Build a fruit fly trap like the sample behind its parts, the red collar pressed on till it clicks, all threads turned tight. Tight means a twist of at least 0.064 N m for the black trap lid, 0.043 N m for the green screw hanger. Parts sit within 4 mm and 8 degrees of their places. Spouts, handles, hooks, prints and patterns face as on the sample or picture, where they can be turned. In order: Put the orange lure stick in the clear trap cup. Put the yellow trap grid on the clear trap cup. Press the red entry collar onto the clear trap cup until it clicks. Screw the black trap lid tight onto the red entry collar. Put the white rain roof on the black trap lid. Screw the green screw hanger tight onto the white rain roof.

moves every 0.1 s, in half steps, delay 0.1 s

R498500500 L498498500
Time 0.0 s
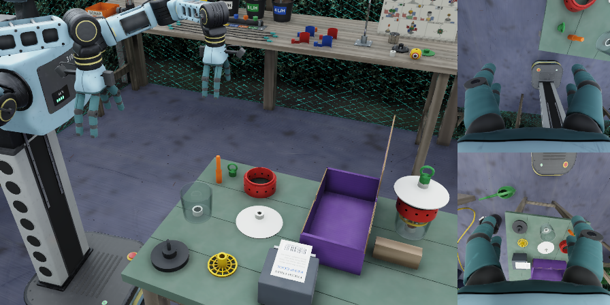C534 R420626476500600500527500596112t519434631i519566631m481566631r481434631e353572438 L487645559500600500473500404112t519566631i519434631m481434631r481566631e443602621

R498498500
R498496494500502498500
R495492484502506496500
R492488471502512494500e473506494
R487482457504518494500e461508491
R482478443505524492500e449512490
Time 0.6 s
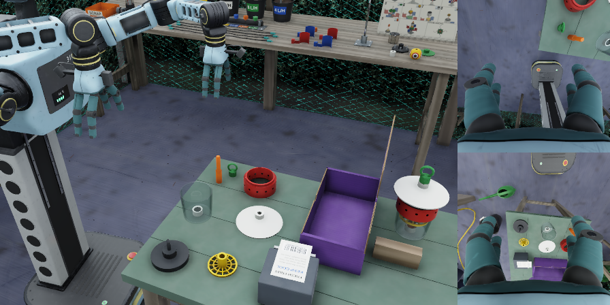C534 R420625474502600501529499596112t519434631i519566631m481566631r481434631e351573437 L487645559500600500473500404112t519566631i519434631m481434631r481566631e443602620

R477476434509528489500e439522485
R472476426513532487500e430532479
R468478422517532485500e424542478
R464482422521534484500e424554476
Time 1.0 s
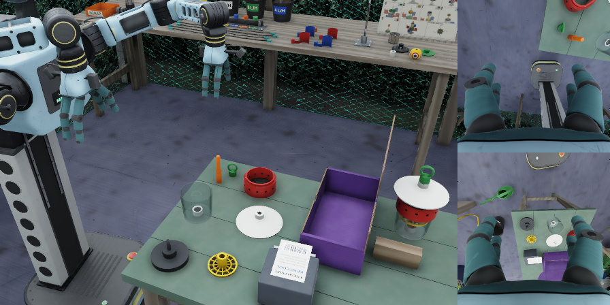C534 R417622464507600505542493591112t519434631i519566631m481566631r481434631e342576435 L487645559500600500473500404112t519566631i519434631m481434631r481566631e443602620

R462490427525532484500e426566473 L498500502
R463498435529528484500e434580471
R466508446533524485500e445590468
R473518462535518487500e461598467
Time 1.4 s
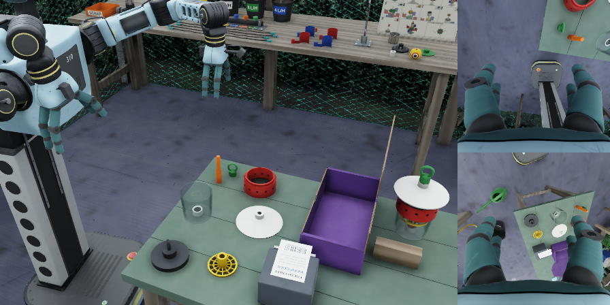C534 R412619452518597516555477580112t519434631i519566631m481566631r481434631e330586430 L487645559500600500473500404112t519566631i519434631m481434631r481566631e443602621

R484524479537510489500e483602465
R498528500537500489500e503608464
R510530521533490491500e525602464
R521528541530482494500e549594464
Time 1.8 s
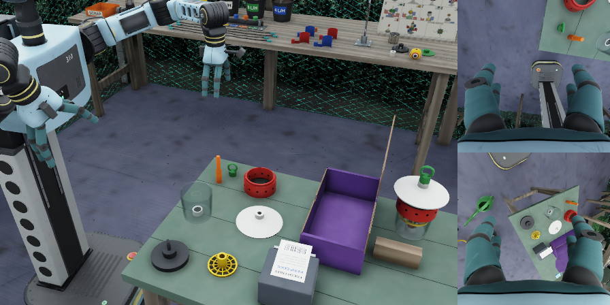C534 R409622448526591533559457569112t519434631i519566631m481566631r481434631e324602425 L487645559500600500473500404112t519566631i519434631m481434631r481566631e443602621

R529522560522474498500e572578465
R536516574514468501500e590564471
R536510584506464504500e601538476 Le498498498
R535504590496464504500e603516486
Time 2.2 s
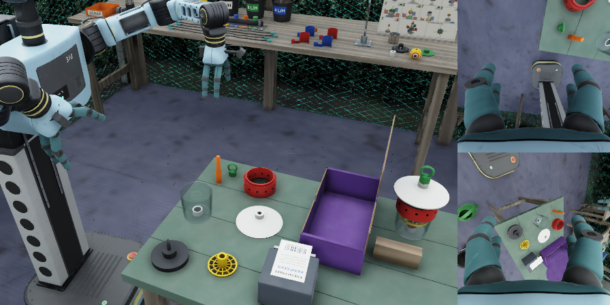C534 R413626455524584549550447568112t519434631i519566631m481566631r481434631e333615420 L487645559500600500473500404112t519566631i519434631m481434631r481566631e443602621

R529500590486464505500e606490494
R525498586476464506500e600464500
R518498577470468506500e589448507
R513498563464474507500e577434514
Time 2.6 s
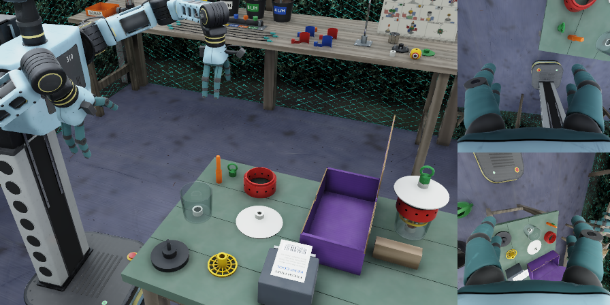C534 R418627468512586549537451579112t519434631i519566631m481566631r481434631e349616418 L487645559500600500473500404112t519566631i519434631m481434631r481566631e443602621

R508496550460480507500e564426519
R505496536458484505500e552422524
R502496522458490505500e536420527
R499496512460494503500e524424528
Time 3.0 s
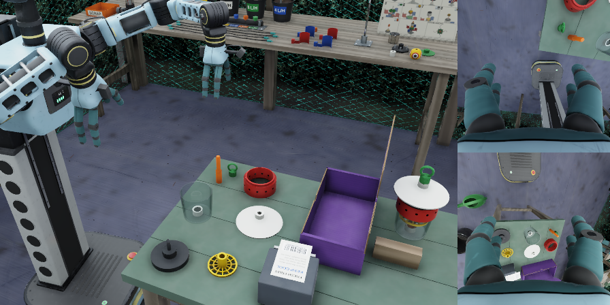C534 R420627477503595532527469591112t519434631i519566631m481566631r481434631e360606421 L487645559500600500473500404112t519566631i519434631m481434631r481566631e443602621

R498494502462498503500e516430529
R498494496466500501500e510438527
R497494492472502500500e504448524
R497494492478502500500e501458520
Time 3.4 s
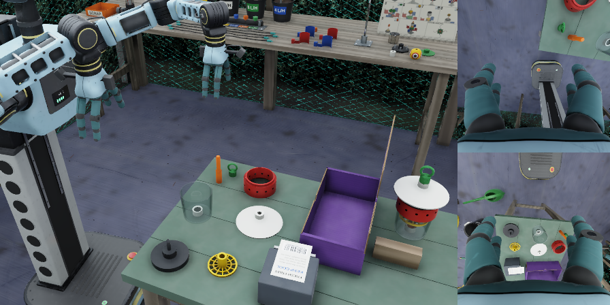C534 R420627477500599512525489596112t519434631i519566631m481566631r481434631e363595425 L487645559500600500473500404112t519566631i519434631m481434631r481566631e443602621

R498494494484502501500e501468516
R498496496490502501500
hold
hold
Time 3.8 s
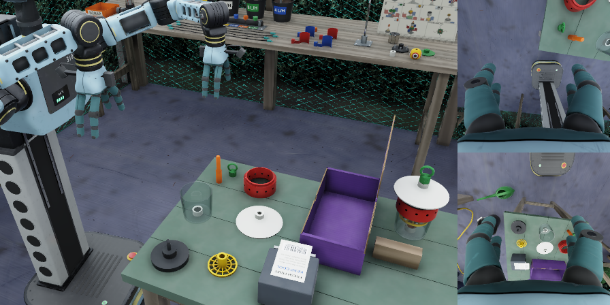C534 R420626476500600501526499596112t519434631i519566631m481566631r481434631e363589428 L487645559500600500473500404112t519566631i519434631m481434631r481566631e443602621

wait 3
R496498502
hold
hold
R496498502
hold
hold
B502500499
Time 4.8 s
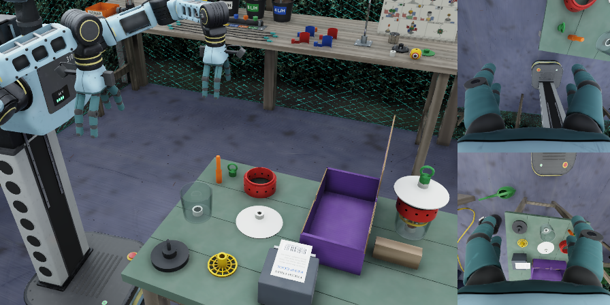C534 R420626476500600501527500596112t519434631i519566631m481566631r481434631e363588428 L487645559500600500473500404112t519566631i519434631m481434631r481566631e443602621

B508501497
B519503492
B530505488
L506504500 B539507484
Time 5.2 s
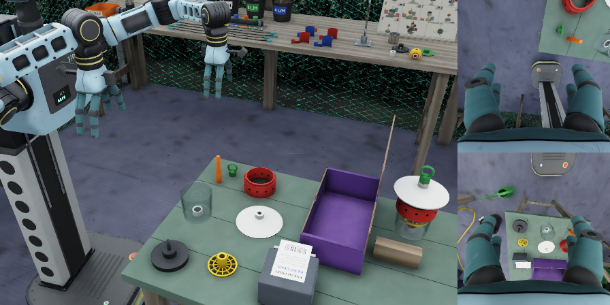C534 R422625475500600500528499596112t519434631i519566631m481566631r481434631e365588427 L490644557500600500472500404112t519566631i519434631m481434631r481566631e448602619

B546507481
B551508479
B552508479
B551508479
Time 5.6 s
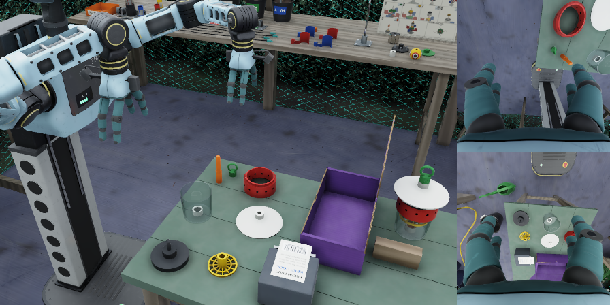C534 R438626468500600501533500594112t519434631i519566631m481566631r481434631e378588424 L510645547500600500467500406112t519566631i519434631m481434631r481566631e470602611

B547507480
R494498500 B541506483
B533505487
B523503491
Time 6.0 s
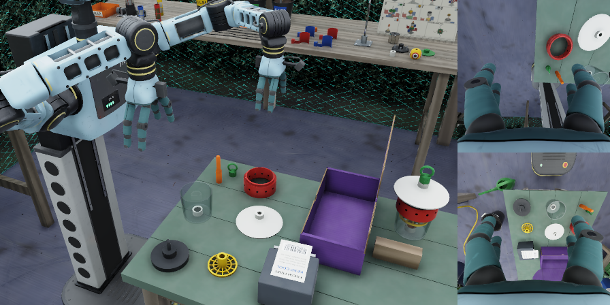C534 R453626461500600501538500592112t519434631i519566631m481566631r481434631e390588420 L530645535500600500462500408112t519566631i519434631m481434631r481566631e493602602

B511502495
hold
hold
hold
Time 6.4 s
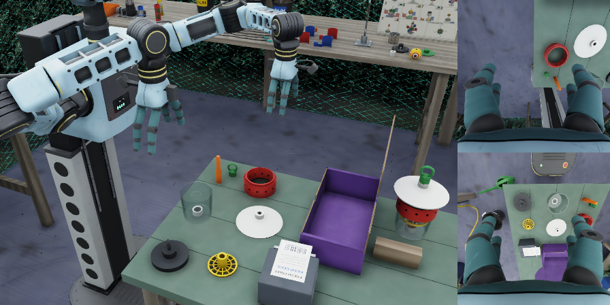C534 R458626458500600501540500592112t519434631i519566631m481566631r481434631e394589419 L536645531500600500460500408112t519566631i519434631m481434631r481566631e501602599

hold
hold
hold
hold
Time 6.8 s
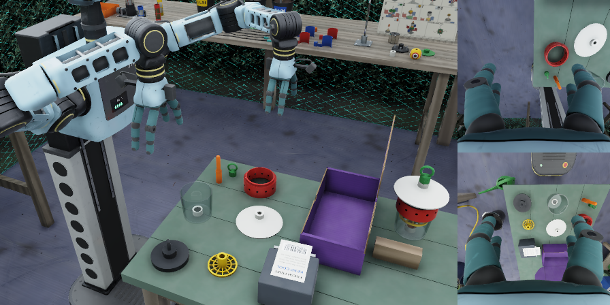C534 R457626458500600501540500592112t519434631i519566631m481566631r481434631e394589419 L535645531500600500460500408112t519566631i519434631m481434631r481566631e500602598

hold
Rt500508500i500492500m500492500r500508500
Rt500512500i500488500m500488500r500512500
Rt500511500i500489500m500489500r500511500
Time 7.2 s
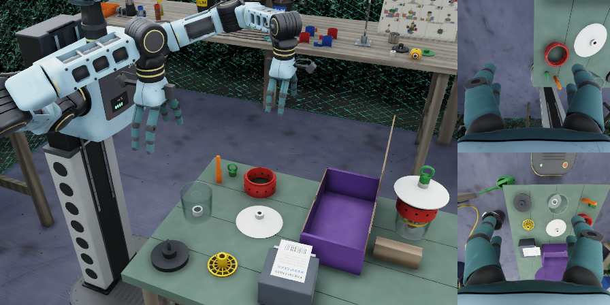C534 R457626458500600501540500592112t519436631i519564631m481564631r481436631e394589419 L535645531500600500460500408112t519566631i519434631m481434631r481566631e500602599

Rt500511499i500489499m500489499r500511499
Rt500511500i500489500m500489500r500511500
Rt500511500i500489500m500489500r500511500
Rt500512500i500488500m500488500r500512500
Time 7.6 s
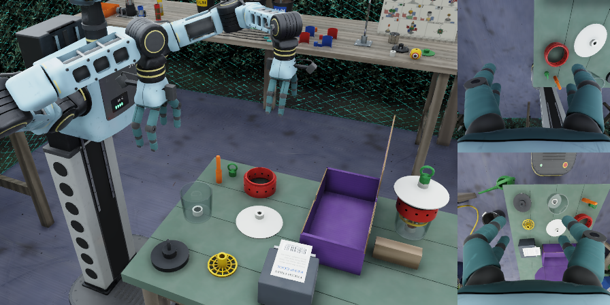C534 R457626458500600501540500592081t519452631i519549631m481549631r481451631e394589419 L535645531500600500460500408112t519566631i519434631m481434631r481566631e500602599

Rt500512500i500489500m500489500r500511500
Rt500512500i500489500m500489500r500511500
Rt500511500i500488500m500488500r500512500
Rt500505500i500490500m500490500r500510500
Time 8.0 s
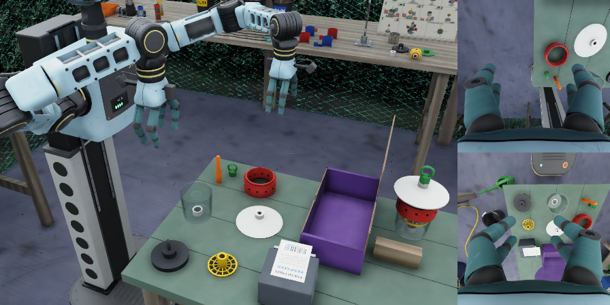C534 R457626458500600501540500592053t519467631i519536631m481536631r481464631e394589419 L535645531500600500460500408112t519566631i519434631m481434631r481566631e500602599

Rt500504500i500495500m500495500r500505500
Rt500503499i500497499m500497499r500503499
Rt500509498i500489497m500489497r500511497
Rt500501500i500498500m500498500r500502500
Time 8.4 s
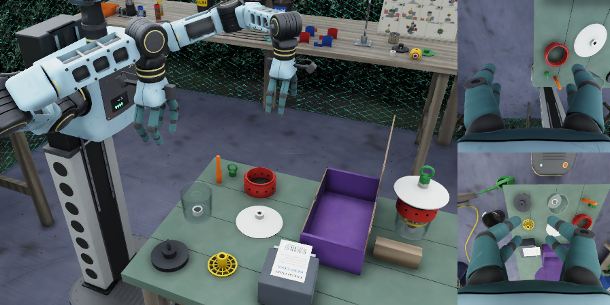C534 R457626458500600501540500592038t519474631i519528631m481528631r481472631e394589419 L535645531500600500460500408112t519566631i519434631m481434631r481566631e500602599

Rt500498501
Rt500496501
hold
hold
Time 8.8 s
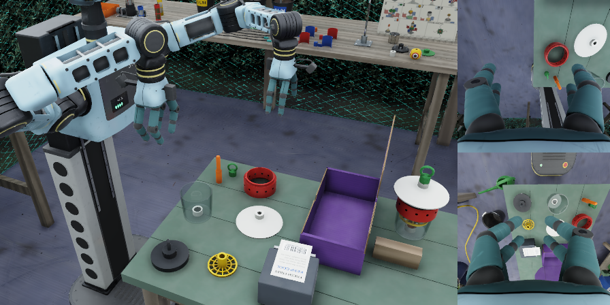C534 R457626458500600501540500592035t519474631i519525631m481525631r481475631e394589419 L535645531500600500460500408112t519566631i519434631m481434631r481566631e500602599

R505510516500496498500 L505492514500482502500
R515524533500492496500 L510484527498462504500
R531544560499486492500 L522472547496430506500
R542560581497482490500 L529462564497404508500
R550572599497478486500 L536456580497384508500
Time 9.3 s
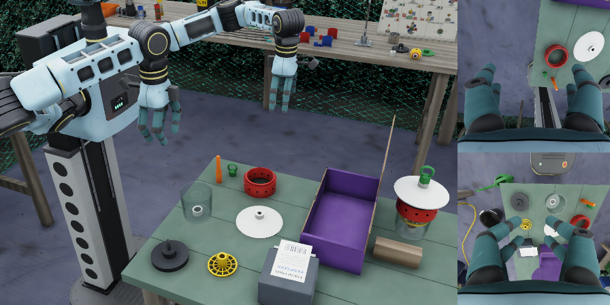C534 R459629462501600500537499593035t519474631i519525631m481525631r481474631e397588419 L537643534498600499475499403112t519566631i519434631m481434631r481566631e500602600

R554580608499474486500 L538452585495374510500
R555584612499474484500e591484541 L541448589495368510500
R557584612501472484500e596488549 L541448587495368510500
R557586612499472484500 L538448585497370510500
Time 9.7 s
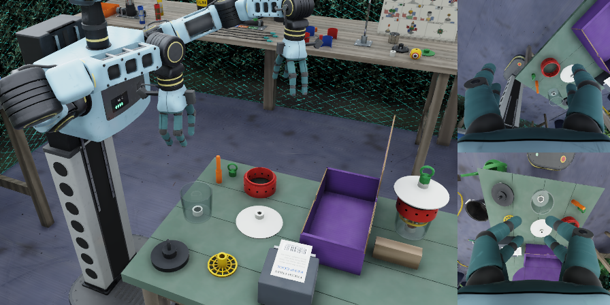C534 R468640477508600499525499597035t519474631i519526631m481526631r481474631e409585424 L543636546495600494538496408112t519566631i519434631m481434631r481566631e498600607

R557586612501472484500 L534452580497378510500
R557586612501472482500 L529460566497398508500
R555586612501472482500 L520470551498424506500
R555586612501472482500 L512480529498454504500
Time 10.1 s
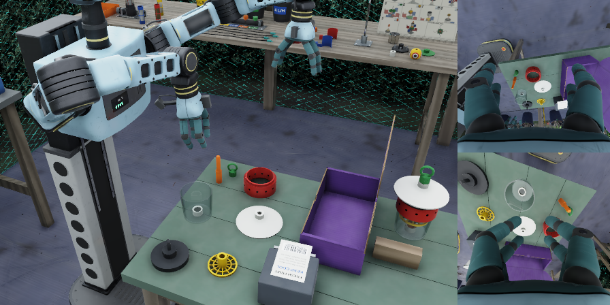C534 R477654494515599499511499599035t519474631i519526631m481526631r481474631e425584434 L549629559495599488587498451112t519566631i519434631m481434631r481566631e496599612

R554584610499472484500 L503490514500476502500
R552584604499474484500
R547584595499476486500 L498498500
R533576570501482488500
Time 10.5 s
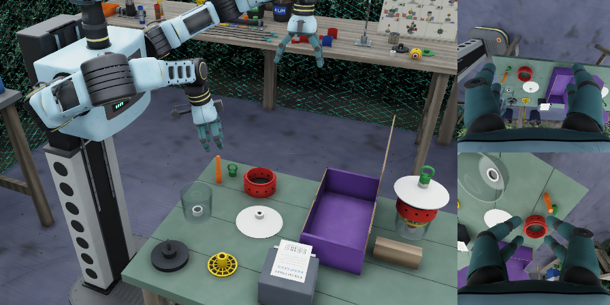C534 R487667511523597501497500600035t519474631i519526631m481526631r481474631e440588447 L551627563496599487595500470112t519566631i519434631m481434631r481566631e495598613

R519564543
R507542519
hold
hold
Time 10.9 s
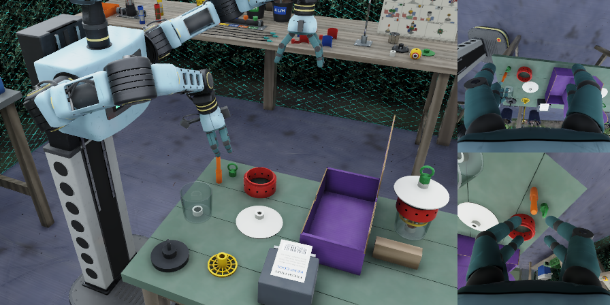C534 R491678520527596503489500599035t519474631i519526631m481526631r481474631e447593455 L551627563496599487595500470112t519566631i519434631m481434631r481566631e495598613

hold
hold
hold
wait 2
R498498496 L492496499
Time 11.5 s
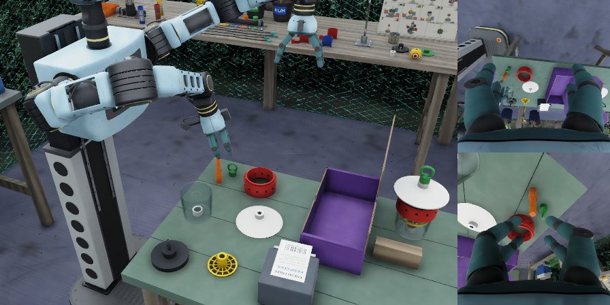C534 R491679520527596503489500599035t519474631i519526631m481526631r481474631e447594455 L551627563496599487595500470112t519566631i519434631m481434631r481566631e495598613

hold
hold
L496498498
hold
hold
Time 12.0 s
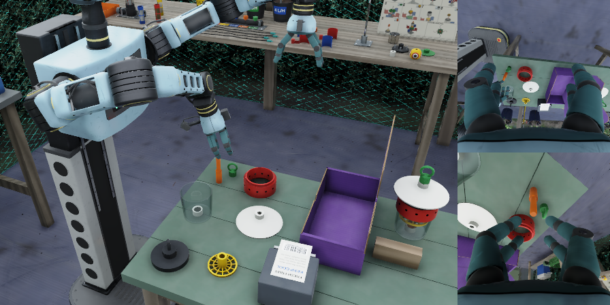C534 R491679520527596503489500599035t519474631i519526631m481526631r481474631e447594455 L551626562496599487595500470112t519566631i519434631m481434631r481566631e495598613

R498510498t500505500i500495500m500495500r500505500
R498522498e505506508
R498532498t500505500i500495500m500495500r500505500 Le498494496
R498534498t500505500i500494500m500494500r500505500
R498534500t500505500i500495500m500495500r500505500
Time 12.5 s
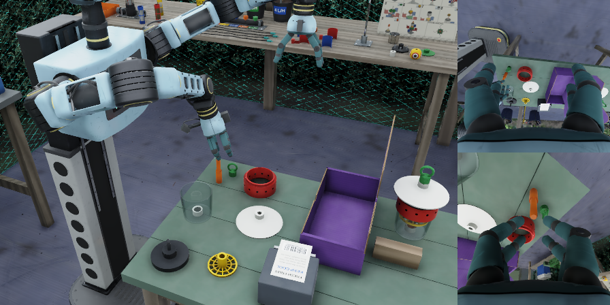C534 R492681520527596503489500599026t519479631i519521631m481521631r481479631e447595456 L551626562496599487595500470112t519566631i519434631m481434631r481566631e495598613

R496532498t500505500i500495500m500495500r500505500
R496524498t500505500i500495500m500495500r500505500 L496498498
Rt500505500i500495500m500495500r500505500
Rt500505500i500495500m500495500r500505500
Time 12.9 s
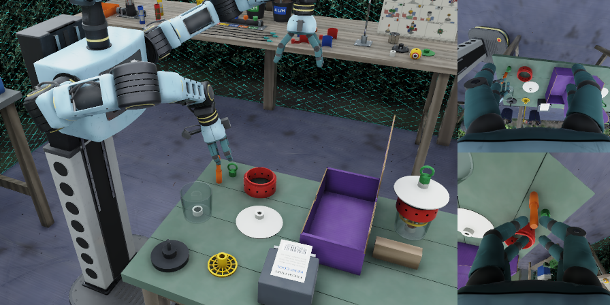C534 R492686520527596503489500599014t519485631i519515631m481515631r481484631e449597457 L551626562496599487595500470112t519566631i519434631m481434631r481566631e495597613

Rt500501500i500499500m500495500r500505500
Rm500495500r500505500
Rm500495500r500505500
Rm500495500r500505500
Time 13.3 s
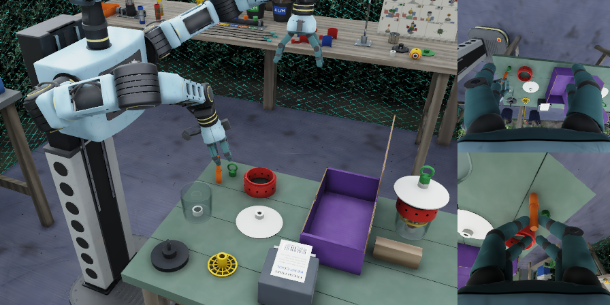C534 R491687520527596503489500599011t519487632i519514632m481510631r481490631e449597457 L550626562496599487595500470112t519566631i519434631m481434631r481566631e495597613

Rt500504499i500494498m500496498r500504498
R498500500t500508497i500488495m500491495r500509495
Rt500512495i500482492m500486492r500514492
hold
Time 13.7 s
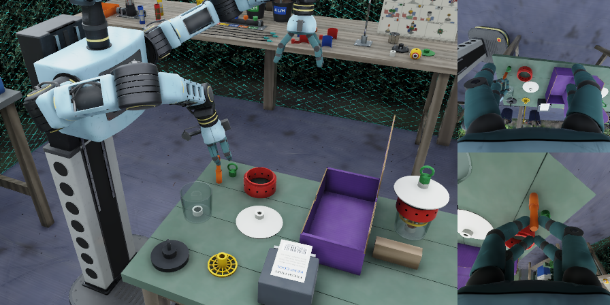C534 R491687520527596503489500599009t519488631i519513631m481506631r481494631e449597457 L551626562496599487595500470112t519566631i519434631m481434631r481566631e495597613

Rm500486493r500514493
R498496498 L498498500500502500500
R498480498 L506502502500510500500
R498460498 L516506505500518500500
R495432492 L527510508500526500500
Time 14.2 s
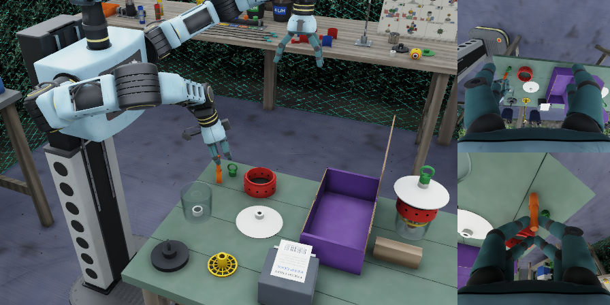C534 R492687520527596503489500599007t519489631i519512631m481505630r481494630e449597457 L551626563496599487595500469112t519566631i519434631m481434631r481566631e495597613

R491410483 L533512512500530500500
R481398459 L531510512500530498500
R471400436 L527510510500528498500
R461418411 L517506507
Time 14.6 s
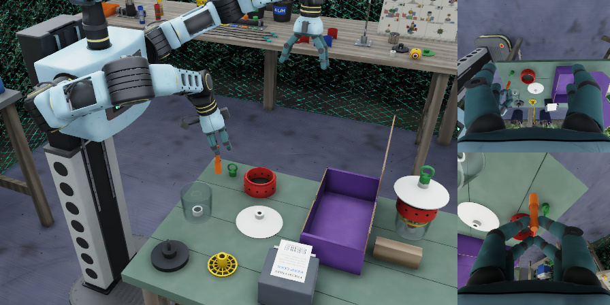C534 R491675518528596503489500599007t519489631i519512631m481505630r481494630e444592452 L556628564493599487589501455112t519566631i519434631m481434631r481566631e497598608

R454436391e415474406 L508502503
R451454379
R448464374
R449474377
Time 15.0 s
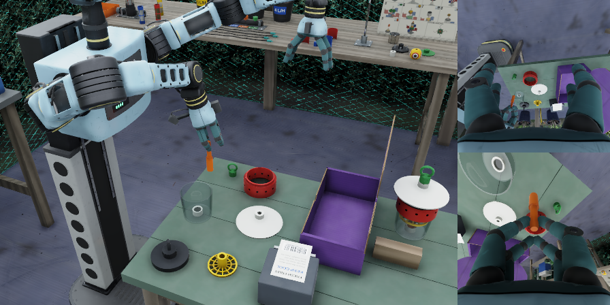C534 R485664503528596504489500599007t519489631i519512631m481505630r481494630e432587438 L558629565493599488586500448112t519566631i519434631m481434631r481566631e497598606

R452486389
R464506418
R476522450
R488524475 L498500500500502500500
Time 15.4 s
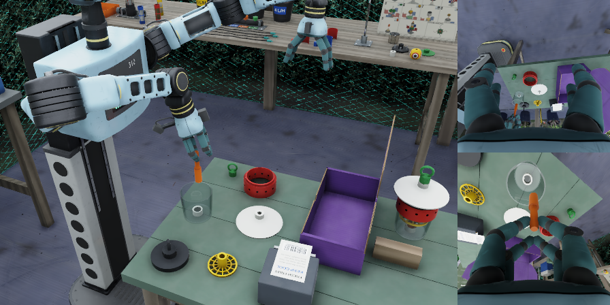C534 R478661485528596504489499599007t519489631i519512631m481505630r481494630e417589425 L558629565493599488586500448112t519566631i519434631m481434631r481566631e498598606

L498500500
hold
L496498500
hold
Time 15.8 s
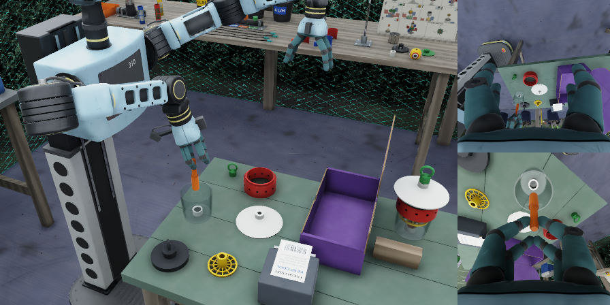C534 R477664482528596503489500599007t519489631i519512631m481505630r481494630e415591423 L559629565493599488585500448112t519566631i519434631m481434631r481566631e498598606

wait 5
R496500500
R496504498
R496518498502500500500
R496536498
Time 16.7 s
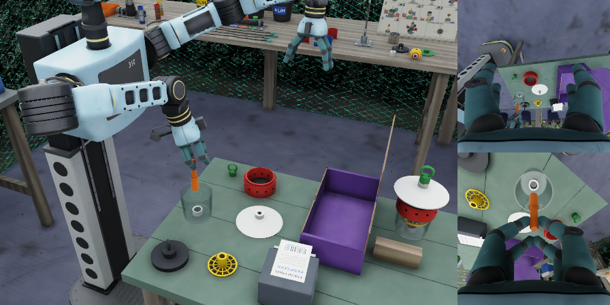C534 R477664482528596503489500599007t519489631i519512631m481505630r481494630e415591423 L558629565493599488585500447112t519566631i519434631m481434631r481566631e498598606

R496556500e518516501
R498572500e526520504
R498580500
R496578500
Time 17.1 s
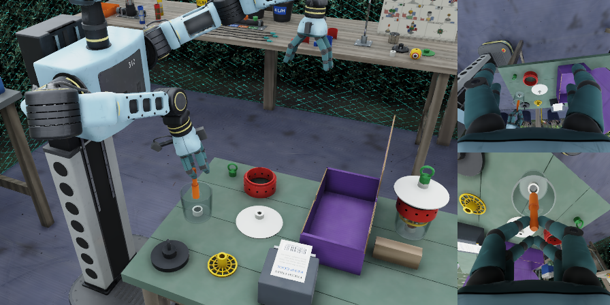C534 R477673482527596504489499599007t519489631i519512631m481505630r481494630e417593423 L558629565493599488585500447112t519566631i519434631m481434631r481566631e498598606

R496564500500500498500
R496548500
R496536500
R498528500
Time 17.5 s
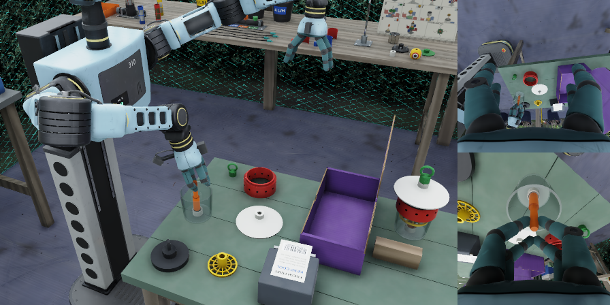C534 R477683482528596504489499599007t519489631i519512631m481505630r481494630e421598423 L558629565493599488585500447112t519566631i519434631m481434631r481566631e498598606

hold
hold
hold
Rt500500502i500501503m500499501r500502501
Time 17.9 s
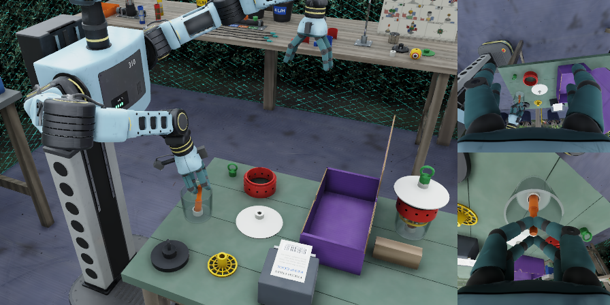C534 R477686482528596504489499599000t519494629i519505628m481505630r481494630e422599423 L558629565493599488585500447112t519566631i519434631m481434631r481566631e498598606

hold
Rt500501502i500499502
R498500500t500501500i500498499m500495498r500504498
Rt500503498i500494497m500492496r500508496
Rt500499499i500499498m500497498r500502498
Rt500491500i500508500m500507499r500492499
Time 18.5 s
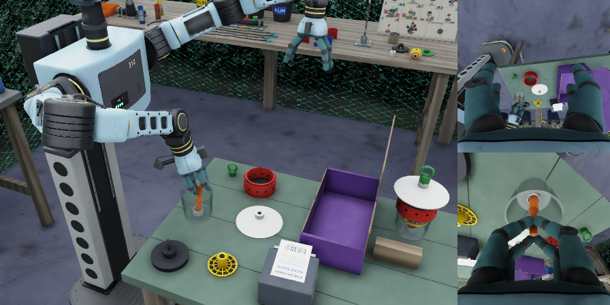C534 R477686482528596504489499599000t519493631i519507631m481506632r481494631e422599423 L558629565493599488585500447112t519566631i519434631m481434631r481566631e498598606

Rt500487501i500514501m500514500r500486500
Rt500488500i500513501r500487500
Rm500509500
hold
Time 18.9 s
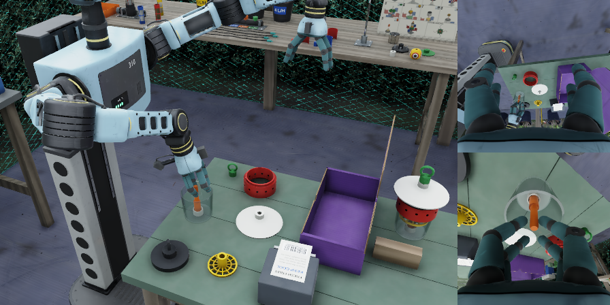C534 R477686482528596504489499599019t519481631i519517631m481517631r481483631e422599423 L558629565493599488585500447112t519566631i519434631m481434631r481566631e498598606

Rr500498500
hold
hold
hold
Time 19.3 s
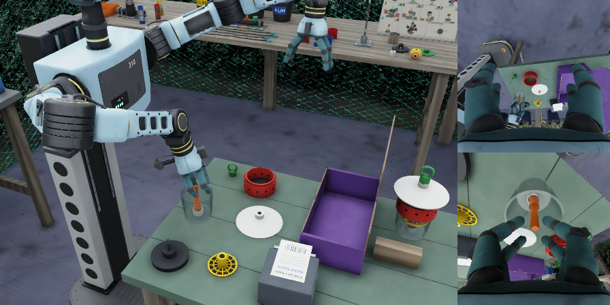C534 R477686482528596504489499599026t519479631i519521631m481521631r481479631e422599423 L558629565493599488585500447112t519566631i519434631m481434631r481566631e498598606

hold
hold
hold
hold
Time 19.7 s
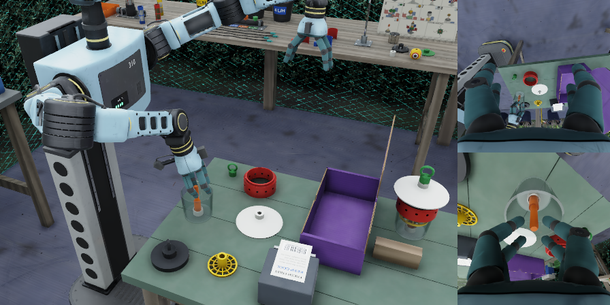C534 R477686482528596504489499599026t519479631i519521631m481521631r481479631e422599423 L558629565493599488585500447112t519566631i519434631m481434631r481566631e498598606

hold
hold
hold
hold
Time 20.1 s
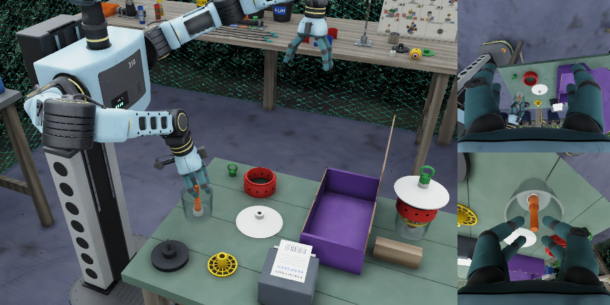C534 R477686482528596504489499599026t519479631i519521631m481521631r481479631e422599423 L558629565493599488585500447112t519566631i519434631m481434631r481566631e498598606

hold
hold
hold
hold
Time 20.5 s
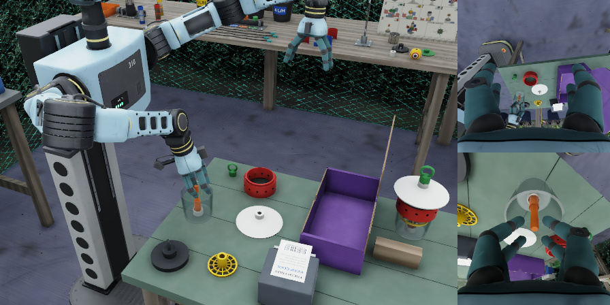C534 R477686482528596504489499599026t519479631i519521631m481521631r481479631e422599423 L558629565493599488585500447112t519566631i519434631m481434631r481566631e498598606

hold
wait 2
R496478500t500489500i500511500m500511500r500489500
R498458496
R506440477500500498500t500492500e463476487
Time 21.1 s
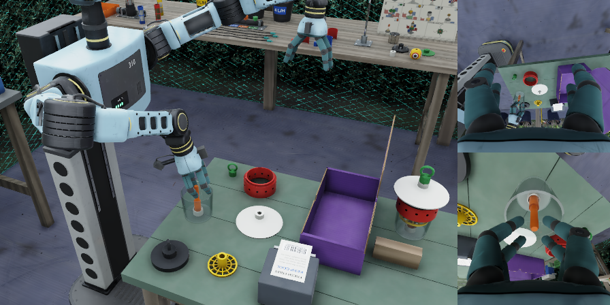C534 R477685482528596504489499599031t519476631i519523632m481523631r481477631e422599423 L558629565493599488585500447112t519566631i519434631m481434631r481566631e498598606

R515438453500500494500e446482478
R528464420501500490500m500502500e435502469
R538496391501500486500e431540457
R545524372501500484500e428560453
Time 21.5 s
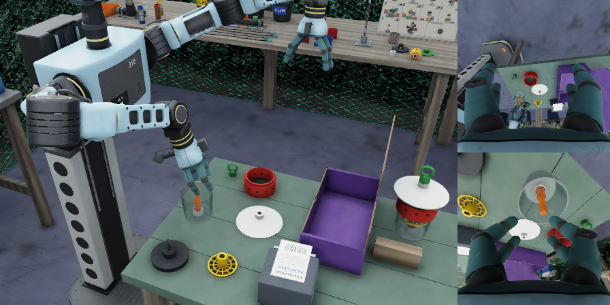C534 R479677477530595504489499599047t519468631i519531631m481531631r481468631e415597421 L558629565493599488585500447112t519566631i519434631m481434631r481566631e498598606

R548538362501500482500e433574457
R548542358500500480500e435572465
R546544358500502480500
R544546364499502482500 L496500502
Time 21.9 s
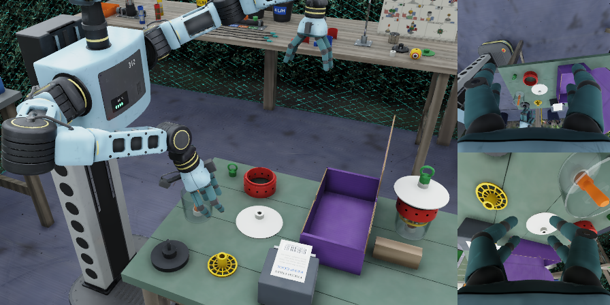C534 R487681457539592506488499599047t519468631i519532631m481532631r481468631e404606414 L558629565493599488585500447112t519566631i519434631m481434631r481566631e498598606

R541548375499502484500
R531550407499500488500 L498500502
R518550443499500490500
R508536471
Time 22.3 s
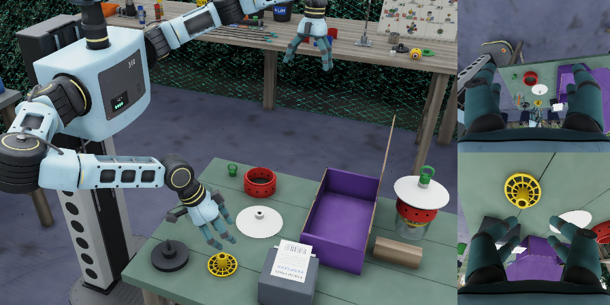C534 R493688438546589506488499599047t519468631i519532631m481532631r481468631e399613412 L558629565493599488585500447112t519566631i519434631m481434631r481566631e498598606

R501520490
hold
hold
hold
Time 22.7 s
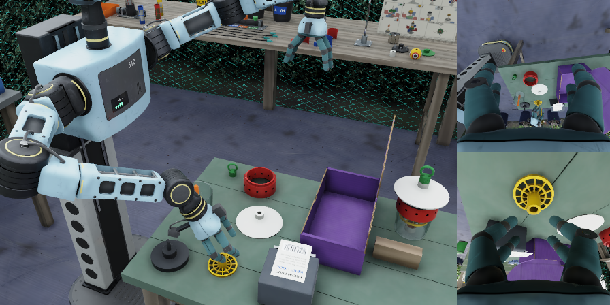C534 R495693434548587506488500599047t519468631i519532631m481532631r481468631e399615412 L558629565493599488585500447112t519566631i519434631m481434631r481566631e498598606

hold
hold
R498500502
hold
hold
R500498502
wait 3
R498508502t500505500i500494500m500495500r500505500
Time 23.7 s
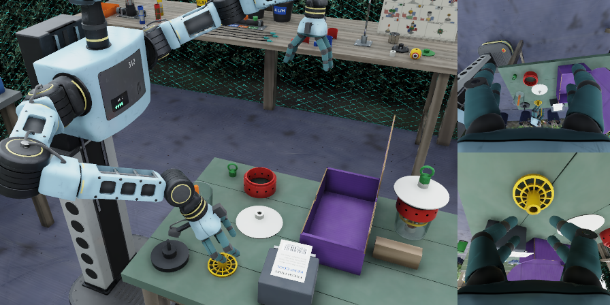C534 R495693434548587506488500599047t519468631i519532631m481532631r481468631e400615412 L558629565493599488585500447112t519566631i519434631m481434631r481566631e498598606

R498518502
R498526502t500505500i500494500m500495500r500505500
R498528500t500505500i500494500m500495500r500505500e510516501
R498528500498500500500t500505500i500494500m500495500r500505500e512522501
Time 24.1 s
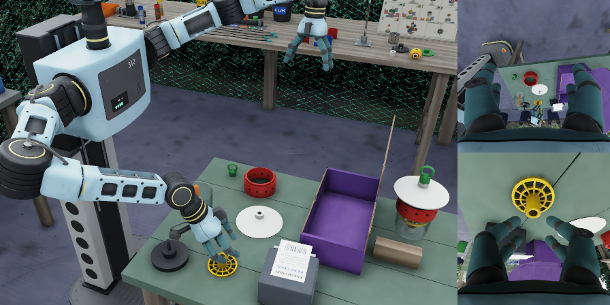C534 R495696434548587506489500599036t519473631i519526632m481527631r481473631e401616412 L558629565493599488585500447112t519566631i519434631m481434631r481566631e498598606

R498526500t500505500i500494500m500495500r500505500e510520501
R498518500t500505500i500494500m500495500r500505500e508512501
R498512500500502500500t500505500i500494500m500495500r500505500
Rt500505500i500494500m500495500r500505500
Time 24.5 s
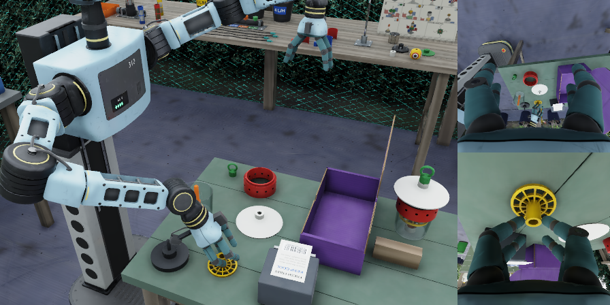C534 R495700434548587505488500599023t519480631i519519632m481521631r481479631e402619412 L558629565493599488585500447112t519566631i519434631m481434631r481566631e498598606

R498500500500500500500t500499500i500499499m500495500r500505500
Rt500499500i500499499m500495500r500505500
Rm500495500r500505500
Rm500495500r500505500
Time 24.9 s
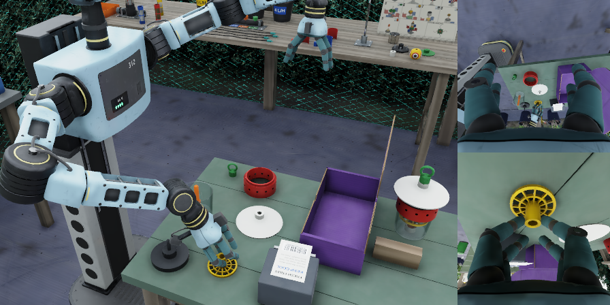C534 R495700434548588505489500599022t519480631i519518631m481516631r481484631e402619412 L558629565493599488585500447112t519566631i519434631m481434631r481566631e498598606

Rm500495500r500505500
Rm500495500r500505500
Rm500495500r500505500
Rm500495500r500505500
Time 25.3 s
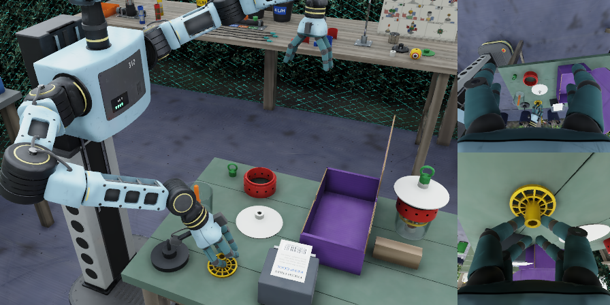C534 R495700434548588505489500599022t519480631i519518631m481510631r481490631e402619412 L558629565493599488585500447112t519566631i519434631m481434631r481566631e498598606

Rm500495500r500505500
R498496502t500505498i500492497m500494497r500506497
R496480502t500510497i500485495m500488493r500513493
R495460508500498500500t500514495i500480491m500483489r500517489
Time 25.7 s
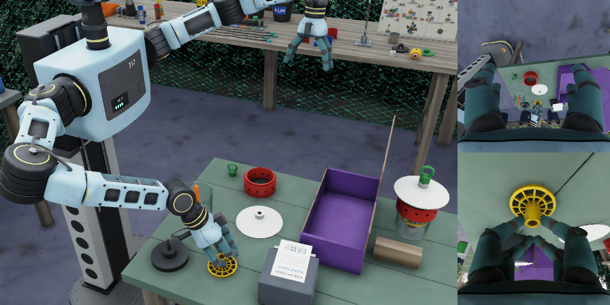C534 R495700434548588505489500599020t519481631i519517631m481506631r481494631e402619412 L558629565493599488585500447112t519566631i519434631m481434631r481566631e498598606

R488438529500488500500i500481492
R476424556500478500500i500481492m500483491r500516491
R466420581500466500500
R457422599500458500500
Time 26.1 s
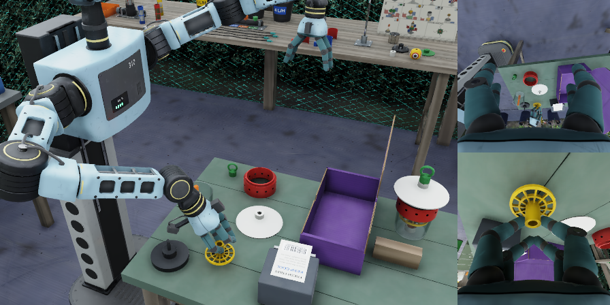C534 R493691439548588508482500598018t519482630i519516631m481505630r481495630e399617411 L558629565493599488585500447112t519566631i519434631m481434631r481566631e498598606

R454424612500452500500e488478501
R453426616500450500500e492474501
R451426618500448500500e502472504
R451428620500448502500
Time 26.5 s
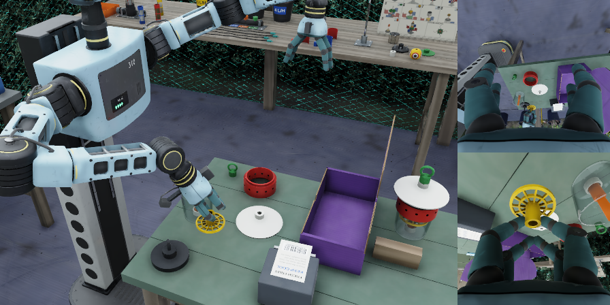C534 R487679456545587519459501591018t519482630i519516631m481505630r481495630e395614411 L558629565493599488585500447112t519566631i519434631m481434631r481566631e498598606

R451428620500448502500
R451432618502448502500
R454456610502444500500
R459486597502440500500
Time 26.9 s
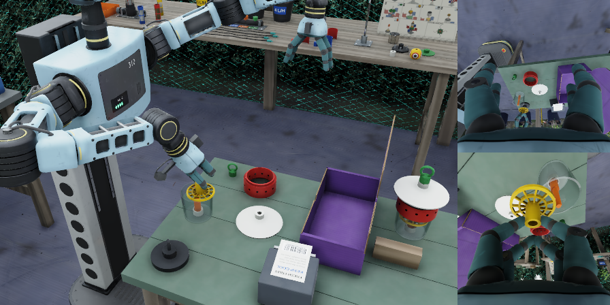C534 R479668474538588530437501577018t519482630i519516631m481505630r481495630e397609412 L558629565493599488585500447112t519566631i519434631m481434631r481566631e498598606

R471514568502448500500
R483530539502460500500
R491528517
R494518506500488500500
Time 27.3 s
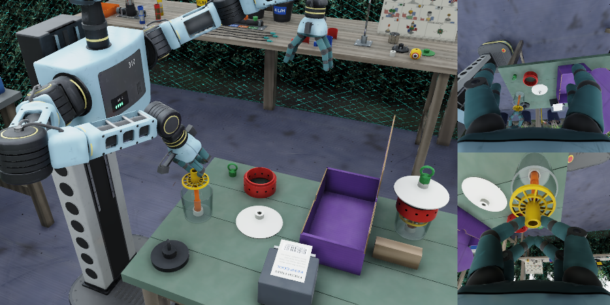C534 R475670485529588539419501558018t519482630i519516631m481505630r481495630e402609413 L559629565493599488585500447112t519566631i519434631m481434631r481566631e498598606

hold
hold
hold
hold
R498502502500500502500
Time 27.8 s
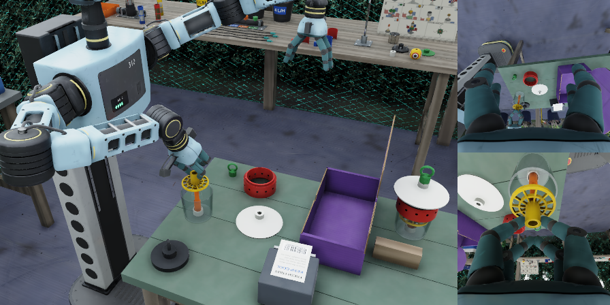C534 R475671485527588540417501555018t519482630i519516631m481505630r481495630e403610413 L558629565493599488585500447112t519566631i519434631m481434631r481566631e498598606

R498504502
R496512502
R496520502
R498530500
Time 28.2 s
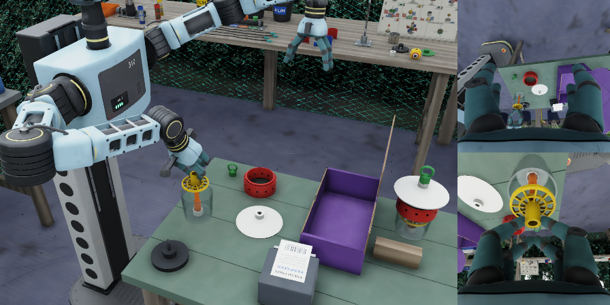C534 R475672485526588540417500555018t519482630i519516631m481505630r481495630e404610413 L559629565493599488585500447112t519566631i519434631m481434631r481566631e498598606

R498538500e512508503
R498550500e514510503
R498560500
R498560500
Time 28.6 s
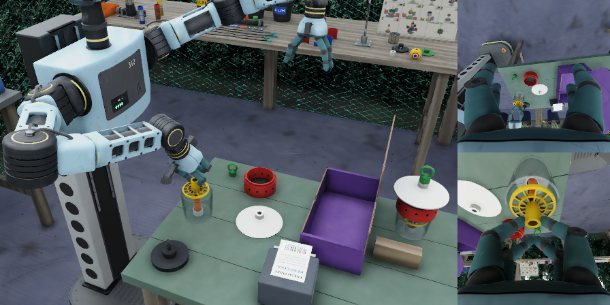C534 R475679485526588540417500555018t519482630i519516631m481505630r481495630e405611413 L558629565493599488585500447112t519566631i519434631m481434631r481566631e498598606

R498552500
R496536500
hold
hold
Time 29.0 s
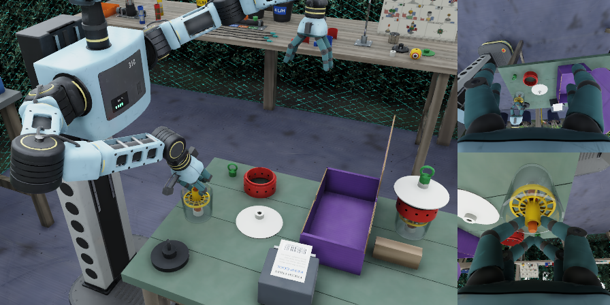C534 R475686485526588540417500555018t519482630i519516631m481505630r481495630e407614413 L559629565493599488585500447112t519566631i519434631m481434631r481566631e498598606

hold
R498500500
hold
Rt500509497i500485494m500488494r500512494
Rt500503499i500495498m500496498r500504498
Rt500499500i500501500m500501500r500499500
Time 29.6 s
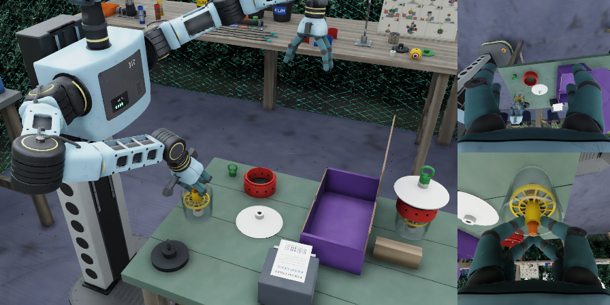C534 R475687485526588540417500555018t519482630i519516631m481506630r481494630e407615413 L559629565493599488585500447112t519566631i519434631m481434631r481566631e498598606

Rt500497500i500503500m500503500r500497500
Rt500495500i500505500m500505500r500495500
Rt500493500i500507500m500514500r500486500
Rt500496500i500503500m500513501r500487501
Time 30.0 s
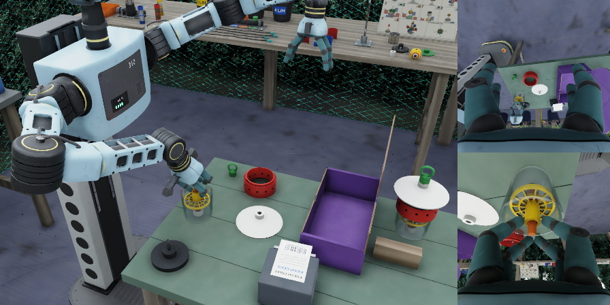C534 R475687485526588540417500555027t519477630i519520631m481510630r481490630e407615413 L558629565493599488585500447112t519566631i519434631m481434631r481566631e498598606

Rt500501501m500510501r500490501
hold
Rt500502500m500503500r500497500
hold
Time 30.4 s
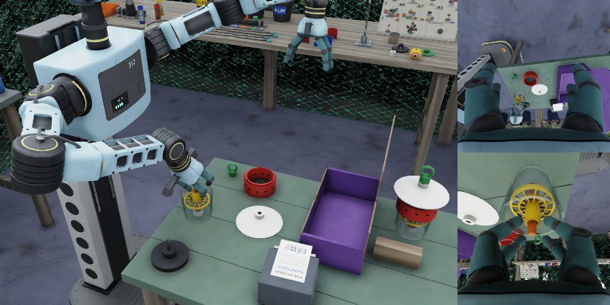C534 R475687485526588540417500555030t519477631i519523631m481522631r481478631e407615413 L558629565493599488585500447112t519566631i519434631m481434631r481566631e498598606

R498496500 L496500498
R498478500 L487512487500510498500
R498456498 L476528472500524498500
R501434486 L460552451502542496500
R508424467 L447574432502558494500
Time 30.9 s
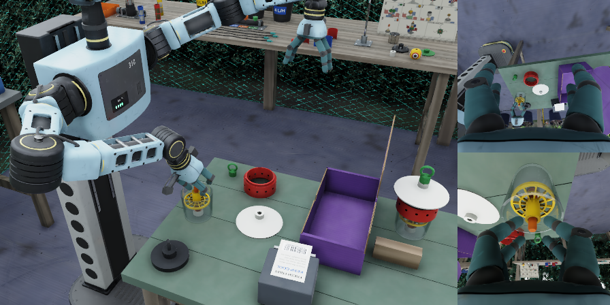C534 R475685485526588540417500555029t519477631i519523631m481523631r481477631e407614413 L557631563493599488583499444112t519566631i519434631m481434631r481566631e498599607

R517452433 L438588418502572494500
R527492400 L431598409500578494500
R531526375 L429600405500582494500
R534544363e475524494 L429602403500582494500
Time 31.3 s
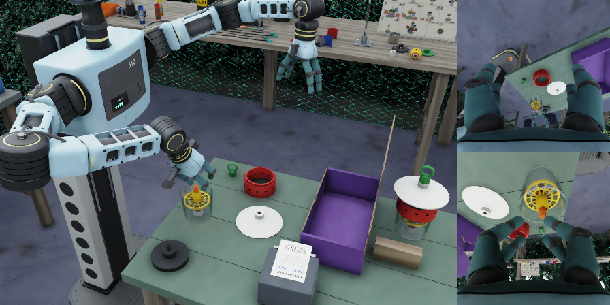C534 R477676477526588540417500555029t519477631i519523631m481523631r481477631e401613412 L549643552493599492559498420112t519566631i519434631m481434631r481566631e498603608

R534552359e488520497 L427602403499584492500
R536554361 L427604403499584492500e517528459
R534554367 L427604405499584492500e516528451
R531556377 L427604405500584494500
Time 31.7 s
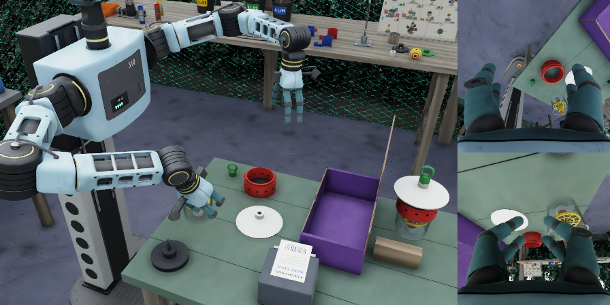C534 R483684456526588541416499555029t519477631i519523631m481523631r481477631e397616411 L539659537494600496519497402112t519566631i519434631m481434631r481566631e501608604

R521556410 L427604405500584494500
R512554445 L427604405500582494500
R504538476 L431604411499582492500
L436600421499578492500
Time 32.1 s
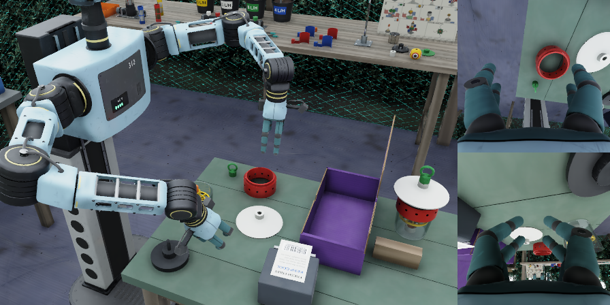C534 R487692440526588541417499555029t519477631i519523631m481523631r481477631e400620411 L528676523496600499474498403112t519566631i519434631m481434631r481566631e503613595

R500508498 L453586441500568494500
L469570466500554496500
L485546485498536496500
hold
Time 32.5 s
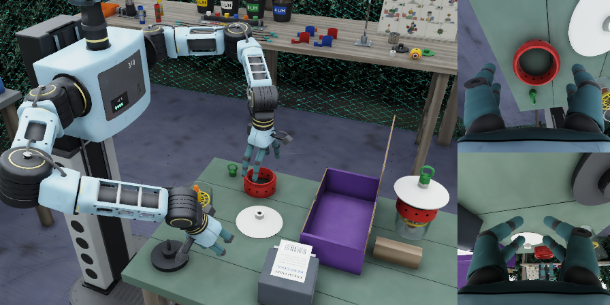C534 R487695439526588540417500555029t519477631i519523631m481523631r481477631e400621411 L520690512499600501440500420112t519566631i519434631m481434631r481566631e504619585

L498510500
hold
L500500502500500500500
hold
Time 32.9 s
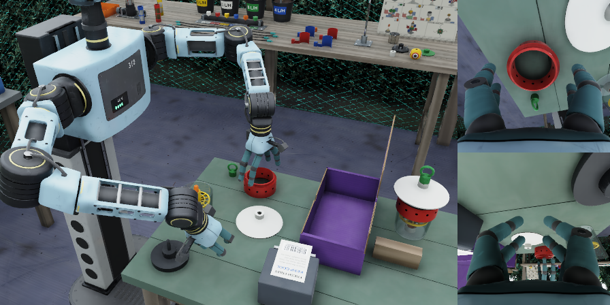C534 R487695439526588540417500555029t519477631i519523631m481523631r481477631e400621411 L519693511500600500433500425112t519566631i519434631m481434631r481566631e504620585

hold
L498510502
L498524502
L498538502
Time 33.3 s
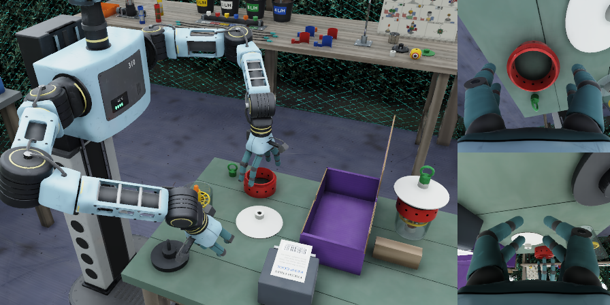C534 R487695439526588540417500555029t519477631i519523631m481523631r481477631e401621412 L519694511500600500434500425112t519566631i519434631m481434631r481566631e504621584

L500546502
L500544504
L498538504
L498524502
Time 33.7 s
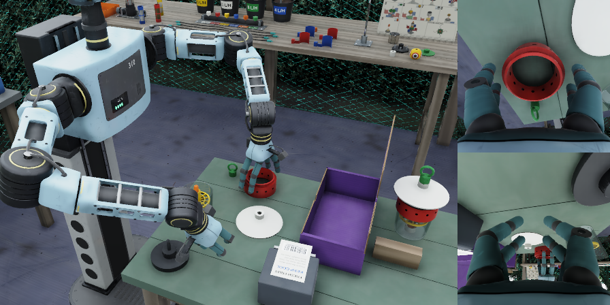C534 R487695439526588540417500555029t519477631i519523631m481523631r481477631e401621412 L519701511500600500434500425112t519566631i519434631m481434631r481566631e504624583

L498514502
hold
hold
hold
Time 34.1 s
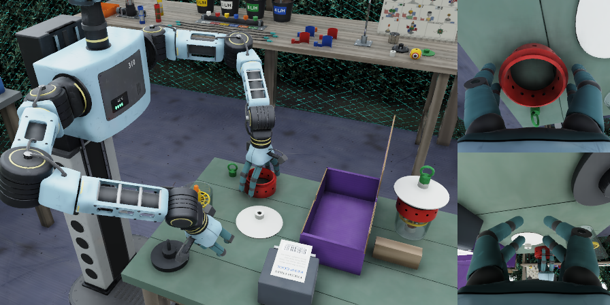C534 R487695439526588540417500555029t519477631i519523631m481523631r481477631e400621411 L519703511500600500434500425112t519566631i519434631m481434631r481566631e504625583

hold
hold
hold
L500498504
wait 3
Lt500495500i500505500m500505500r500495500
hold
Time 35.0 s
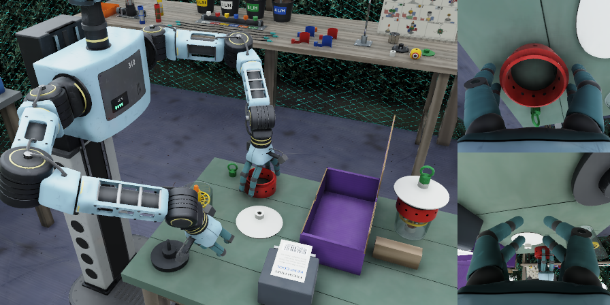C534 R487695439526588540417500555029t519477631i519523631m481523631r481477631e401621412 L520703511500600500434500425112t519566631i519434631m481434631r481566631e504625583

Lt500495500i500505500m500505500r500495500
Lt500495500i500505500m500505500r500495500
Lt500495500i500505500m500505500r500495500
Lt500496500i500504500m500504500r500496500
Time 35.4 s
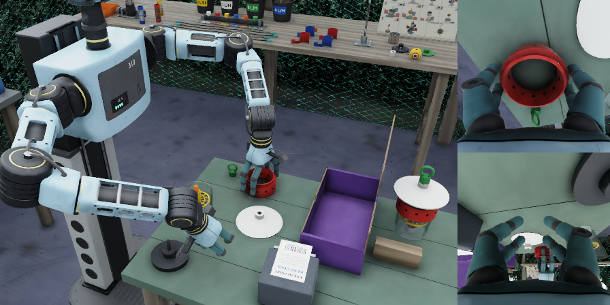C534 R487695439526588540417500555029t519477631i519523631m481523631r481477631e401621412 L520703511500600500434500425101t519558631i519441631m481441631r481559631e504625583

Lt500496500i500504500m500504500r500496500
Lt500496500i500504500m500504500r500496500
Lt500496500i500504500m500504500r500496500
Lt500501500i500499500m500501500r500496500
Lt500492501i500513502m500513502r500488502
Lt500472499i500542497m500542497r500459497
Lt500455493i500566482m500565482r500435482
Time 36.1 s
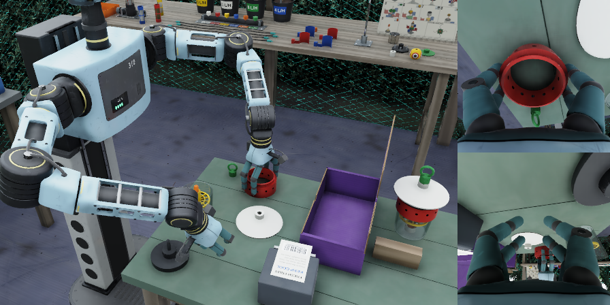C534 R487695439526588540417500555029t519477631i519523631m481523631r481477631e401621412 L520703511500600500434500425089t519552631i519447632m481447632r481552632e504625583

Lt500451489i500571474m500571474r500430474
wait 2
Rt500494500i500507500m500507500r500493500 L498480502t499453490r500431474
Rt500490500i500510500m500510500r500490500 L496458500
Rt500492500 L483426491
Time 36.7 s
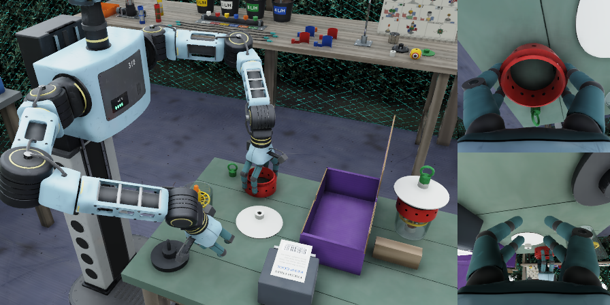C534 R487695439526588540417500555036t519474631i519526631m481526631r481474631e401621412 L520702511500600500434500425085t520550631i519448632m481448632r481550632e504625583

L464408481
L437404463e498454476
L412412448e495456462
L395422438e492460442
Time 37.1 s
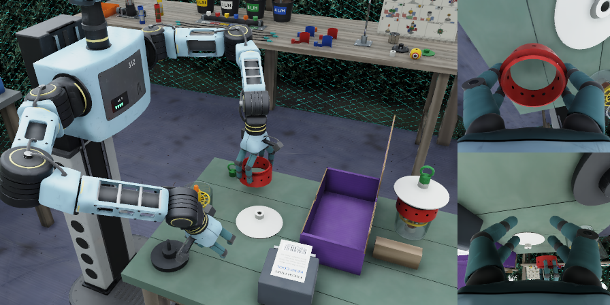C534 R487695439526588540417500555048t519468631i519532631m481532631r481468631e401621412 L514689508500600500434500425085t520550631i519448632m481448632r481550632e504620583

L387430434e487462433
L384434430e483464429
L382436431e478468421
L382436431
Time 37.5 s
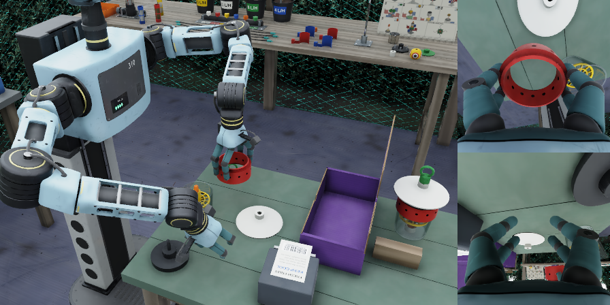C534 R487695439526588540417500555048t519468631i519532631m481532631r481468631e401621412 L497678497501600500434500425085t520550631i519448632m481448632r481550632e502613574

L385438432
L393462438
L404490445
L433520463
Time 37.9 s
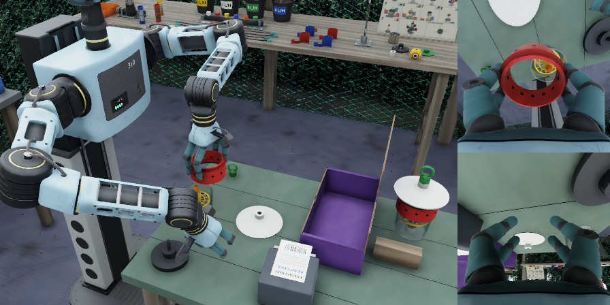C534 R487695439526588540417500555048t519468631i519532631m481532631r481468631e401621412 L480670486501600500434501425085t520550631i519448632m481448632r481550632e498608562

L460534481
L483530493
L494518500
hold
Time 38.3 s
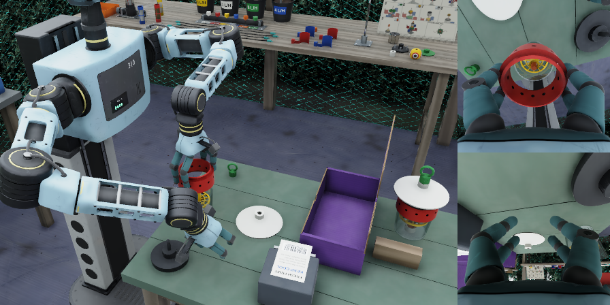C534 R487695439526588540417500555048t519468631i519532631m481532631r481468631e401621412 L473674482500600500434500425085t520550631i519448632m481448632r481550632e495610555

hold
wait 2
L498500500
L496504500500500502500
L496516500
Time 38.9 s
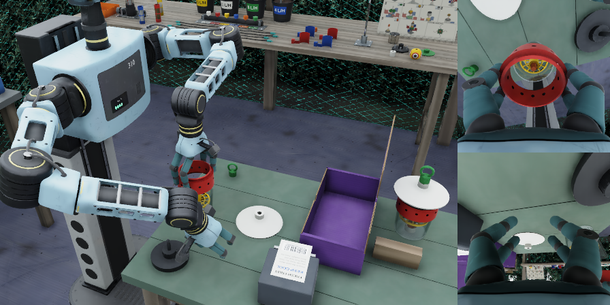C534 R487695439526588540417500555048t519468631i519532631m481532631r481468631e401621412 L473675482500600500434500425085t520550631i519448632m481448632r481550632e495611555

L496526500
L498534502
L498534502i501571474m501570474r501431474
L498532502i501571474m501570474r501431474
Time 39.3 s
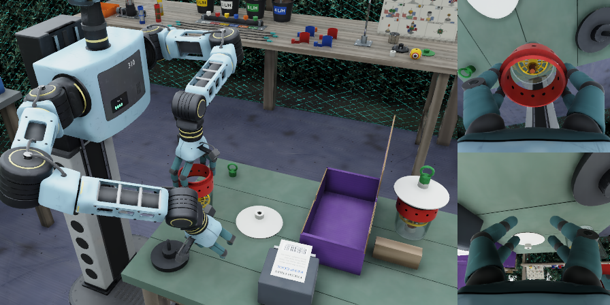C534 R487695439526588540417500555048t519468631i519532631m481532631r481468631e401621412 L473678482499600500434500425085t520550631i519448632m481448632r481550632e495612554

L498526502i501571474m501570474r501431474
L498522502i501571474m501570474r501431474
L498520502i501571474m501570474r501432474
L498524502i501570474m501570474r501432474
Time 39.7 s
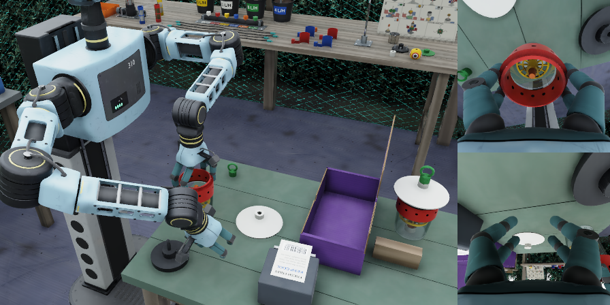C534 R487695439526588540417500555048t519468631i519532631m481532631r481468631e401621412 L473682482500600500434500425085t520550631i519448632m481448632r481550632e495614554

L500528502
L500532502
L500530502
L500524502
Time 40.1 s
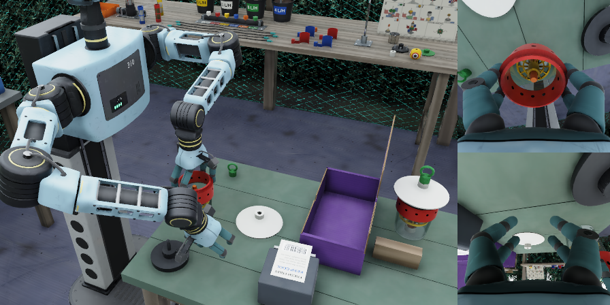C534 R487695439526588540417500555048t519468631i519532631m481532631r481468631e401621412 L472684482501600501434501425085t520550631i519448631m481448632r481550632e495615553

hold
hold
L500522502
L500516502
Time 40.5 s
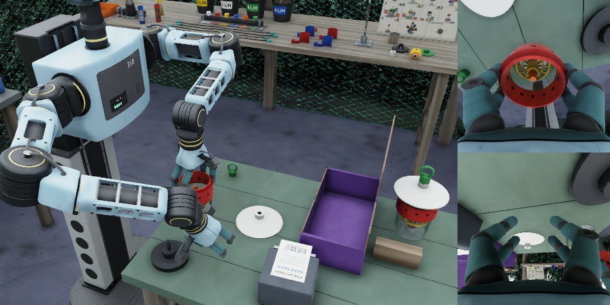C534 R487695439527588540417500555048t519468631i519532631m481532631r481468631e401621412 L472684482500600500434500425085t520550631i519448631m481448632r481550632e495615554

L500510502
L500504502
L500496502
L500490502
L500486502
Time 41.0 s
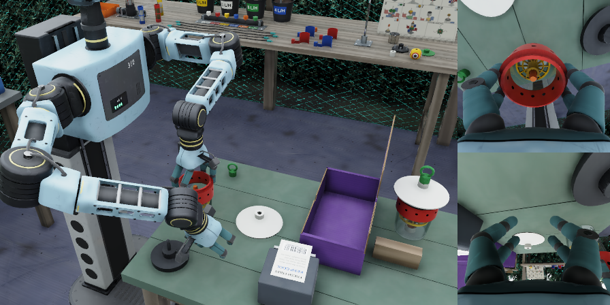C534 R487695439526588540417500555048t519468631i519532631m481532631r481468631e401621412 L472684482499600501434500425085t520550631i519448631m481448632r481550632e495615554

L498484502
hold
hold
hold
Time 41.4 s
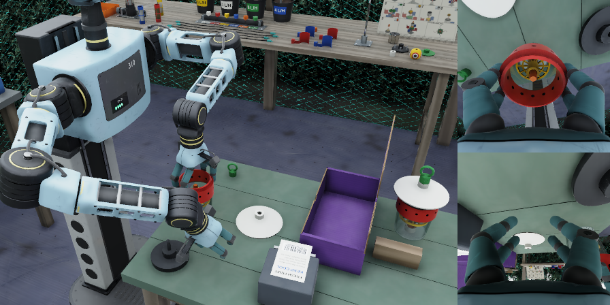C534 R487695439526588540417500555048t519468631i519532631m481532631r481468631e401621411 L473682482499600500434500425085t520550631i519448631m481448632r481550632e495615554

hold
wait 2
L500506504
L500510504
L502512504
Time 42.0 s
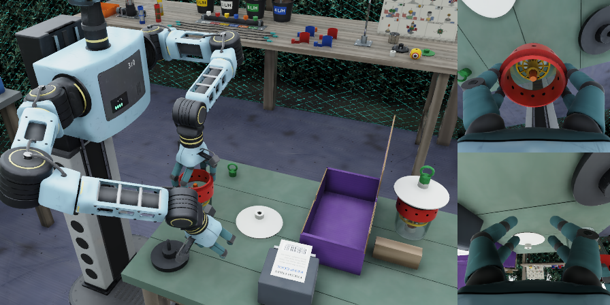C534 R487695439526588540417500555048t519468631i519532631m481532631r481468631e401621412 L473682482499600500434500425085t520550631i519448631m481448632r481550632e495614554

hold
hold
hold
L498498504
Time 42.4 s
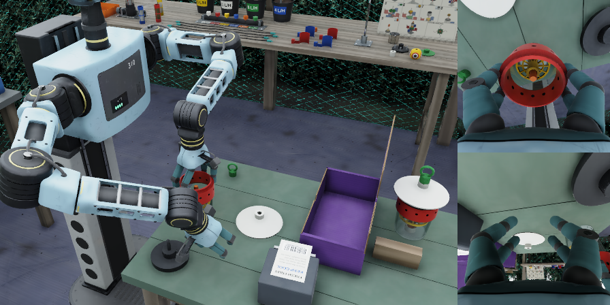C534 R487695439526588540417500555048t519468631i519532631m481532631r481468631e401621412 L473684482499600500434500425085t520550631i519448631m481448632r481550632e495615554

hold
Lt499463495i500557487m500557487r500444486
Lt500487501i500520501m500520501r500480501
Lt500501500i500499500m500499500r500501500
Lt500503500i500497500m500497500r500503500
L498496502t500504500i500496500m500496500r500504500
L498480502t499516500i500488500m500488500r500514500
L498462502i500488500m500488500
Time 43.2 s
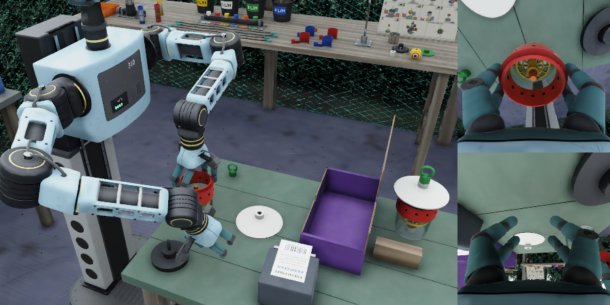C534 R487695439526588540417500555048t519468631i519532631m481532631r481468631e401621412 L473683482499600500434500425096t520555631i519443631m481443631r481555632e495615554

L498450502t499508499i500493499m500493499r500508499
L500448502i500498500
L500462504t500499500
hold
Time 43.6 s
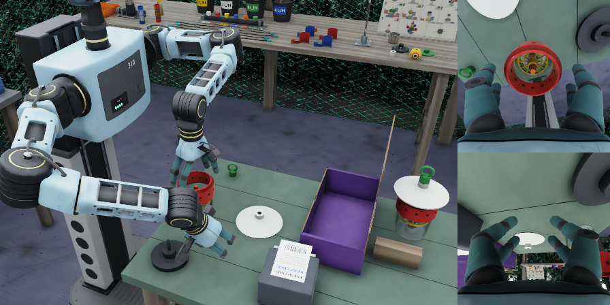C534 R487695439526588540417500555048t519468631i519532631m481532631r481468631e401621412 L473677482499600500434500425112t519566631i519434631m481434631r481566631e495612555

hold
L498496502
hold
L498498502
R496498502500498500500 L500498504
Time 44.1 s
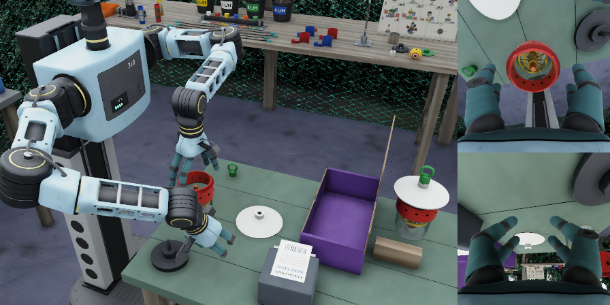C534 R487695439526588540417500555048t519468631i519532631m481532631r481468631e401621412 L473675482499600500434500425112t519566631i519434631m481434631r481566631e495611555

R488494503496484498500 L507490512498508500500
R478488506492466495500 L518482523494518500500
R462478507485440491500 L537470539484536497500
R448470508479416488500 L556460554475548494500
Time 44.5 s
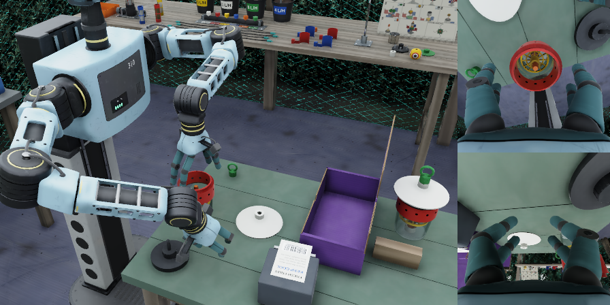C534 R485694439524588540412502547048t519468631i519532631m481532631r481468631e400621411 L474673483499600499430498429112t519566631i519434631m481434631r481566631e496611557

R438464509475396486500 L579458562463556485500
R430460509473386484500 L597462565456558473500
R427460510471380484500e478484498 L605472560447554464500
R425458510471378484500e476482498 L604482554443548458500
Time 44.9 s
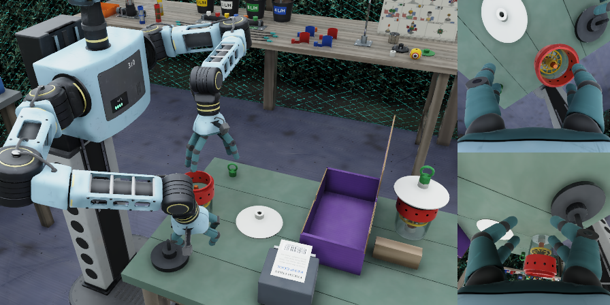C534 R476689440510592537401513495048t519468631i519532631m481533631r481468631e397619411 L487667492504598479412494453112t519566631i519434631m481434631r481566631e502610575

R425460510471376484500e474484498 L590492545437542459500
R425462512471376484500e470488498 L569500537435540461500
R432474509471376484500e476490500 L538506531433540465500
R442490508471376484500e480496500 L510516527434542473500
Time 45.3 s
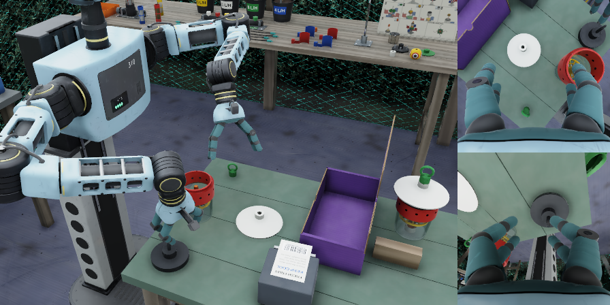C534 R464683441499597524427516434048t519468631i519532631m481533631r481468631e392617411 L501666497515583446403501476112t519566631i519434631m481434631r481566631e502614600

R458514507471378484500e488498499 L476526524437544483500
R472532506473384484500 L449532520439546491500
R484536505479408488500 L433538519448542498500
R492530505485434491500 L429538515454536503500e475524542
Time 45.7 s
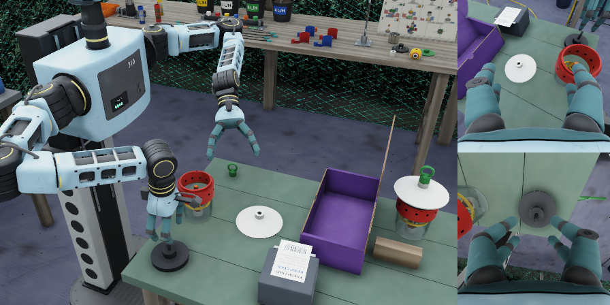C534 R458685441497600507482507402048t519468631i519532631m481533631r481468631e389617411 L498669500505559419400507498112t519566631i519434631m481434631r481566631e496624619

R496524502490454495500 L425536512460534507500e495488510
R498516502492468495500 L426542508463528509500e516460479
R498510502e502500500 L424552506461524513500e527468456
L428562501461518513500
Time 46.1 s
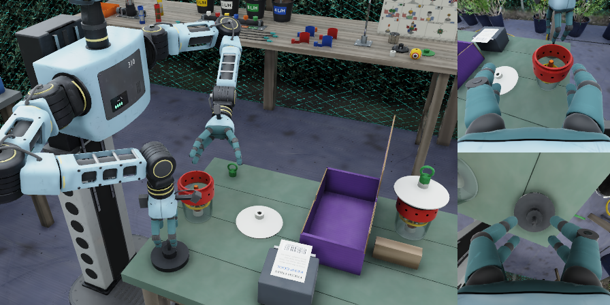C534 R458689441500600501509501400048t519468631i519532631m481533631r481468631e389618410 L486675501488539409401504515112t519566631i519434631m481434631r481566631e494625623

L437564495465510513500
L453554489473504512500
L473540488481498509500
L485526489488496507500
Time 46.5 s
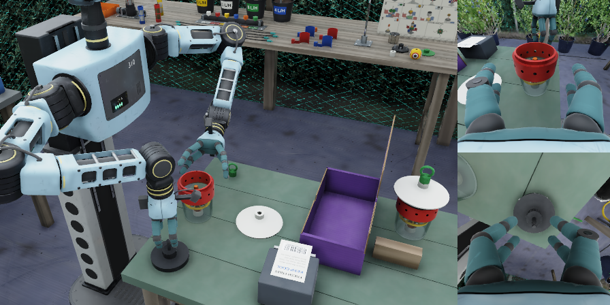C534 R458690442500600500511500401048t519468631i519532631m481533631r481468631e389617410 L477684500481521404402501520112t519566631i519434631m481434631r481566631e497628616

L493514492
hold
hold
hold
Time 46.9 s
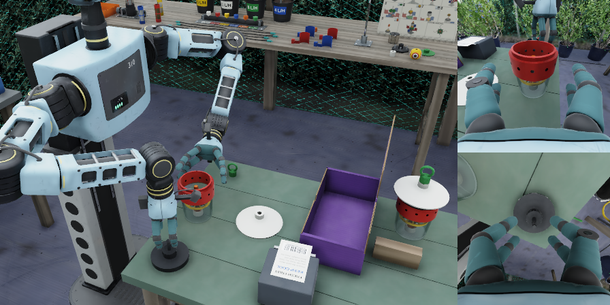C534 R457690442500600500511500401048t519468631i519532631m481533631r481468631e389617411 L476687499482517403402500518112t519566631i519434631m481434631r481566631e497633614

hold
R498510500t500505500i500495500m500495500r500505500 L495502488
R498520500 L494506472
R498530500t500505500m500495500r500505500 L491508457
R500532500t500505500i500495500m500495500r500505500 L490508449
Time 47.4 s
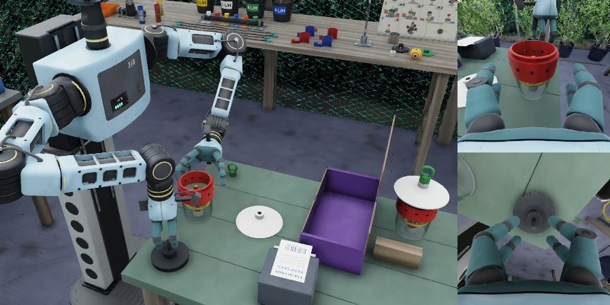C534 R457692441500600500511500401041t519472631i519529631m481529631r481471631e390618410 L476687497482517403402499518112t519566631i519434631m481434631r481566631e498634613

R500534502t500505500i500495500m500495500r500505500 L488510445
R498534502t500505500i500495500m500495500r500505500 L488508447e506528451
R498536502t500505500i500495500m500495500r500505500 L488508451e505526454
R498536502t500504500i500495500m500495500r500505500 L491506459e503520460
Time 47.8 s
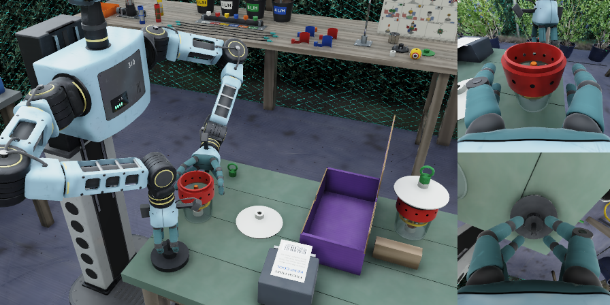C534 R458697441500600500511500401029t519478631i519524631m481523631r481477631e391619410 L474689488482517403402499518112t519566631i519434631m481434631r481566631e499639606

R498534502500500500500t500504500i500495500m500495500r500505500 L492504473e502514472
R498530502t500504500i500495500m500495500r500505500
R498520502t500504500i500496500m500495500r500505500
Rt500504500i500496500m500495500r500505500
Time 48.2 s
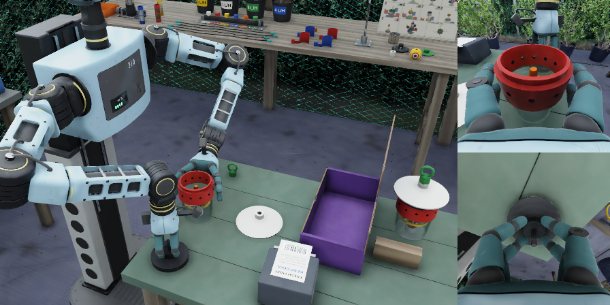C534 R457702441500600500511500401019t519483631i519518631m481518631r481482631e393620411 L473690483482517403402499518112t519566631i519434631m481434631r481566631e499642601

Rt500505500i500495500m500495500r500505500
Rt500502499i500497499m500496499r500503499
Rt500507497i500488495m500487495r500512495 L500500500
Rt500513494i500479490m500479490r500520490
Rt500515493i500477489m500477488r500523489
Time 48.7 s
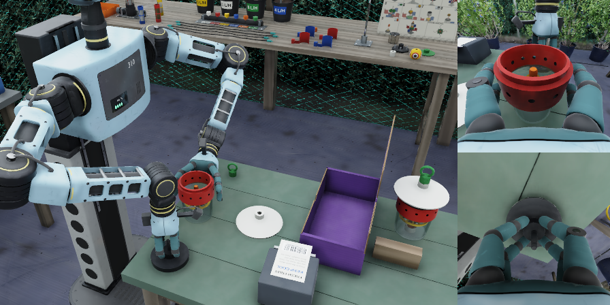C534 R458703441500600500511500401013t519486630i519515630m481514631r481486631e393621411 L473690483482517403402499518112t519566631i519434631m481434631r481566631e499642601

R498500502i500479490r500521490
Rt499513494m500480490 L498498502
Ri500479490
R498496502 Lt500495500i500505500m500506500r500495500
R498478502 L498498502500500498500
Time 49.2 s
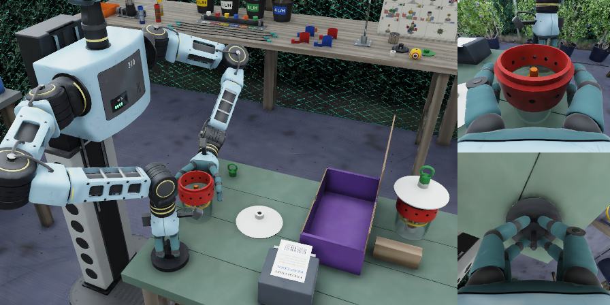C534 R458703441500600500511500401010t519487630i519514630m481513630r481487630e393621411 L473690483482517403402499518112t519566631i519434631m481434631r481566631e499642601

R500454502 Lt500495500m500506500r500495500
R500420502 Lt500495500i500504499m500505500r500496500
R500392502500498500500 Lt500495500i500504500m500505500r500496500
R501372508500492500500 Lt500495500i500504500m500505500r500496500
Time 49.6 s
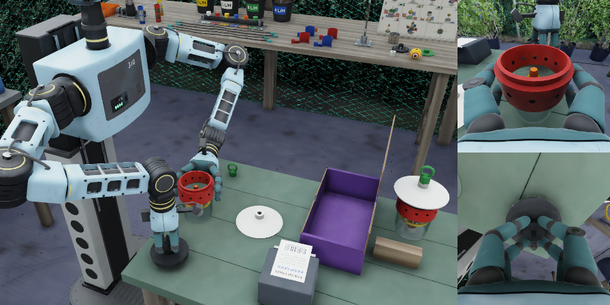C534 R458698441500600500511500401010t519487630i519514630m481513630r481487630e391620410 L473690483482518403402500518104t519559631i519439631m481442631r481560631e499642601

R503364518500482502500 Lt499500500i500505500m500505500r500496500
R511368537500458502500 Lt500501500i500499500m500505500r500496500
R520378559500430502500e545454507 Li500499500m500505500r500496500
R530404582500402500500e569448513 Lm500505500r500496499
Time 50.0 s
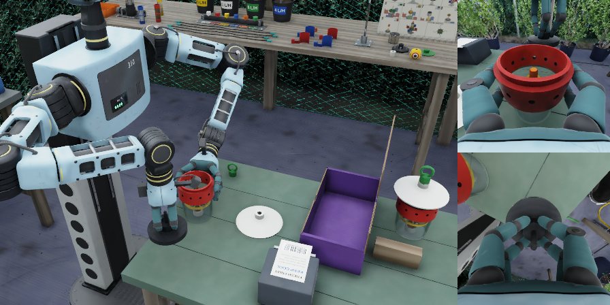C534 R458678443500600500519500402010t519487630i519514630m481513630r481487630e389615411 L473690483482518403402500518100t518558631i519442631m481447631r481555631e499642601

R536432600500382500500 Lm500500501r500496500
R538460609500372500500 Lm500499500r500496500
R539480613500366500500 Lt500495501i500507502m500508501r500494501
R541490613500364500500 Lt500488502i500518503m500519500r500484501
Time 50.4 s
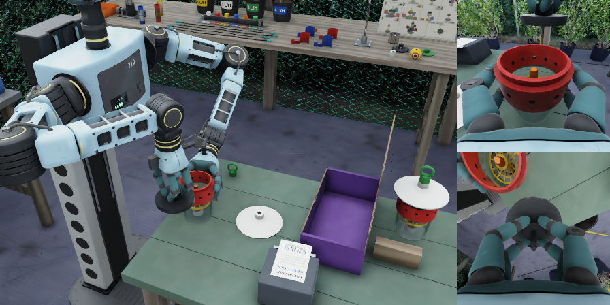C534 R463666456500600500568500427010t519487630i519514630m481513630r481487630e401608413 L473690483482518403402500518101t519558631i519441631m481448631r481551631e499642601

R541496613500364500500 Lt500481502i500528502m500529499r500474500
R538500607502368500500e600490547 Lt500481502i500528502m500530499r500472499
R533508596502374500500e588498546 Lr500472499
R523520570502392500500e563506533
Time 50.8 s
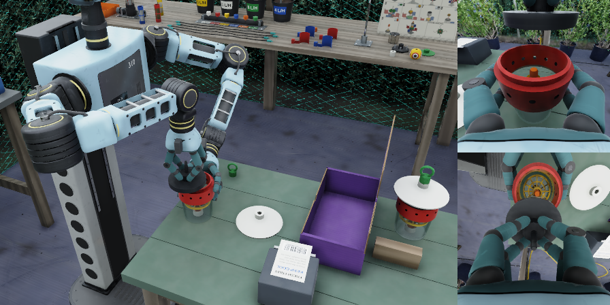C534 R470665473500600499600500490010t519487630i519514630m481513630r481487630e417606419 L473690483482518403402500518095t519556631i519444632m481451631r481550631e499642601

R513530543502414500500e540514521
R503526520502446500500
hold
R498506502
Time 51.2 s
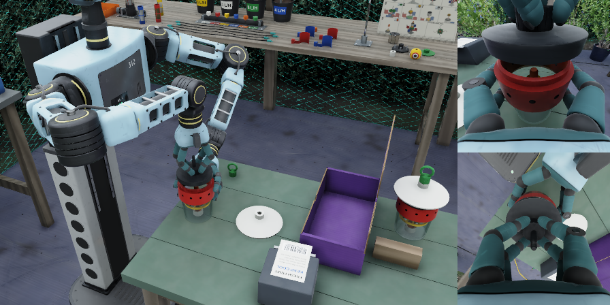C534 R473668482500600500592501540010t519487630i519514630m481513630r481487630e425607423 L473690483482518403402500518095t519556631i519444632m481451631r481550631e499642601

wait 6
L496500498
hold
hold
hold
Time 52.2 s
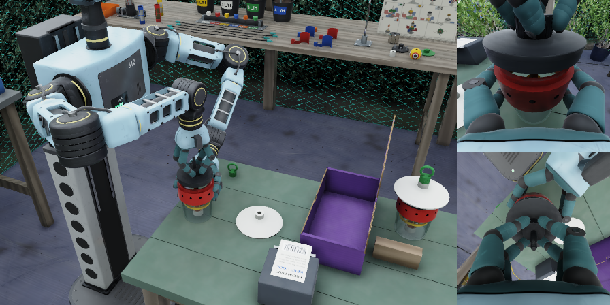C534 R473669482500600500590500544010t519487630i519514630m481513630r481487630e425607423 L473690483482518403402500518095t519556631i519444632m481451631r481550631e499642601

R498500500
R498504498498498498500
R498510498
R498516498t499512495i501479489m501480490r501520490
R498520500500500500500
R498518500i501479490m501480490r501520490
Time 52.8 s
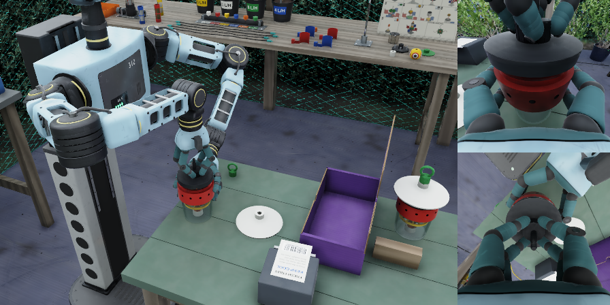C534 R473670482500600499589500545010t519487630i519514630m481513630r481487630e426608423 L473690483482518403402500518095t519556631i519444632m481451631r481550631e499642601

R498514502i501479490m501480490r501520490
Ri501479490m501480490r501520490
R498504500i501479490m501480490r501520490
Ri501479490m501480490r501520490
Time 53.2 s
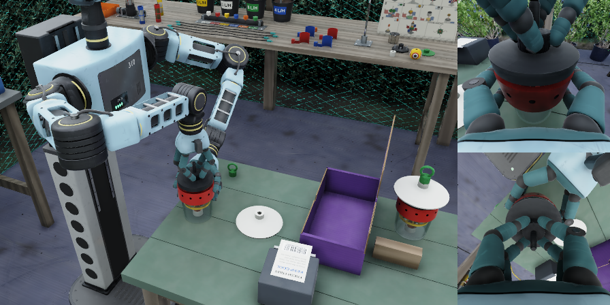C534 R473673482500600500590500545010t519487630i519513630m481513630r481487630e426609423 L473690483482518403402500518095t519556631i519444632m481450631r481550631e499642601

Ri501479490m501480490r501520490
Ri501479490m501480490r501520490
R498504500500504500500i501479490m501480490r501520490
R498504500500518500500i501479490m501480490r501520490
R498504500500538500500i502479490m502480490r502520490
R498504500500566500500i502479490m502480490r502520490
R498504500500592500500i502479490m502480490r502520490
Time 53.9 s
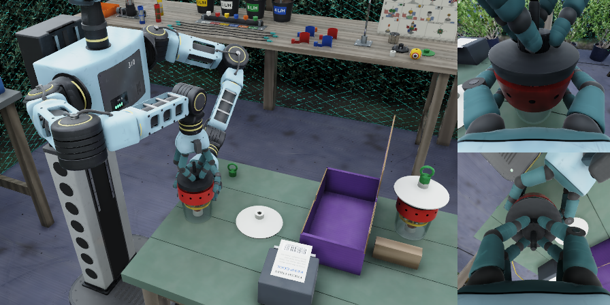C534 R473673482500600500593500538010t519487630i519513630m481513630r481488630e426609423 L473690483482518403402500518095t519556631i519444632m481450631r481550631e499642601

R498504500500618500500i502479490m502480490r502520490e500490502
R498504500500640500500i502479490m502480490r502520490
R496504500500654500500i502479490m502480490r502520490
R496504500500660500500i502479490m502480490r502520490
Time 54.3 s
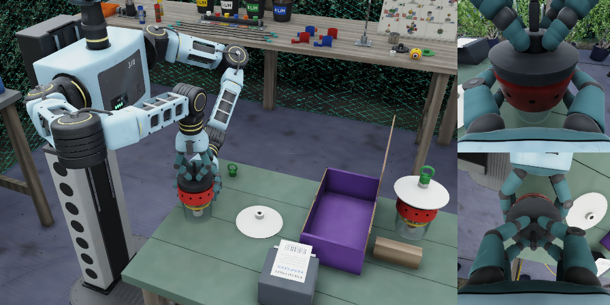C534 R473673482500600500599500484010t519487630i519513630m481513630r481488630e426608423 L473690483482518403402500518095t519556631i519444632m481450631r481550631e499642601

R496504500500664500500i502479490m502480490r502520490
R496504500500664500500i502479490m502480490r502520490e502488506
R496504502500664500500i502479490m502480490r502520490
R496504502500664500500i502479490m502480490r502520490
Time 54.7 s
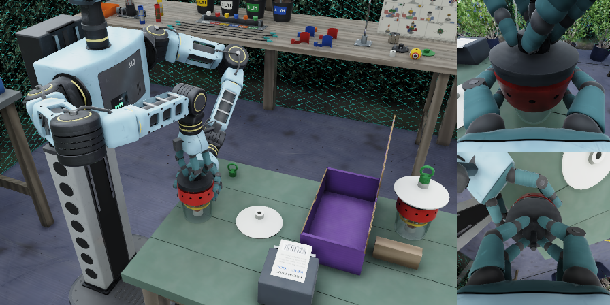C534 R473673482500600500553500415010t519487630i519513630m481513630r481488630e425607423 L473690483482518403402500518095t519556631i519444632m481450631r481550631e499642601

R496504502500664500500i502479490m502480490r502520490
R496504502500664500500i502479490m502480490r502520490e502486506
R496504502500664500500i502479490m502480490r502520490
R498504502500664502500i502479490m502480490r502520490
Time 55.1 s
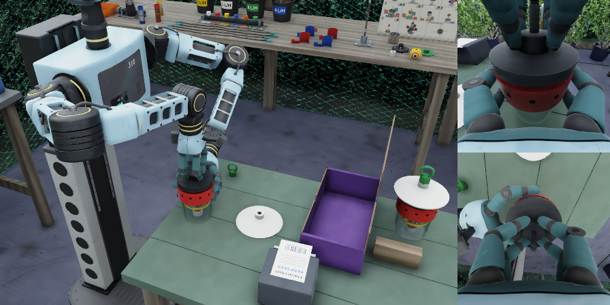C534 R473673482500600500470500405010t519487630i519514630m481513630r481488630e425605424 L473690483482518403402500518095t519556631i519444632m481450631r481550631e499642601

R498504502500664502500i502479490m502480490r502520490
R498504502500664502500i502479490m502480490r502520490e503484508 Li500526502
R498502504500664500500i502479490m502480490r502520490
R498502502500664500500t498512495i502479490m502480490r502520490
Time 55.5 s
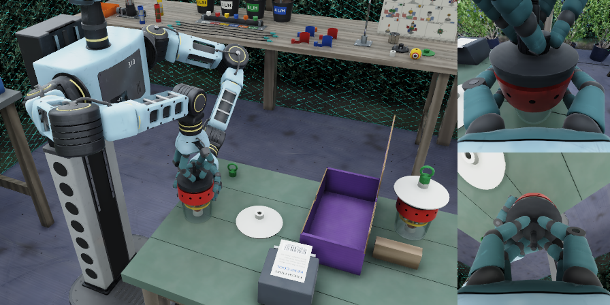C534 R473673482500600500408500461010t519487630i519514630m481513630r481488630e425602424 L473690483482518403402500518095t519556631i519444632m481450631r481550631e499642601

R500502502500664500500i502479490m502480490r502520490
R500502502500664500500i502479490m502480490r502520490e503482508
R500502502500664500500i502479490m502480490r502520490
R500502502500664500500i502479490m502480490r502520490
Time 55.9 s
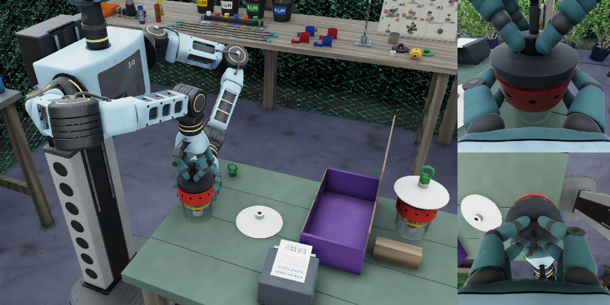C534 R473673482500600500411500545010t519487630i519513630m481513630r481488630e425600425 L473690483482518403402500518095t519556631i519444632m481450631r481550631e499642601

R500502502500664500500i502479490m502480490r502520490
R500502500500660500500i502479490m502480490r502520490e501480510
R500502500502640500500i502479490m502480490r502520490
R500502500502612500500i502479490m502480490r502520490
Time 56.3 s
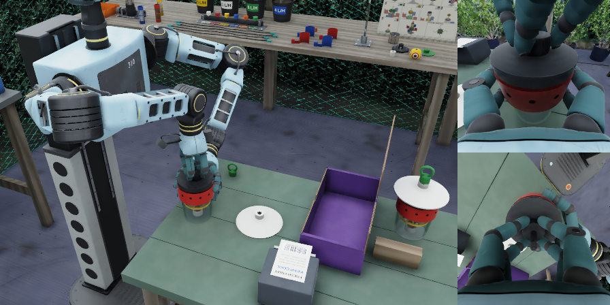C534 R473673482500600500476500597010t519487630i519513630m481513630r481488630e426597427 L473690483482518403402500518095t519556631i519444632m481450631r481550631e499642601

R500502500500572500500i502479490m502480490r502520490
R500502500500540500500i502479490m502480490r502520490
Ri502479490m502480490r502520490
Ri502479490m502480490r502520490
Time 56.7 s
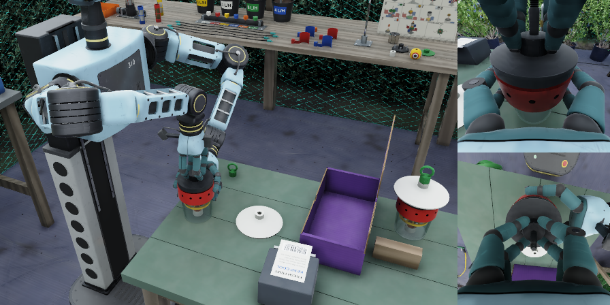C534 R473673482500600500524500597010t519487630i519513630m481513630r481488630e425595427 L473690483482518403402500518095t519556631i519444632m481450631r481550631e499642601

Ri502479490m502480490r502520490
Ri502479490m502480490r502520490
Rt499509496i502484493m502485493r502515493
R498498502t500503499i501494498m501495498r501505498
R498496502500498500500t500499500i500501500m500501500r500499500
R498494500500482500500t500497500i500503500m500503500r500497500
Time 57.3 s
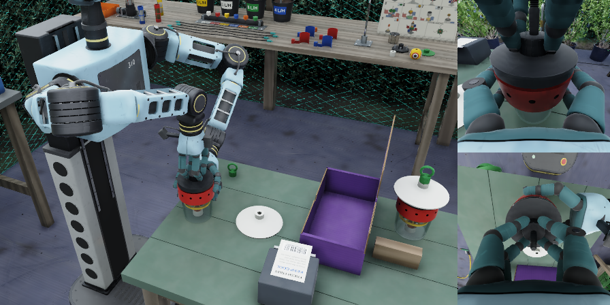C534 R473673482500600500527500596011t519486630i519514630m481513630r481487630e425595427 L473690483482518403402500518095t519555631i519444632m481450631r481550631e499642601

R496492500500462500500t500495500i500505500m500505500r500496500
R496492500500434500500t499491500i500509500m500510500r500491500
R496494500500410500500t499490501i500509501m500510501r500490501
R498498500500382500500t499495501i500505501m500506501r500493501e502512494
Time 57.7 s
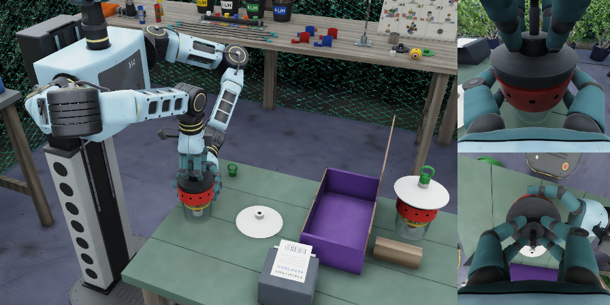C534 R473672482500600500511500599023t519480630i519519630m481518630r481482630e425595427 L473690483482518403402500518095t519556631i519444632m481450631r481550631e499642601

R498498500500362500500t500499501r500497501
R498500500500348500500
R498500500500342500500
R498500500500340500500e502518494
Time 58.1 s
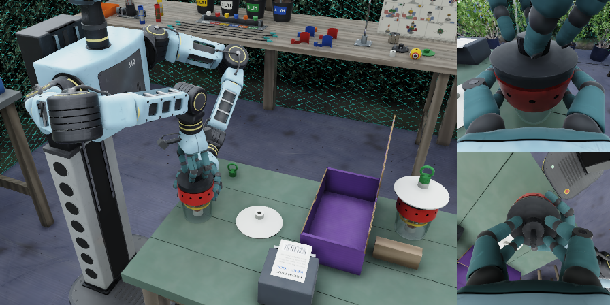C534 R473672482500600500447500585033t518476631i519525631m481524631r481475631e425598426 L473690483482518403402500518095t519556631i519444632m481450631r481550631e499642601

R498500500500340500500
R498498500500338500500
R498498500500338500500
R498498500502338500500e502516496
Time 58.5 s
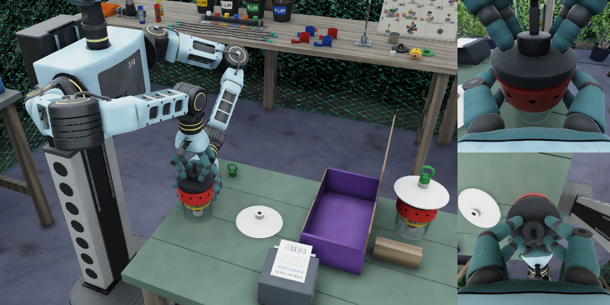C534 R473672482499600500401500516032t519476631i519524631m481524631r481475631e425601425 L473690483482518403402500518095t519556631i519444632m481450631r481550631e499642601

R498500500502338500500
R498500500502338500500
R498500500500338498500
R498500500500340498500e502512498
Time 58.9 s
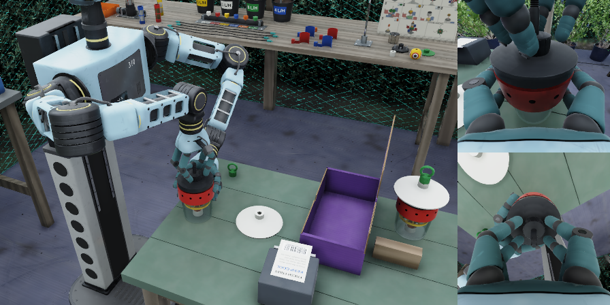C534 R473672482499600500424500435032t519476631i519524631m481524631r481475631e425603424 L473690483482518403402500518095t519556631i519444632m481450631r481550631e499642601

R498500502500340500500
R498502502500338500500
R498502500500338500500
R498504500500338500500e502514498 Li500525502
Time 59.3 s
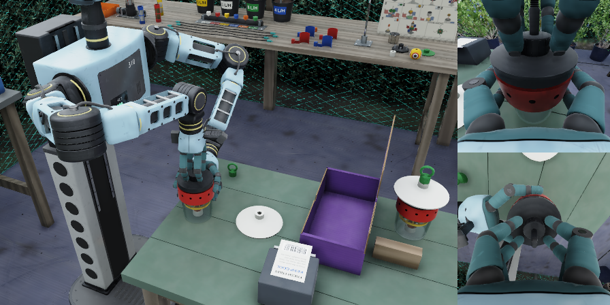C534 R473672482500600500499500400032t519476631i519524631m481524631r481475631e426605424 L473690483482518403402500518095t519556631i519444632m481450631r481550631e499642601

R498506500500342500500
R498506500500364500500
R498504500500390500500
R498502500500430500500
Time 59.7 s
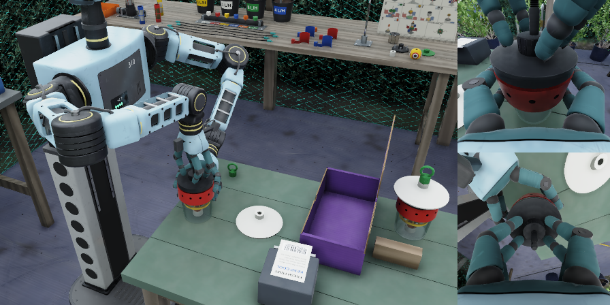C534 R473673482500600499574500432032t519476631i519524631m481524631r481475631e426608423 L473690483482518403402500518095t519556631i519444632m481450631r481550631e499642601

R498502500500462500500
hold
R498500500
hold
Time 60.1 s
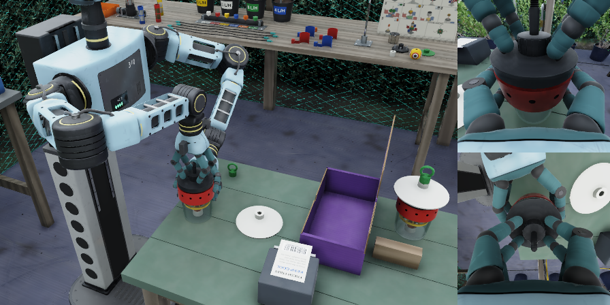C534 R473674482500600499591500458032t519476631i519524631m481524631r481475631e426609423 L473690483482518403402500518095t519556631i519444632m481450631r481550631e499642601

hold
Rt500506500i500494500m500494500r500507500
Rt500512500i500488500m500488500r500513500
Rt500503499i500497499m500497499r500503499
R498500500500502500500t500507497i500489496m500489496r500511496
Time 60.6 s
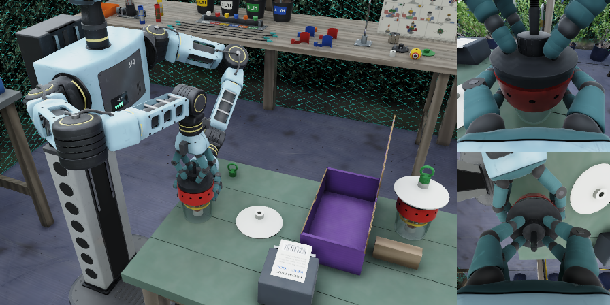C534 R473674482500600500591500458022t519481631i519520631m481520631r481480632e426609423 L473690483482518403402500518095t519556631i519444632m481450631r481550631e499642601

R498500500500518500500t500503499i500497499m500497499r500504499
R498500500500538500500t500509498i500488497m500488497r500513496e500492502
R498498502500566500500t500513495i500481492m500481492r500520492
R498500502500590500500t500515493i500477489m500477489r500523489
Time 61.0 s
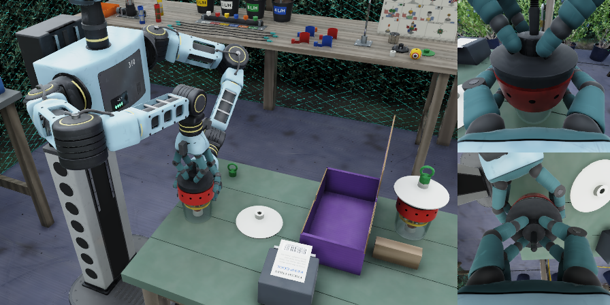C534 R473674482500600500587500452013t519486630i519515630m481516630r481486630e426608423 L473690483482518403402500518095t519556631i519444632m481450631r481550631e499642601

R498500502500616500500t500514494
R498498500500634498500t500512495
R498498500500646498500e500488504
R498498500500652498500
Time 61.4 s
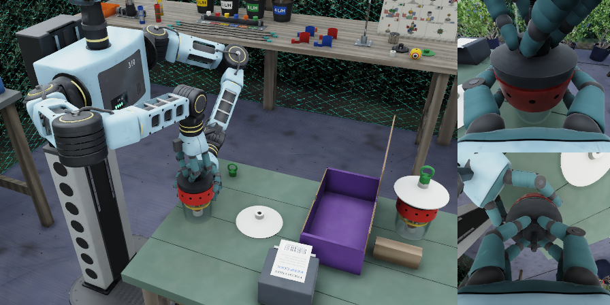C534 R473674482499600500550500413009t519488629i519513630m481514630r481487630e426607423 L473690483482518403402500518095t519556631i519444632m481450631r481550631e499642601

R498498500500654500500
R498498502500656500500
R498498502500656500500e500486504
R498498502500656500500
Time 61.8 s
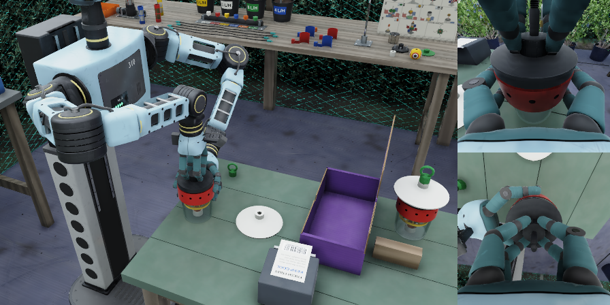C534 R473674482500600500471500404009t520488629i519513630m481514630r481487630e426606424 L473690483482518403402500518095t519556631i519444632m481450631r481550631e499642601

R498498500500654500500
R498500500500654500500
R498500500500654500500e500484506
R498498502500656500500
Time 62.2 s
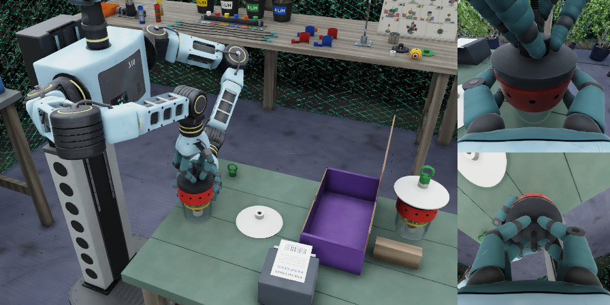C534 R473674482500600500410500456008t520488629i519513630m481513630r481487630e426604424 L473690483482518403402500518095t519556631i519444632m481450631r481550631e499642601

R498498502498656500500
R498498502500654500500
R498498502500638500500
R498498500500620500500e500486506
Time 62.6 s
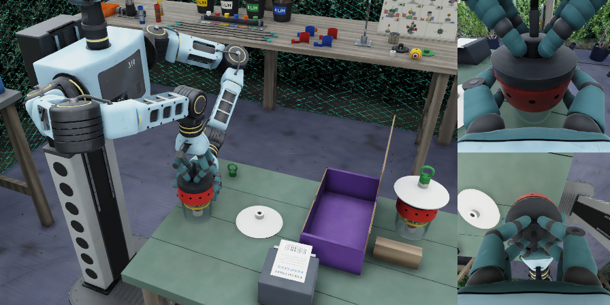C534 R473674482500600500407500537008t520488629i519513630m481513630r481487630e426601425 L473690483482517403402500518095t519556631i519444632m481450631r481550631e499642601

R498498500500600500500
R498498502500586500500
R498498502500574500500
R498498502500566500500
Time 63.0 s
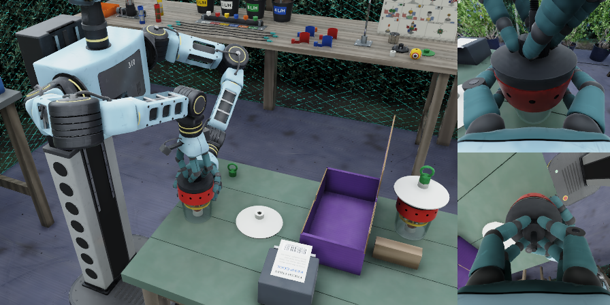C534 R473674482500600500443500582008t520488629i519513630m481513630r481487630e425599425 L473690483482517403402500518095t519556631i519444632m481450631r481550631e499642601

R498498500500562500500
R498498500500560500500
R498498502500552500500
R498498502500542500500
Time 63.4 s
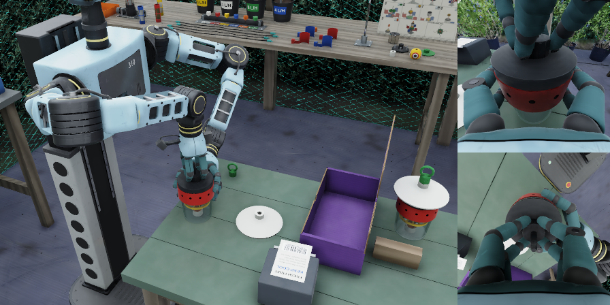C534 R473674482500600500475500597008t520488629i519513630m481513630r481487630e425599426 L473690483482517403402500518095t519556631i519444632m481450631r481550631e499642601

R498498502500528500500
hold
hold
hold
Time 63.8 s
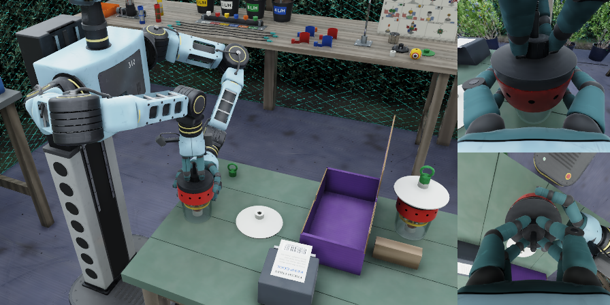C534 R473674482500600500492500600007t520488629i519511629m481513630r481488630e425598426 L473690483481518403402500519095t519555631i519444632m481450631r481550631e499642601

hold
hold
Rt499510496i500484492m500482492r500518491 Lt499482502i501524502m501530498r501472499
R500498500500504500500t499501499i500495497m500493497r500507496
Rt499491502i500508501m500506501r500493501
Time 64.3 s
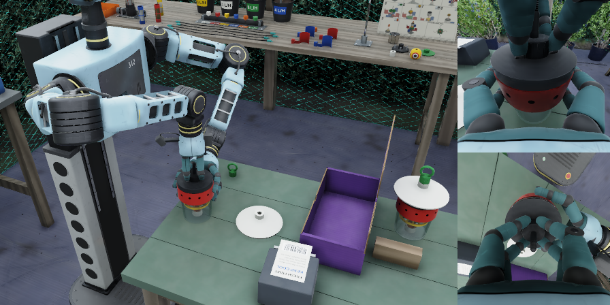C534 R473674482500600500492500600007t520488629i519511629m481513630r481488630e425598426 L473690483481518403402500520095t519555631i519444632m481450631r481550631e500641600

Rt499488501i500513501m500511501r500488501
Rt499488502i500515502m500512502r500487502
Rt499492501i500510501m500508501r500489501
Rt500498500i500504500m500503500r500496500
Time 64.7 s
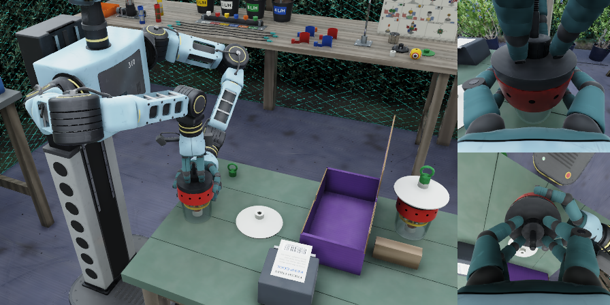C534 R473674482500600500494500600032t519476631i519523631m481523631r481477631e426598426 L473690483482518403402500519095t518555631i519444632m481450631r481549632e499642601

Ri500500501r500500499
Ri500499500r500501500
Rt500501500r500501500
R498496500i500499500
R498480500t500504499i500492498m500493498r500507498
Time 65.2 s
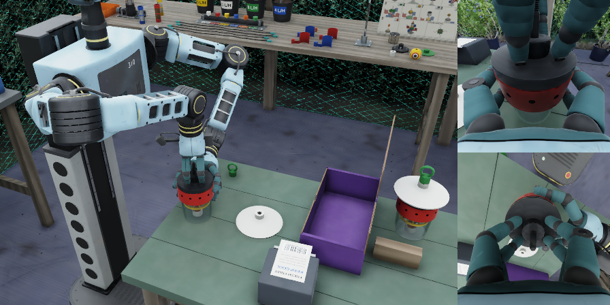C534 R473674482500600500494500600033t519475631i519525631m481525631r481475631e426598426 L473690483482518403402500518095t518555631i519444632m481450631r481550631e499642601

R498456502t500503500i500497500m500497500r500503500
R500424502t500506499i500491498m500492498r500509498e484468503
R508406499t500499501i500501501m500501501r500499501e484462507
R540436493t500499501r500498501
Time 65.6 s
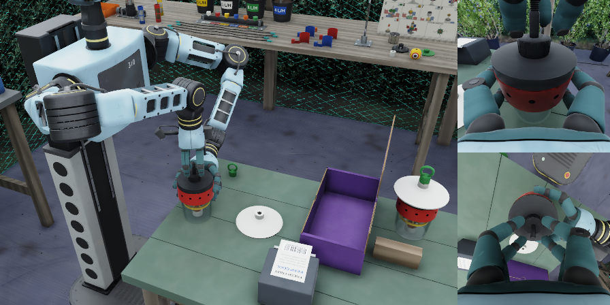C534 R473667482500600500494500600022t519480630i519519630m481519630r481481630e424596426 L473690483482518403402500518095t518555631i519444632m481450631r481550631e499642601

R575482486
R605532480
R618562475i500501500
R622576475
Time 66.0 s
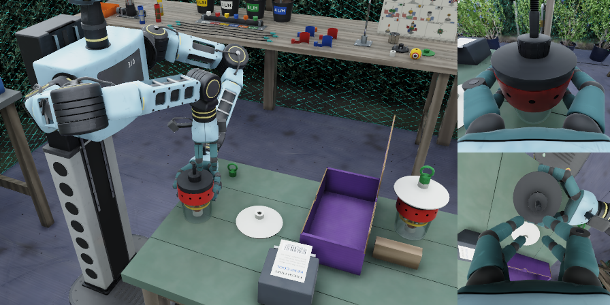C534 R484664480499600500494500600027t519478631i519521631m481522631r481478631e427594429 L473690483482518403402500518095t518555631i519444632m481450631r481549632e499642601

R622582475
R622584475
R620588475
R603596478
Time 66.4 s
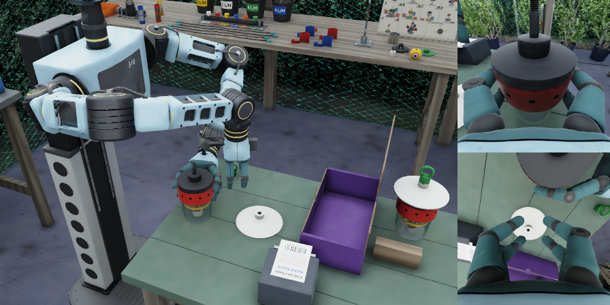C534 R504676476499600501494499600028t519478631i519522631m481522631r481478631e439603436 L473690483482518403402500518095t518555631i519444632m481450631r481550632e499642601

R581600482
R549592488
R526576494
R510550497
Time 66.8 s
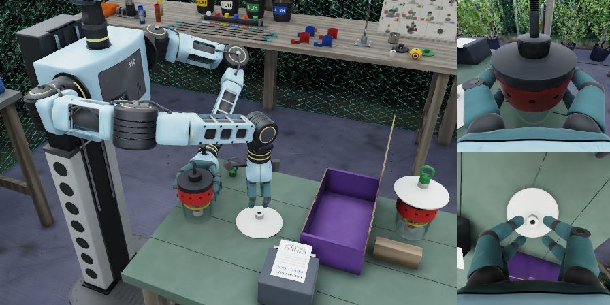C534 R516690473499600500494499600028t519478631i519522631m481522631r481478631e447614445 L473690483482518403402500518095t518555631i519444632m481450631r481550632e499642601

hold
hold
hold
hold
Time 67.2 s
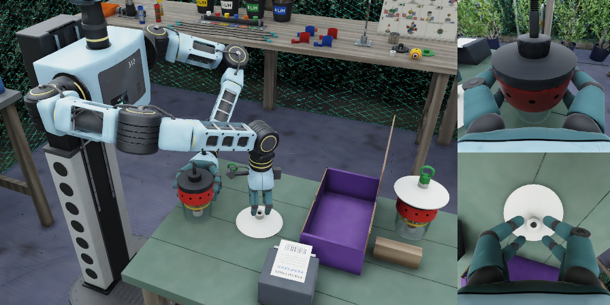C534 R517695473500600500494500600028t519478631i519522631m481522631r481478631e449617446 L473690483482518403402500518095t518555631i519444632m481450631r481549632e499642601

hold
R498508500t500506500i500495500m500495500r500505500
R498518500
R498526500t500506500i500495500m500495500r500505500
R498528500t500506500i500495500m500495500r500505500
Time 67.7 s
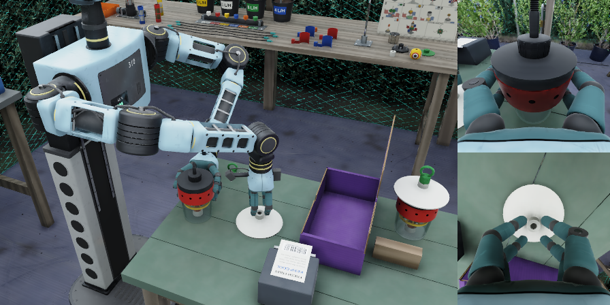C534 R517697473500600500494500600019t519483631i519518631m481518631r481482631e449618446 L473690483482518403402500518095t518555631i519444632m481450631r481549632e499642601

R498528500t500506500i500495500m500495500r500505500
R496526500t500506500i500495500m500495500r500505500
R498518500t500506500i500495500m500495500r500505500
Rt500506500i500495500m500495500r500505500
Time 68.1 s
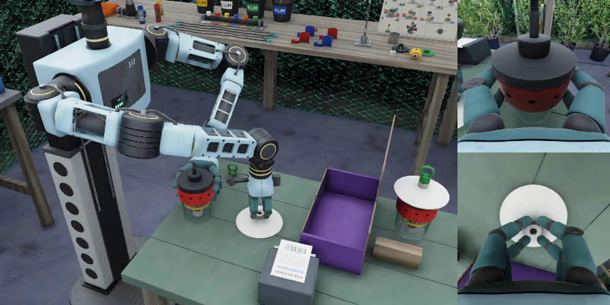C534 R517701473500600500494500600006t519490632i519513631m481513631r481487631e449621447 L473690483482518403402500518095t518555631i519444632m481450631r481549632e499642601

R498504500i500495500m500495500r500505500
Ri500495500m500495500r500505500
Ri500495500m500495500r500505500
Rt500507497i500490496m500491496r500509496
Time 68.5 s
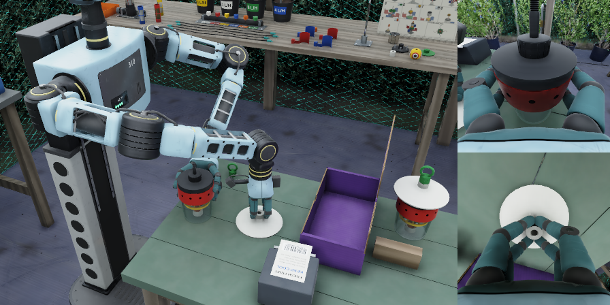C534 R517702473500600500494500600000t519494632i519508632m481508632r481492632e449621447 L473690483482518403402500518095t518555631i519444632m481450631r481549632e499642601

Rt500513493i500481490m500482490r500518490
R498502500t500516491i500477486m500478487r500522487
Rt499517490i500475484m500476485r500524485
Rt499517491i500476486m500480488r500520488
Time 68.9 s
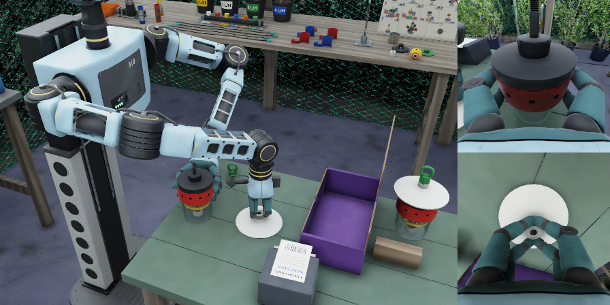C534 R517702473500600500494500600000t519496631i519506631m481503630r481497630e449621447 L473690483482518403402500518095t518555631i519444632m481450631r481549632e499642601

Rt499513494i500482490m500486492r500515492
Rt500509496i500488494m500492496r500508496
R498498500t500507498i500492496m500496498r500505498
R498482500i500491496
R498462500
R498430500t499504497i500491496r500504498
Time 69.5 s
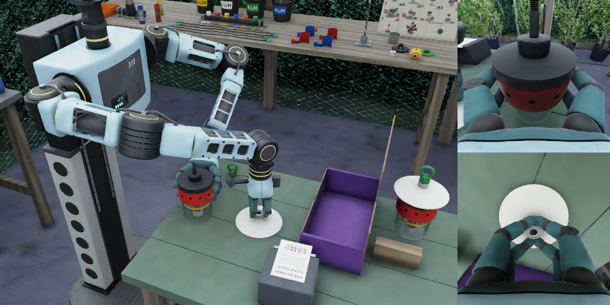C534 R517702473500600500494500600000t519497631i519508631m481504630r481497630e449621447 L473690483482518403402500518095t518555631i519444632m481450631r481549632e499642601

R498404500
R498386500t499506497i500488495m500494497r500506497 Lt501482502i499523501m499530498r499472499
R498376500t500508496i500486493m500491495r500509495
R496370500t500509496i500485493m500490495r500510495
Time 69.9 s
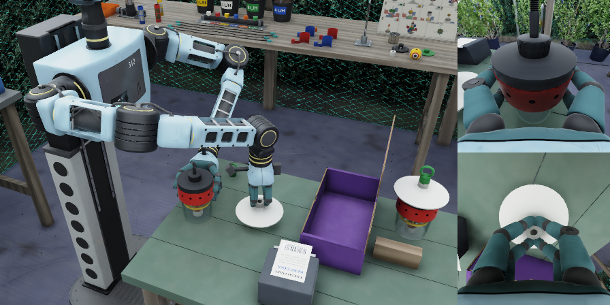C534 R517689473500600500494500600000t519496631i519508631m481504630r481497630e448615445 L473690483482518403402500518095t519555631i519444632m481450631r481549632e499642601

R490370503t500510495i500484492m500488494r500512494e486434501
R478372506t499511494i500483491m500487493r500513493e480434496
R461376509i500481491m500486493r500514492
R437390513t499512494i500480490m500485492r500515491
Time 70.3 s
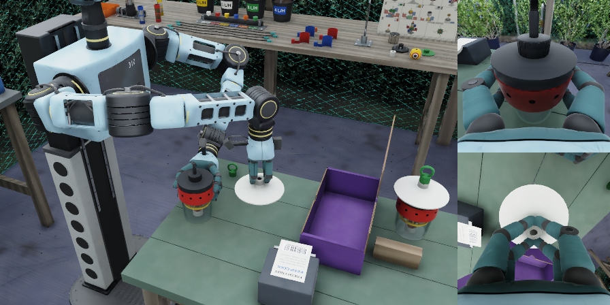C534 R516670473501600500494500600000t519496631i519507631m481503629r481497630e445604444 L473690483482518403402500518095t519555631i519444631m481450631r481549632e499642601

R413404517i500479489m500484491r500517491
R391430520t500513493i500478488m500483490r500518490
R373452524t500514492i500477487m500481489r500519489
R364470528t500515492i500476486m500480488r500520488
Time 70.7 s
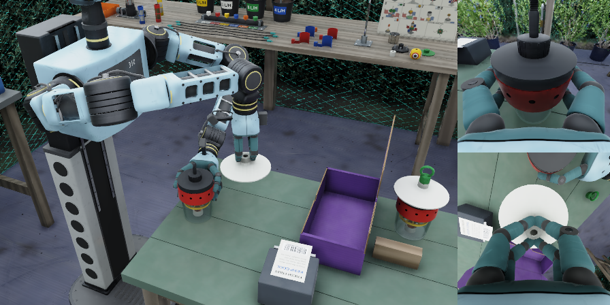C534 R505654476501600500494500600000t519496631i519507631m481504630r481497630e437595438 L473690483482518403402500518095t519555631i519444631m481450631r481549632e499642601

R360482529t499516491i500475485m500479487r500521487
R364494528
R376504525
R409518519
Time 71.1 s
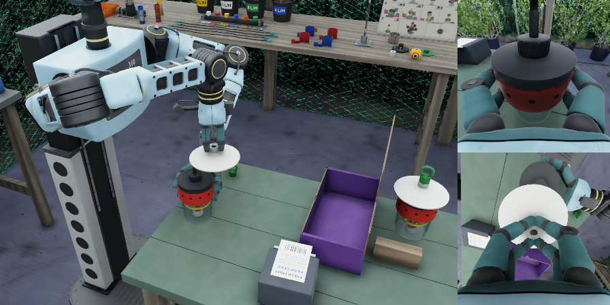C534 R485650480501600500494500600000t519497630i519507631m481503630r481497630e426591430 L473690483482518403402500518095t519555631i519444631m481450631r481549632e499642601

R443530512
R472528506
hold
hold
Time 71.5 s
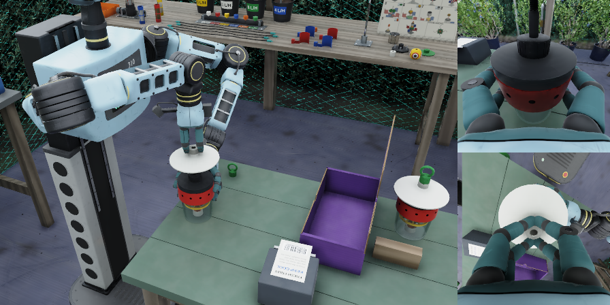C534 R473653482501600500494500600000t519497630i519507631m481503630r481497630e421591426 L473690483482518403402500518095t519555631i519444631m481450631r481549632e499642601

hold
hold
hold
R498502500502500500500
R500504500504500500500
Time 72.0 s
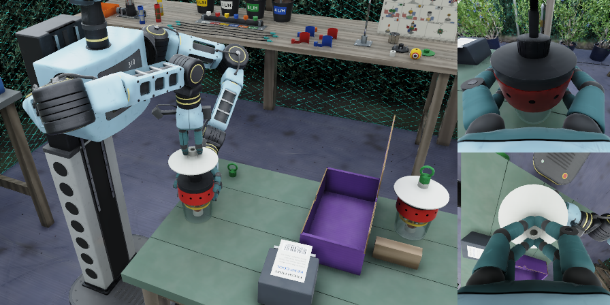C534 R473654482500600500494500600000t519497630i519507631m481503630r481497630e421592426 L473690483482518403402500518095t519555631i519444631m481450631r481549632e499642601

R500510498
R498518500e500504498
R498528500e504506500
R498536500e506510500
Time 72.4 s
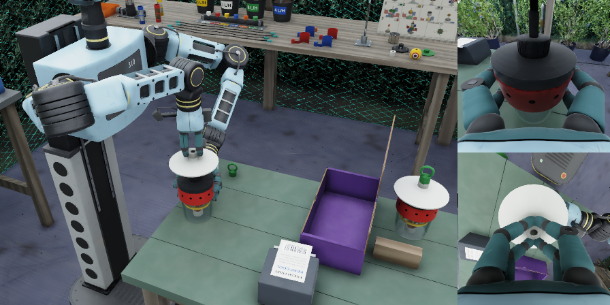C534 R473656482500600502494498600000t519497630i519507631m481503630r481497630e421592426 L473690483482518403402500518095t519555631i519444631m481450631r481549632e499642601

R498544500e510514499
R498550500e510518497
R498550500e512518497
R498544500e510516499
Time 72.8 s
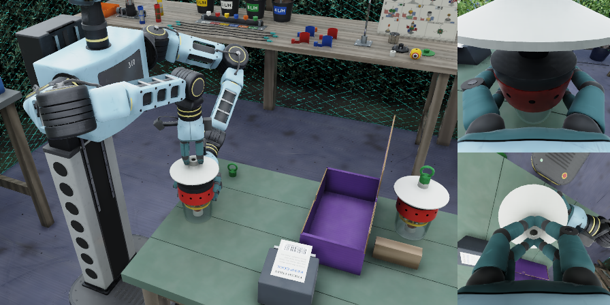C534 R473663482500600502494498600000t519497630i519507631m481503630r481497630e422594426 L473690483482518403402500518095t519555631i519444631m481450631r481549632e499642601

R498530500
hold
hold
hold
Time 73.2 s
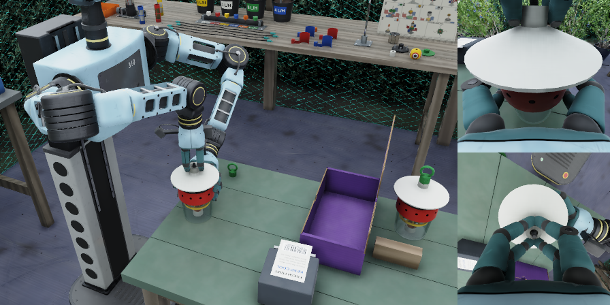C534 R473668482500600502494498600000t519497630i519507631m481503630r481497630e423596425 L473690483482518403402500518095t519555631i519444631m481450631r481549632e499642601

hold
R498500502
Rt500508495i500483490m500487492r500513492
Rt500494499i500500497m500504499r500497498
Rt500485501i500512500m500515502r500485501
Rt500485501i500514501m500517502r500483502
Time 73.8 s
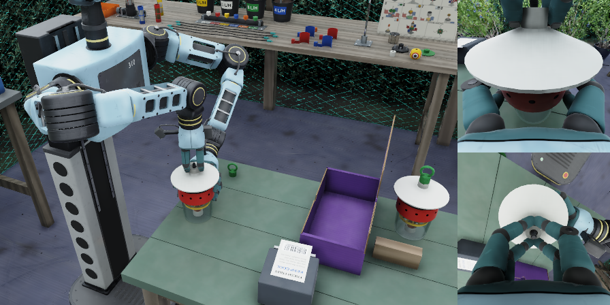C534 R473668482500600502494498600000t519495630i519507630m481503629r481496629e423596426 L473690483482518403402500518095t519555631i519444631m481450631r481549632e499642601

Rt500489501i500513501m500514502r500484502
Ri500506501m500507501r500493501
Rt500499500i500502500r500498500
hold
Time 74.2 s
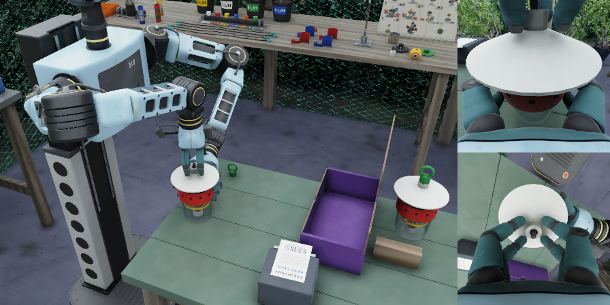C534 R473668482500600502494498600024t519480631i519520631m481520631r481479631e423596426 L473690483482518403402500518095t519555631i519444631m481450631r481549632e499642601

hold
R498480500t500488500i500512500m500512500r500488500 L498498500500498500500
R498456500500498500500t500483500i500517500m500517500r500483500 L498498500500496500500
R502422506500490500500 L498498500498492500500
R509402515500476500500 L496498500498490500500
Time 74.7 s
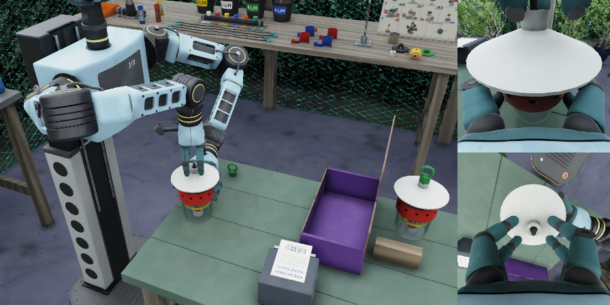C534 R473665482500600502494498600048t519467631i519532631m481532632r481468631e423595425 L473690483483518403401500517095t519555631i519444631m481450631r481549632e499643601

R523414538500444500500 L496498502498488500500
R537440561500410500500 L496498502500486500500
R546470579500386500500 L496498502500484500500
R553488586500374500500 L496498500500482502500e496510498
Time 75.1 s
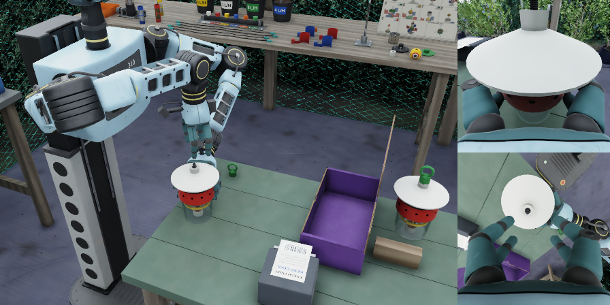C534 R477652488500600502464498593058t519463631i519537631m481537631r481463631e425592429 L473690483490517402401500511095t519555631i519444631m481450631r481549632e498645602

R555500588500370498500 L496500500500484500500
R555504588500368498500 L494500500500486500500
R555506590502368496500 L494500502500488500500
R555508590502368498500
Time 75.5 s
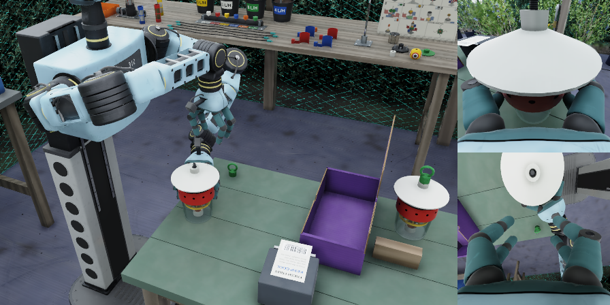C534 R486652501498600501413498549058t519463631i519537631m481537631r481463631e438594439 L473690483498517402400500502095t519555631i519444631m481450631r481549632e498646601

R555512590502368496500e559526586 L496500502500494500500t499482502i501524502
R553520588500368496500
R550542584500374496500
R548566577500384496500
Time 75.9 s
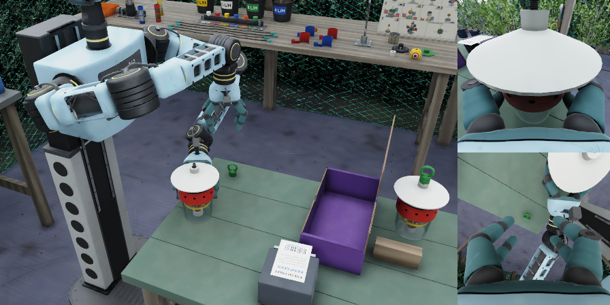C534 R495654514499600500402499481058t519463631i519537631m481537631r481463631e447598452 L473690483501517402400500499095t519555631i519444631m481450631r481549632e498646601

R539592561502408498500 L498500500
R527608544502434498500
R514618525502460498500
R505620512500478496500
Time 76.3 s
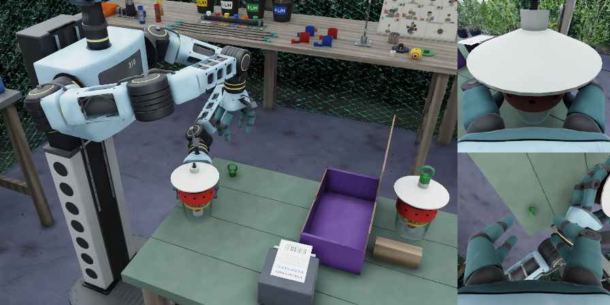C534 R501667524498600500422499437058t519463631i519537631m481537631r481463631e454606463 L473690483501517402400500499095t519555631i519444631m481450631r481549632e498646601

R500620504
R498614500
R498598500
R498576498
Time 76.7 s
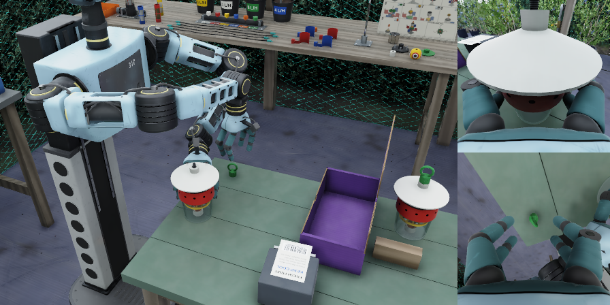C534 R502686525499600500427499432058t519463631i519537631m481537631r481463631e455615466 L473690483501517402400500499095t519555631i519444631m481450631r481549632e498646601

R498548498
hold
hold
hold
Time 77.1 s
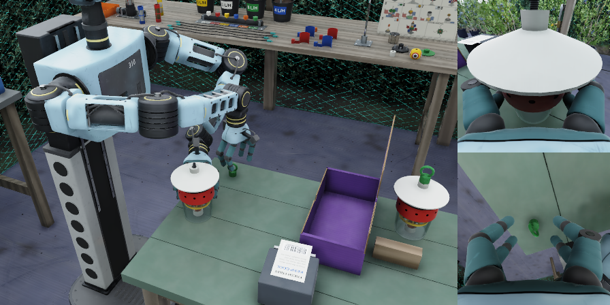C534 R502694525500600500427500432058t519463631i519537631m481537631r481463631e456620466 L473690483501517402400500499095t519555631i519444631m481450631r481549632e498646601

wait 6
R496508498t500505500i500495500m500495500r500505500
R496518498
R496528498t500505500i500495500m500495500r500505500
R498530498t500505500i500495500m500495500r500505500
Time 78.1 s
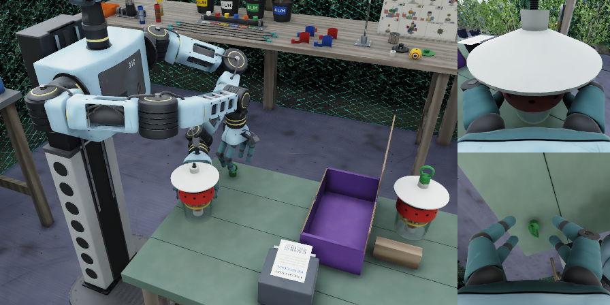C534 R501695525500600500427500432051t519466631i519534631m481534631r481466631e456621466 L473690483501517402400500499095t519555631i519444631m481450631r481549632e498646601

R498532498t500505500i500495500m500495500r500505500
R498532498t500505500i500495500m500494500r500505500
R498532498t500505500i500495500m500494500r500505500
R498530498t500505500i500495500m500494500r500505500
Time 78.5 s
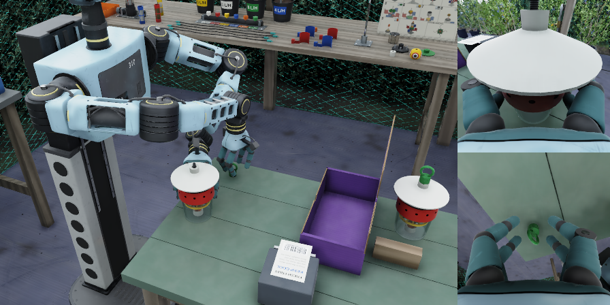C534 R501700525500600500426500432040t519472631i519529631m481529631r481471631e456624467 L473690483501517402400500499095t519555631i519444631m481450631r481549632e498646601

R498530500t500505500i500495500m500494500r500505500
R498528500t500505500i500495500m500494500r500505500
R498520500t500505500i500495500m500494500r500505500
R498512498502502500500t500505500i500495500m500494500r500505500
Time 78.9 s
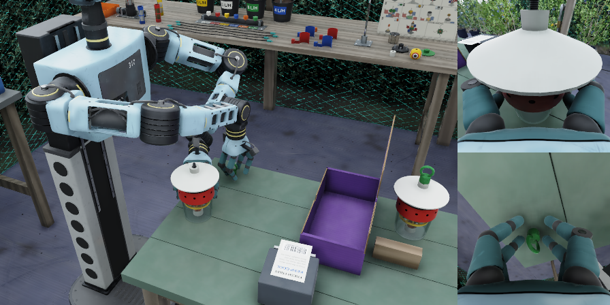C534 R501705525500600500427500432028t519478631i519523631m481522631r481477631e456626468 L473690483501517402400500499095t519555631i519444631m481450631r481549632e498646601

Rt500505500i500495500m500494500r500505500
R498500498500500500500t500505500i500495500m500494500r500505500
Rt500505500i500495500m500499499r500500499
Rt500505500i500495500m500500499r500500499
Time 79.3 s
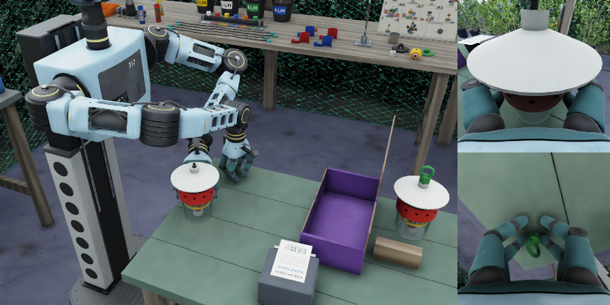C534 R501706525500600500426500433016t519485631i519517631m481517632r481480632e456627468 L473690483501517402400500499095t519555631i519444631m481450631r481549632e498646601

Rt500505500i500495500
Rt500505500i500495500
Rt500505500i500495500r500500501
Rt500505500i500495500r500499500
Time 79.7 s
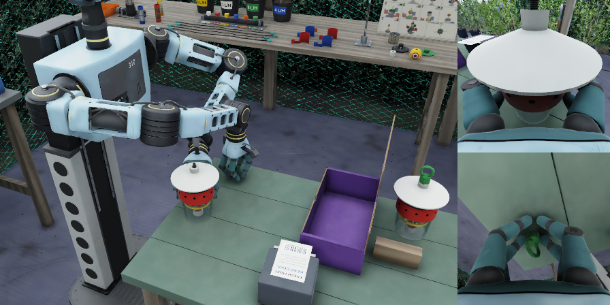C534 R501706525500600500426500432005t519491631i519512631m481518631r481479631e456627468 L473690483501517402400500499095t519555631i519444631m481450631r481549632e498646601

Ri500495500r500499500
Rt500501499i500499499m500498499r500502499
R498496500t500506496i500490495m500489496r500512496
R498480500t500503498i500495497m500494498r500507498
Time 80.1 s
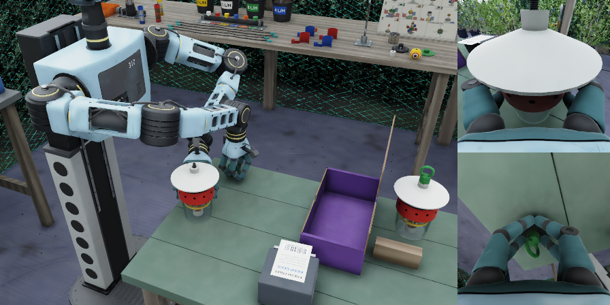C534 R501706525500600500426500432000t519494631i519508632m481517631r481479631e456627468 L473690483501517402400500499095t519555631i519444631m481450631r481549632e498646601

R498456500t500504498i500494497m500493498r500507498
R498422498t500502499i500496498m500496499r500505499
R498396498
R496376498i500497498
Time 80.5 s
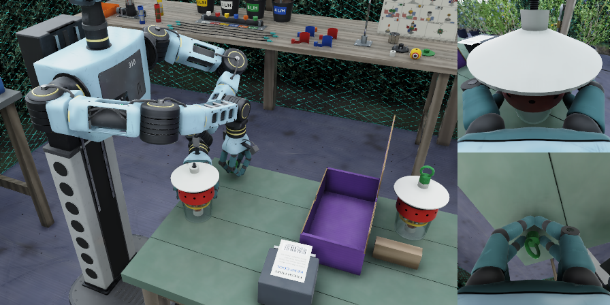C534 R502701525500600500426500432000t519495630i519507630m481516631r481480631e456624467 L473690483501517402400500499095t519555631i519444631m481450631r481549632e498646601

R496368498i500497499
R494362496500496500500
R491360493500488500500
R483362483500468500500
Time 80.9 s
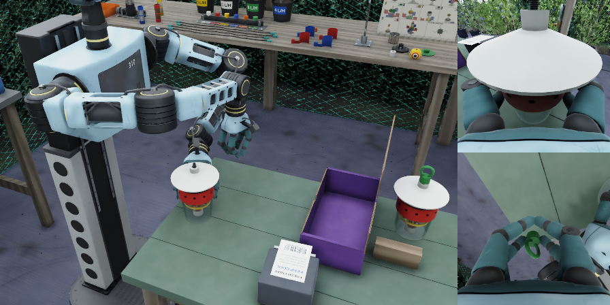C534 R501682525500600500427500432000t519495630i519508631m481516631r481481631e455615465 L473690483501517402400500499095t519555631i519444631m481450631r481549632e498646601

R474368470500446502500
R460388453500416502500
R451412437500394502500
R444440428500378500500
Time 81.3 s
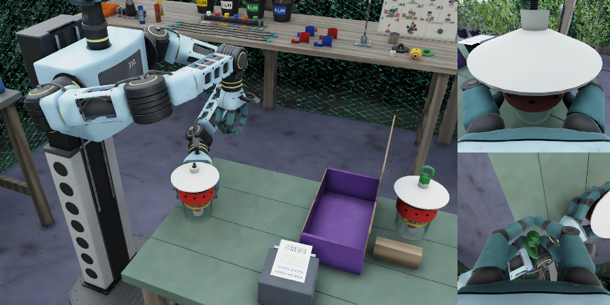C534 R498661521500600500444500417000t519495630i519508631m481516631r481481631e452605460 L473690483501517402400500499095t519555631i519444631m481450631r481549632e498646601

R440462424498370500500e462492419
R438476424498366500500
R438482424498364502500
R438486426498364502500
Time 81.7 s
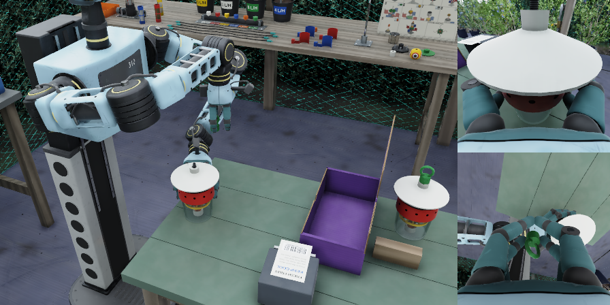C534 R490653510501600500507500400000t519495630i519508631m481517631r481481631e447603447 L473690483501517402400500499095t519555631i519444631m481450631r481549632e498646601

R438486424498366502500
R438488424498366502500
R438488424498366502500
R443494430498366502500
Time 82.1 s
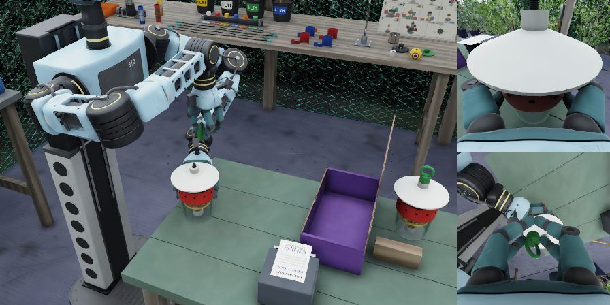C534 R481651499501600500571499429000t519495630i519508631m481517631r481481631e439606435 L473690483501517402400500499095t519555631i519444631m481450631r481549632e498646601

R447502436498366502500e448522448
R458522451498366502500e457528457
R469540464498370502500
R482548479500390502500
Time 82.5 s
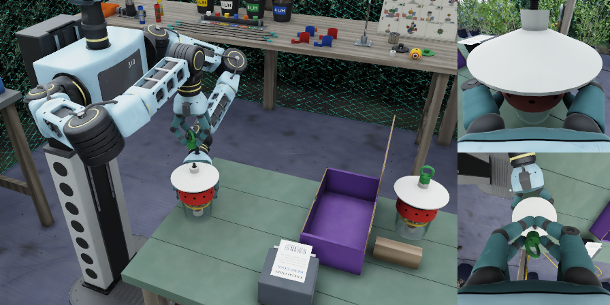C534 R473650489501600500600499493000t519495630i519508631m481516631r481481631e431609426 L473690483501517402400500499095t519555631i519444631m481450631r481549632e498646601

R489546491500414502500
R496532496500444502500
R496518500
hold
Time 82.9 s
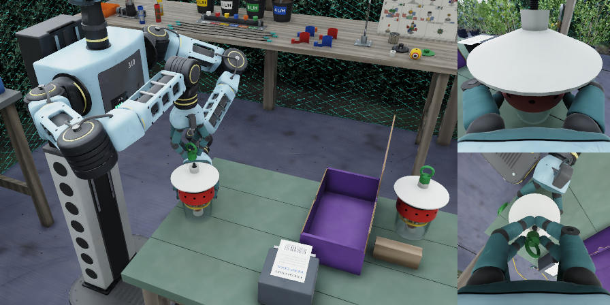C534 R471657486500600500590500543000t519495630i519508631m481516631r481481631e428614424 L473690483501517402400500499095t519555631i519444631m481450631r481549632e498646601

hold
R498500500
hold
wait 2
Li500525502m500531498r500473499
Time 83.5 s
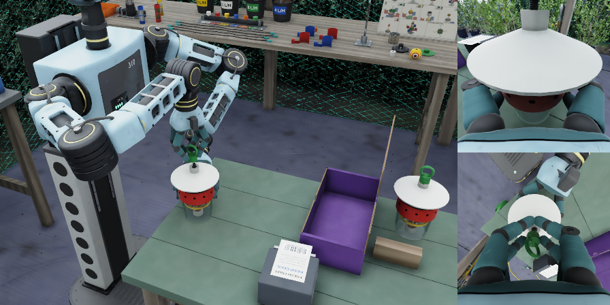C534 R471658486500600500588500548000t519495631i519508631m481516631r481481631e428615424 L473690483501517402400500499095t519555631i519444631m481450631r481549632e498646601

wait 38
Rt500501500
hold
Rt500502499
hold
R502502500502504500500
R504504500502508502500
R504510500502508502500
R500514500
R498518500
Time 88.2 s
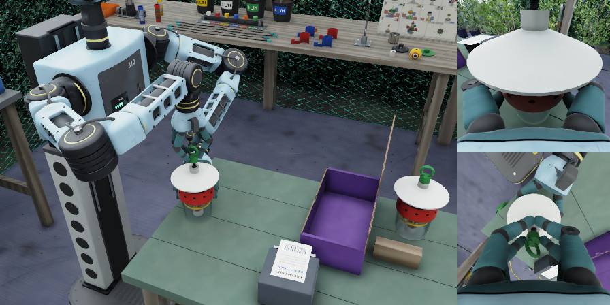C534 R471659486499600501589500545000t519495630i519508631m481516631r481481631e429615424 L473690483501517402400500499095t519555631i519444631m481450631r481549632e498646601

R498518500
R498520500
R498518500
hold
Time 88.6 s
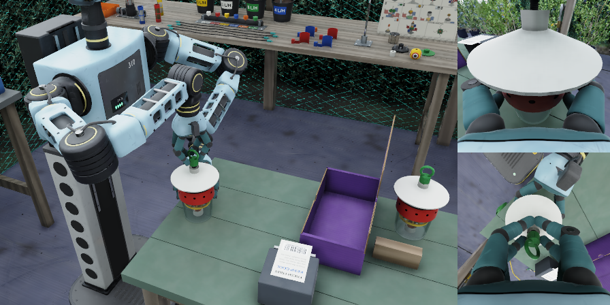C534 R471662486499600501589500545000t519495630i519508631m481517631r481481631e428617424 L473690483501517402400500499095t519555631i519444631m481450631r481549632e498646601

Lt501482502i499526502m499531498r499474499
R498502500r500504499
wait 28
R500500500500518500500
R504500502500538500500
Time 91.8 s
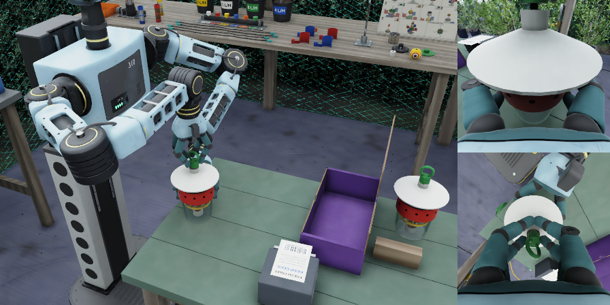C534 R471663486499600501589500545000t519495630i519508631m481517631r481481631e428617423 L473690483501517402400500499095t519555631i519444631m481450631r481549632e498646601

R508500501500568500500
R512500501500592500500
R516500499500620500500e504490504
R518500495500638498500e500488500
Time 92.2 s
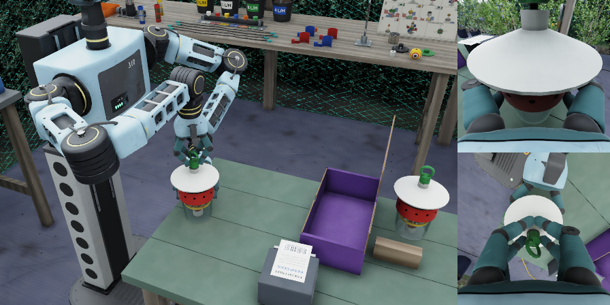C534 R473663486499600501598501518000t519495630i519508631m481517631r481481631e429617424 L473690483501517402400500499095t519555631i519444631m481450631r481549632e498646601

R519500491500650498500e500486502
R517500487500656498500t500501499
R515500483500660500500
R510500479500660500500 Lt499483502
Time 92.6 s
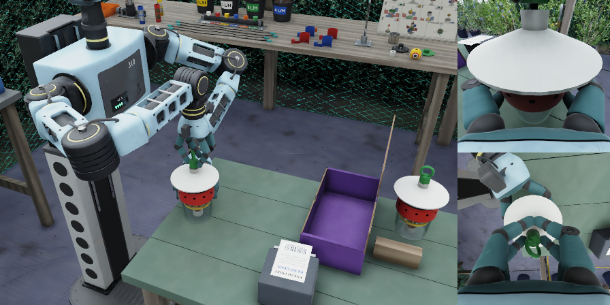C534 R476663485500600501584500445000t519495630i519508631m481517631r481481631e429615424 L473690483501517402400500499095t519555631i519444631m481450631r481549632e498646601

R506500477500662500500
R500500476500660498500
R494500476500660498500t500502500e483490489
R490500477500660498500e483486491
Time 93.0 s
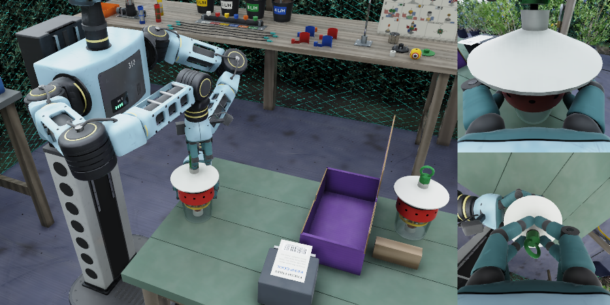C534 R477663482501600501513501401000t519494630i519507631m481516631r481481631e428615423 L473690483501517402400500499095t519555631i519444631m481450631r481549632e498646601

R486500479500660500500
R483500483500660500500
R479500488500660500500
R477500492498660500500
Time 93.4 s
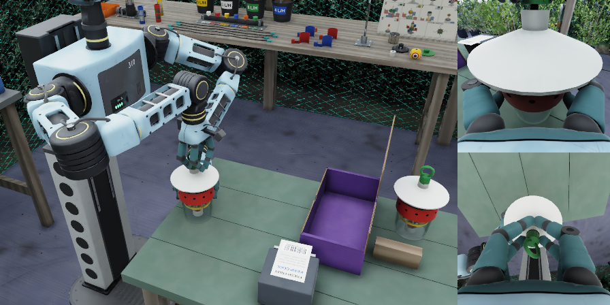C534 R476664479502600500434501425000t519494631i519508631m481516631r481480631e425613421 L473690483501517402400500499095t519555631i519444631m481450631r481549632e498646601

R476498496500662502500
R474498500500660502500e490486497
R474500506500660500500
R477500510500660500500
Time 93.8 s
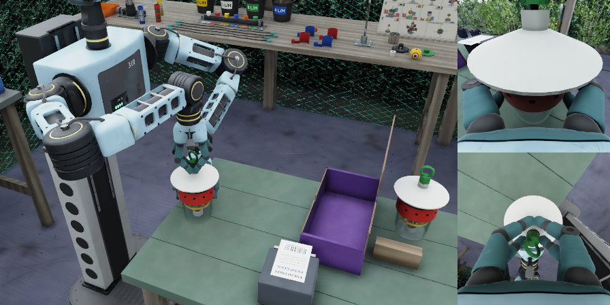C534 R472663478500600499400500500000t519494631i519508631m481516631r481480631e423612420 L473690483501517402400500499095t519555631i519444631m481450631r481549632e498646601

R479500516500662500500t500502499
R483500517500662502500
R488498521500660502500
R492498523500656502500e511482509
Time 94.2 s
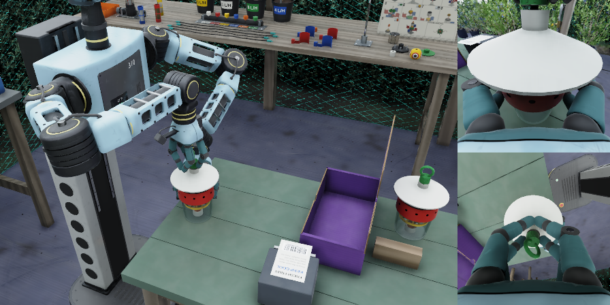C534 R469664480500600499435501576000t519494631i519508631m481516631r481480631e422610420 L473690483501517402400500499095t519555631i519444631m481450631r481549632e498646601

R496498520500636500500
R497500516500610500500
R499500510500572500500
hold
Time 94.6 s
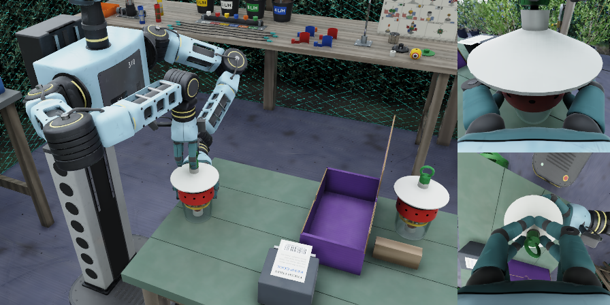C534 R469664483499600500504501600000t519494631i519508631m481517631r481481631e424607422 L473690483501517402400500499095t519555631i519444631m481450631r481549632e498646601

hold
hold
hold
hold
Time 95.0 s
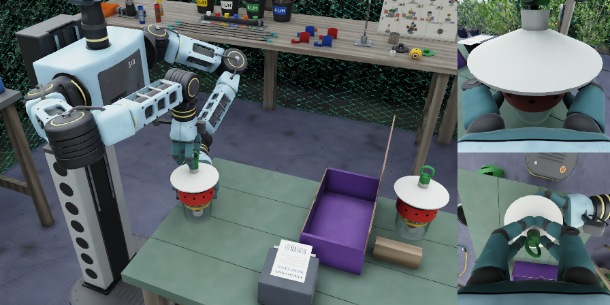C534 R469664483498600500521500598000t519494631i519508631m481517631r481481631e424607422 L473690483501517402400500499095t519555631i519444631m481450631r481549632e498646601

hold
hold
R496500502
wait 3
R498498500
R496496500500498498500t500496500i500502499m500499499r500501499
R496494496500482496500t500486501i500512501m500505500r500496500
R495494492500462496500t500480501i500518501m500509500r500493500
R497494488500434498500i500517500m500509500r500493500
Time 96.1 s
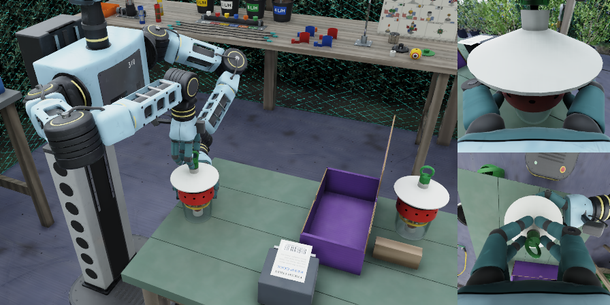C534 R468663483499600500519500598005t519489631i519511630m481518631r481480631e424607422 L473690483501517402400500499095t519555631i519444631m481450631r481549632e498646601

R499498484500410498500t500491500i500510500
R503498482500382500500
R507500481500362500500i500502500
R511500481500348500500e496510496
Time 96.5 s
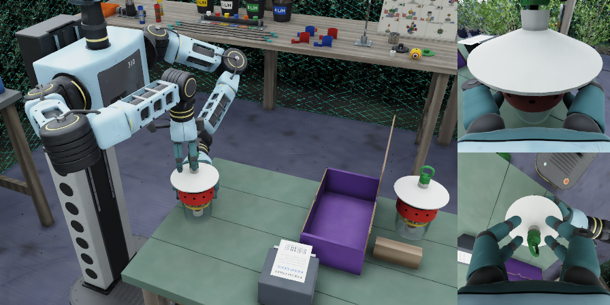C534 R468663481500600500477500597036t519473632i519526631m481527631r481473631e422609420 L473690483501517402400500499095t519555631i519444631m481450631r481549632e498646601

R515500483500342500500
R519498487500340500500
R521498490500338500500
R524500496500338500500
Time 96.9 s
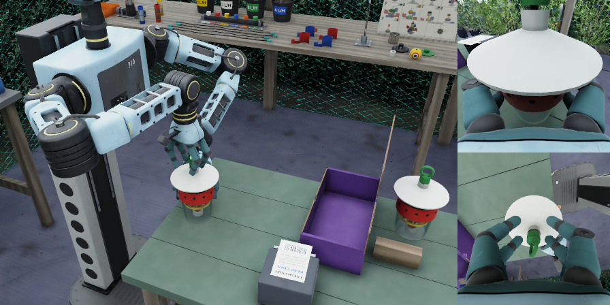C534 R471663478500600500414500550038t519473632i519527631m481527631r481473631e421610420 L473690483501517402400500499095t519555631i519444631m481450631r481549632e498646601

R524500500500338498500
R523500508500338498500
R521500512500338498500e521506512
R517500517500338500500e523504514
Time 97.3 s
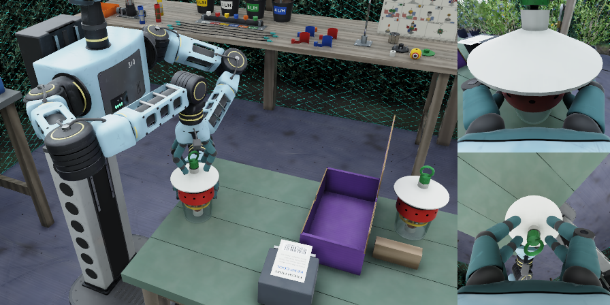C534 R475663478500600500406500467038t519473632i519527631m481527631r481473631e424613421 L473690483501517402400500499095t519555631i519444631m481450631r481549632e498646601

R514498521500338500500e523506514
R510498523500338500500e521506512
R504498526500338500500e521506514
R500500526500338500500e517506511
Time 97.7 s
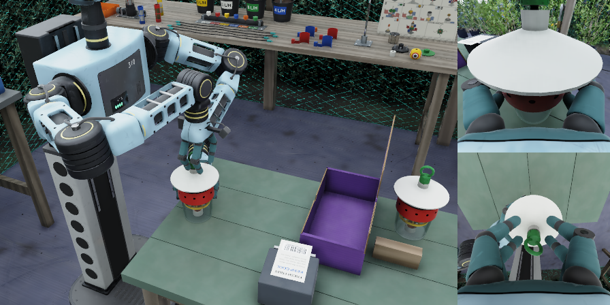C534 R477663481499600500464500407038t519473632i519527631m481527631r481473631e428614423 L473690483501517402400500499095t519555631i519444631m481450631r481549632e498646601

R494502527500338500500
R488504523502338500500
R484504521502342500500
R483504515502362500500
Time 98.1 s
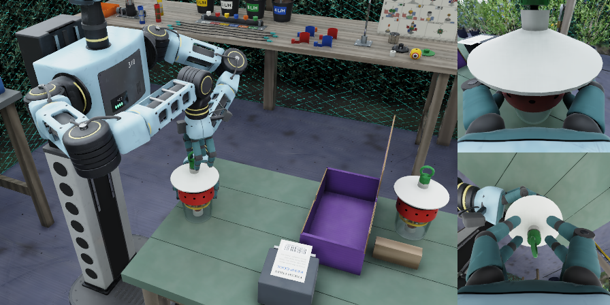C534 R477663484500600499547500412038t519473632i519527631m481527631r481473631e430615425 L473690483501517402400500499095t519555631i519444631m481450631r481549632e498646601

R485502511500390500500
R488502507500430500500
R492500505500462500500
hold
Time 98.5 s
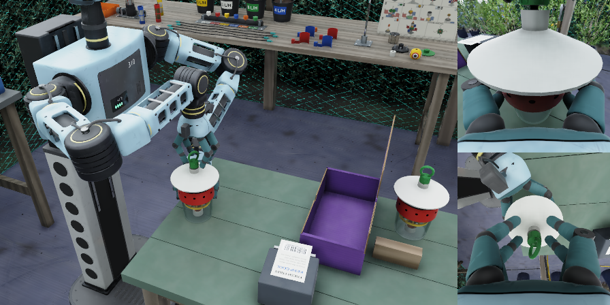C534 R475664486500600500591500458038t519473632i519527631m481527631r481473631e430616425 L473690483501517402400500499095t519555631i519444631m481450631r481549632e498646601

hold
hold
hold
Rt500507499i500494500m500494500r500505500
Rt500512499i500488500m500488500r500511500
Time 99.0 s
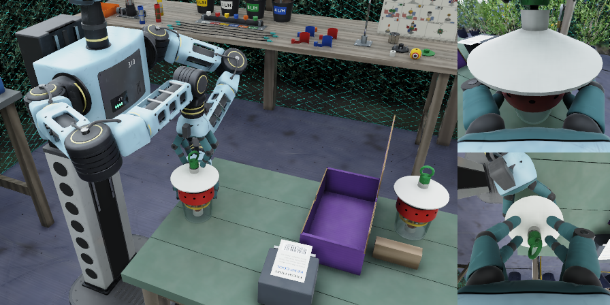C534 R474664487500600500594500465038t519473632i519527631m481527631r481473631e430616425 L473690483501517402400500499095t519555631i519444631m481450631r481549632e498646601

Ri500488500m500488500r500511500
R500500500500504500500t500505500i500495500m500495500r500504500
R502500500500518500500t500502501i500496500m500501500r500504501
R504500498500536500500t500503499i500493498m500491497r500507498
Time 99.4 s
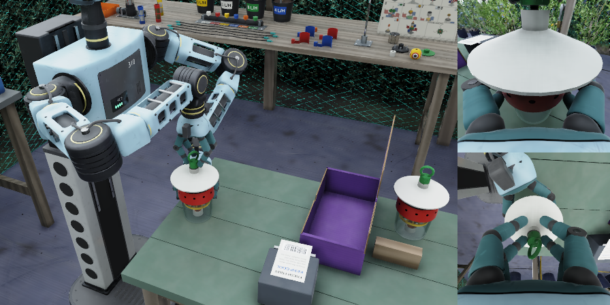C534 R475664487500600500593500464016t519484631i519516631m481519632r481482631e430616425 L473690483501517402400500499095t519555631i519444631m481450631r481549632e498646601

R508500495500564500500t500510496i500483493m500480492r500518493
R509500491500592500500t500516491i500475486m500470485r500527486e500490502
R511500487500618500500t500512494i500481490m500473487r500525488
R511498481500640500500t500493503i500511504m500497500r500502500
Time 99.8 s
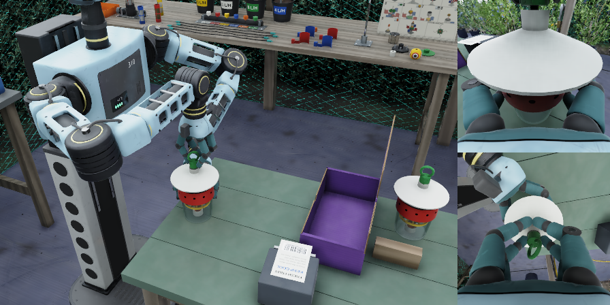C534 R476664486500600500580500440000t519492628i519504626m481517631r481484631e431616425 L473690483501517402400500499095t519555631i519444631m481450631r481549632e498646601

R508498477500652500500i500512505
R504498476498658500500m500496500r500503500
R498500476498662500500m500494499
R492500477498662500500i500502501m500493499r500506499
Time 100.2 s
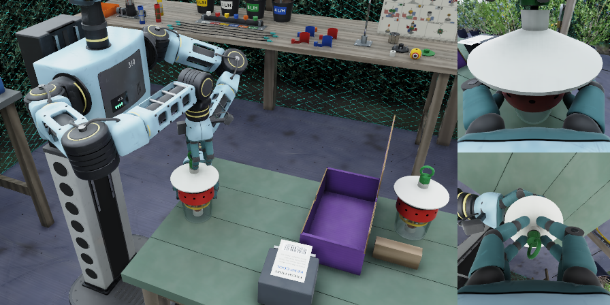C534 R478664483499600500516500401011t519486630i519513630m481518632r481482632e429615424 L473690483501517402400500499095t519555631i519444631m481450631r481549632e498646601

R488500477500662498500e477488486
R482500479500662498500m500492498r500507498
R479500484500662500500r500508498
R477500488500662500500m500492498r500509498
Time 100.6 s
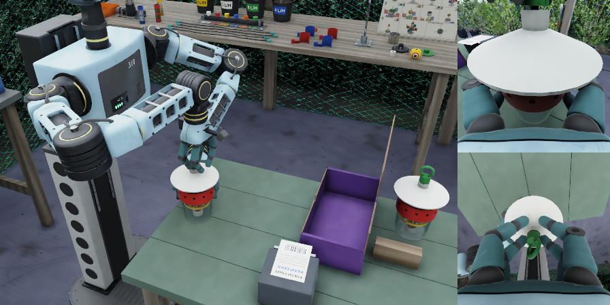C534 R476664479500600500436500423013t519485630i519515631m481517632r481482632e426614422 L473690483501517402400500499095t519555631i519444631m481450631r481549632e498646601

R473500494500662502500m500492498
R474500498500662500500m500491497r500510497
R472500504500662502500r500511497e488488495
R475500508500662502500m500490497e490484497
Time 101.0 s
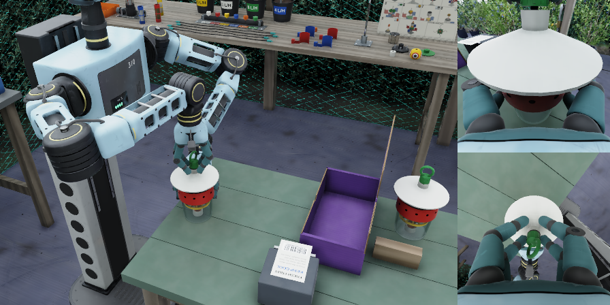C534 R473664478500600501400500499013t519485631i519515631m481517632r481482632e422613420 L473690483501517402400500499095t519555631i519444631m481450631r481549632e498646601

R477500514500662502500r500512496
R479502518500662502500m500490496r500513496
R484500523500662500500m500489496r500514495
R488500525500658500500
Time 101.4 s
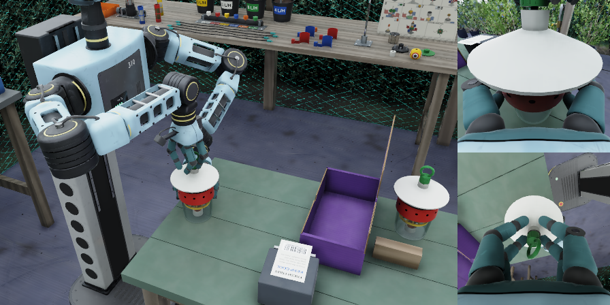C534 R469664479500600501434500575013t519485631i519515631m481517632r481482632e421610420 L473690483501517402400500499095t519555631i519444631m481450631r481549632e498646601

R494500523500638500500m500488496r500514495
R495500518500610502500m500488495r500515495
R497500512500572502500m500487495r500515494
Rr500516494
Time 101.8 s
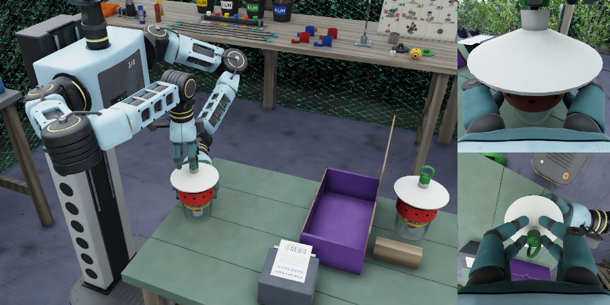C534 R468664482501600500505500600013t519485631i519515631m481517632r481482632e423609421 L473690483501517402400500499095t519555631i519444631m481450631r481549632e498646601

Rm500486495
Rm500486494r500516494
R498500500m500485494r500517493
hold
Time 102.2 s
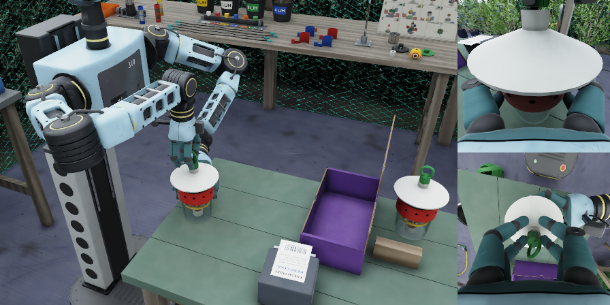C534 R468664483500600500522500598013t519485631i519515631m481517632r481483632e423609421 L473690483501517402400500499095t519555631i519444631m481450631r481549632e498646601

Rt500493501i500506500m500491495r500510494
R498498500t500488501i500512500m500498495r500503495
R498496500500498500500m500499495r500501495
R498494498500482498500m500501497r500500497
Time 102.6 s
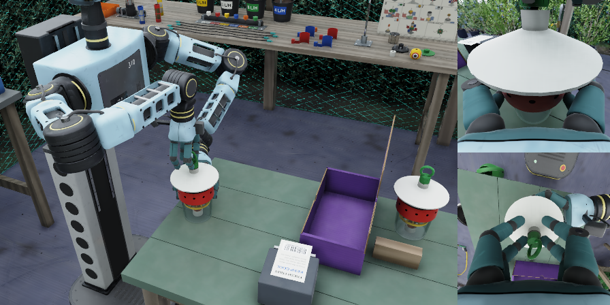C534 R468664483500600500522500598029t519477631i519522631m481519630r481482630e423609421 L473690483501517402400500499095t519555631i519444631m481450631r481549632e498646601

R498492496500464498500m500502499r500498499e494496496
R497494490500434498500m500503500r500497500e490496495
R499496486500408500500m500504502r500496501
R503498482500380500500m500506503r500494503
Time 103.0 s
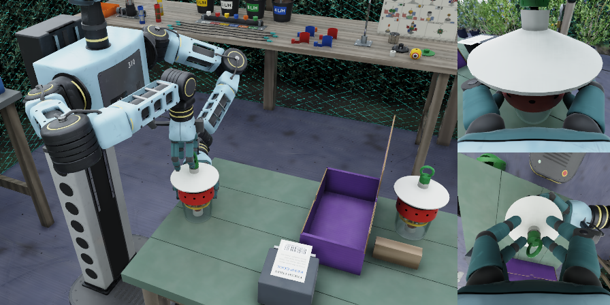C534 R468663482501600500500500600037t519473632i519527631m481521628r481480628e423608421 L473690483501517402400500499095t519555631i519444631m481450631r481549632e498646601

R506498479500360500500r500494503
R513500481500348500500
R517500483500342500500
R519500487500338500500
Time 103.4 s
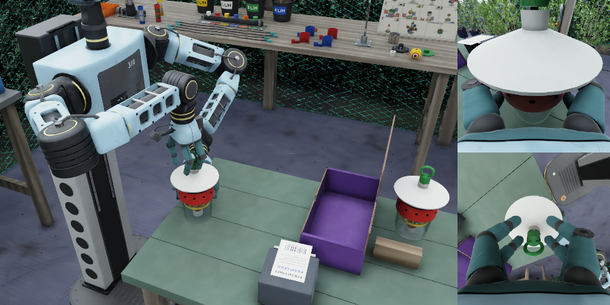C534 R469663479500600501434499575037t519473632i519527631m481526631r481474631e421610420 L473690483501517402400500499095t519555631i519444631m481450631r481549632e498646601

R521500490498336498500r500499500e510508505
R524500496500336498500
R524498502500336498500
R523498508500338500500
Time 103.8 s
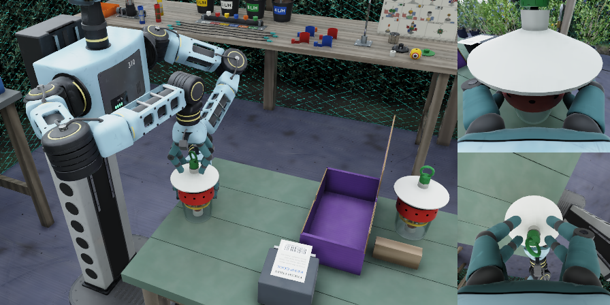C534 R473663478500600501400500498037t519473632i519527631m481526631r481473631e422612420 L473690483501517402400500499095t519555631i519444631m481450631r481549632e498646601

R521498512500338500500
R517500517500338500500
R514500521500336498500e523502516
R510500523500336498500
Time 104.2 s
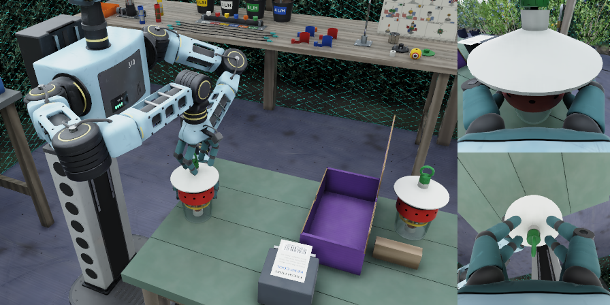C534 R476663479499600500437499422037t519473632i519527631m481526631r481473631e426614422 L473690483501517402400500499095t519555631i519444631m481450631r481549632e498646601

R504500526500336498500
R498500526500336500500
R494502525502338500500
R488502523502338500500
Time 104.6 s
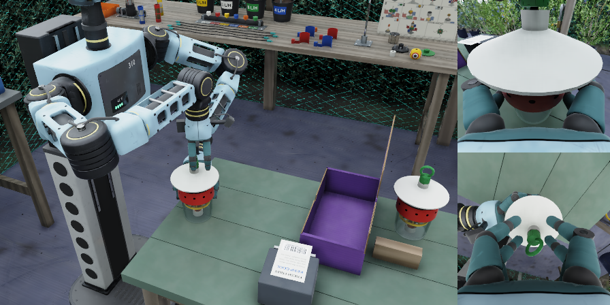C534 R477663483500600499519499402037t519473632i519527631m481526631r481473631e429614424 L473690483501517402400500499095t519555631i519444631m481450631r481549632e498646601

R484504521500342500500
R483502515500362500500
R485502511500390500500
R488502507500428500500
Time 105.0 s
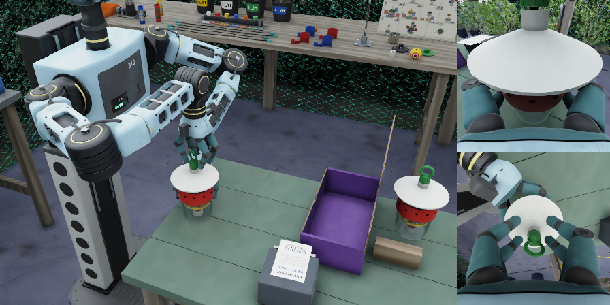C534 R475664486500600499584500446037t519473632i519527631m481526631r481473631e430616425 L473690483501517402400500499095t519555631i519444631m481450631r481549632e498646601

hold
hold
hold
hold
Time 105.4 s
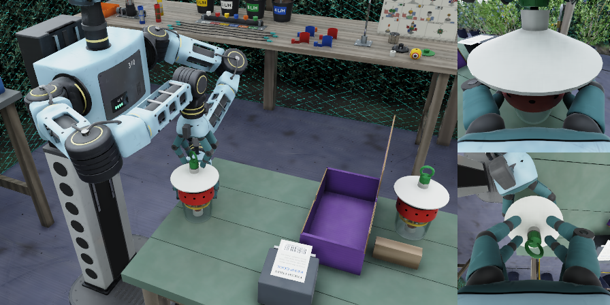C534 R474664487500600499594500467037t519473632i519527631m481526631r481473631e430617425 L473690483501517402400500499095t519555631i519444631m481450631r481549632e498646601

hold
Rt500507500i500494500m500494500r500506500
Rt500512500i500488500m500488500r500512500
Rt500504500i500496500m500497500r500504500
R498498500500502500500t500507497i500489497m500489497r500511497e498492498
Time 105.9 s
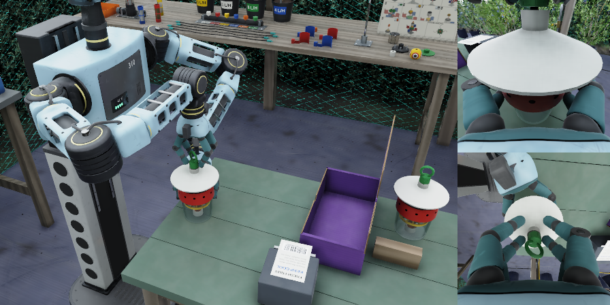C534 R474664487500600500594500467022t519482632i519520631m481520631r481480631e430617425 L473690483501517402400500499095t519555631i519444631m481450631r481549632e498646601

R500498500500518500500t500513494i500480492m500480492r500520492
R504498498500538500500t500520491i500471485m500470485r500529485
R508498495500566500500i500477487m500470484r500529485
R511498491500592500500t500507497i500489494m500473487r500525488
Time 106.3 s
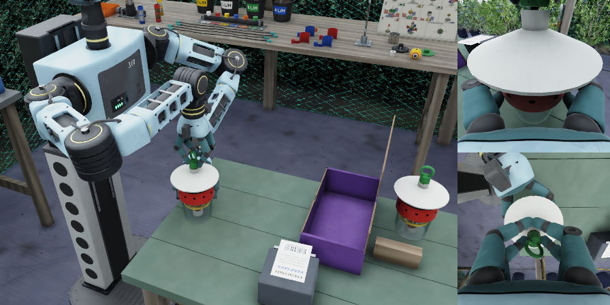C534 R475664486500600500590500457000t519493626i519504625m481518630r481484630e430616425 L473690483501517402400500499095t519555631i519444631m481450631r481549632e498646601

R511498487500618500500t499500500i500499499m500483493r500516493
R511498483500638500500t500493503i500508503m500493498r500506498
R508498479500652500500t500491503i500512504m500497499r500502499
R504500476500660500500t500496501i500505502m500492497r500507497e487488493
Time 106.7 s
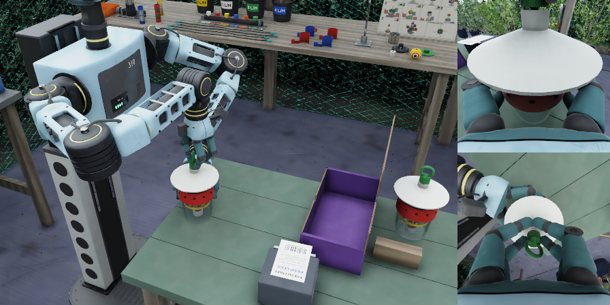C534 R477664484500600500548500412002t519489628i519508627m481518631r481483630e430616425 L473690483501517402400500499095t519555631i519444631m481450631r481549632e498646601

R498500474500662500500t500507497i500490496m500479492r500519492e483488489
R494498474498664500500t500516493i500477488m500470485r500530485
R488498477500662500500
R484498479500662500500t500506497i500490495m500475488r500526488
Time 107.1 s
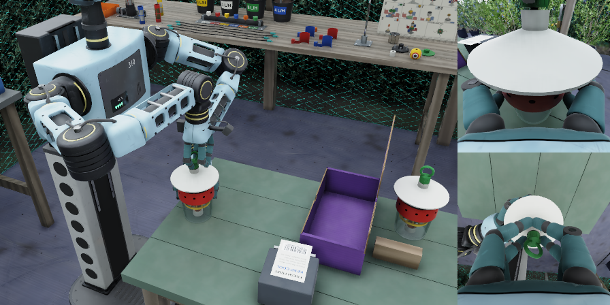C534 R477664480500600500465500406000t519493627i519504625m481516630r481483630e428615423 L473690483501517402400500499095t519555631i519444631m481450631r481549632e498646601

R481498483500662500500t500499500i500500499m500484493r500517493
R477498488500664500500t500493503i500509503m500494498r500507498
R473498494500664500500t500491503i500513504m500498499r500503499e481486491
R472498498500664502500t500496502i500506503m500493498r500508498
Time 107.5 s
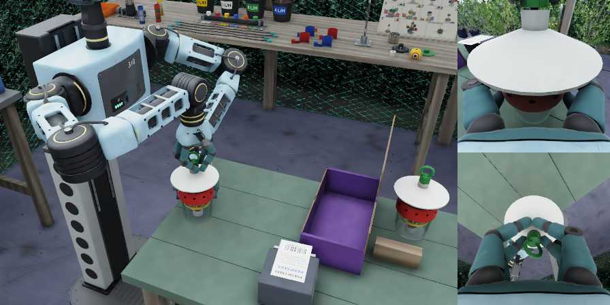C534 R474664478500600501406501466003t519488628i519508626m481517630r481482631e424614421 L473690483501517402400500499095t519555631i519444631m481450631r481549632e498646601

R472500504500662502500t500508497i500490496m500480492r500520492
R475500508500664502500t500517492i500477487m500470484r500531484
R477500514500664502500i500480488m500471485
R479498518500664502500t500506497i500490495m500475488r500527487
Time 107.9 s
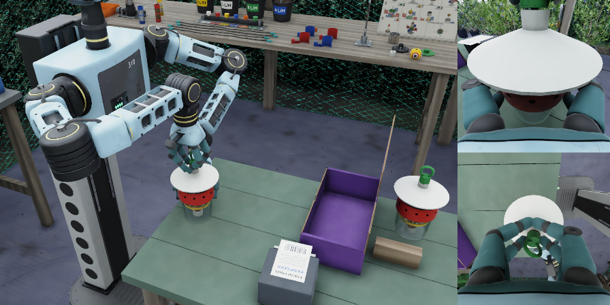C534 R471664478500600501413500550000t519493626i519504625m481516630r481482631e421612420 L473690483501517402400500499095t519555631i519444631m481450631r481549632e498646601

R484498521500662500500t500499500i500500501m500484493r500517493e507482508
R488498523500658500500t500493503i500509504m500494498r500507498
R492498521500638500500t500490503i500513504m500498499r500503499
R495500518500610500500t500496502i500506502m500493498r500508497
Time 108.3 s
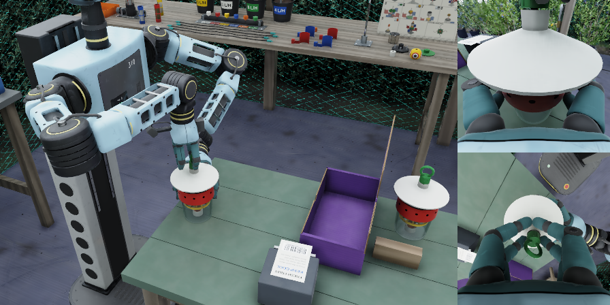C534 R468664481501600500481500598003t519489628i519508627m481517630r481482631e422610420 L473690483501517402400500499095t519555631i519444631m481450631r481549632e498646601

R497500512500572500500t500508497i500490495m500480492r500520492
Rt500517492i500477487m500470484r500530484
Rt500514493i500480489
Rt500506497i500490495m500475487r500526487
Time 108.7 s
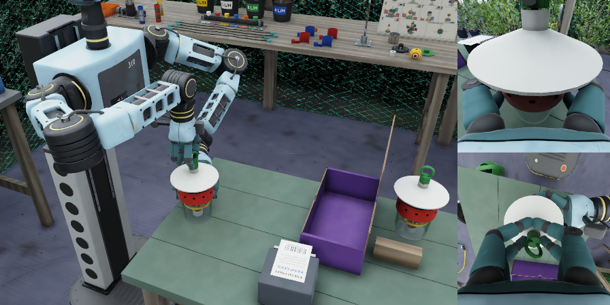C534 R468664483500600500520500598000t519493626i519504624m481517630r481483630e423609421 L473690483501517402400500499095t519556631i519444631m481450631r481550632e498646601

Rt500499500i500500501m500484493r500516493
Rt500492503i500509504m500493498r500507498
R498498500t500490504i500513505m500498500r500502500
R498496500t500490504i500514505m500501500r500499500
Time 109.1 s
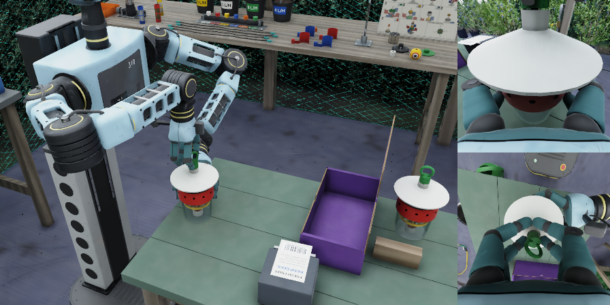C534 R468664483500600500522500598004t519488628i519508627m481518631r481482630e423609421 L473690483501517402400500499095t519556631i519444631m481450631r481550632e498646601

R498496500500496500500t500489502i500514503m500505500r500495500
R498494498500482500500t500489501i500513502m500508500r500492500
R498494494500462500500m500508500r500492500
R499496490500436500500m500505500r500495500
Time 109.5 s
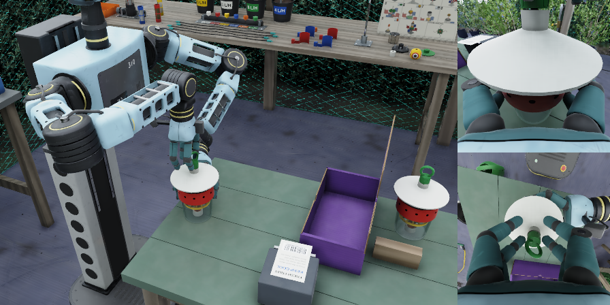C534 R468664483500600500517500599033t519475631i519524631m481524631r481477631e423609421 L473690483501517402400500499095t519555631i519444631m481450631r481549632e498646601

R499498486500410500500
R503498482500382500500t500501500
R506498479500362500500t500501500
R513498481500348500500e496508496
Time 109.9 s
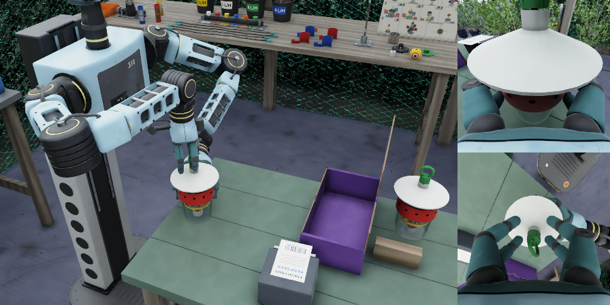C534 R468663481500600500469500595038t519473631i519527631m481527631r481473631e422610420 L473690483501517402400500499095t519555631i519444631m481450631r481549632e498646601

R515500483500342500500
R519500487500338500500
R521500490500338500500
R524500496500338498500
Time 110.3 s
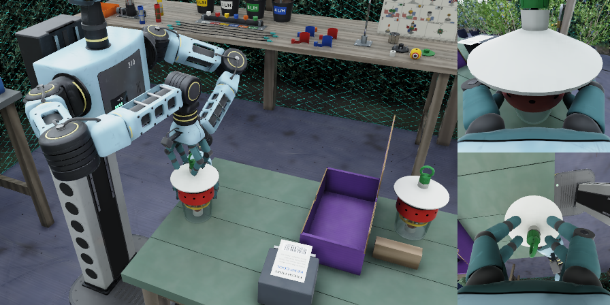C534 R471663478499600501409499541038t519473631i519527631m481527631r481473631e421612420 L473690483501517402400500499095t519555631i519444631m481450631r481549632e498646601

R524500502500338498500
R523500508500338498500e521506512
R521498512500338498500e523504514
R517498517500338498500e523500516
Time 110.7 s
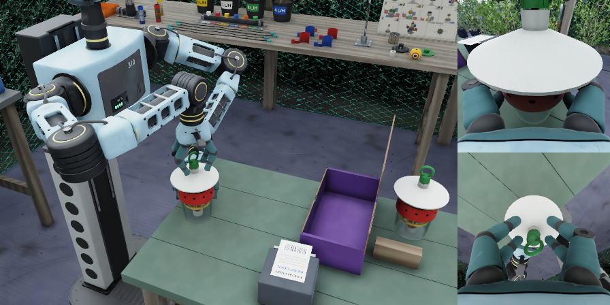C534 R475663478499600500410500457038t519473631i519527631m481527631r481473631e424614421 L473690483501517402400500499095t519555631i519444631m481450631r481549632e498646601

R514498521500338498500
R510500523500338500500
R506498526500338500500 Li499527502m499531498r499474499
R500500526500338500500
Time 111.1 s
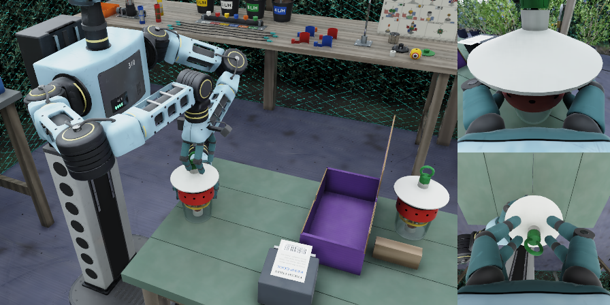C534 R477663481499600500474500403038t519473631i519527631m481527631r481473631e427614423 L473690483501517402400500499095t519555631i519444631m481450631r481549632e498646601

R494500525500338500500
R488500523500338500500
R484502521500338500500
R479504518502338500500e502504502
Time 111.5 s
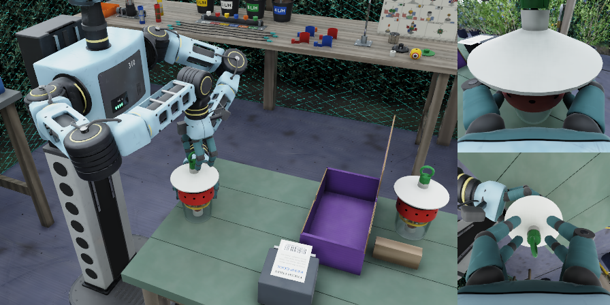C534 R477663485500600499557500417038t519473631i519527631m481527631r481473631e430616425 L473690483501517402400500499095t519555631i519444632m481450631r481550632e498646601

R477504514502342500500
R479502510500364500500
R480502505500392500500
R488500503500430500500
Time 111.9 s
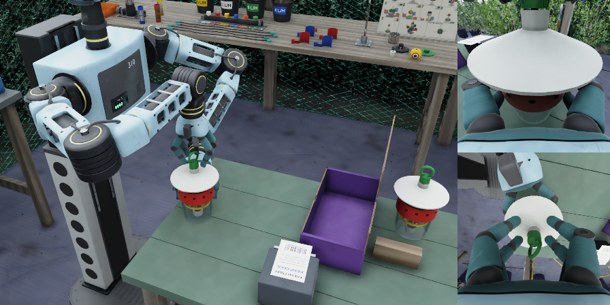C534 R474664487500600500599500483038t519473631i519527631m481527631r481473631e430617425 L473690483501517402400500499095t519555631i519444632m481450631r481550632e498646601

R492500501
R496500500
hold
hold
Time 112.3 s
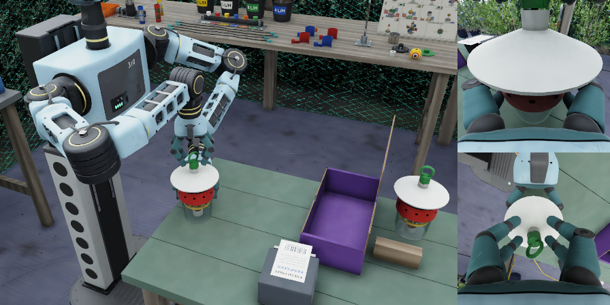C534 R473664487500600500600500506038t519473631i519527631m481527631r481473631e430617424 L473690483501517402400500499095t519555631i519444632m481450631r481550632e498646601

hold
Rt500506500i500494500m500494500r500505500
Rt500512500i500488500m500488500r500511500
Ri500488500r500512500
R498500500500502500500t500505498i500491497m500492498r500508498
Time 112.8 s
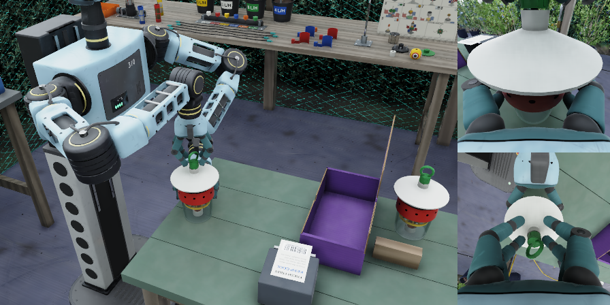C534 R473664487500600500600500506023t519481631i519520631m481520631r481480631e430617424 L473690483501517402400500499095t519556631i519444632m481450631r481550632e498646601

R502500500500516500500t500510496i500483493m500483493r500516494
R504500500500536500500t500515492i500476487m500472486r500526487
R508498499500566500500t500515492i500477487m500470484r500528485
R512498497500592500500t500509495i500486492m500471485
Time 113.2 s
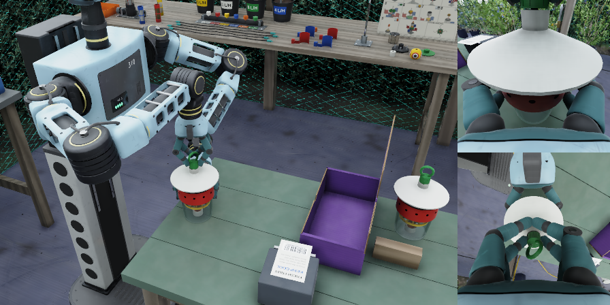C534 R473664487500600500600500496000t519492627i519504625m481517630r481484630e430617424 L473690483501517402400500499095t519556631i519444632m481450631r481550632e498646601

R516498495500616500500t500502499i500495498m500479491r500520491
R517498491500632500500t500496502i500505502m500489496r500510496
R515498487500642500500t500490504i500513505m500498500r500501500
R513498483500646500500m500498499e496488498
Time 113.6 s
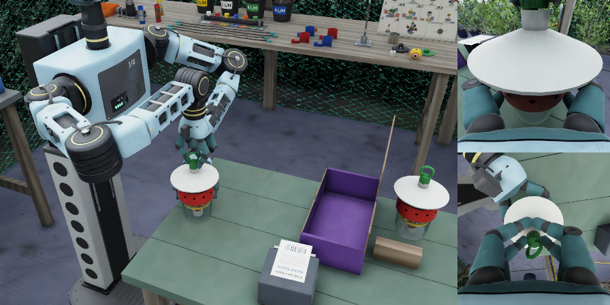C534 R476664486500600500580500440000t519490628i519506626m481518631r481483630e430617425 L473690483501517402400500499095t519556631i519444632m481450631r481550632e498646601

R508498479498648500500t500502499i500498499m500486495r500513495
R504500478498648500500t500513494i500482491m500474488r500524489
R500500476498650500500t500516492i500477487m500470484r500528485
R496498476500650500500t500511495i500484491m500471485r500528485
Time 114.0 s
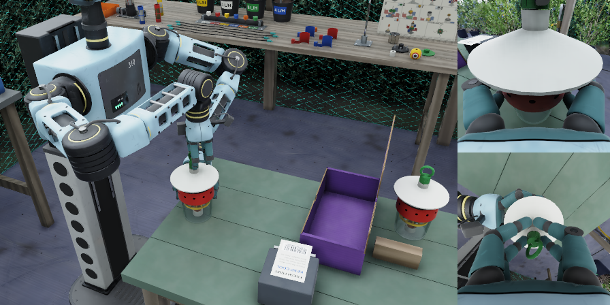C534 R477664483499600500514500401000t519492626i519504625m481517630r481483630e429616424 L473690483501517402400500499095t519556631i519444632m481450631r481550631e498646601

R492498479500650498500t500502500i500496498m500480491r500520491
R487498481500650500500t500496502i500505502m500489496r500511496
R483498483498648500500t500490503i500514505m500499499r500501499e479492486
R479498486500648500500t500491503e479490488
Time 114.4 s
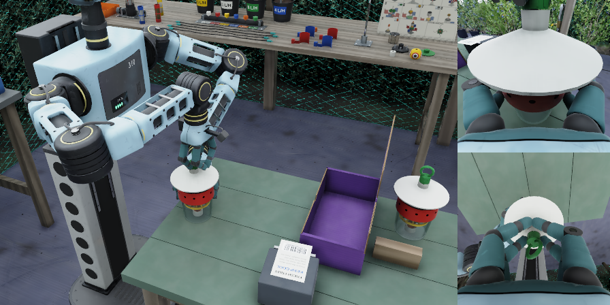C534 R477664479500600501439500421000t519490628i519506626m481517630r481483630e427615422 L473690483501517402400500499095t519556631i519444632m481450631r481550631e498646601

R477498490500648500500t500501499i500498499m500487495r500513495e481486491
R475500494500650500500t500513495i500482491m500475489r500525489
R476498498500650502500t500517492i500476487m500472485r500529485
R476498504500648502500t500511495i500484491
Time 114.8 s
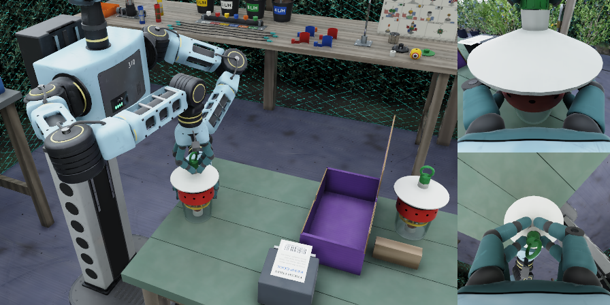C534 R473664478500600500401500488000t519492626i519504625m481516630r481482630e423614420 L473690483501517402400500499095t519556631i519444632m481450631r481550631e498646601

R478498506500634502500t500505498i500492496m500476488r500525488
R481498507500618500500t500499501i500501501m500485494r500516494
R485498509500600500500t500492503i500510504m500495498r500506498 Lt501482501i499526501m499531498r499474498
R487498509500586500500t500490504i500514505m500499500r500502500 Li499526501m499531498r499474498
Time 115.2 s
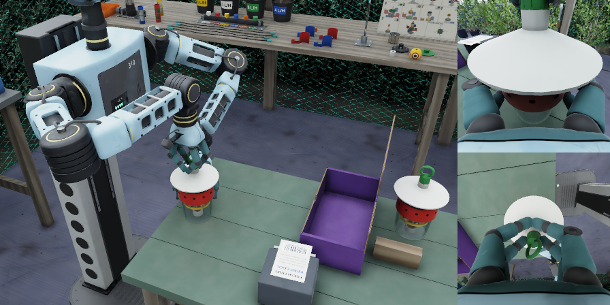C534 R470664478500600500417500556000t519491627i519505625m481516630r481482630e421613419 L473690483501517402400500499095t519556631i519444632m481450631r481550631e498646601

R489498509500574500500t500496502i500507503m500494498r500507498 Li499526502m499531498r499474499
R491498509500566500500t500508497i500490496m500481492r500519492 Li499526502m499531498r499474499
R493500509500562500500t500517492i500476487m500471485r500530485
R493500511500558500500i500479488r500529485e504490504
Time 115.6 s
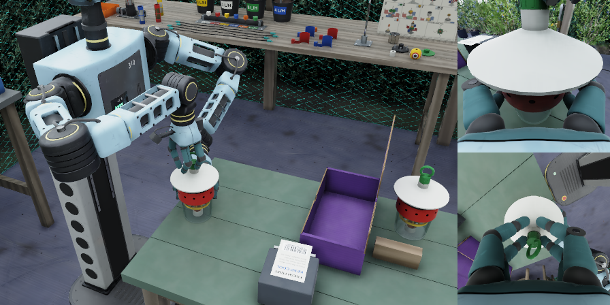C534 R469664480501600500445500584001t519490628i519507627m481517630r481483630e421612419 L473690483501517402400501499095t520555631i519444632m481451631r481550631e498646601

R495498508500552500500t500508496i500488493
R495498508500542500500t500502499i500497498m500480491r500520491
R496498506500528500500t500495502i500506502m500489496r500511496
Rt500489504i500514506m500499500r500501500
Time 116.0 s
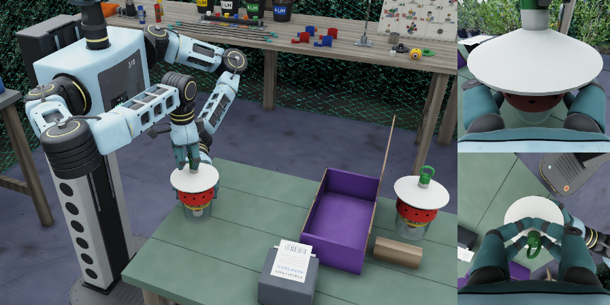C534 R468664481500600500470500595000t519492627i519504625m481517630r481483630e422611420 L473690483501517402400501499095t520555631i519444632m481451631r481550631e498646601

Ri500513505
Rt500502499i500498499m500487495r500514495
Rt500514494i500481490m500476488r500525488
Rt500517492i500476487m500471485r500530485
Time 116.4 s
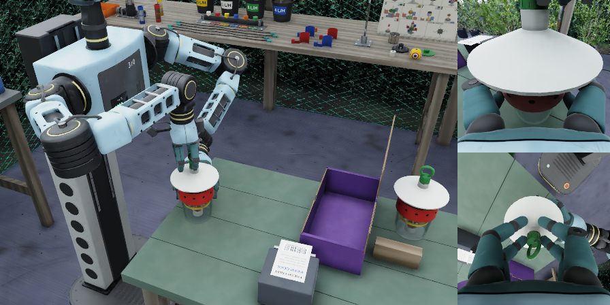C534 R468664481500600500474500596009t519486629i519511628m481517630r481482631e422611420 L473690483501517402400500499095t520555631i519444632m481451631r481550631e498646601

Rt500511495i500484491m500472485r500529485
R498498500t500504498i500493496m500477488r500524488
Rt500498501i500502501m500486494r500515494
Rt500492503i500511504m500496498r500505498
Rt500490504i500514506m500499500r500502500
Rt500497501i500505502m500492497r500508497
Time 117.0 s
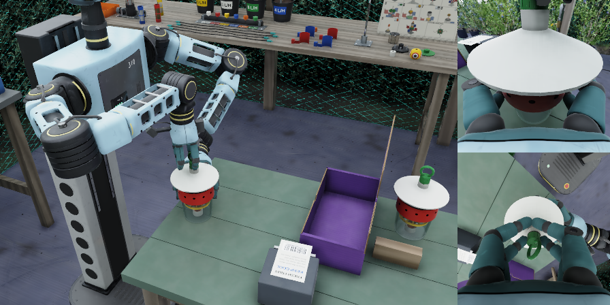C534 R468664481500600500474500596001t519489628i519506625m481517630r481482630e422611420 L473690483501517402400500499095t520555631i519444632m481451631r481550631e498646601

Rt500509496i500489495m500480491r500520491
Rt500517492i500477487m500471485r500529485
Ri500480489
Rt500507497i500488494
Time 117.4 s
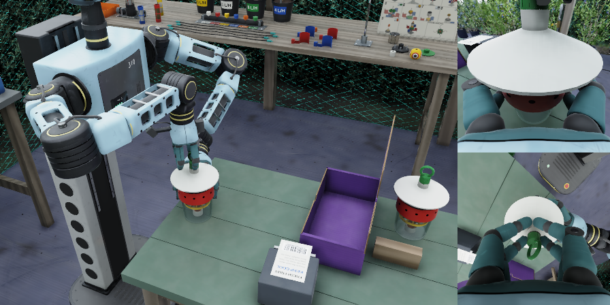C534 R468664481500600500474500596000t519492626i519504624m481517630r481483630e422611420 L473690483501517402400500499095t520555631i519444632m481451631r481550631e498646601

Rt500502499i500495497m500478490r500522490
R498498502500502500500t500490503i500510503m500494497r500507497
Rt500481505i500523507m500508501r500493501
R498498500500500500500t500481504i500524506m500510501r500490501
Rm500511501r500489501
Rm500506501r500493501
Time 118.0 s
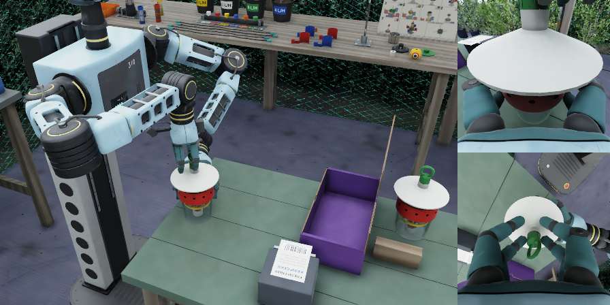C534 R468664481500600500474500597028t519476630i519520630m481522630r481478631e422611420 L473690483501517402400500499095t520555631i519444632m481451631r481550631e498646601

Rt499499500r500498500
Ri500501500
Rm500499500
Ri500499501m500499500
R498498502t500496501i500504501m500504500r500495500 Lt499485502i500522502m500527499r500478499
R498486502t500486500i500515500m500515500r500484500 Lt500494501i500509502m500511501r500491501
R498466502m500515500r500485500 L498498500t500501500i500499500m500499500r500501500
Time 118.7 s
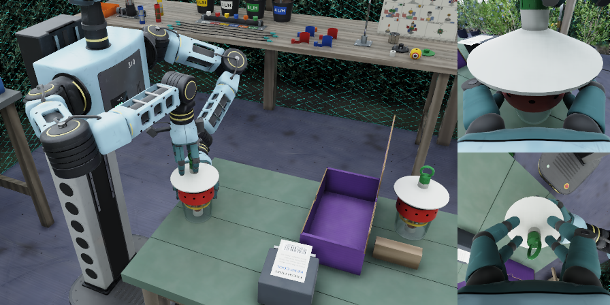C534 R468664481500600500474500596042t518471631i519529631m481528631r481472631e422611420 L473690483501517402400500499095t519555631i519444632m481450631r481550631e498646601

R498444502 Lt500503500i500497500m500497500r500503500
R498426500 L498498502t500504500i500496500m500496500r500504500
R498416500 L497496514t500510500i500492500m500485500r500516500
R498412500 L498492532t500508500r500514500
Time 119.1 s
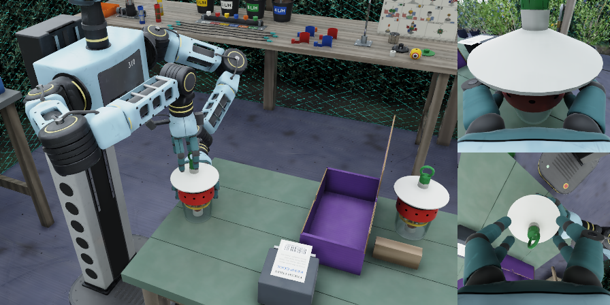C534 R468657481500600500474500596068t518458631i519542631m481542631r481458631e422608421 L473690483501517402400500499102t519559631i519441631m481447631r481553631e498646601

R498420502 L498490554t500504500r500509499
R498432502 L497486570t499500500m500497499
R498454502 L498486580
R498474502 L496484585
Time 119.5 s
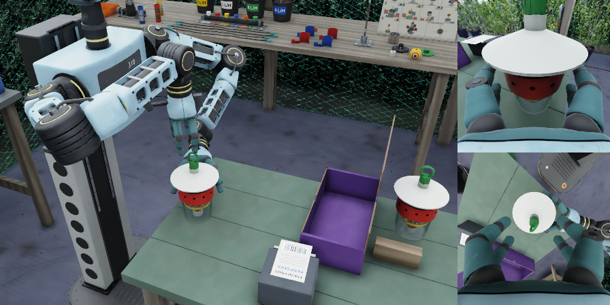C534 R468645481500600500474500596069t518458631i519543631m481542631r481457631e422603422 L473688490501517402400500499112t519566631i519434631m481434631r481566631e496645608

L496484585
L496484585
L498486576
L497488564
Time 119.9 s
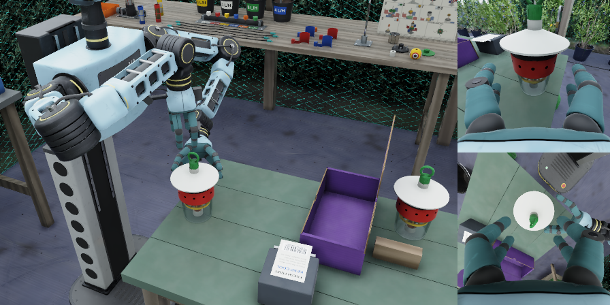C534 R468642481500600500474500596069t518458631i519543631m481542631r481457631e422602422 L473686503501517402400500499112t518566631i519434631m481434631r481566631e491641622

L497492544
hold
hold
hold
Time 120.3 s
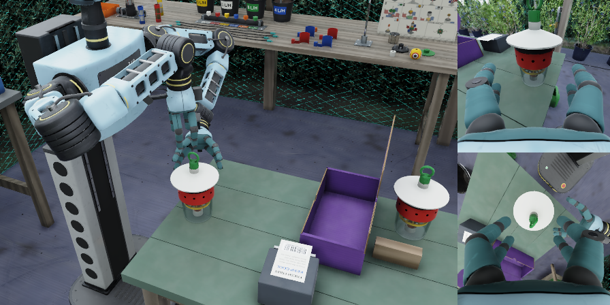C534 R468642481500600500474500596069t518458631i519543631m481542631r481457631e422602422 L473685511501517402400500499112t518566631i519434631m481434631r481566631e486638630

hold
hold
R508504503t500510500i500490500m500491500r500510500 L499500484
R521510506t500513500i500487500m500488500r500512500 L500504468e525510464
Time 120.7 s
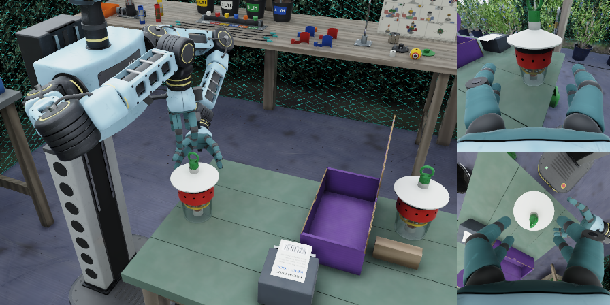C534 R468642481500600500474500596068t518458631i519543631m481542631r481458631e422602422 L473685511501517402400500499112t518566631i519434631m481434631r481566631e486638631

R533518510t500512500i500488500m500488500r500512500 L498508450
R537522511t500505500i500495500m500495500r500505500 L499510440
R537524511t500504500i500495500m500495500r500505500 L497510434
R531526512i500496500m500495499r500505499 L497510434
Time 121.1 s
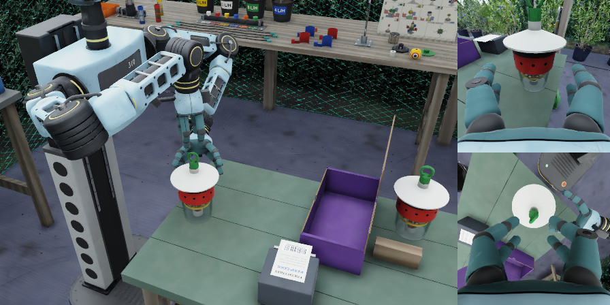C534 R473645482500600500474500596044t518471631i519531631m481531631r481469631e425603424 L473686504501517401400500499112t518566631i519434631m481434631r481566631e490640624

R523530508t500510498i500485497m500484496r500515496 L497512434
R512532505t500504500i500494499m500493499r500506499 L497510434
Rt500498501i500502501m500502501r500498501 L497510436
R500512502 L497510438
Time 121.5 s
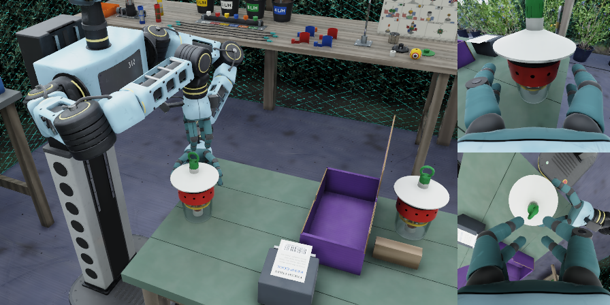C534 R477649484500600500474500597028t518477630i519522630m481521630r481478629e428604426 L473688494501517401400500499112t518566631i519434631m481434631r481566631e495644614

Rm500505501 L500510444
Ri500502500 L498508452
L498504468
R498500500 L497502482
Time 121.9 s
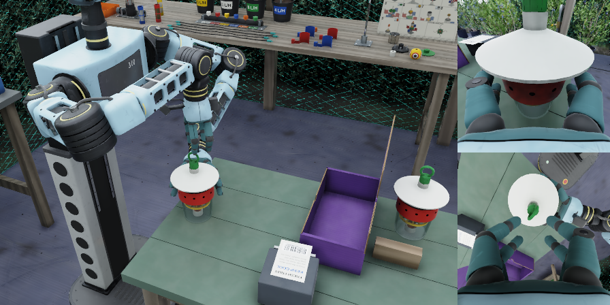C534 R477650484500600500474500596038t518473631i519527631m481527631r481473631e429605426 L473689485501517401400500499112t518566631i519434631m481434631r481566631e497646604

hold
hold
hold
R498510500 Lt500494500i500505499m500506500r500494500
R498520500 Li500505499
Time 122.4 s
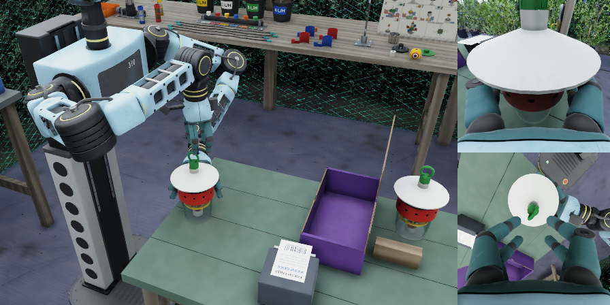C534 R477650484500600500474500596038t518473631i519527631m481527631r481473631e429605426 L473690483501517402400500499112t518566631i519434631m481434631r481566631e497647602

R498530500 Lt500495500i500504500m500505500r500494500
R498534502 Lt500495500i500505500m500505500r500495500
R498534502 Lt500495500i500506500m500505500r500494500
R498536502 Lt500495500m500505500r500495500
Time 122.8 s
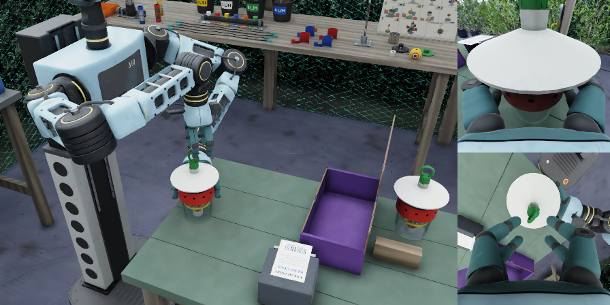C534 R477654484500600500474500596038t518473631i519527631m481527631r481473631e429607425 L473690483501517402400500499103t518559631i519439631m481441631r481559631e497647602

R498536500 Lt500499500i500499500m500505500r500495500
R498536500e500508498 Li500499500m500505500r500495500
R498534500 Lm500505500r500495500
R498530502 Lm500501500r500495500
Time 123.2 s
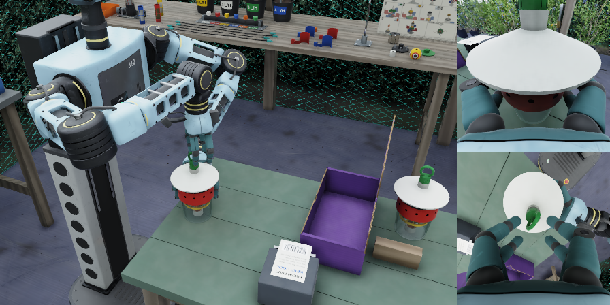C534 R477660484500600500474500596038t518473631i519527631m481527631r481473631e429609425 L473690483501517402400500499100t518557631i519440631m481447631r481553631e497647602

R496522500 Lr500495500
Lt500495501i500507502m500507501r500494501
Lt500488502i500518503m500518501r500484501
Lt500482501i500529502m500529499r500474499
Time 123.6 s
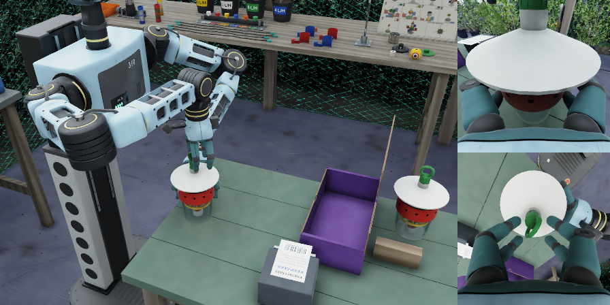C534 R477664484500600500474500597038t518473631i519527631m481527631r481473631e429610425 L473690483501517402400500499099t518556631i519441631m481447631r481550631e497647602

Lt500481501i500530502m500530499r500472498
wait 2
Rt500512500i500488500m500488500r500512500
hold
Rt500503500i500497500m500497500r500503500
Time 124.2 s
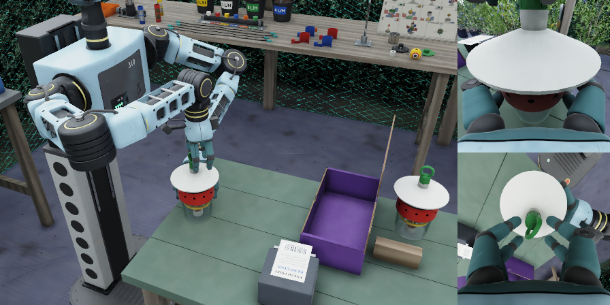C534 R477664484500600500474500596033t518476632i519525631m481525631r481475631e429610425 L473690483501517402400500499095t518554631i519443631m481449631r481548631e497647602

Rt500505497i500492497m500492497r500508497
Rt500513494i500481492m500482492r500518492
R500500502502502500500t500521490i500471485m500471485r500529485
R500498500502510500500
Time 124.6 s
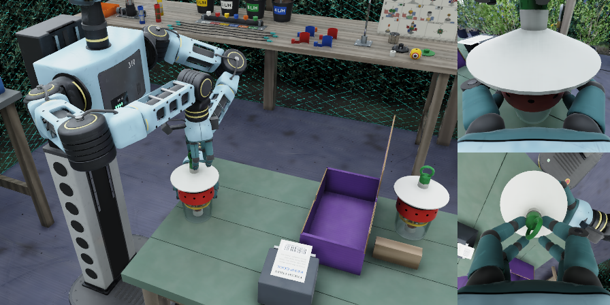C534 R477664484500600500474500596019t518483630i519517630m481512629r481488629e429610425 L473690483501517402400500499095t518554631i519443631m481449631r481548631e497647602

R500498498500520500500t501520492i500471485m500483491r500517491
R500498496500528500500
R500498496500534500500
R498498496500536500500
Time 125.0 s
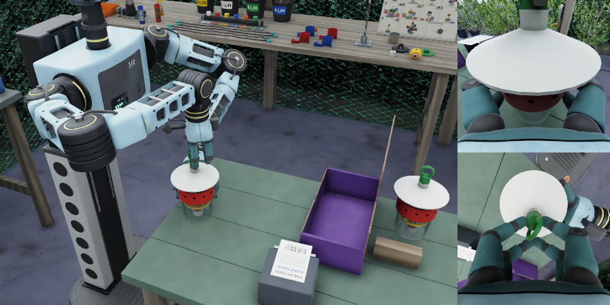C534 R478664483500600500481500598017t518484630i519517630m481505626r481495626e428610424 L473690483501517401400500499095t518554631i519443631m481449631r481548631e497647602

R498498496500536500500
R498498496500534500500
R500498496500530500500
hold
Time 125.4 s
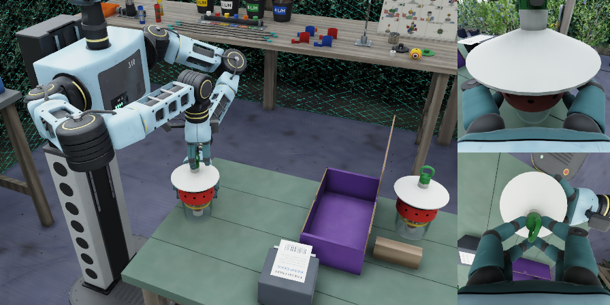C534 R477664482500600500499500600016t519484630i519517630m481505627r481495627e428610424 L473690483501517401400500499095t519554631i519443631m481449631r481548631e497647602

hold
hold
hold
hold
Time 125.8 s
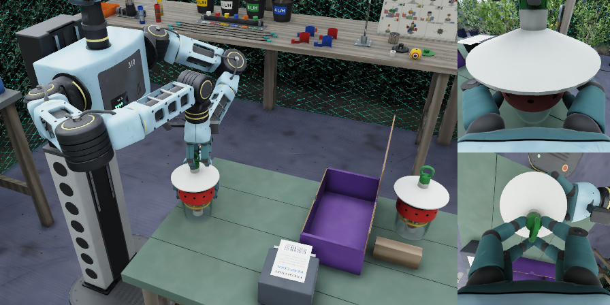C534 R477664482500600501507499600017t519484630i519517630m481505627r481495627e428610424 L473690483501517401400499499095t519554631i519443631m481449631r481548631e497647602

Rt500510497i500484494m500491496r500509496
R498498500500502500500t500501500i500499500m500499500r500499500
Rt500498500i500502500m500502500r500498500
Rt500496500i500504500m500504500r500496500
Rt500491500i500509500m500514502r500487502
Rt500490500i500509500m500516503r500485503
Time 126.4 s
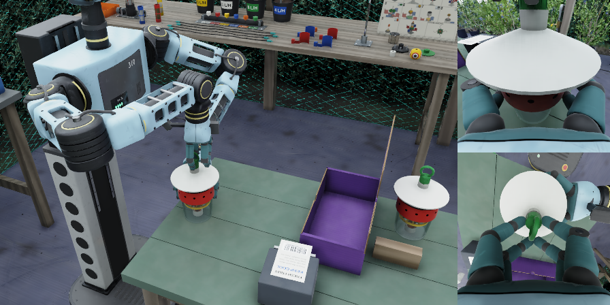C534 R477664482500600501508499600023t518481631i519519631m481508627r481492627e428610424 L473690483501517402400500499095t518554631i519443631m481449631r481548631e497647602

Rt500495500i500505500m500514503r500486503
Rm500509502r500491502
Rm500506501r500494501
hold
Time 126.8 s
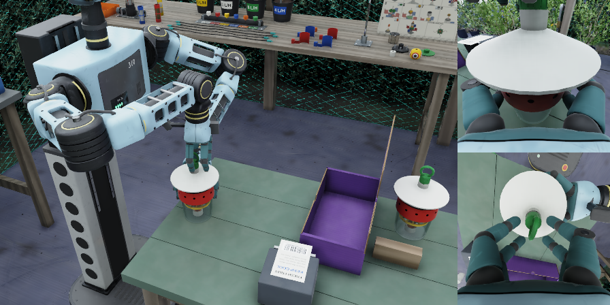C534 R477664482500600501509499600038t518473631i519527631m481523630r481477630e428610424 L473690483501517402400500499095t518554631i519443631m481449631r481548631e497647602

R498496502t500494500i500506500m500508500r500492500 Lt500486501i500521502m500522500r500479499
R498482502t500484500i500516500m500517500r500483500 Lt500495501i500507502m500507501r500493501
R498462502 Lt500501500i500499500m500499500r500501500
R498440500 Lt500503500i500497500m500497500r500503500
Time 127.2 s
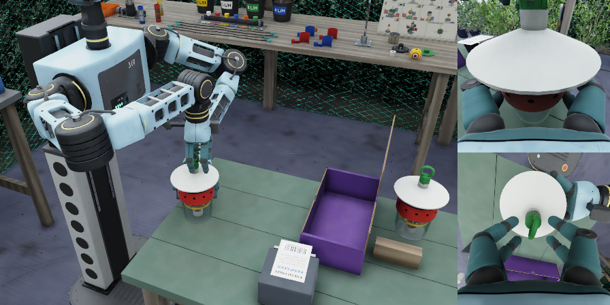C534 R477664482500600501509499600050t518466631i519532631m481532631r481468631e428610424 L473690483501517402400500499096t518555631i519442631m481449631r481549631e497647602

R498424500r500495500 L500498504t500505500i500496500m500495500r500505500
R500414500 L499496518t500511500i500493500m500485500r500518500
R498412502 L499492536m500487500r500515500
R498420502 L496488558t500505500i500497500m500492499
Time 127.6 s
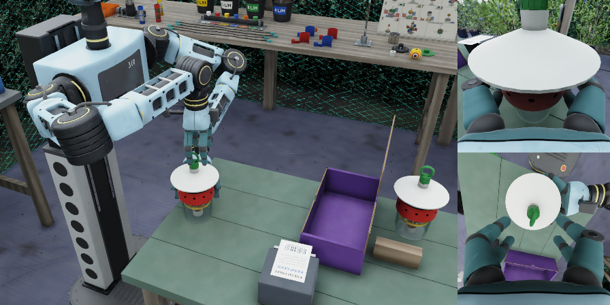C534 R478653482500600501509499600069t518457631i519542631m481542631r481458631e427606425 L473690484501517402400500499108t518562631i519437631m481441632r481557632e497647602

R498434502 L497486572r500502499
R498458502 L496484583t500499500e478474582
L498484584e472470584
L496484585
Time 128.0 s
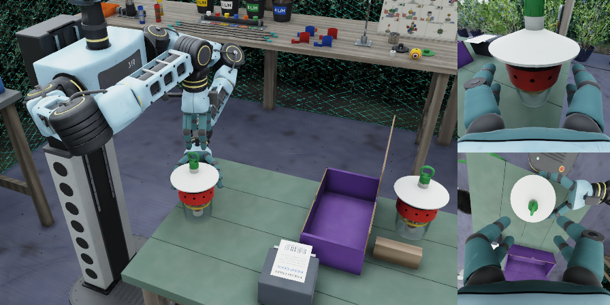C534 R478643482500600501508499600069t518457631i519542631m481542631r481457631e427601426 L473688494501517402400500499112t518567631i519434631m481434631r481566631e495644613

L496484583
L498486574
L497490560
L497494540
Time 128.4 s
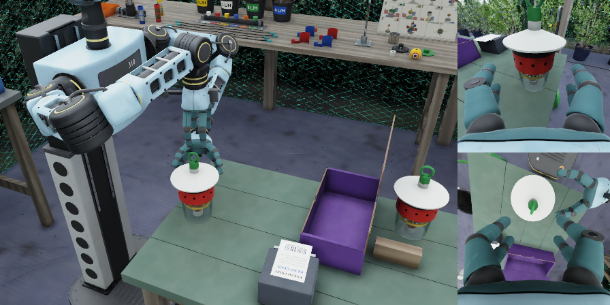C534 R478642482500600501508499600069t518457631i519542631m481542631r481457631e427601426 L473685507501517402400500499112t518566631i519434631m481433631r481566631e489639626

L498496520
hold
hold
hold
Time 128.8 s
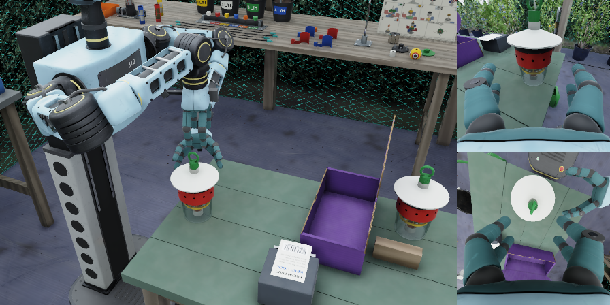C534 R478642482500600501508499600069t518457631i519542631m481542631r481457631e427601426 L473685512501517402400500499112t518566631i519434631m481433631r481566631e486637631

hold
hold
hold
hold
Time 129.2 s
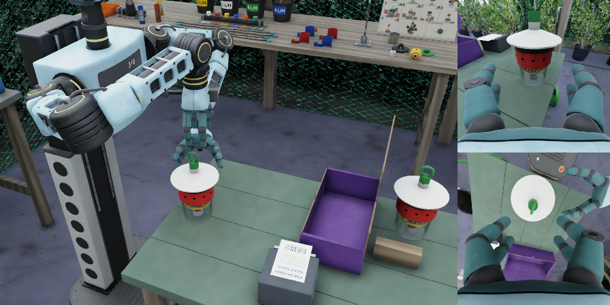C534 R478642482500600501508499600069t518457631i519542631m481542631r481457631e427601426 L473685512501517402400500499112t518566631i519434631m481433631r481566631e486637631

hold
hold
hold
hold
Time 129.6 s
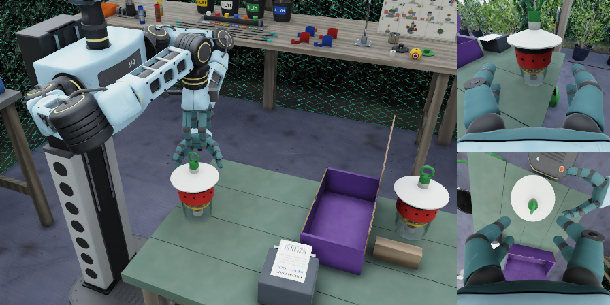C534 R478642482500600501508499600069t518457631i519542631m481542631r481457631e427601426 L473685512501517402400500499112t518566631i519434631m481433631r481566631e486637631

done
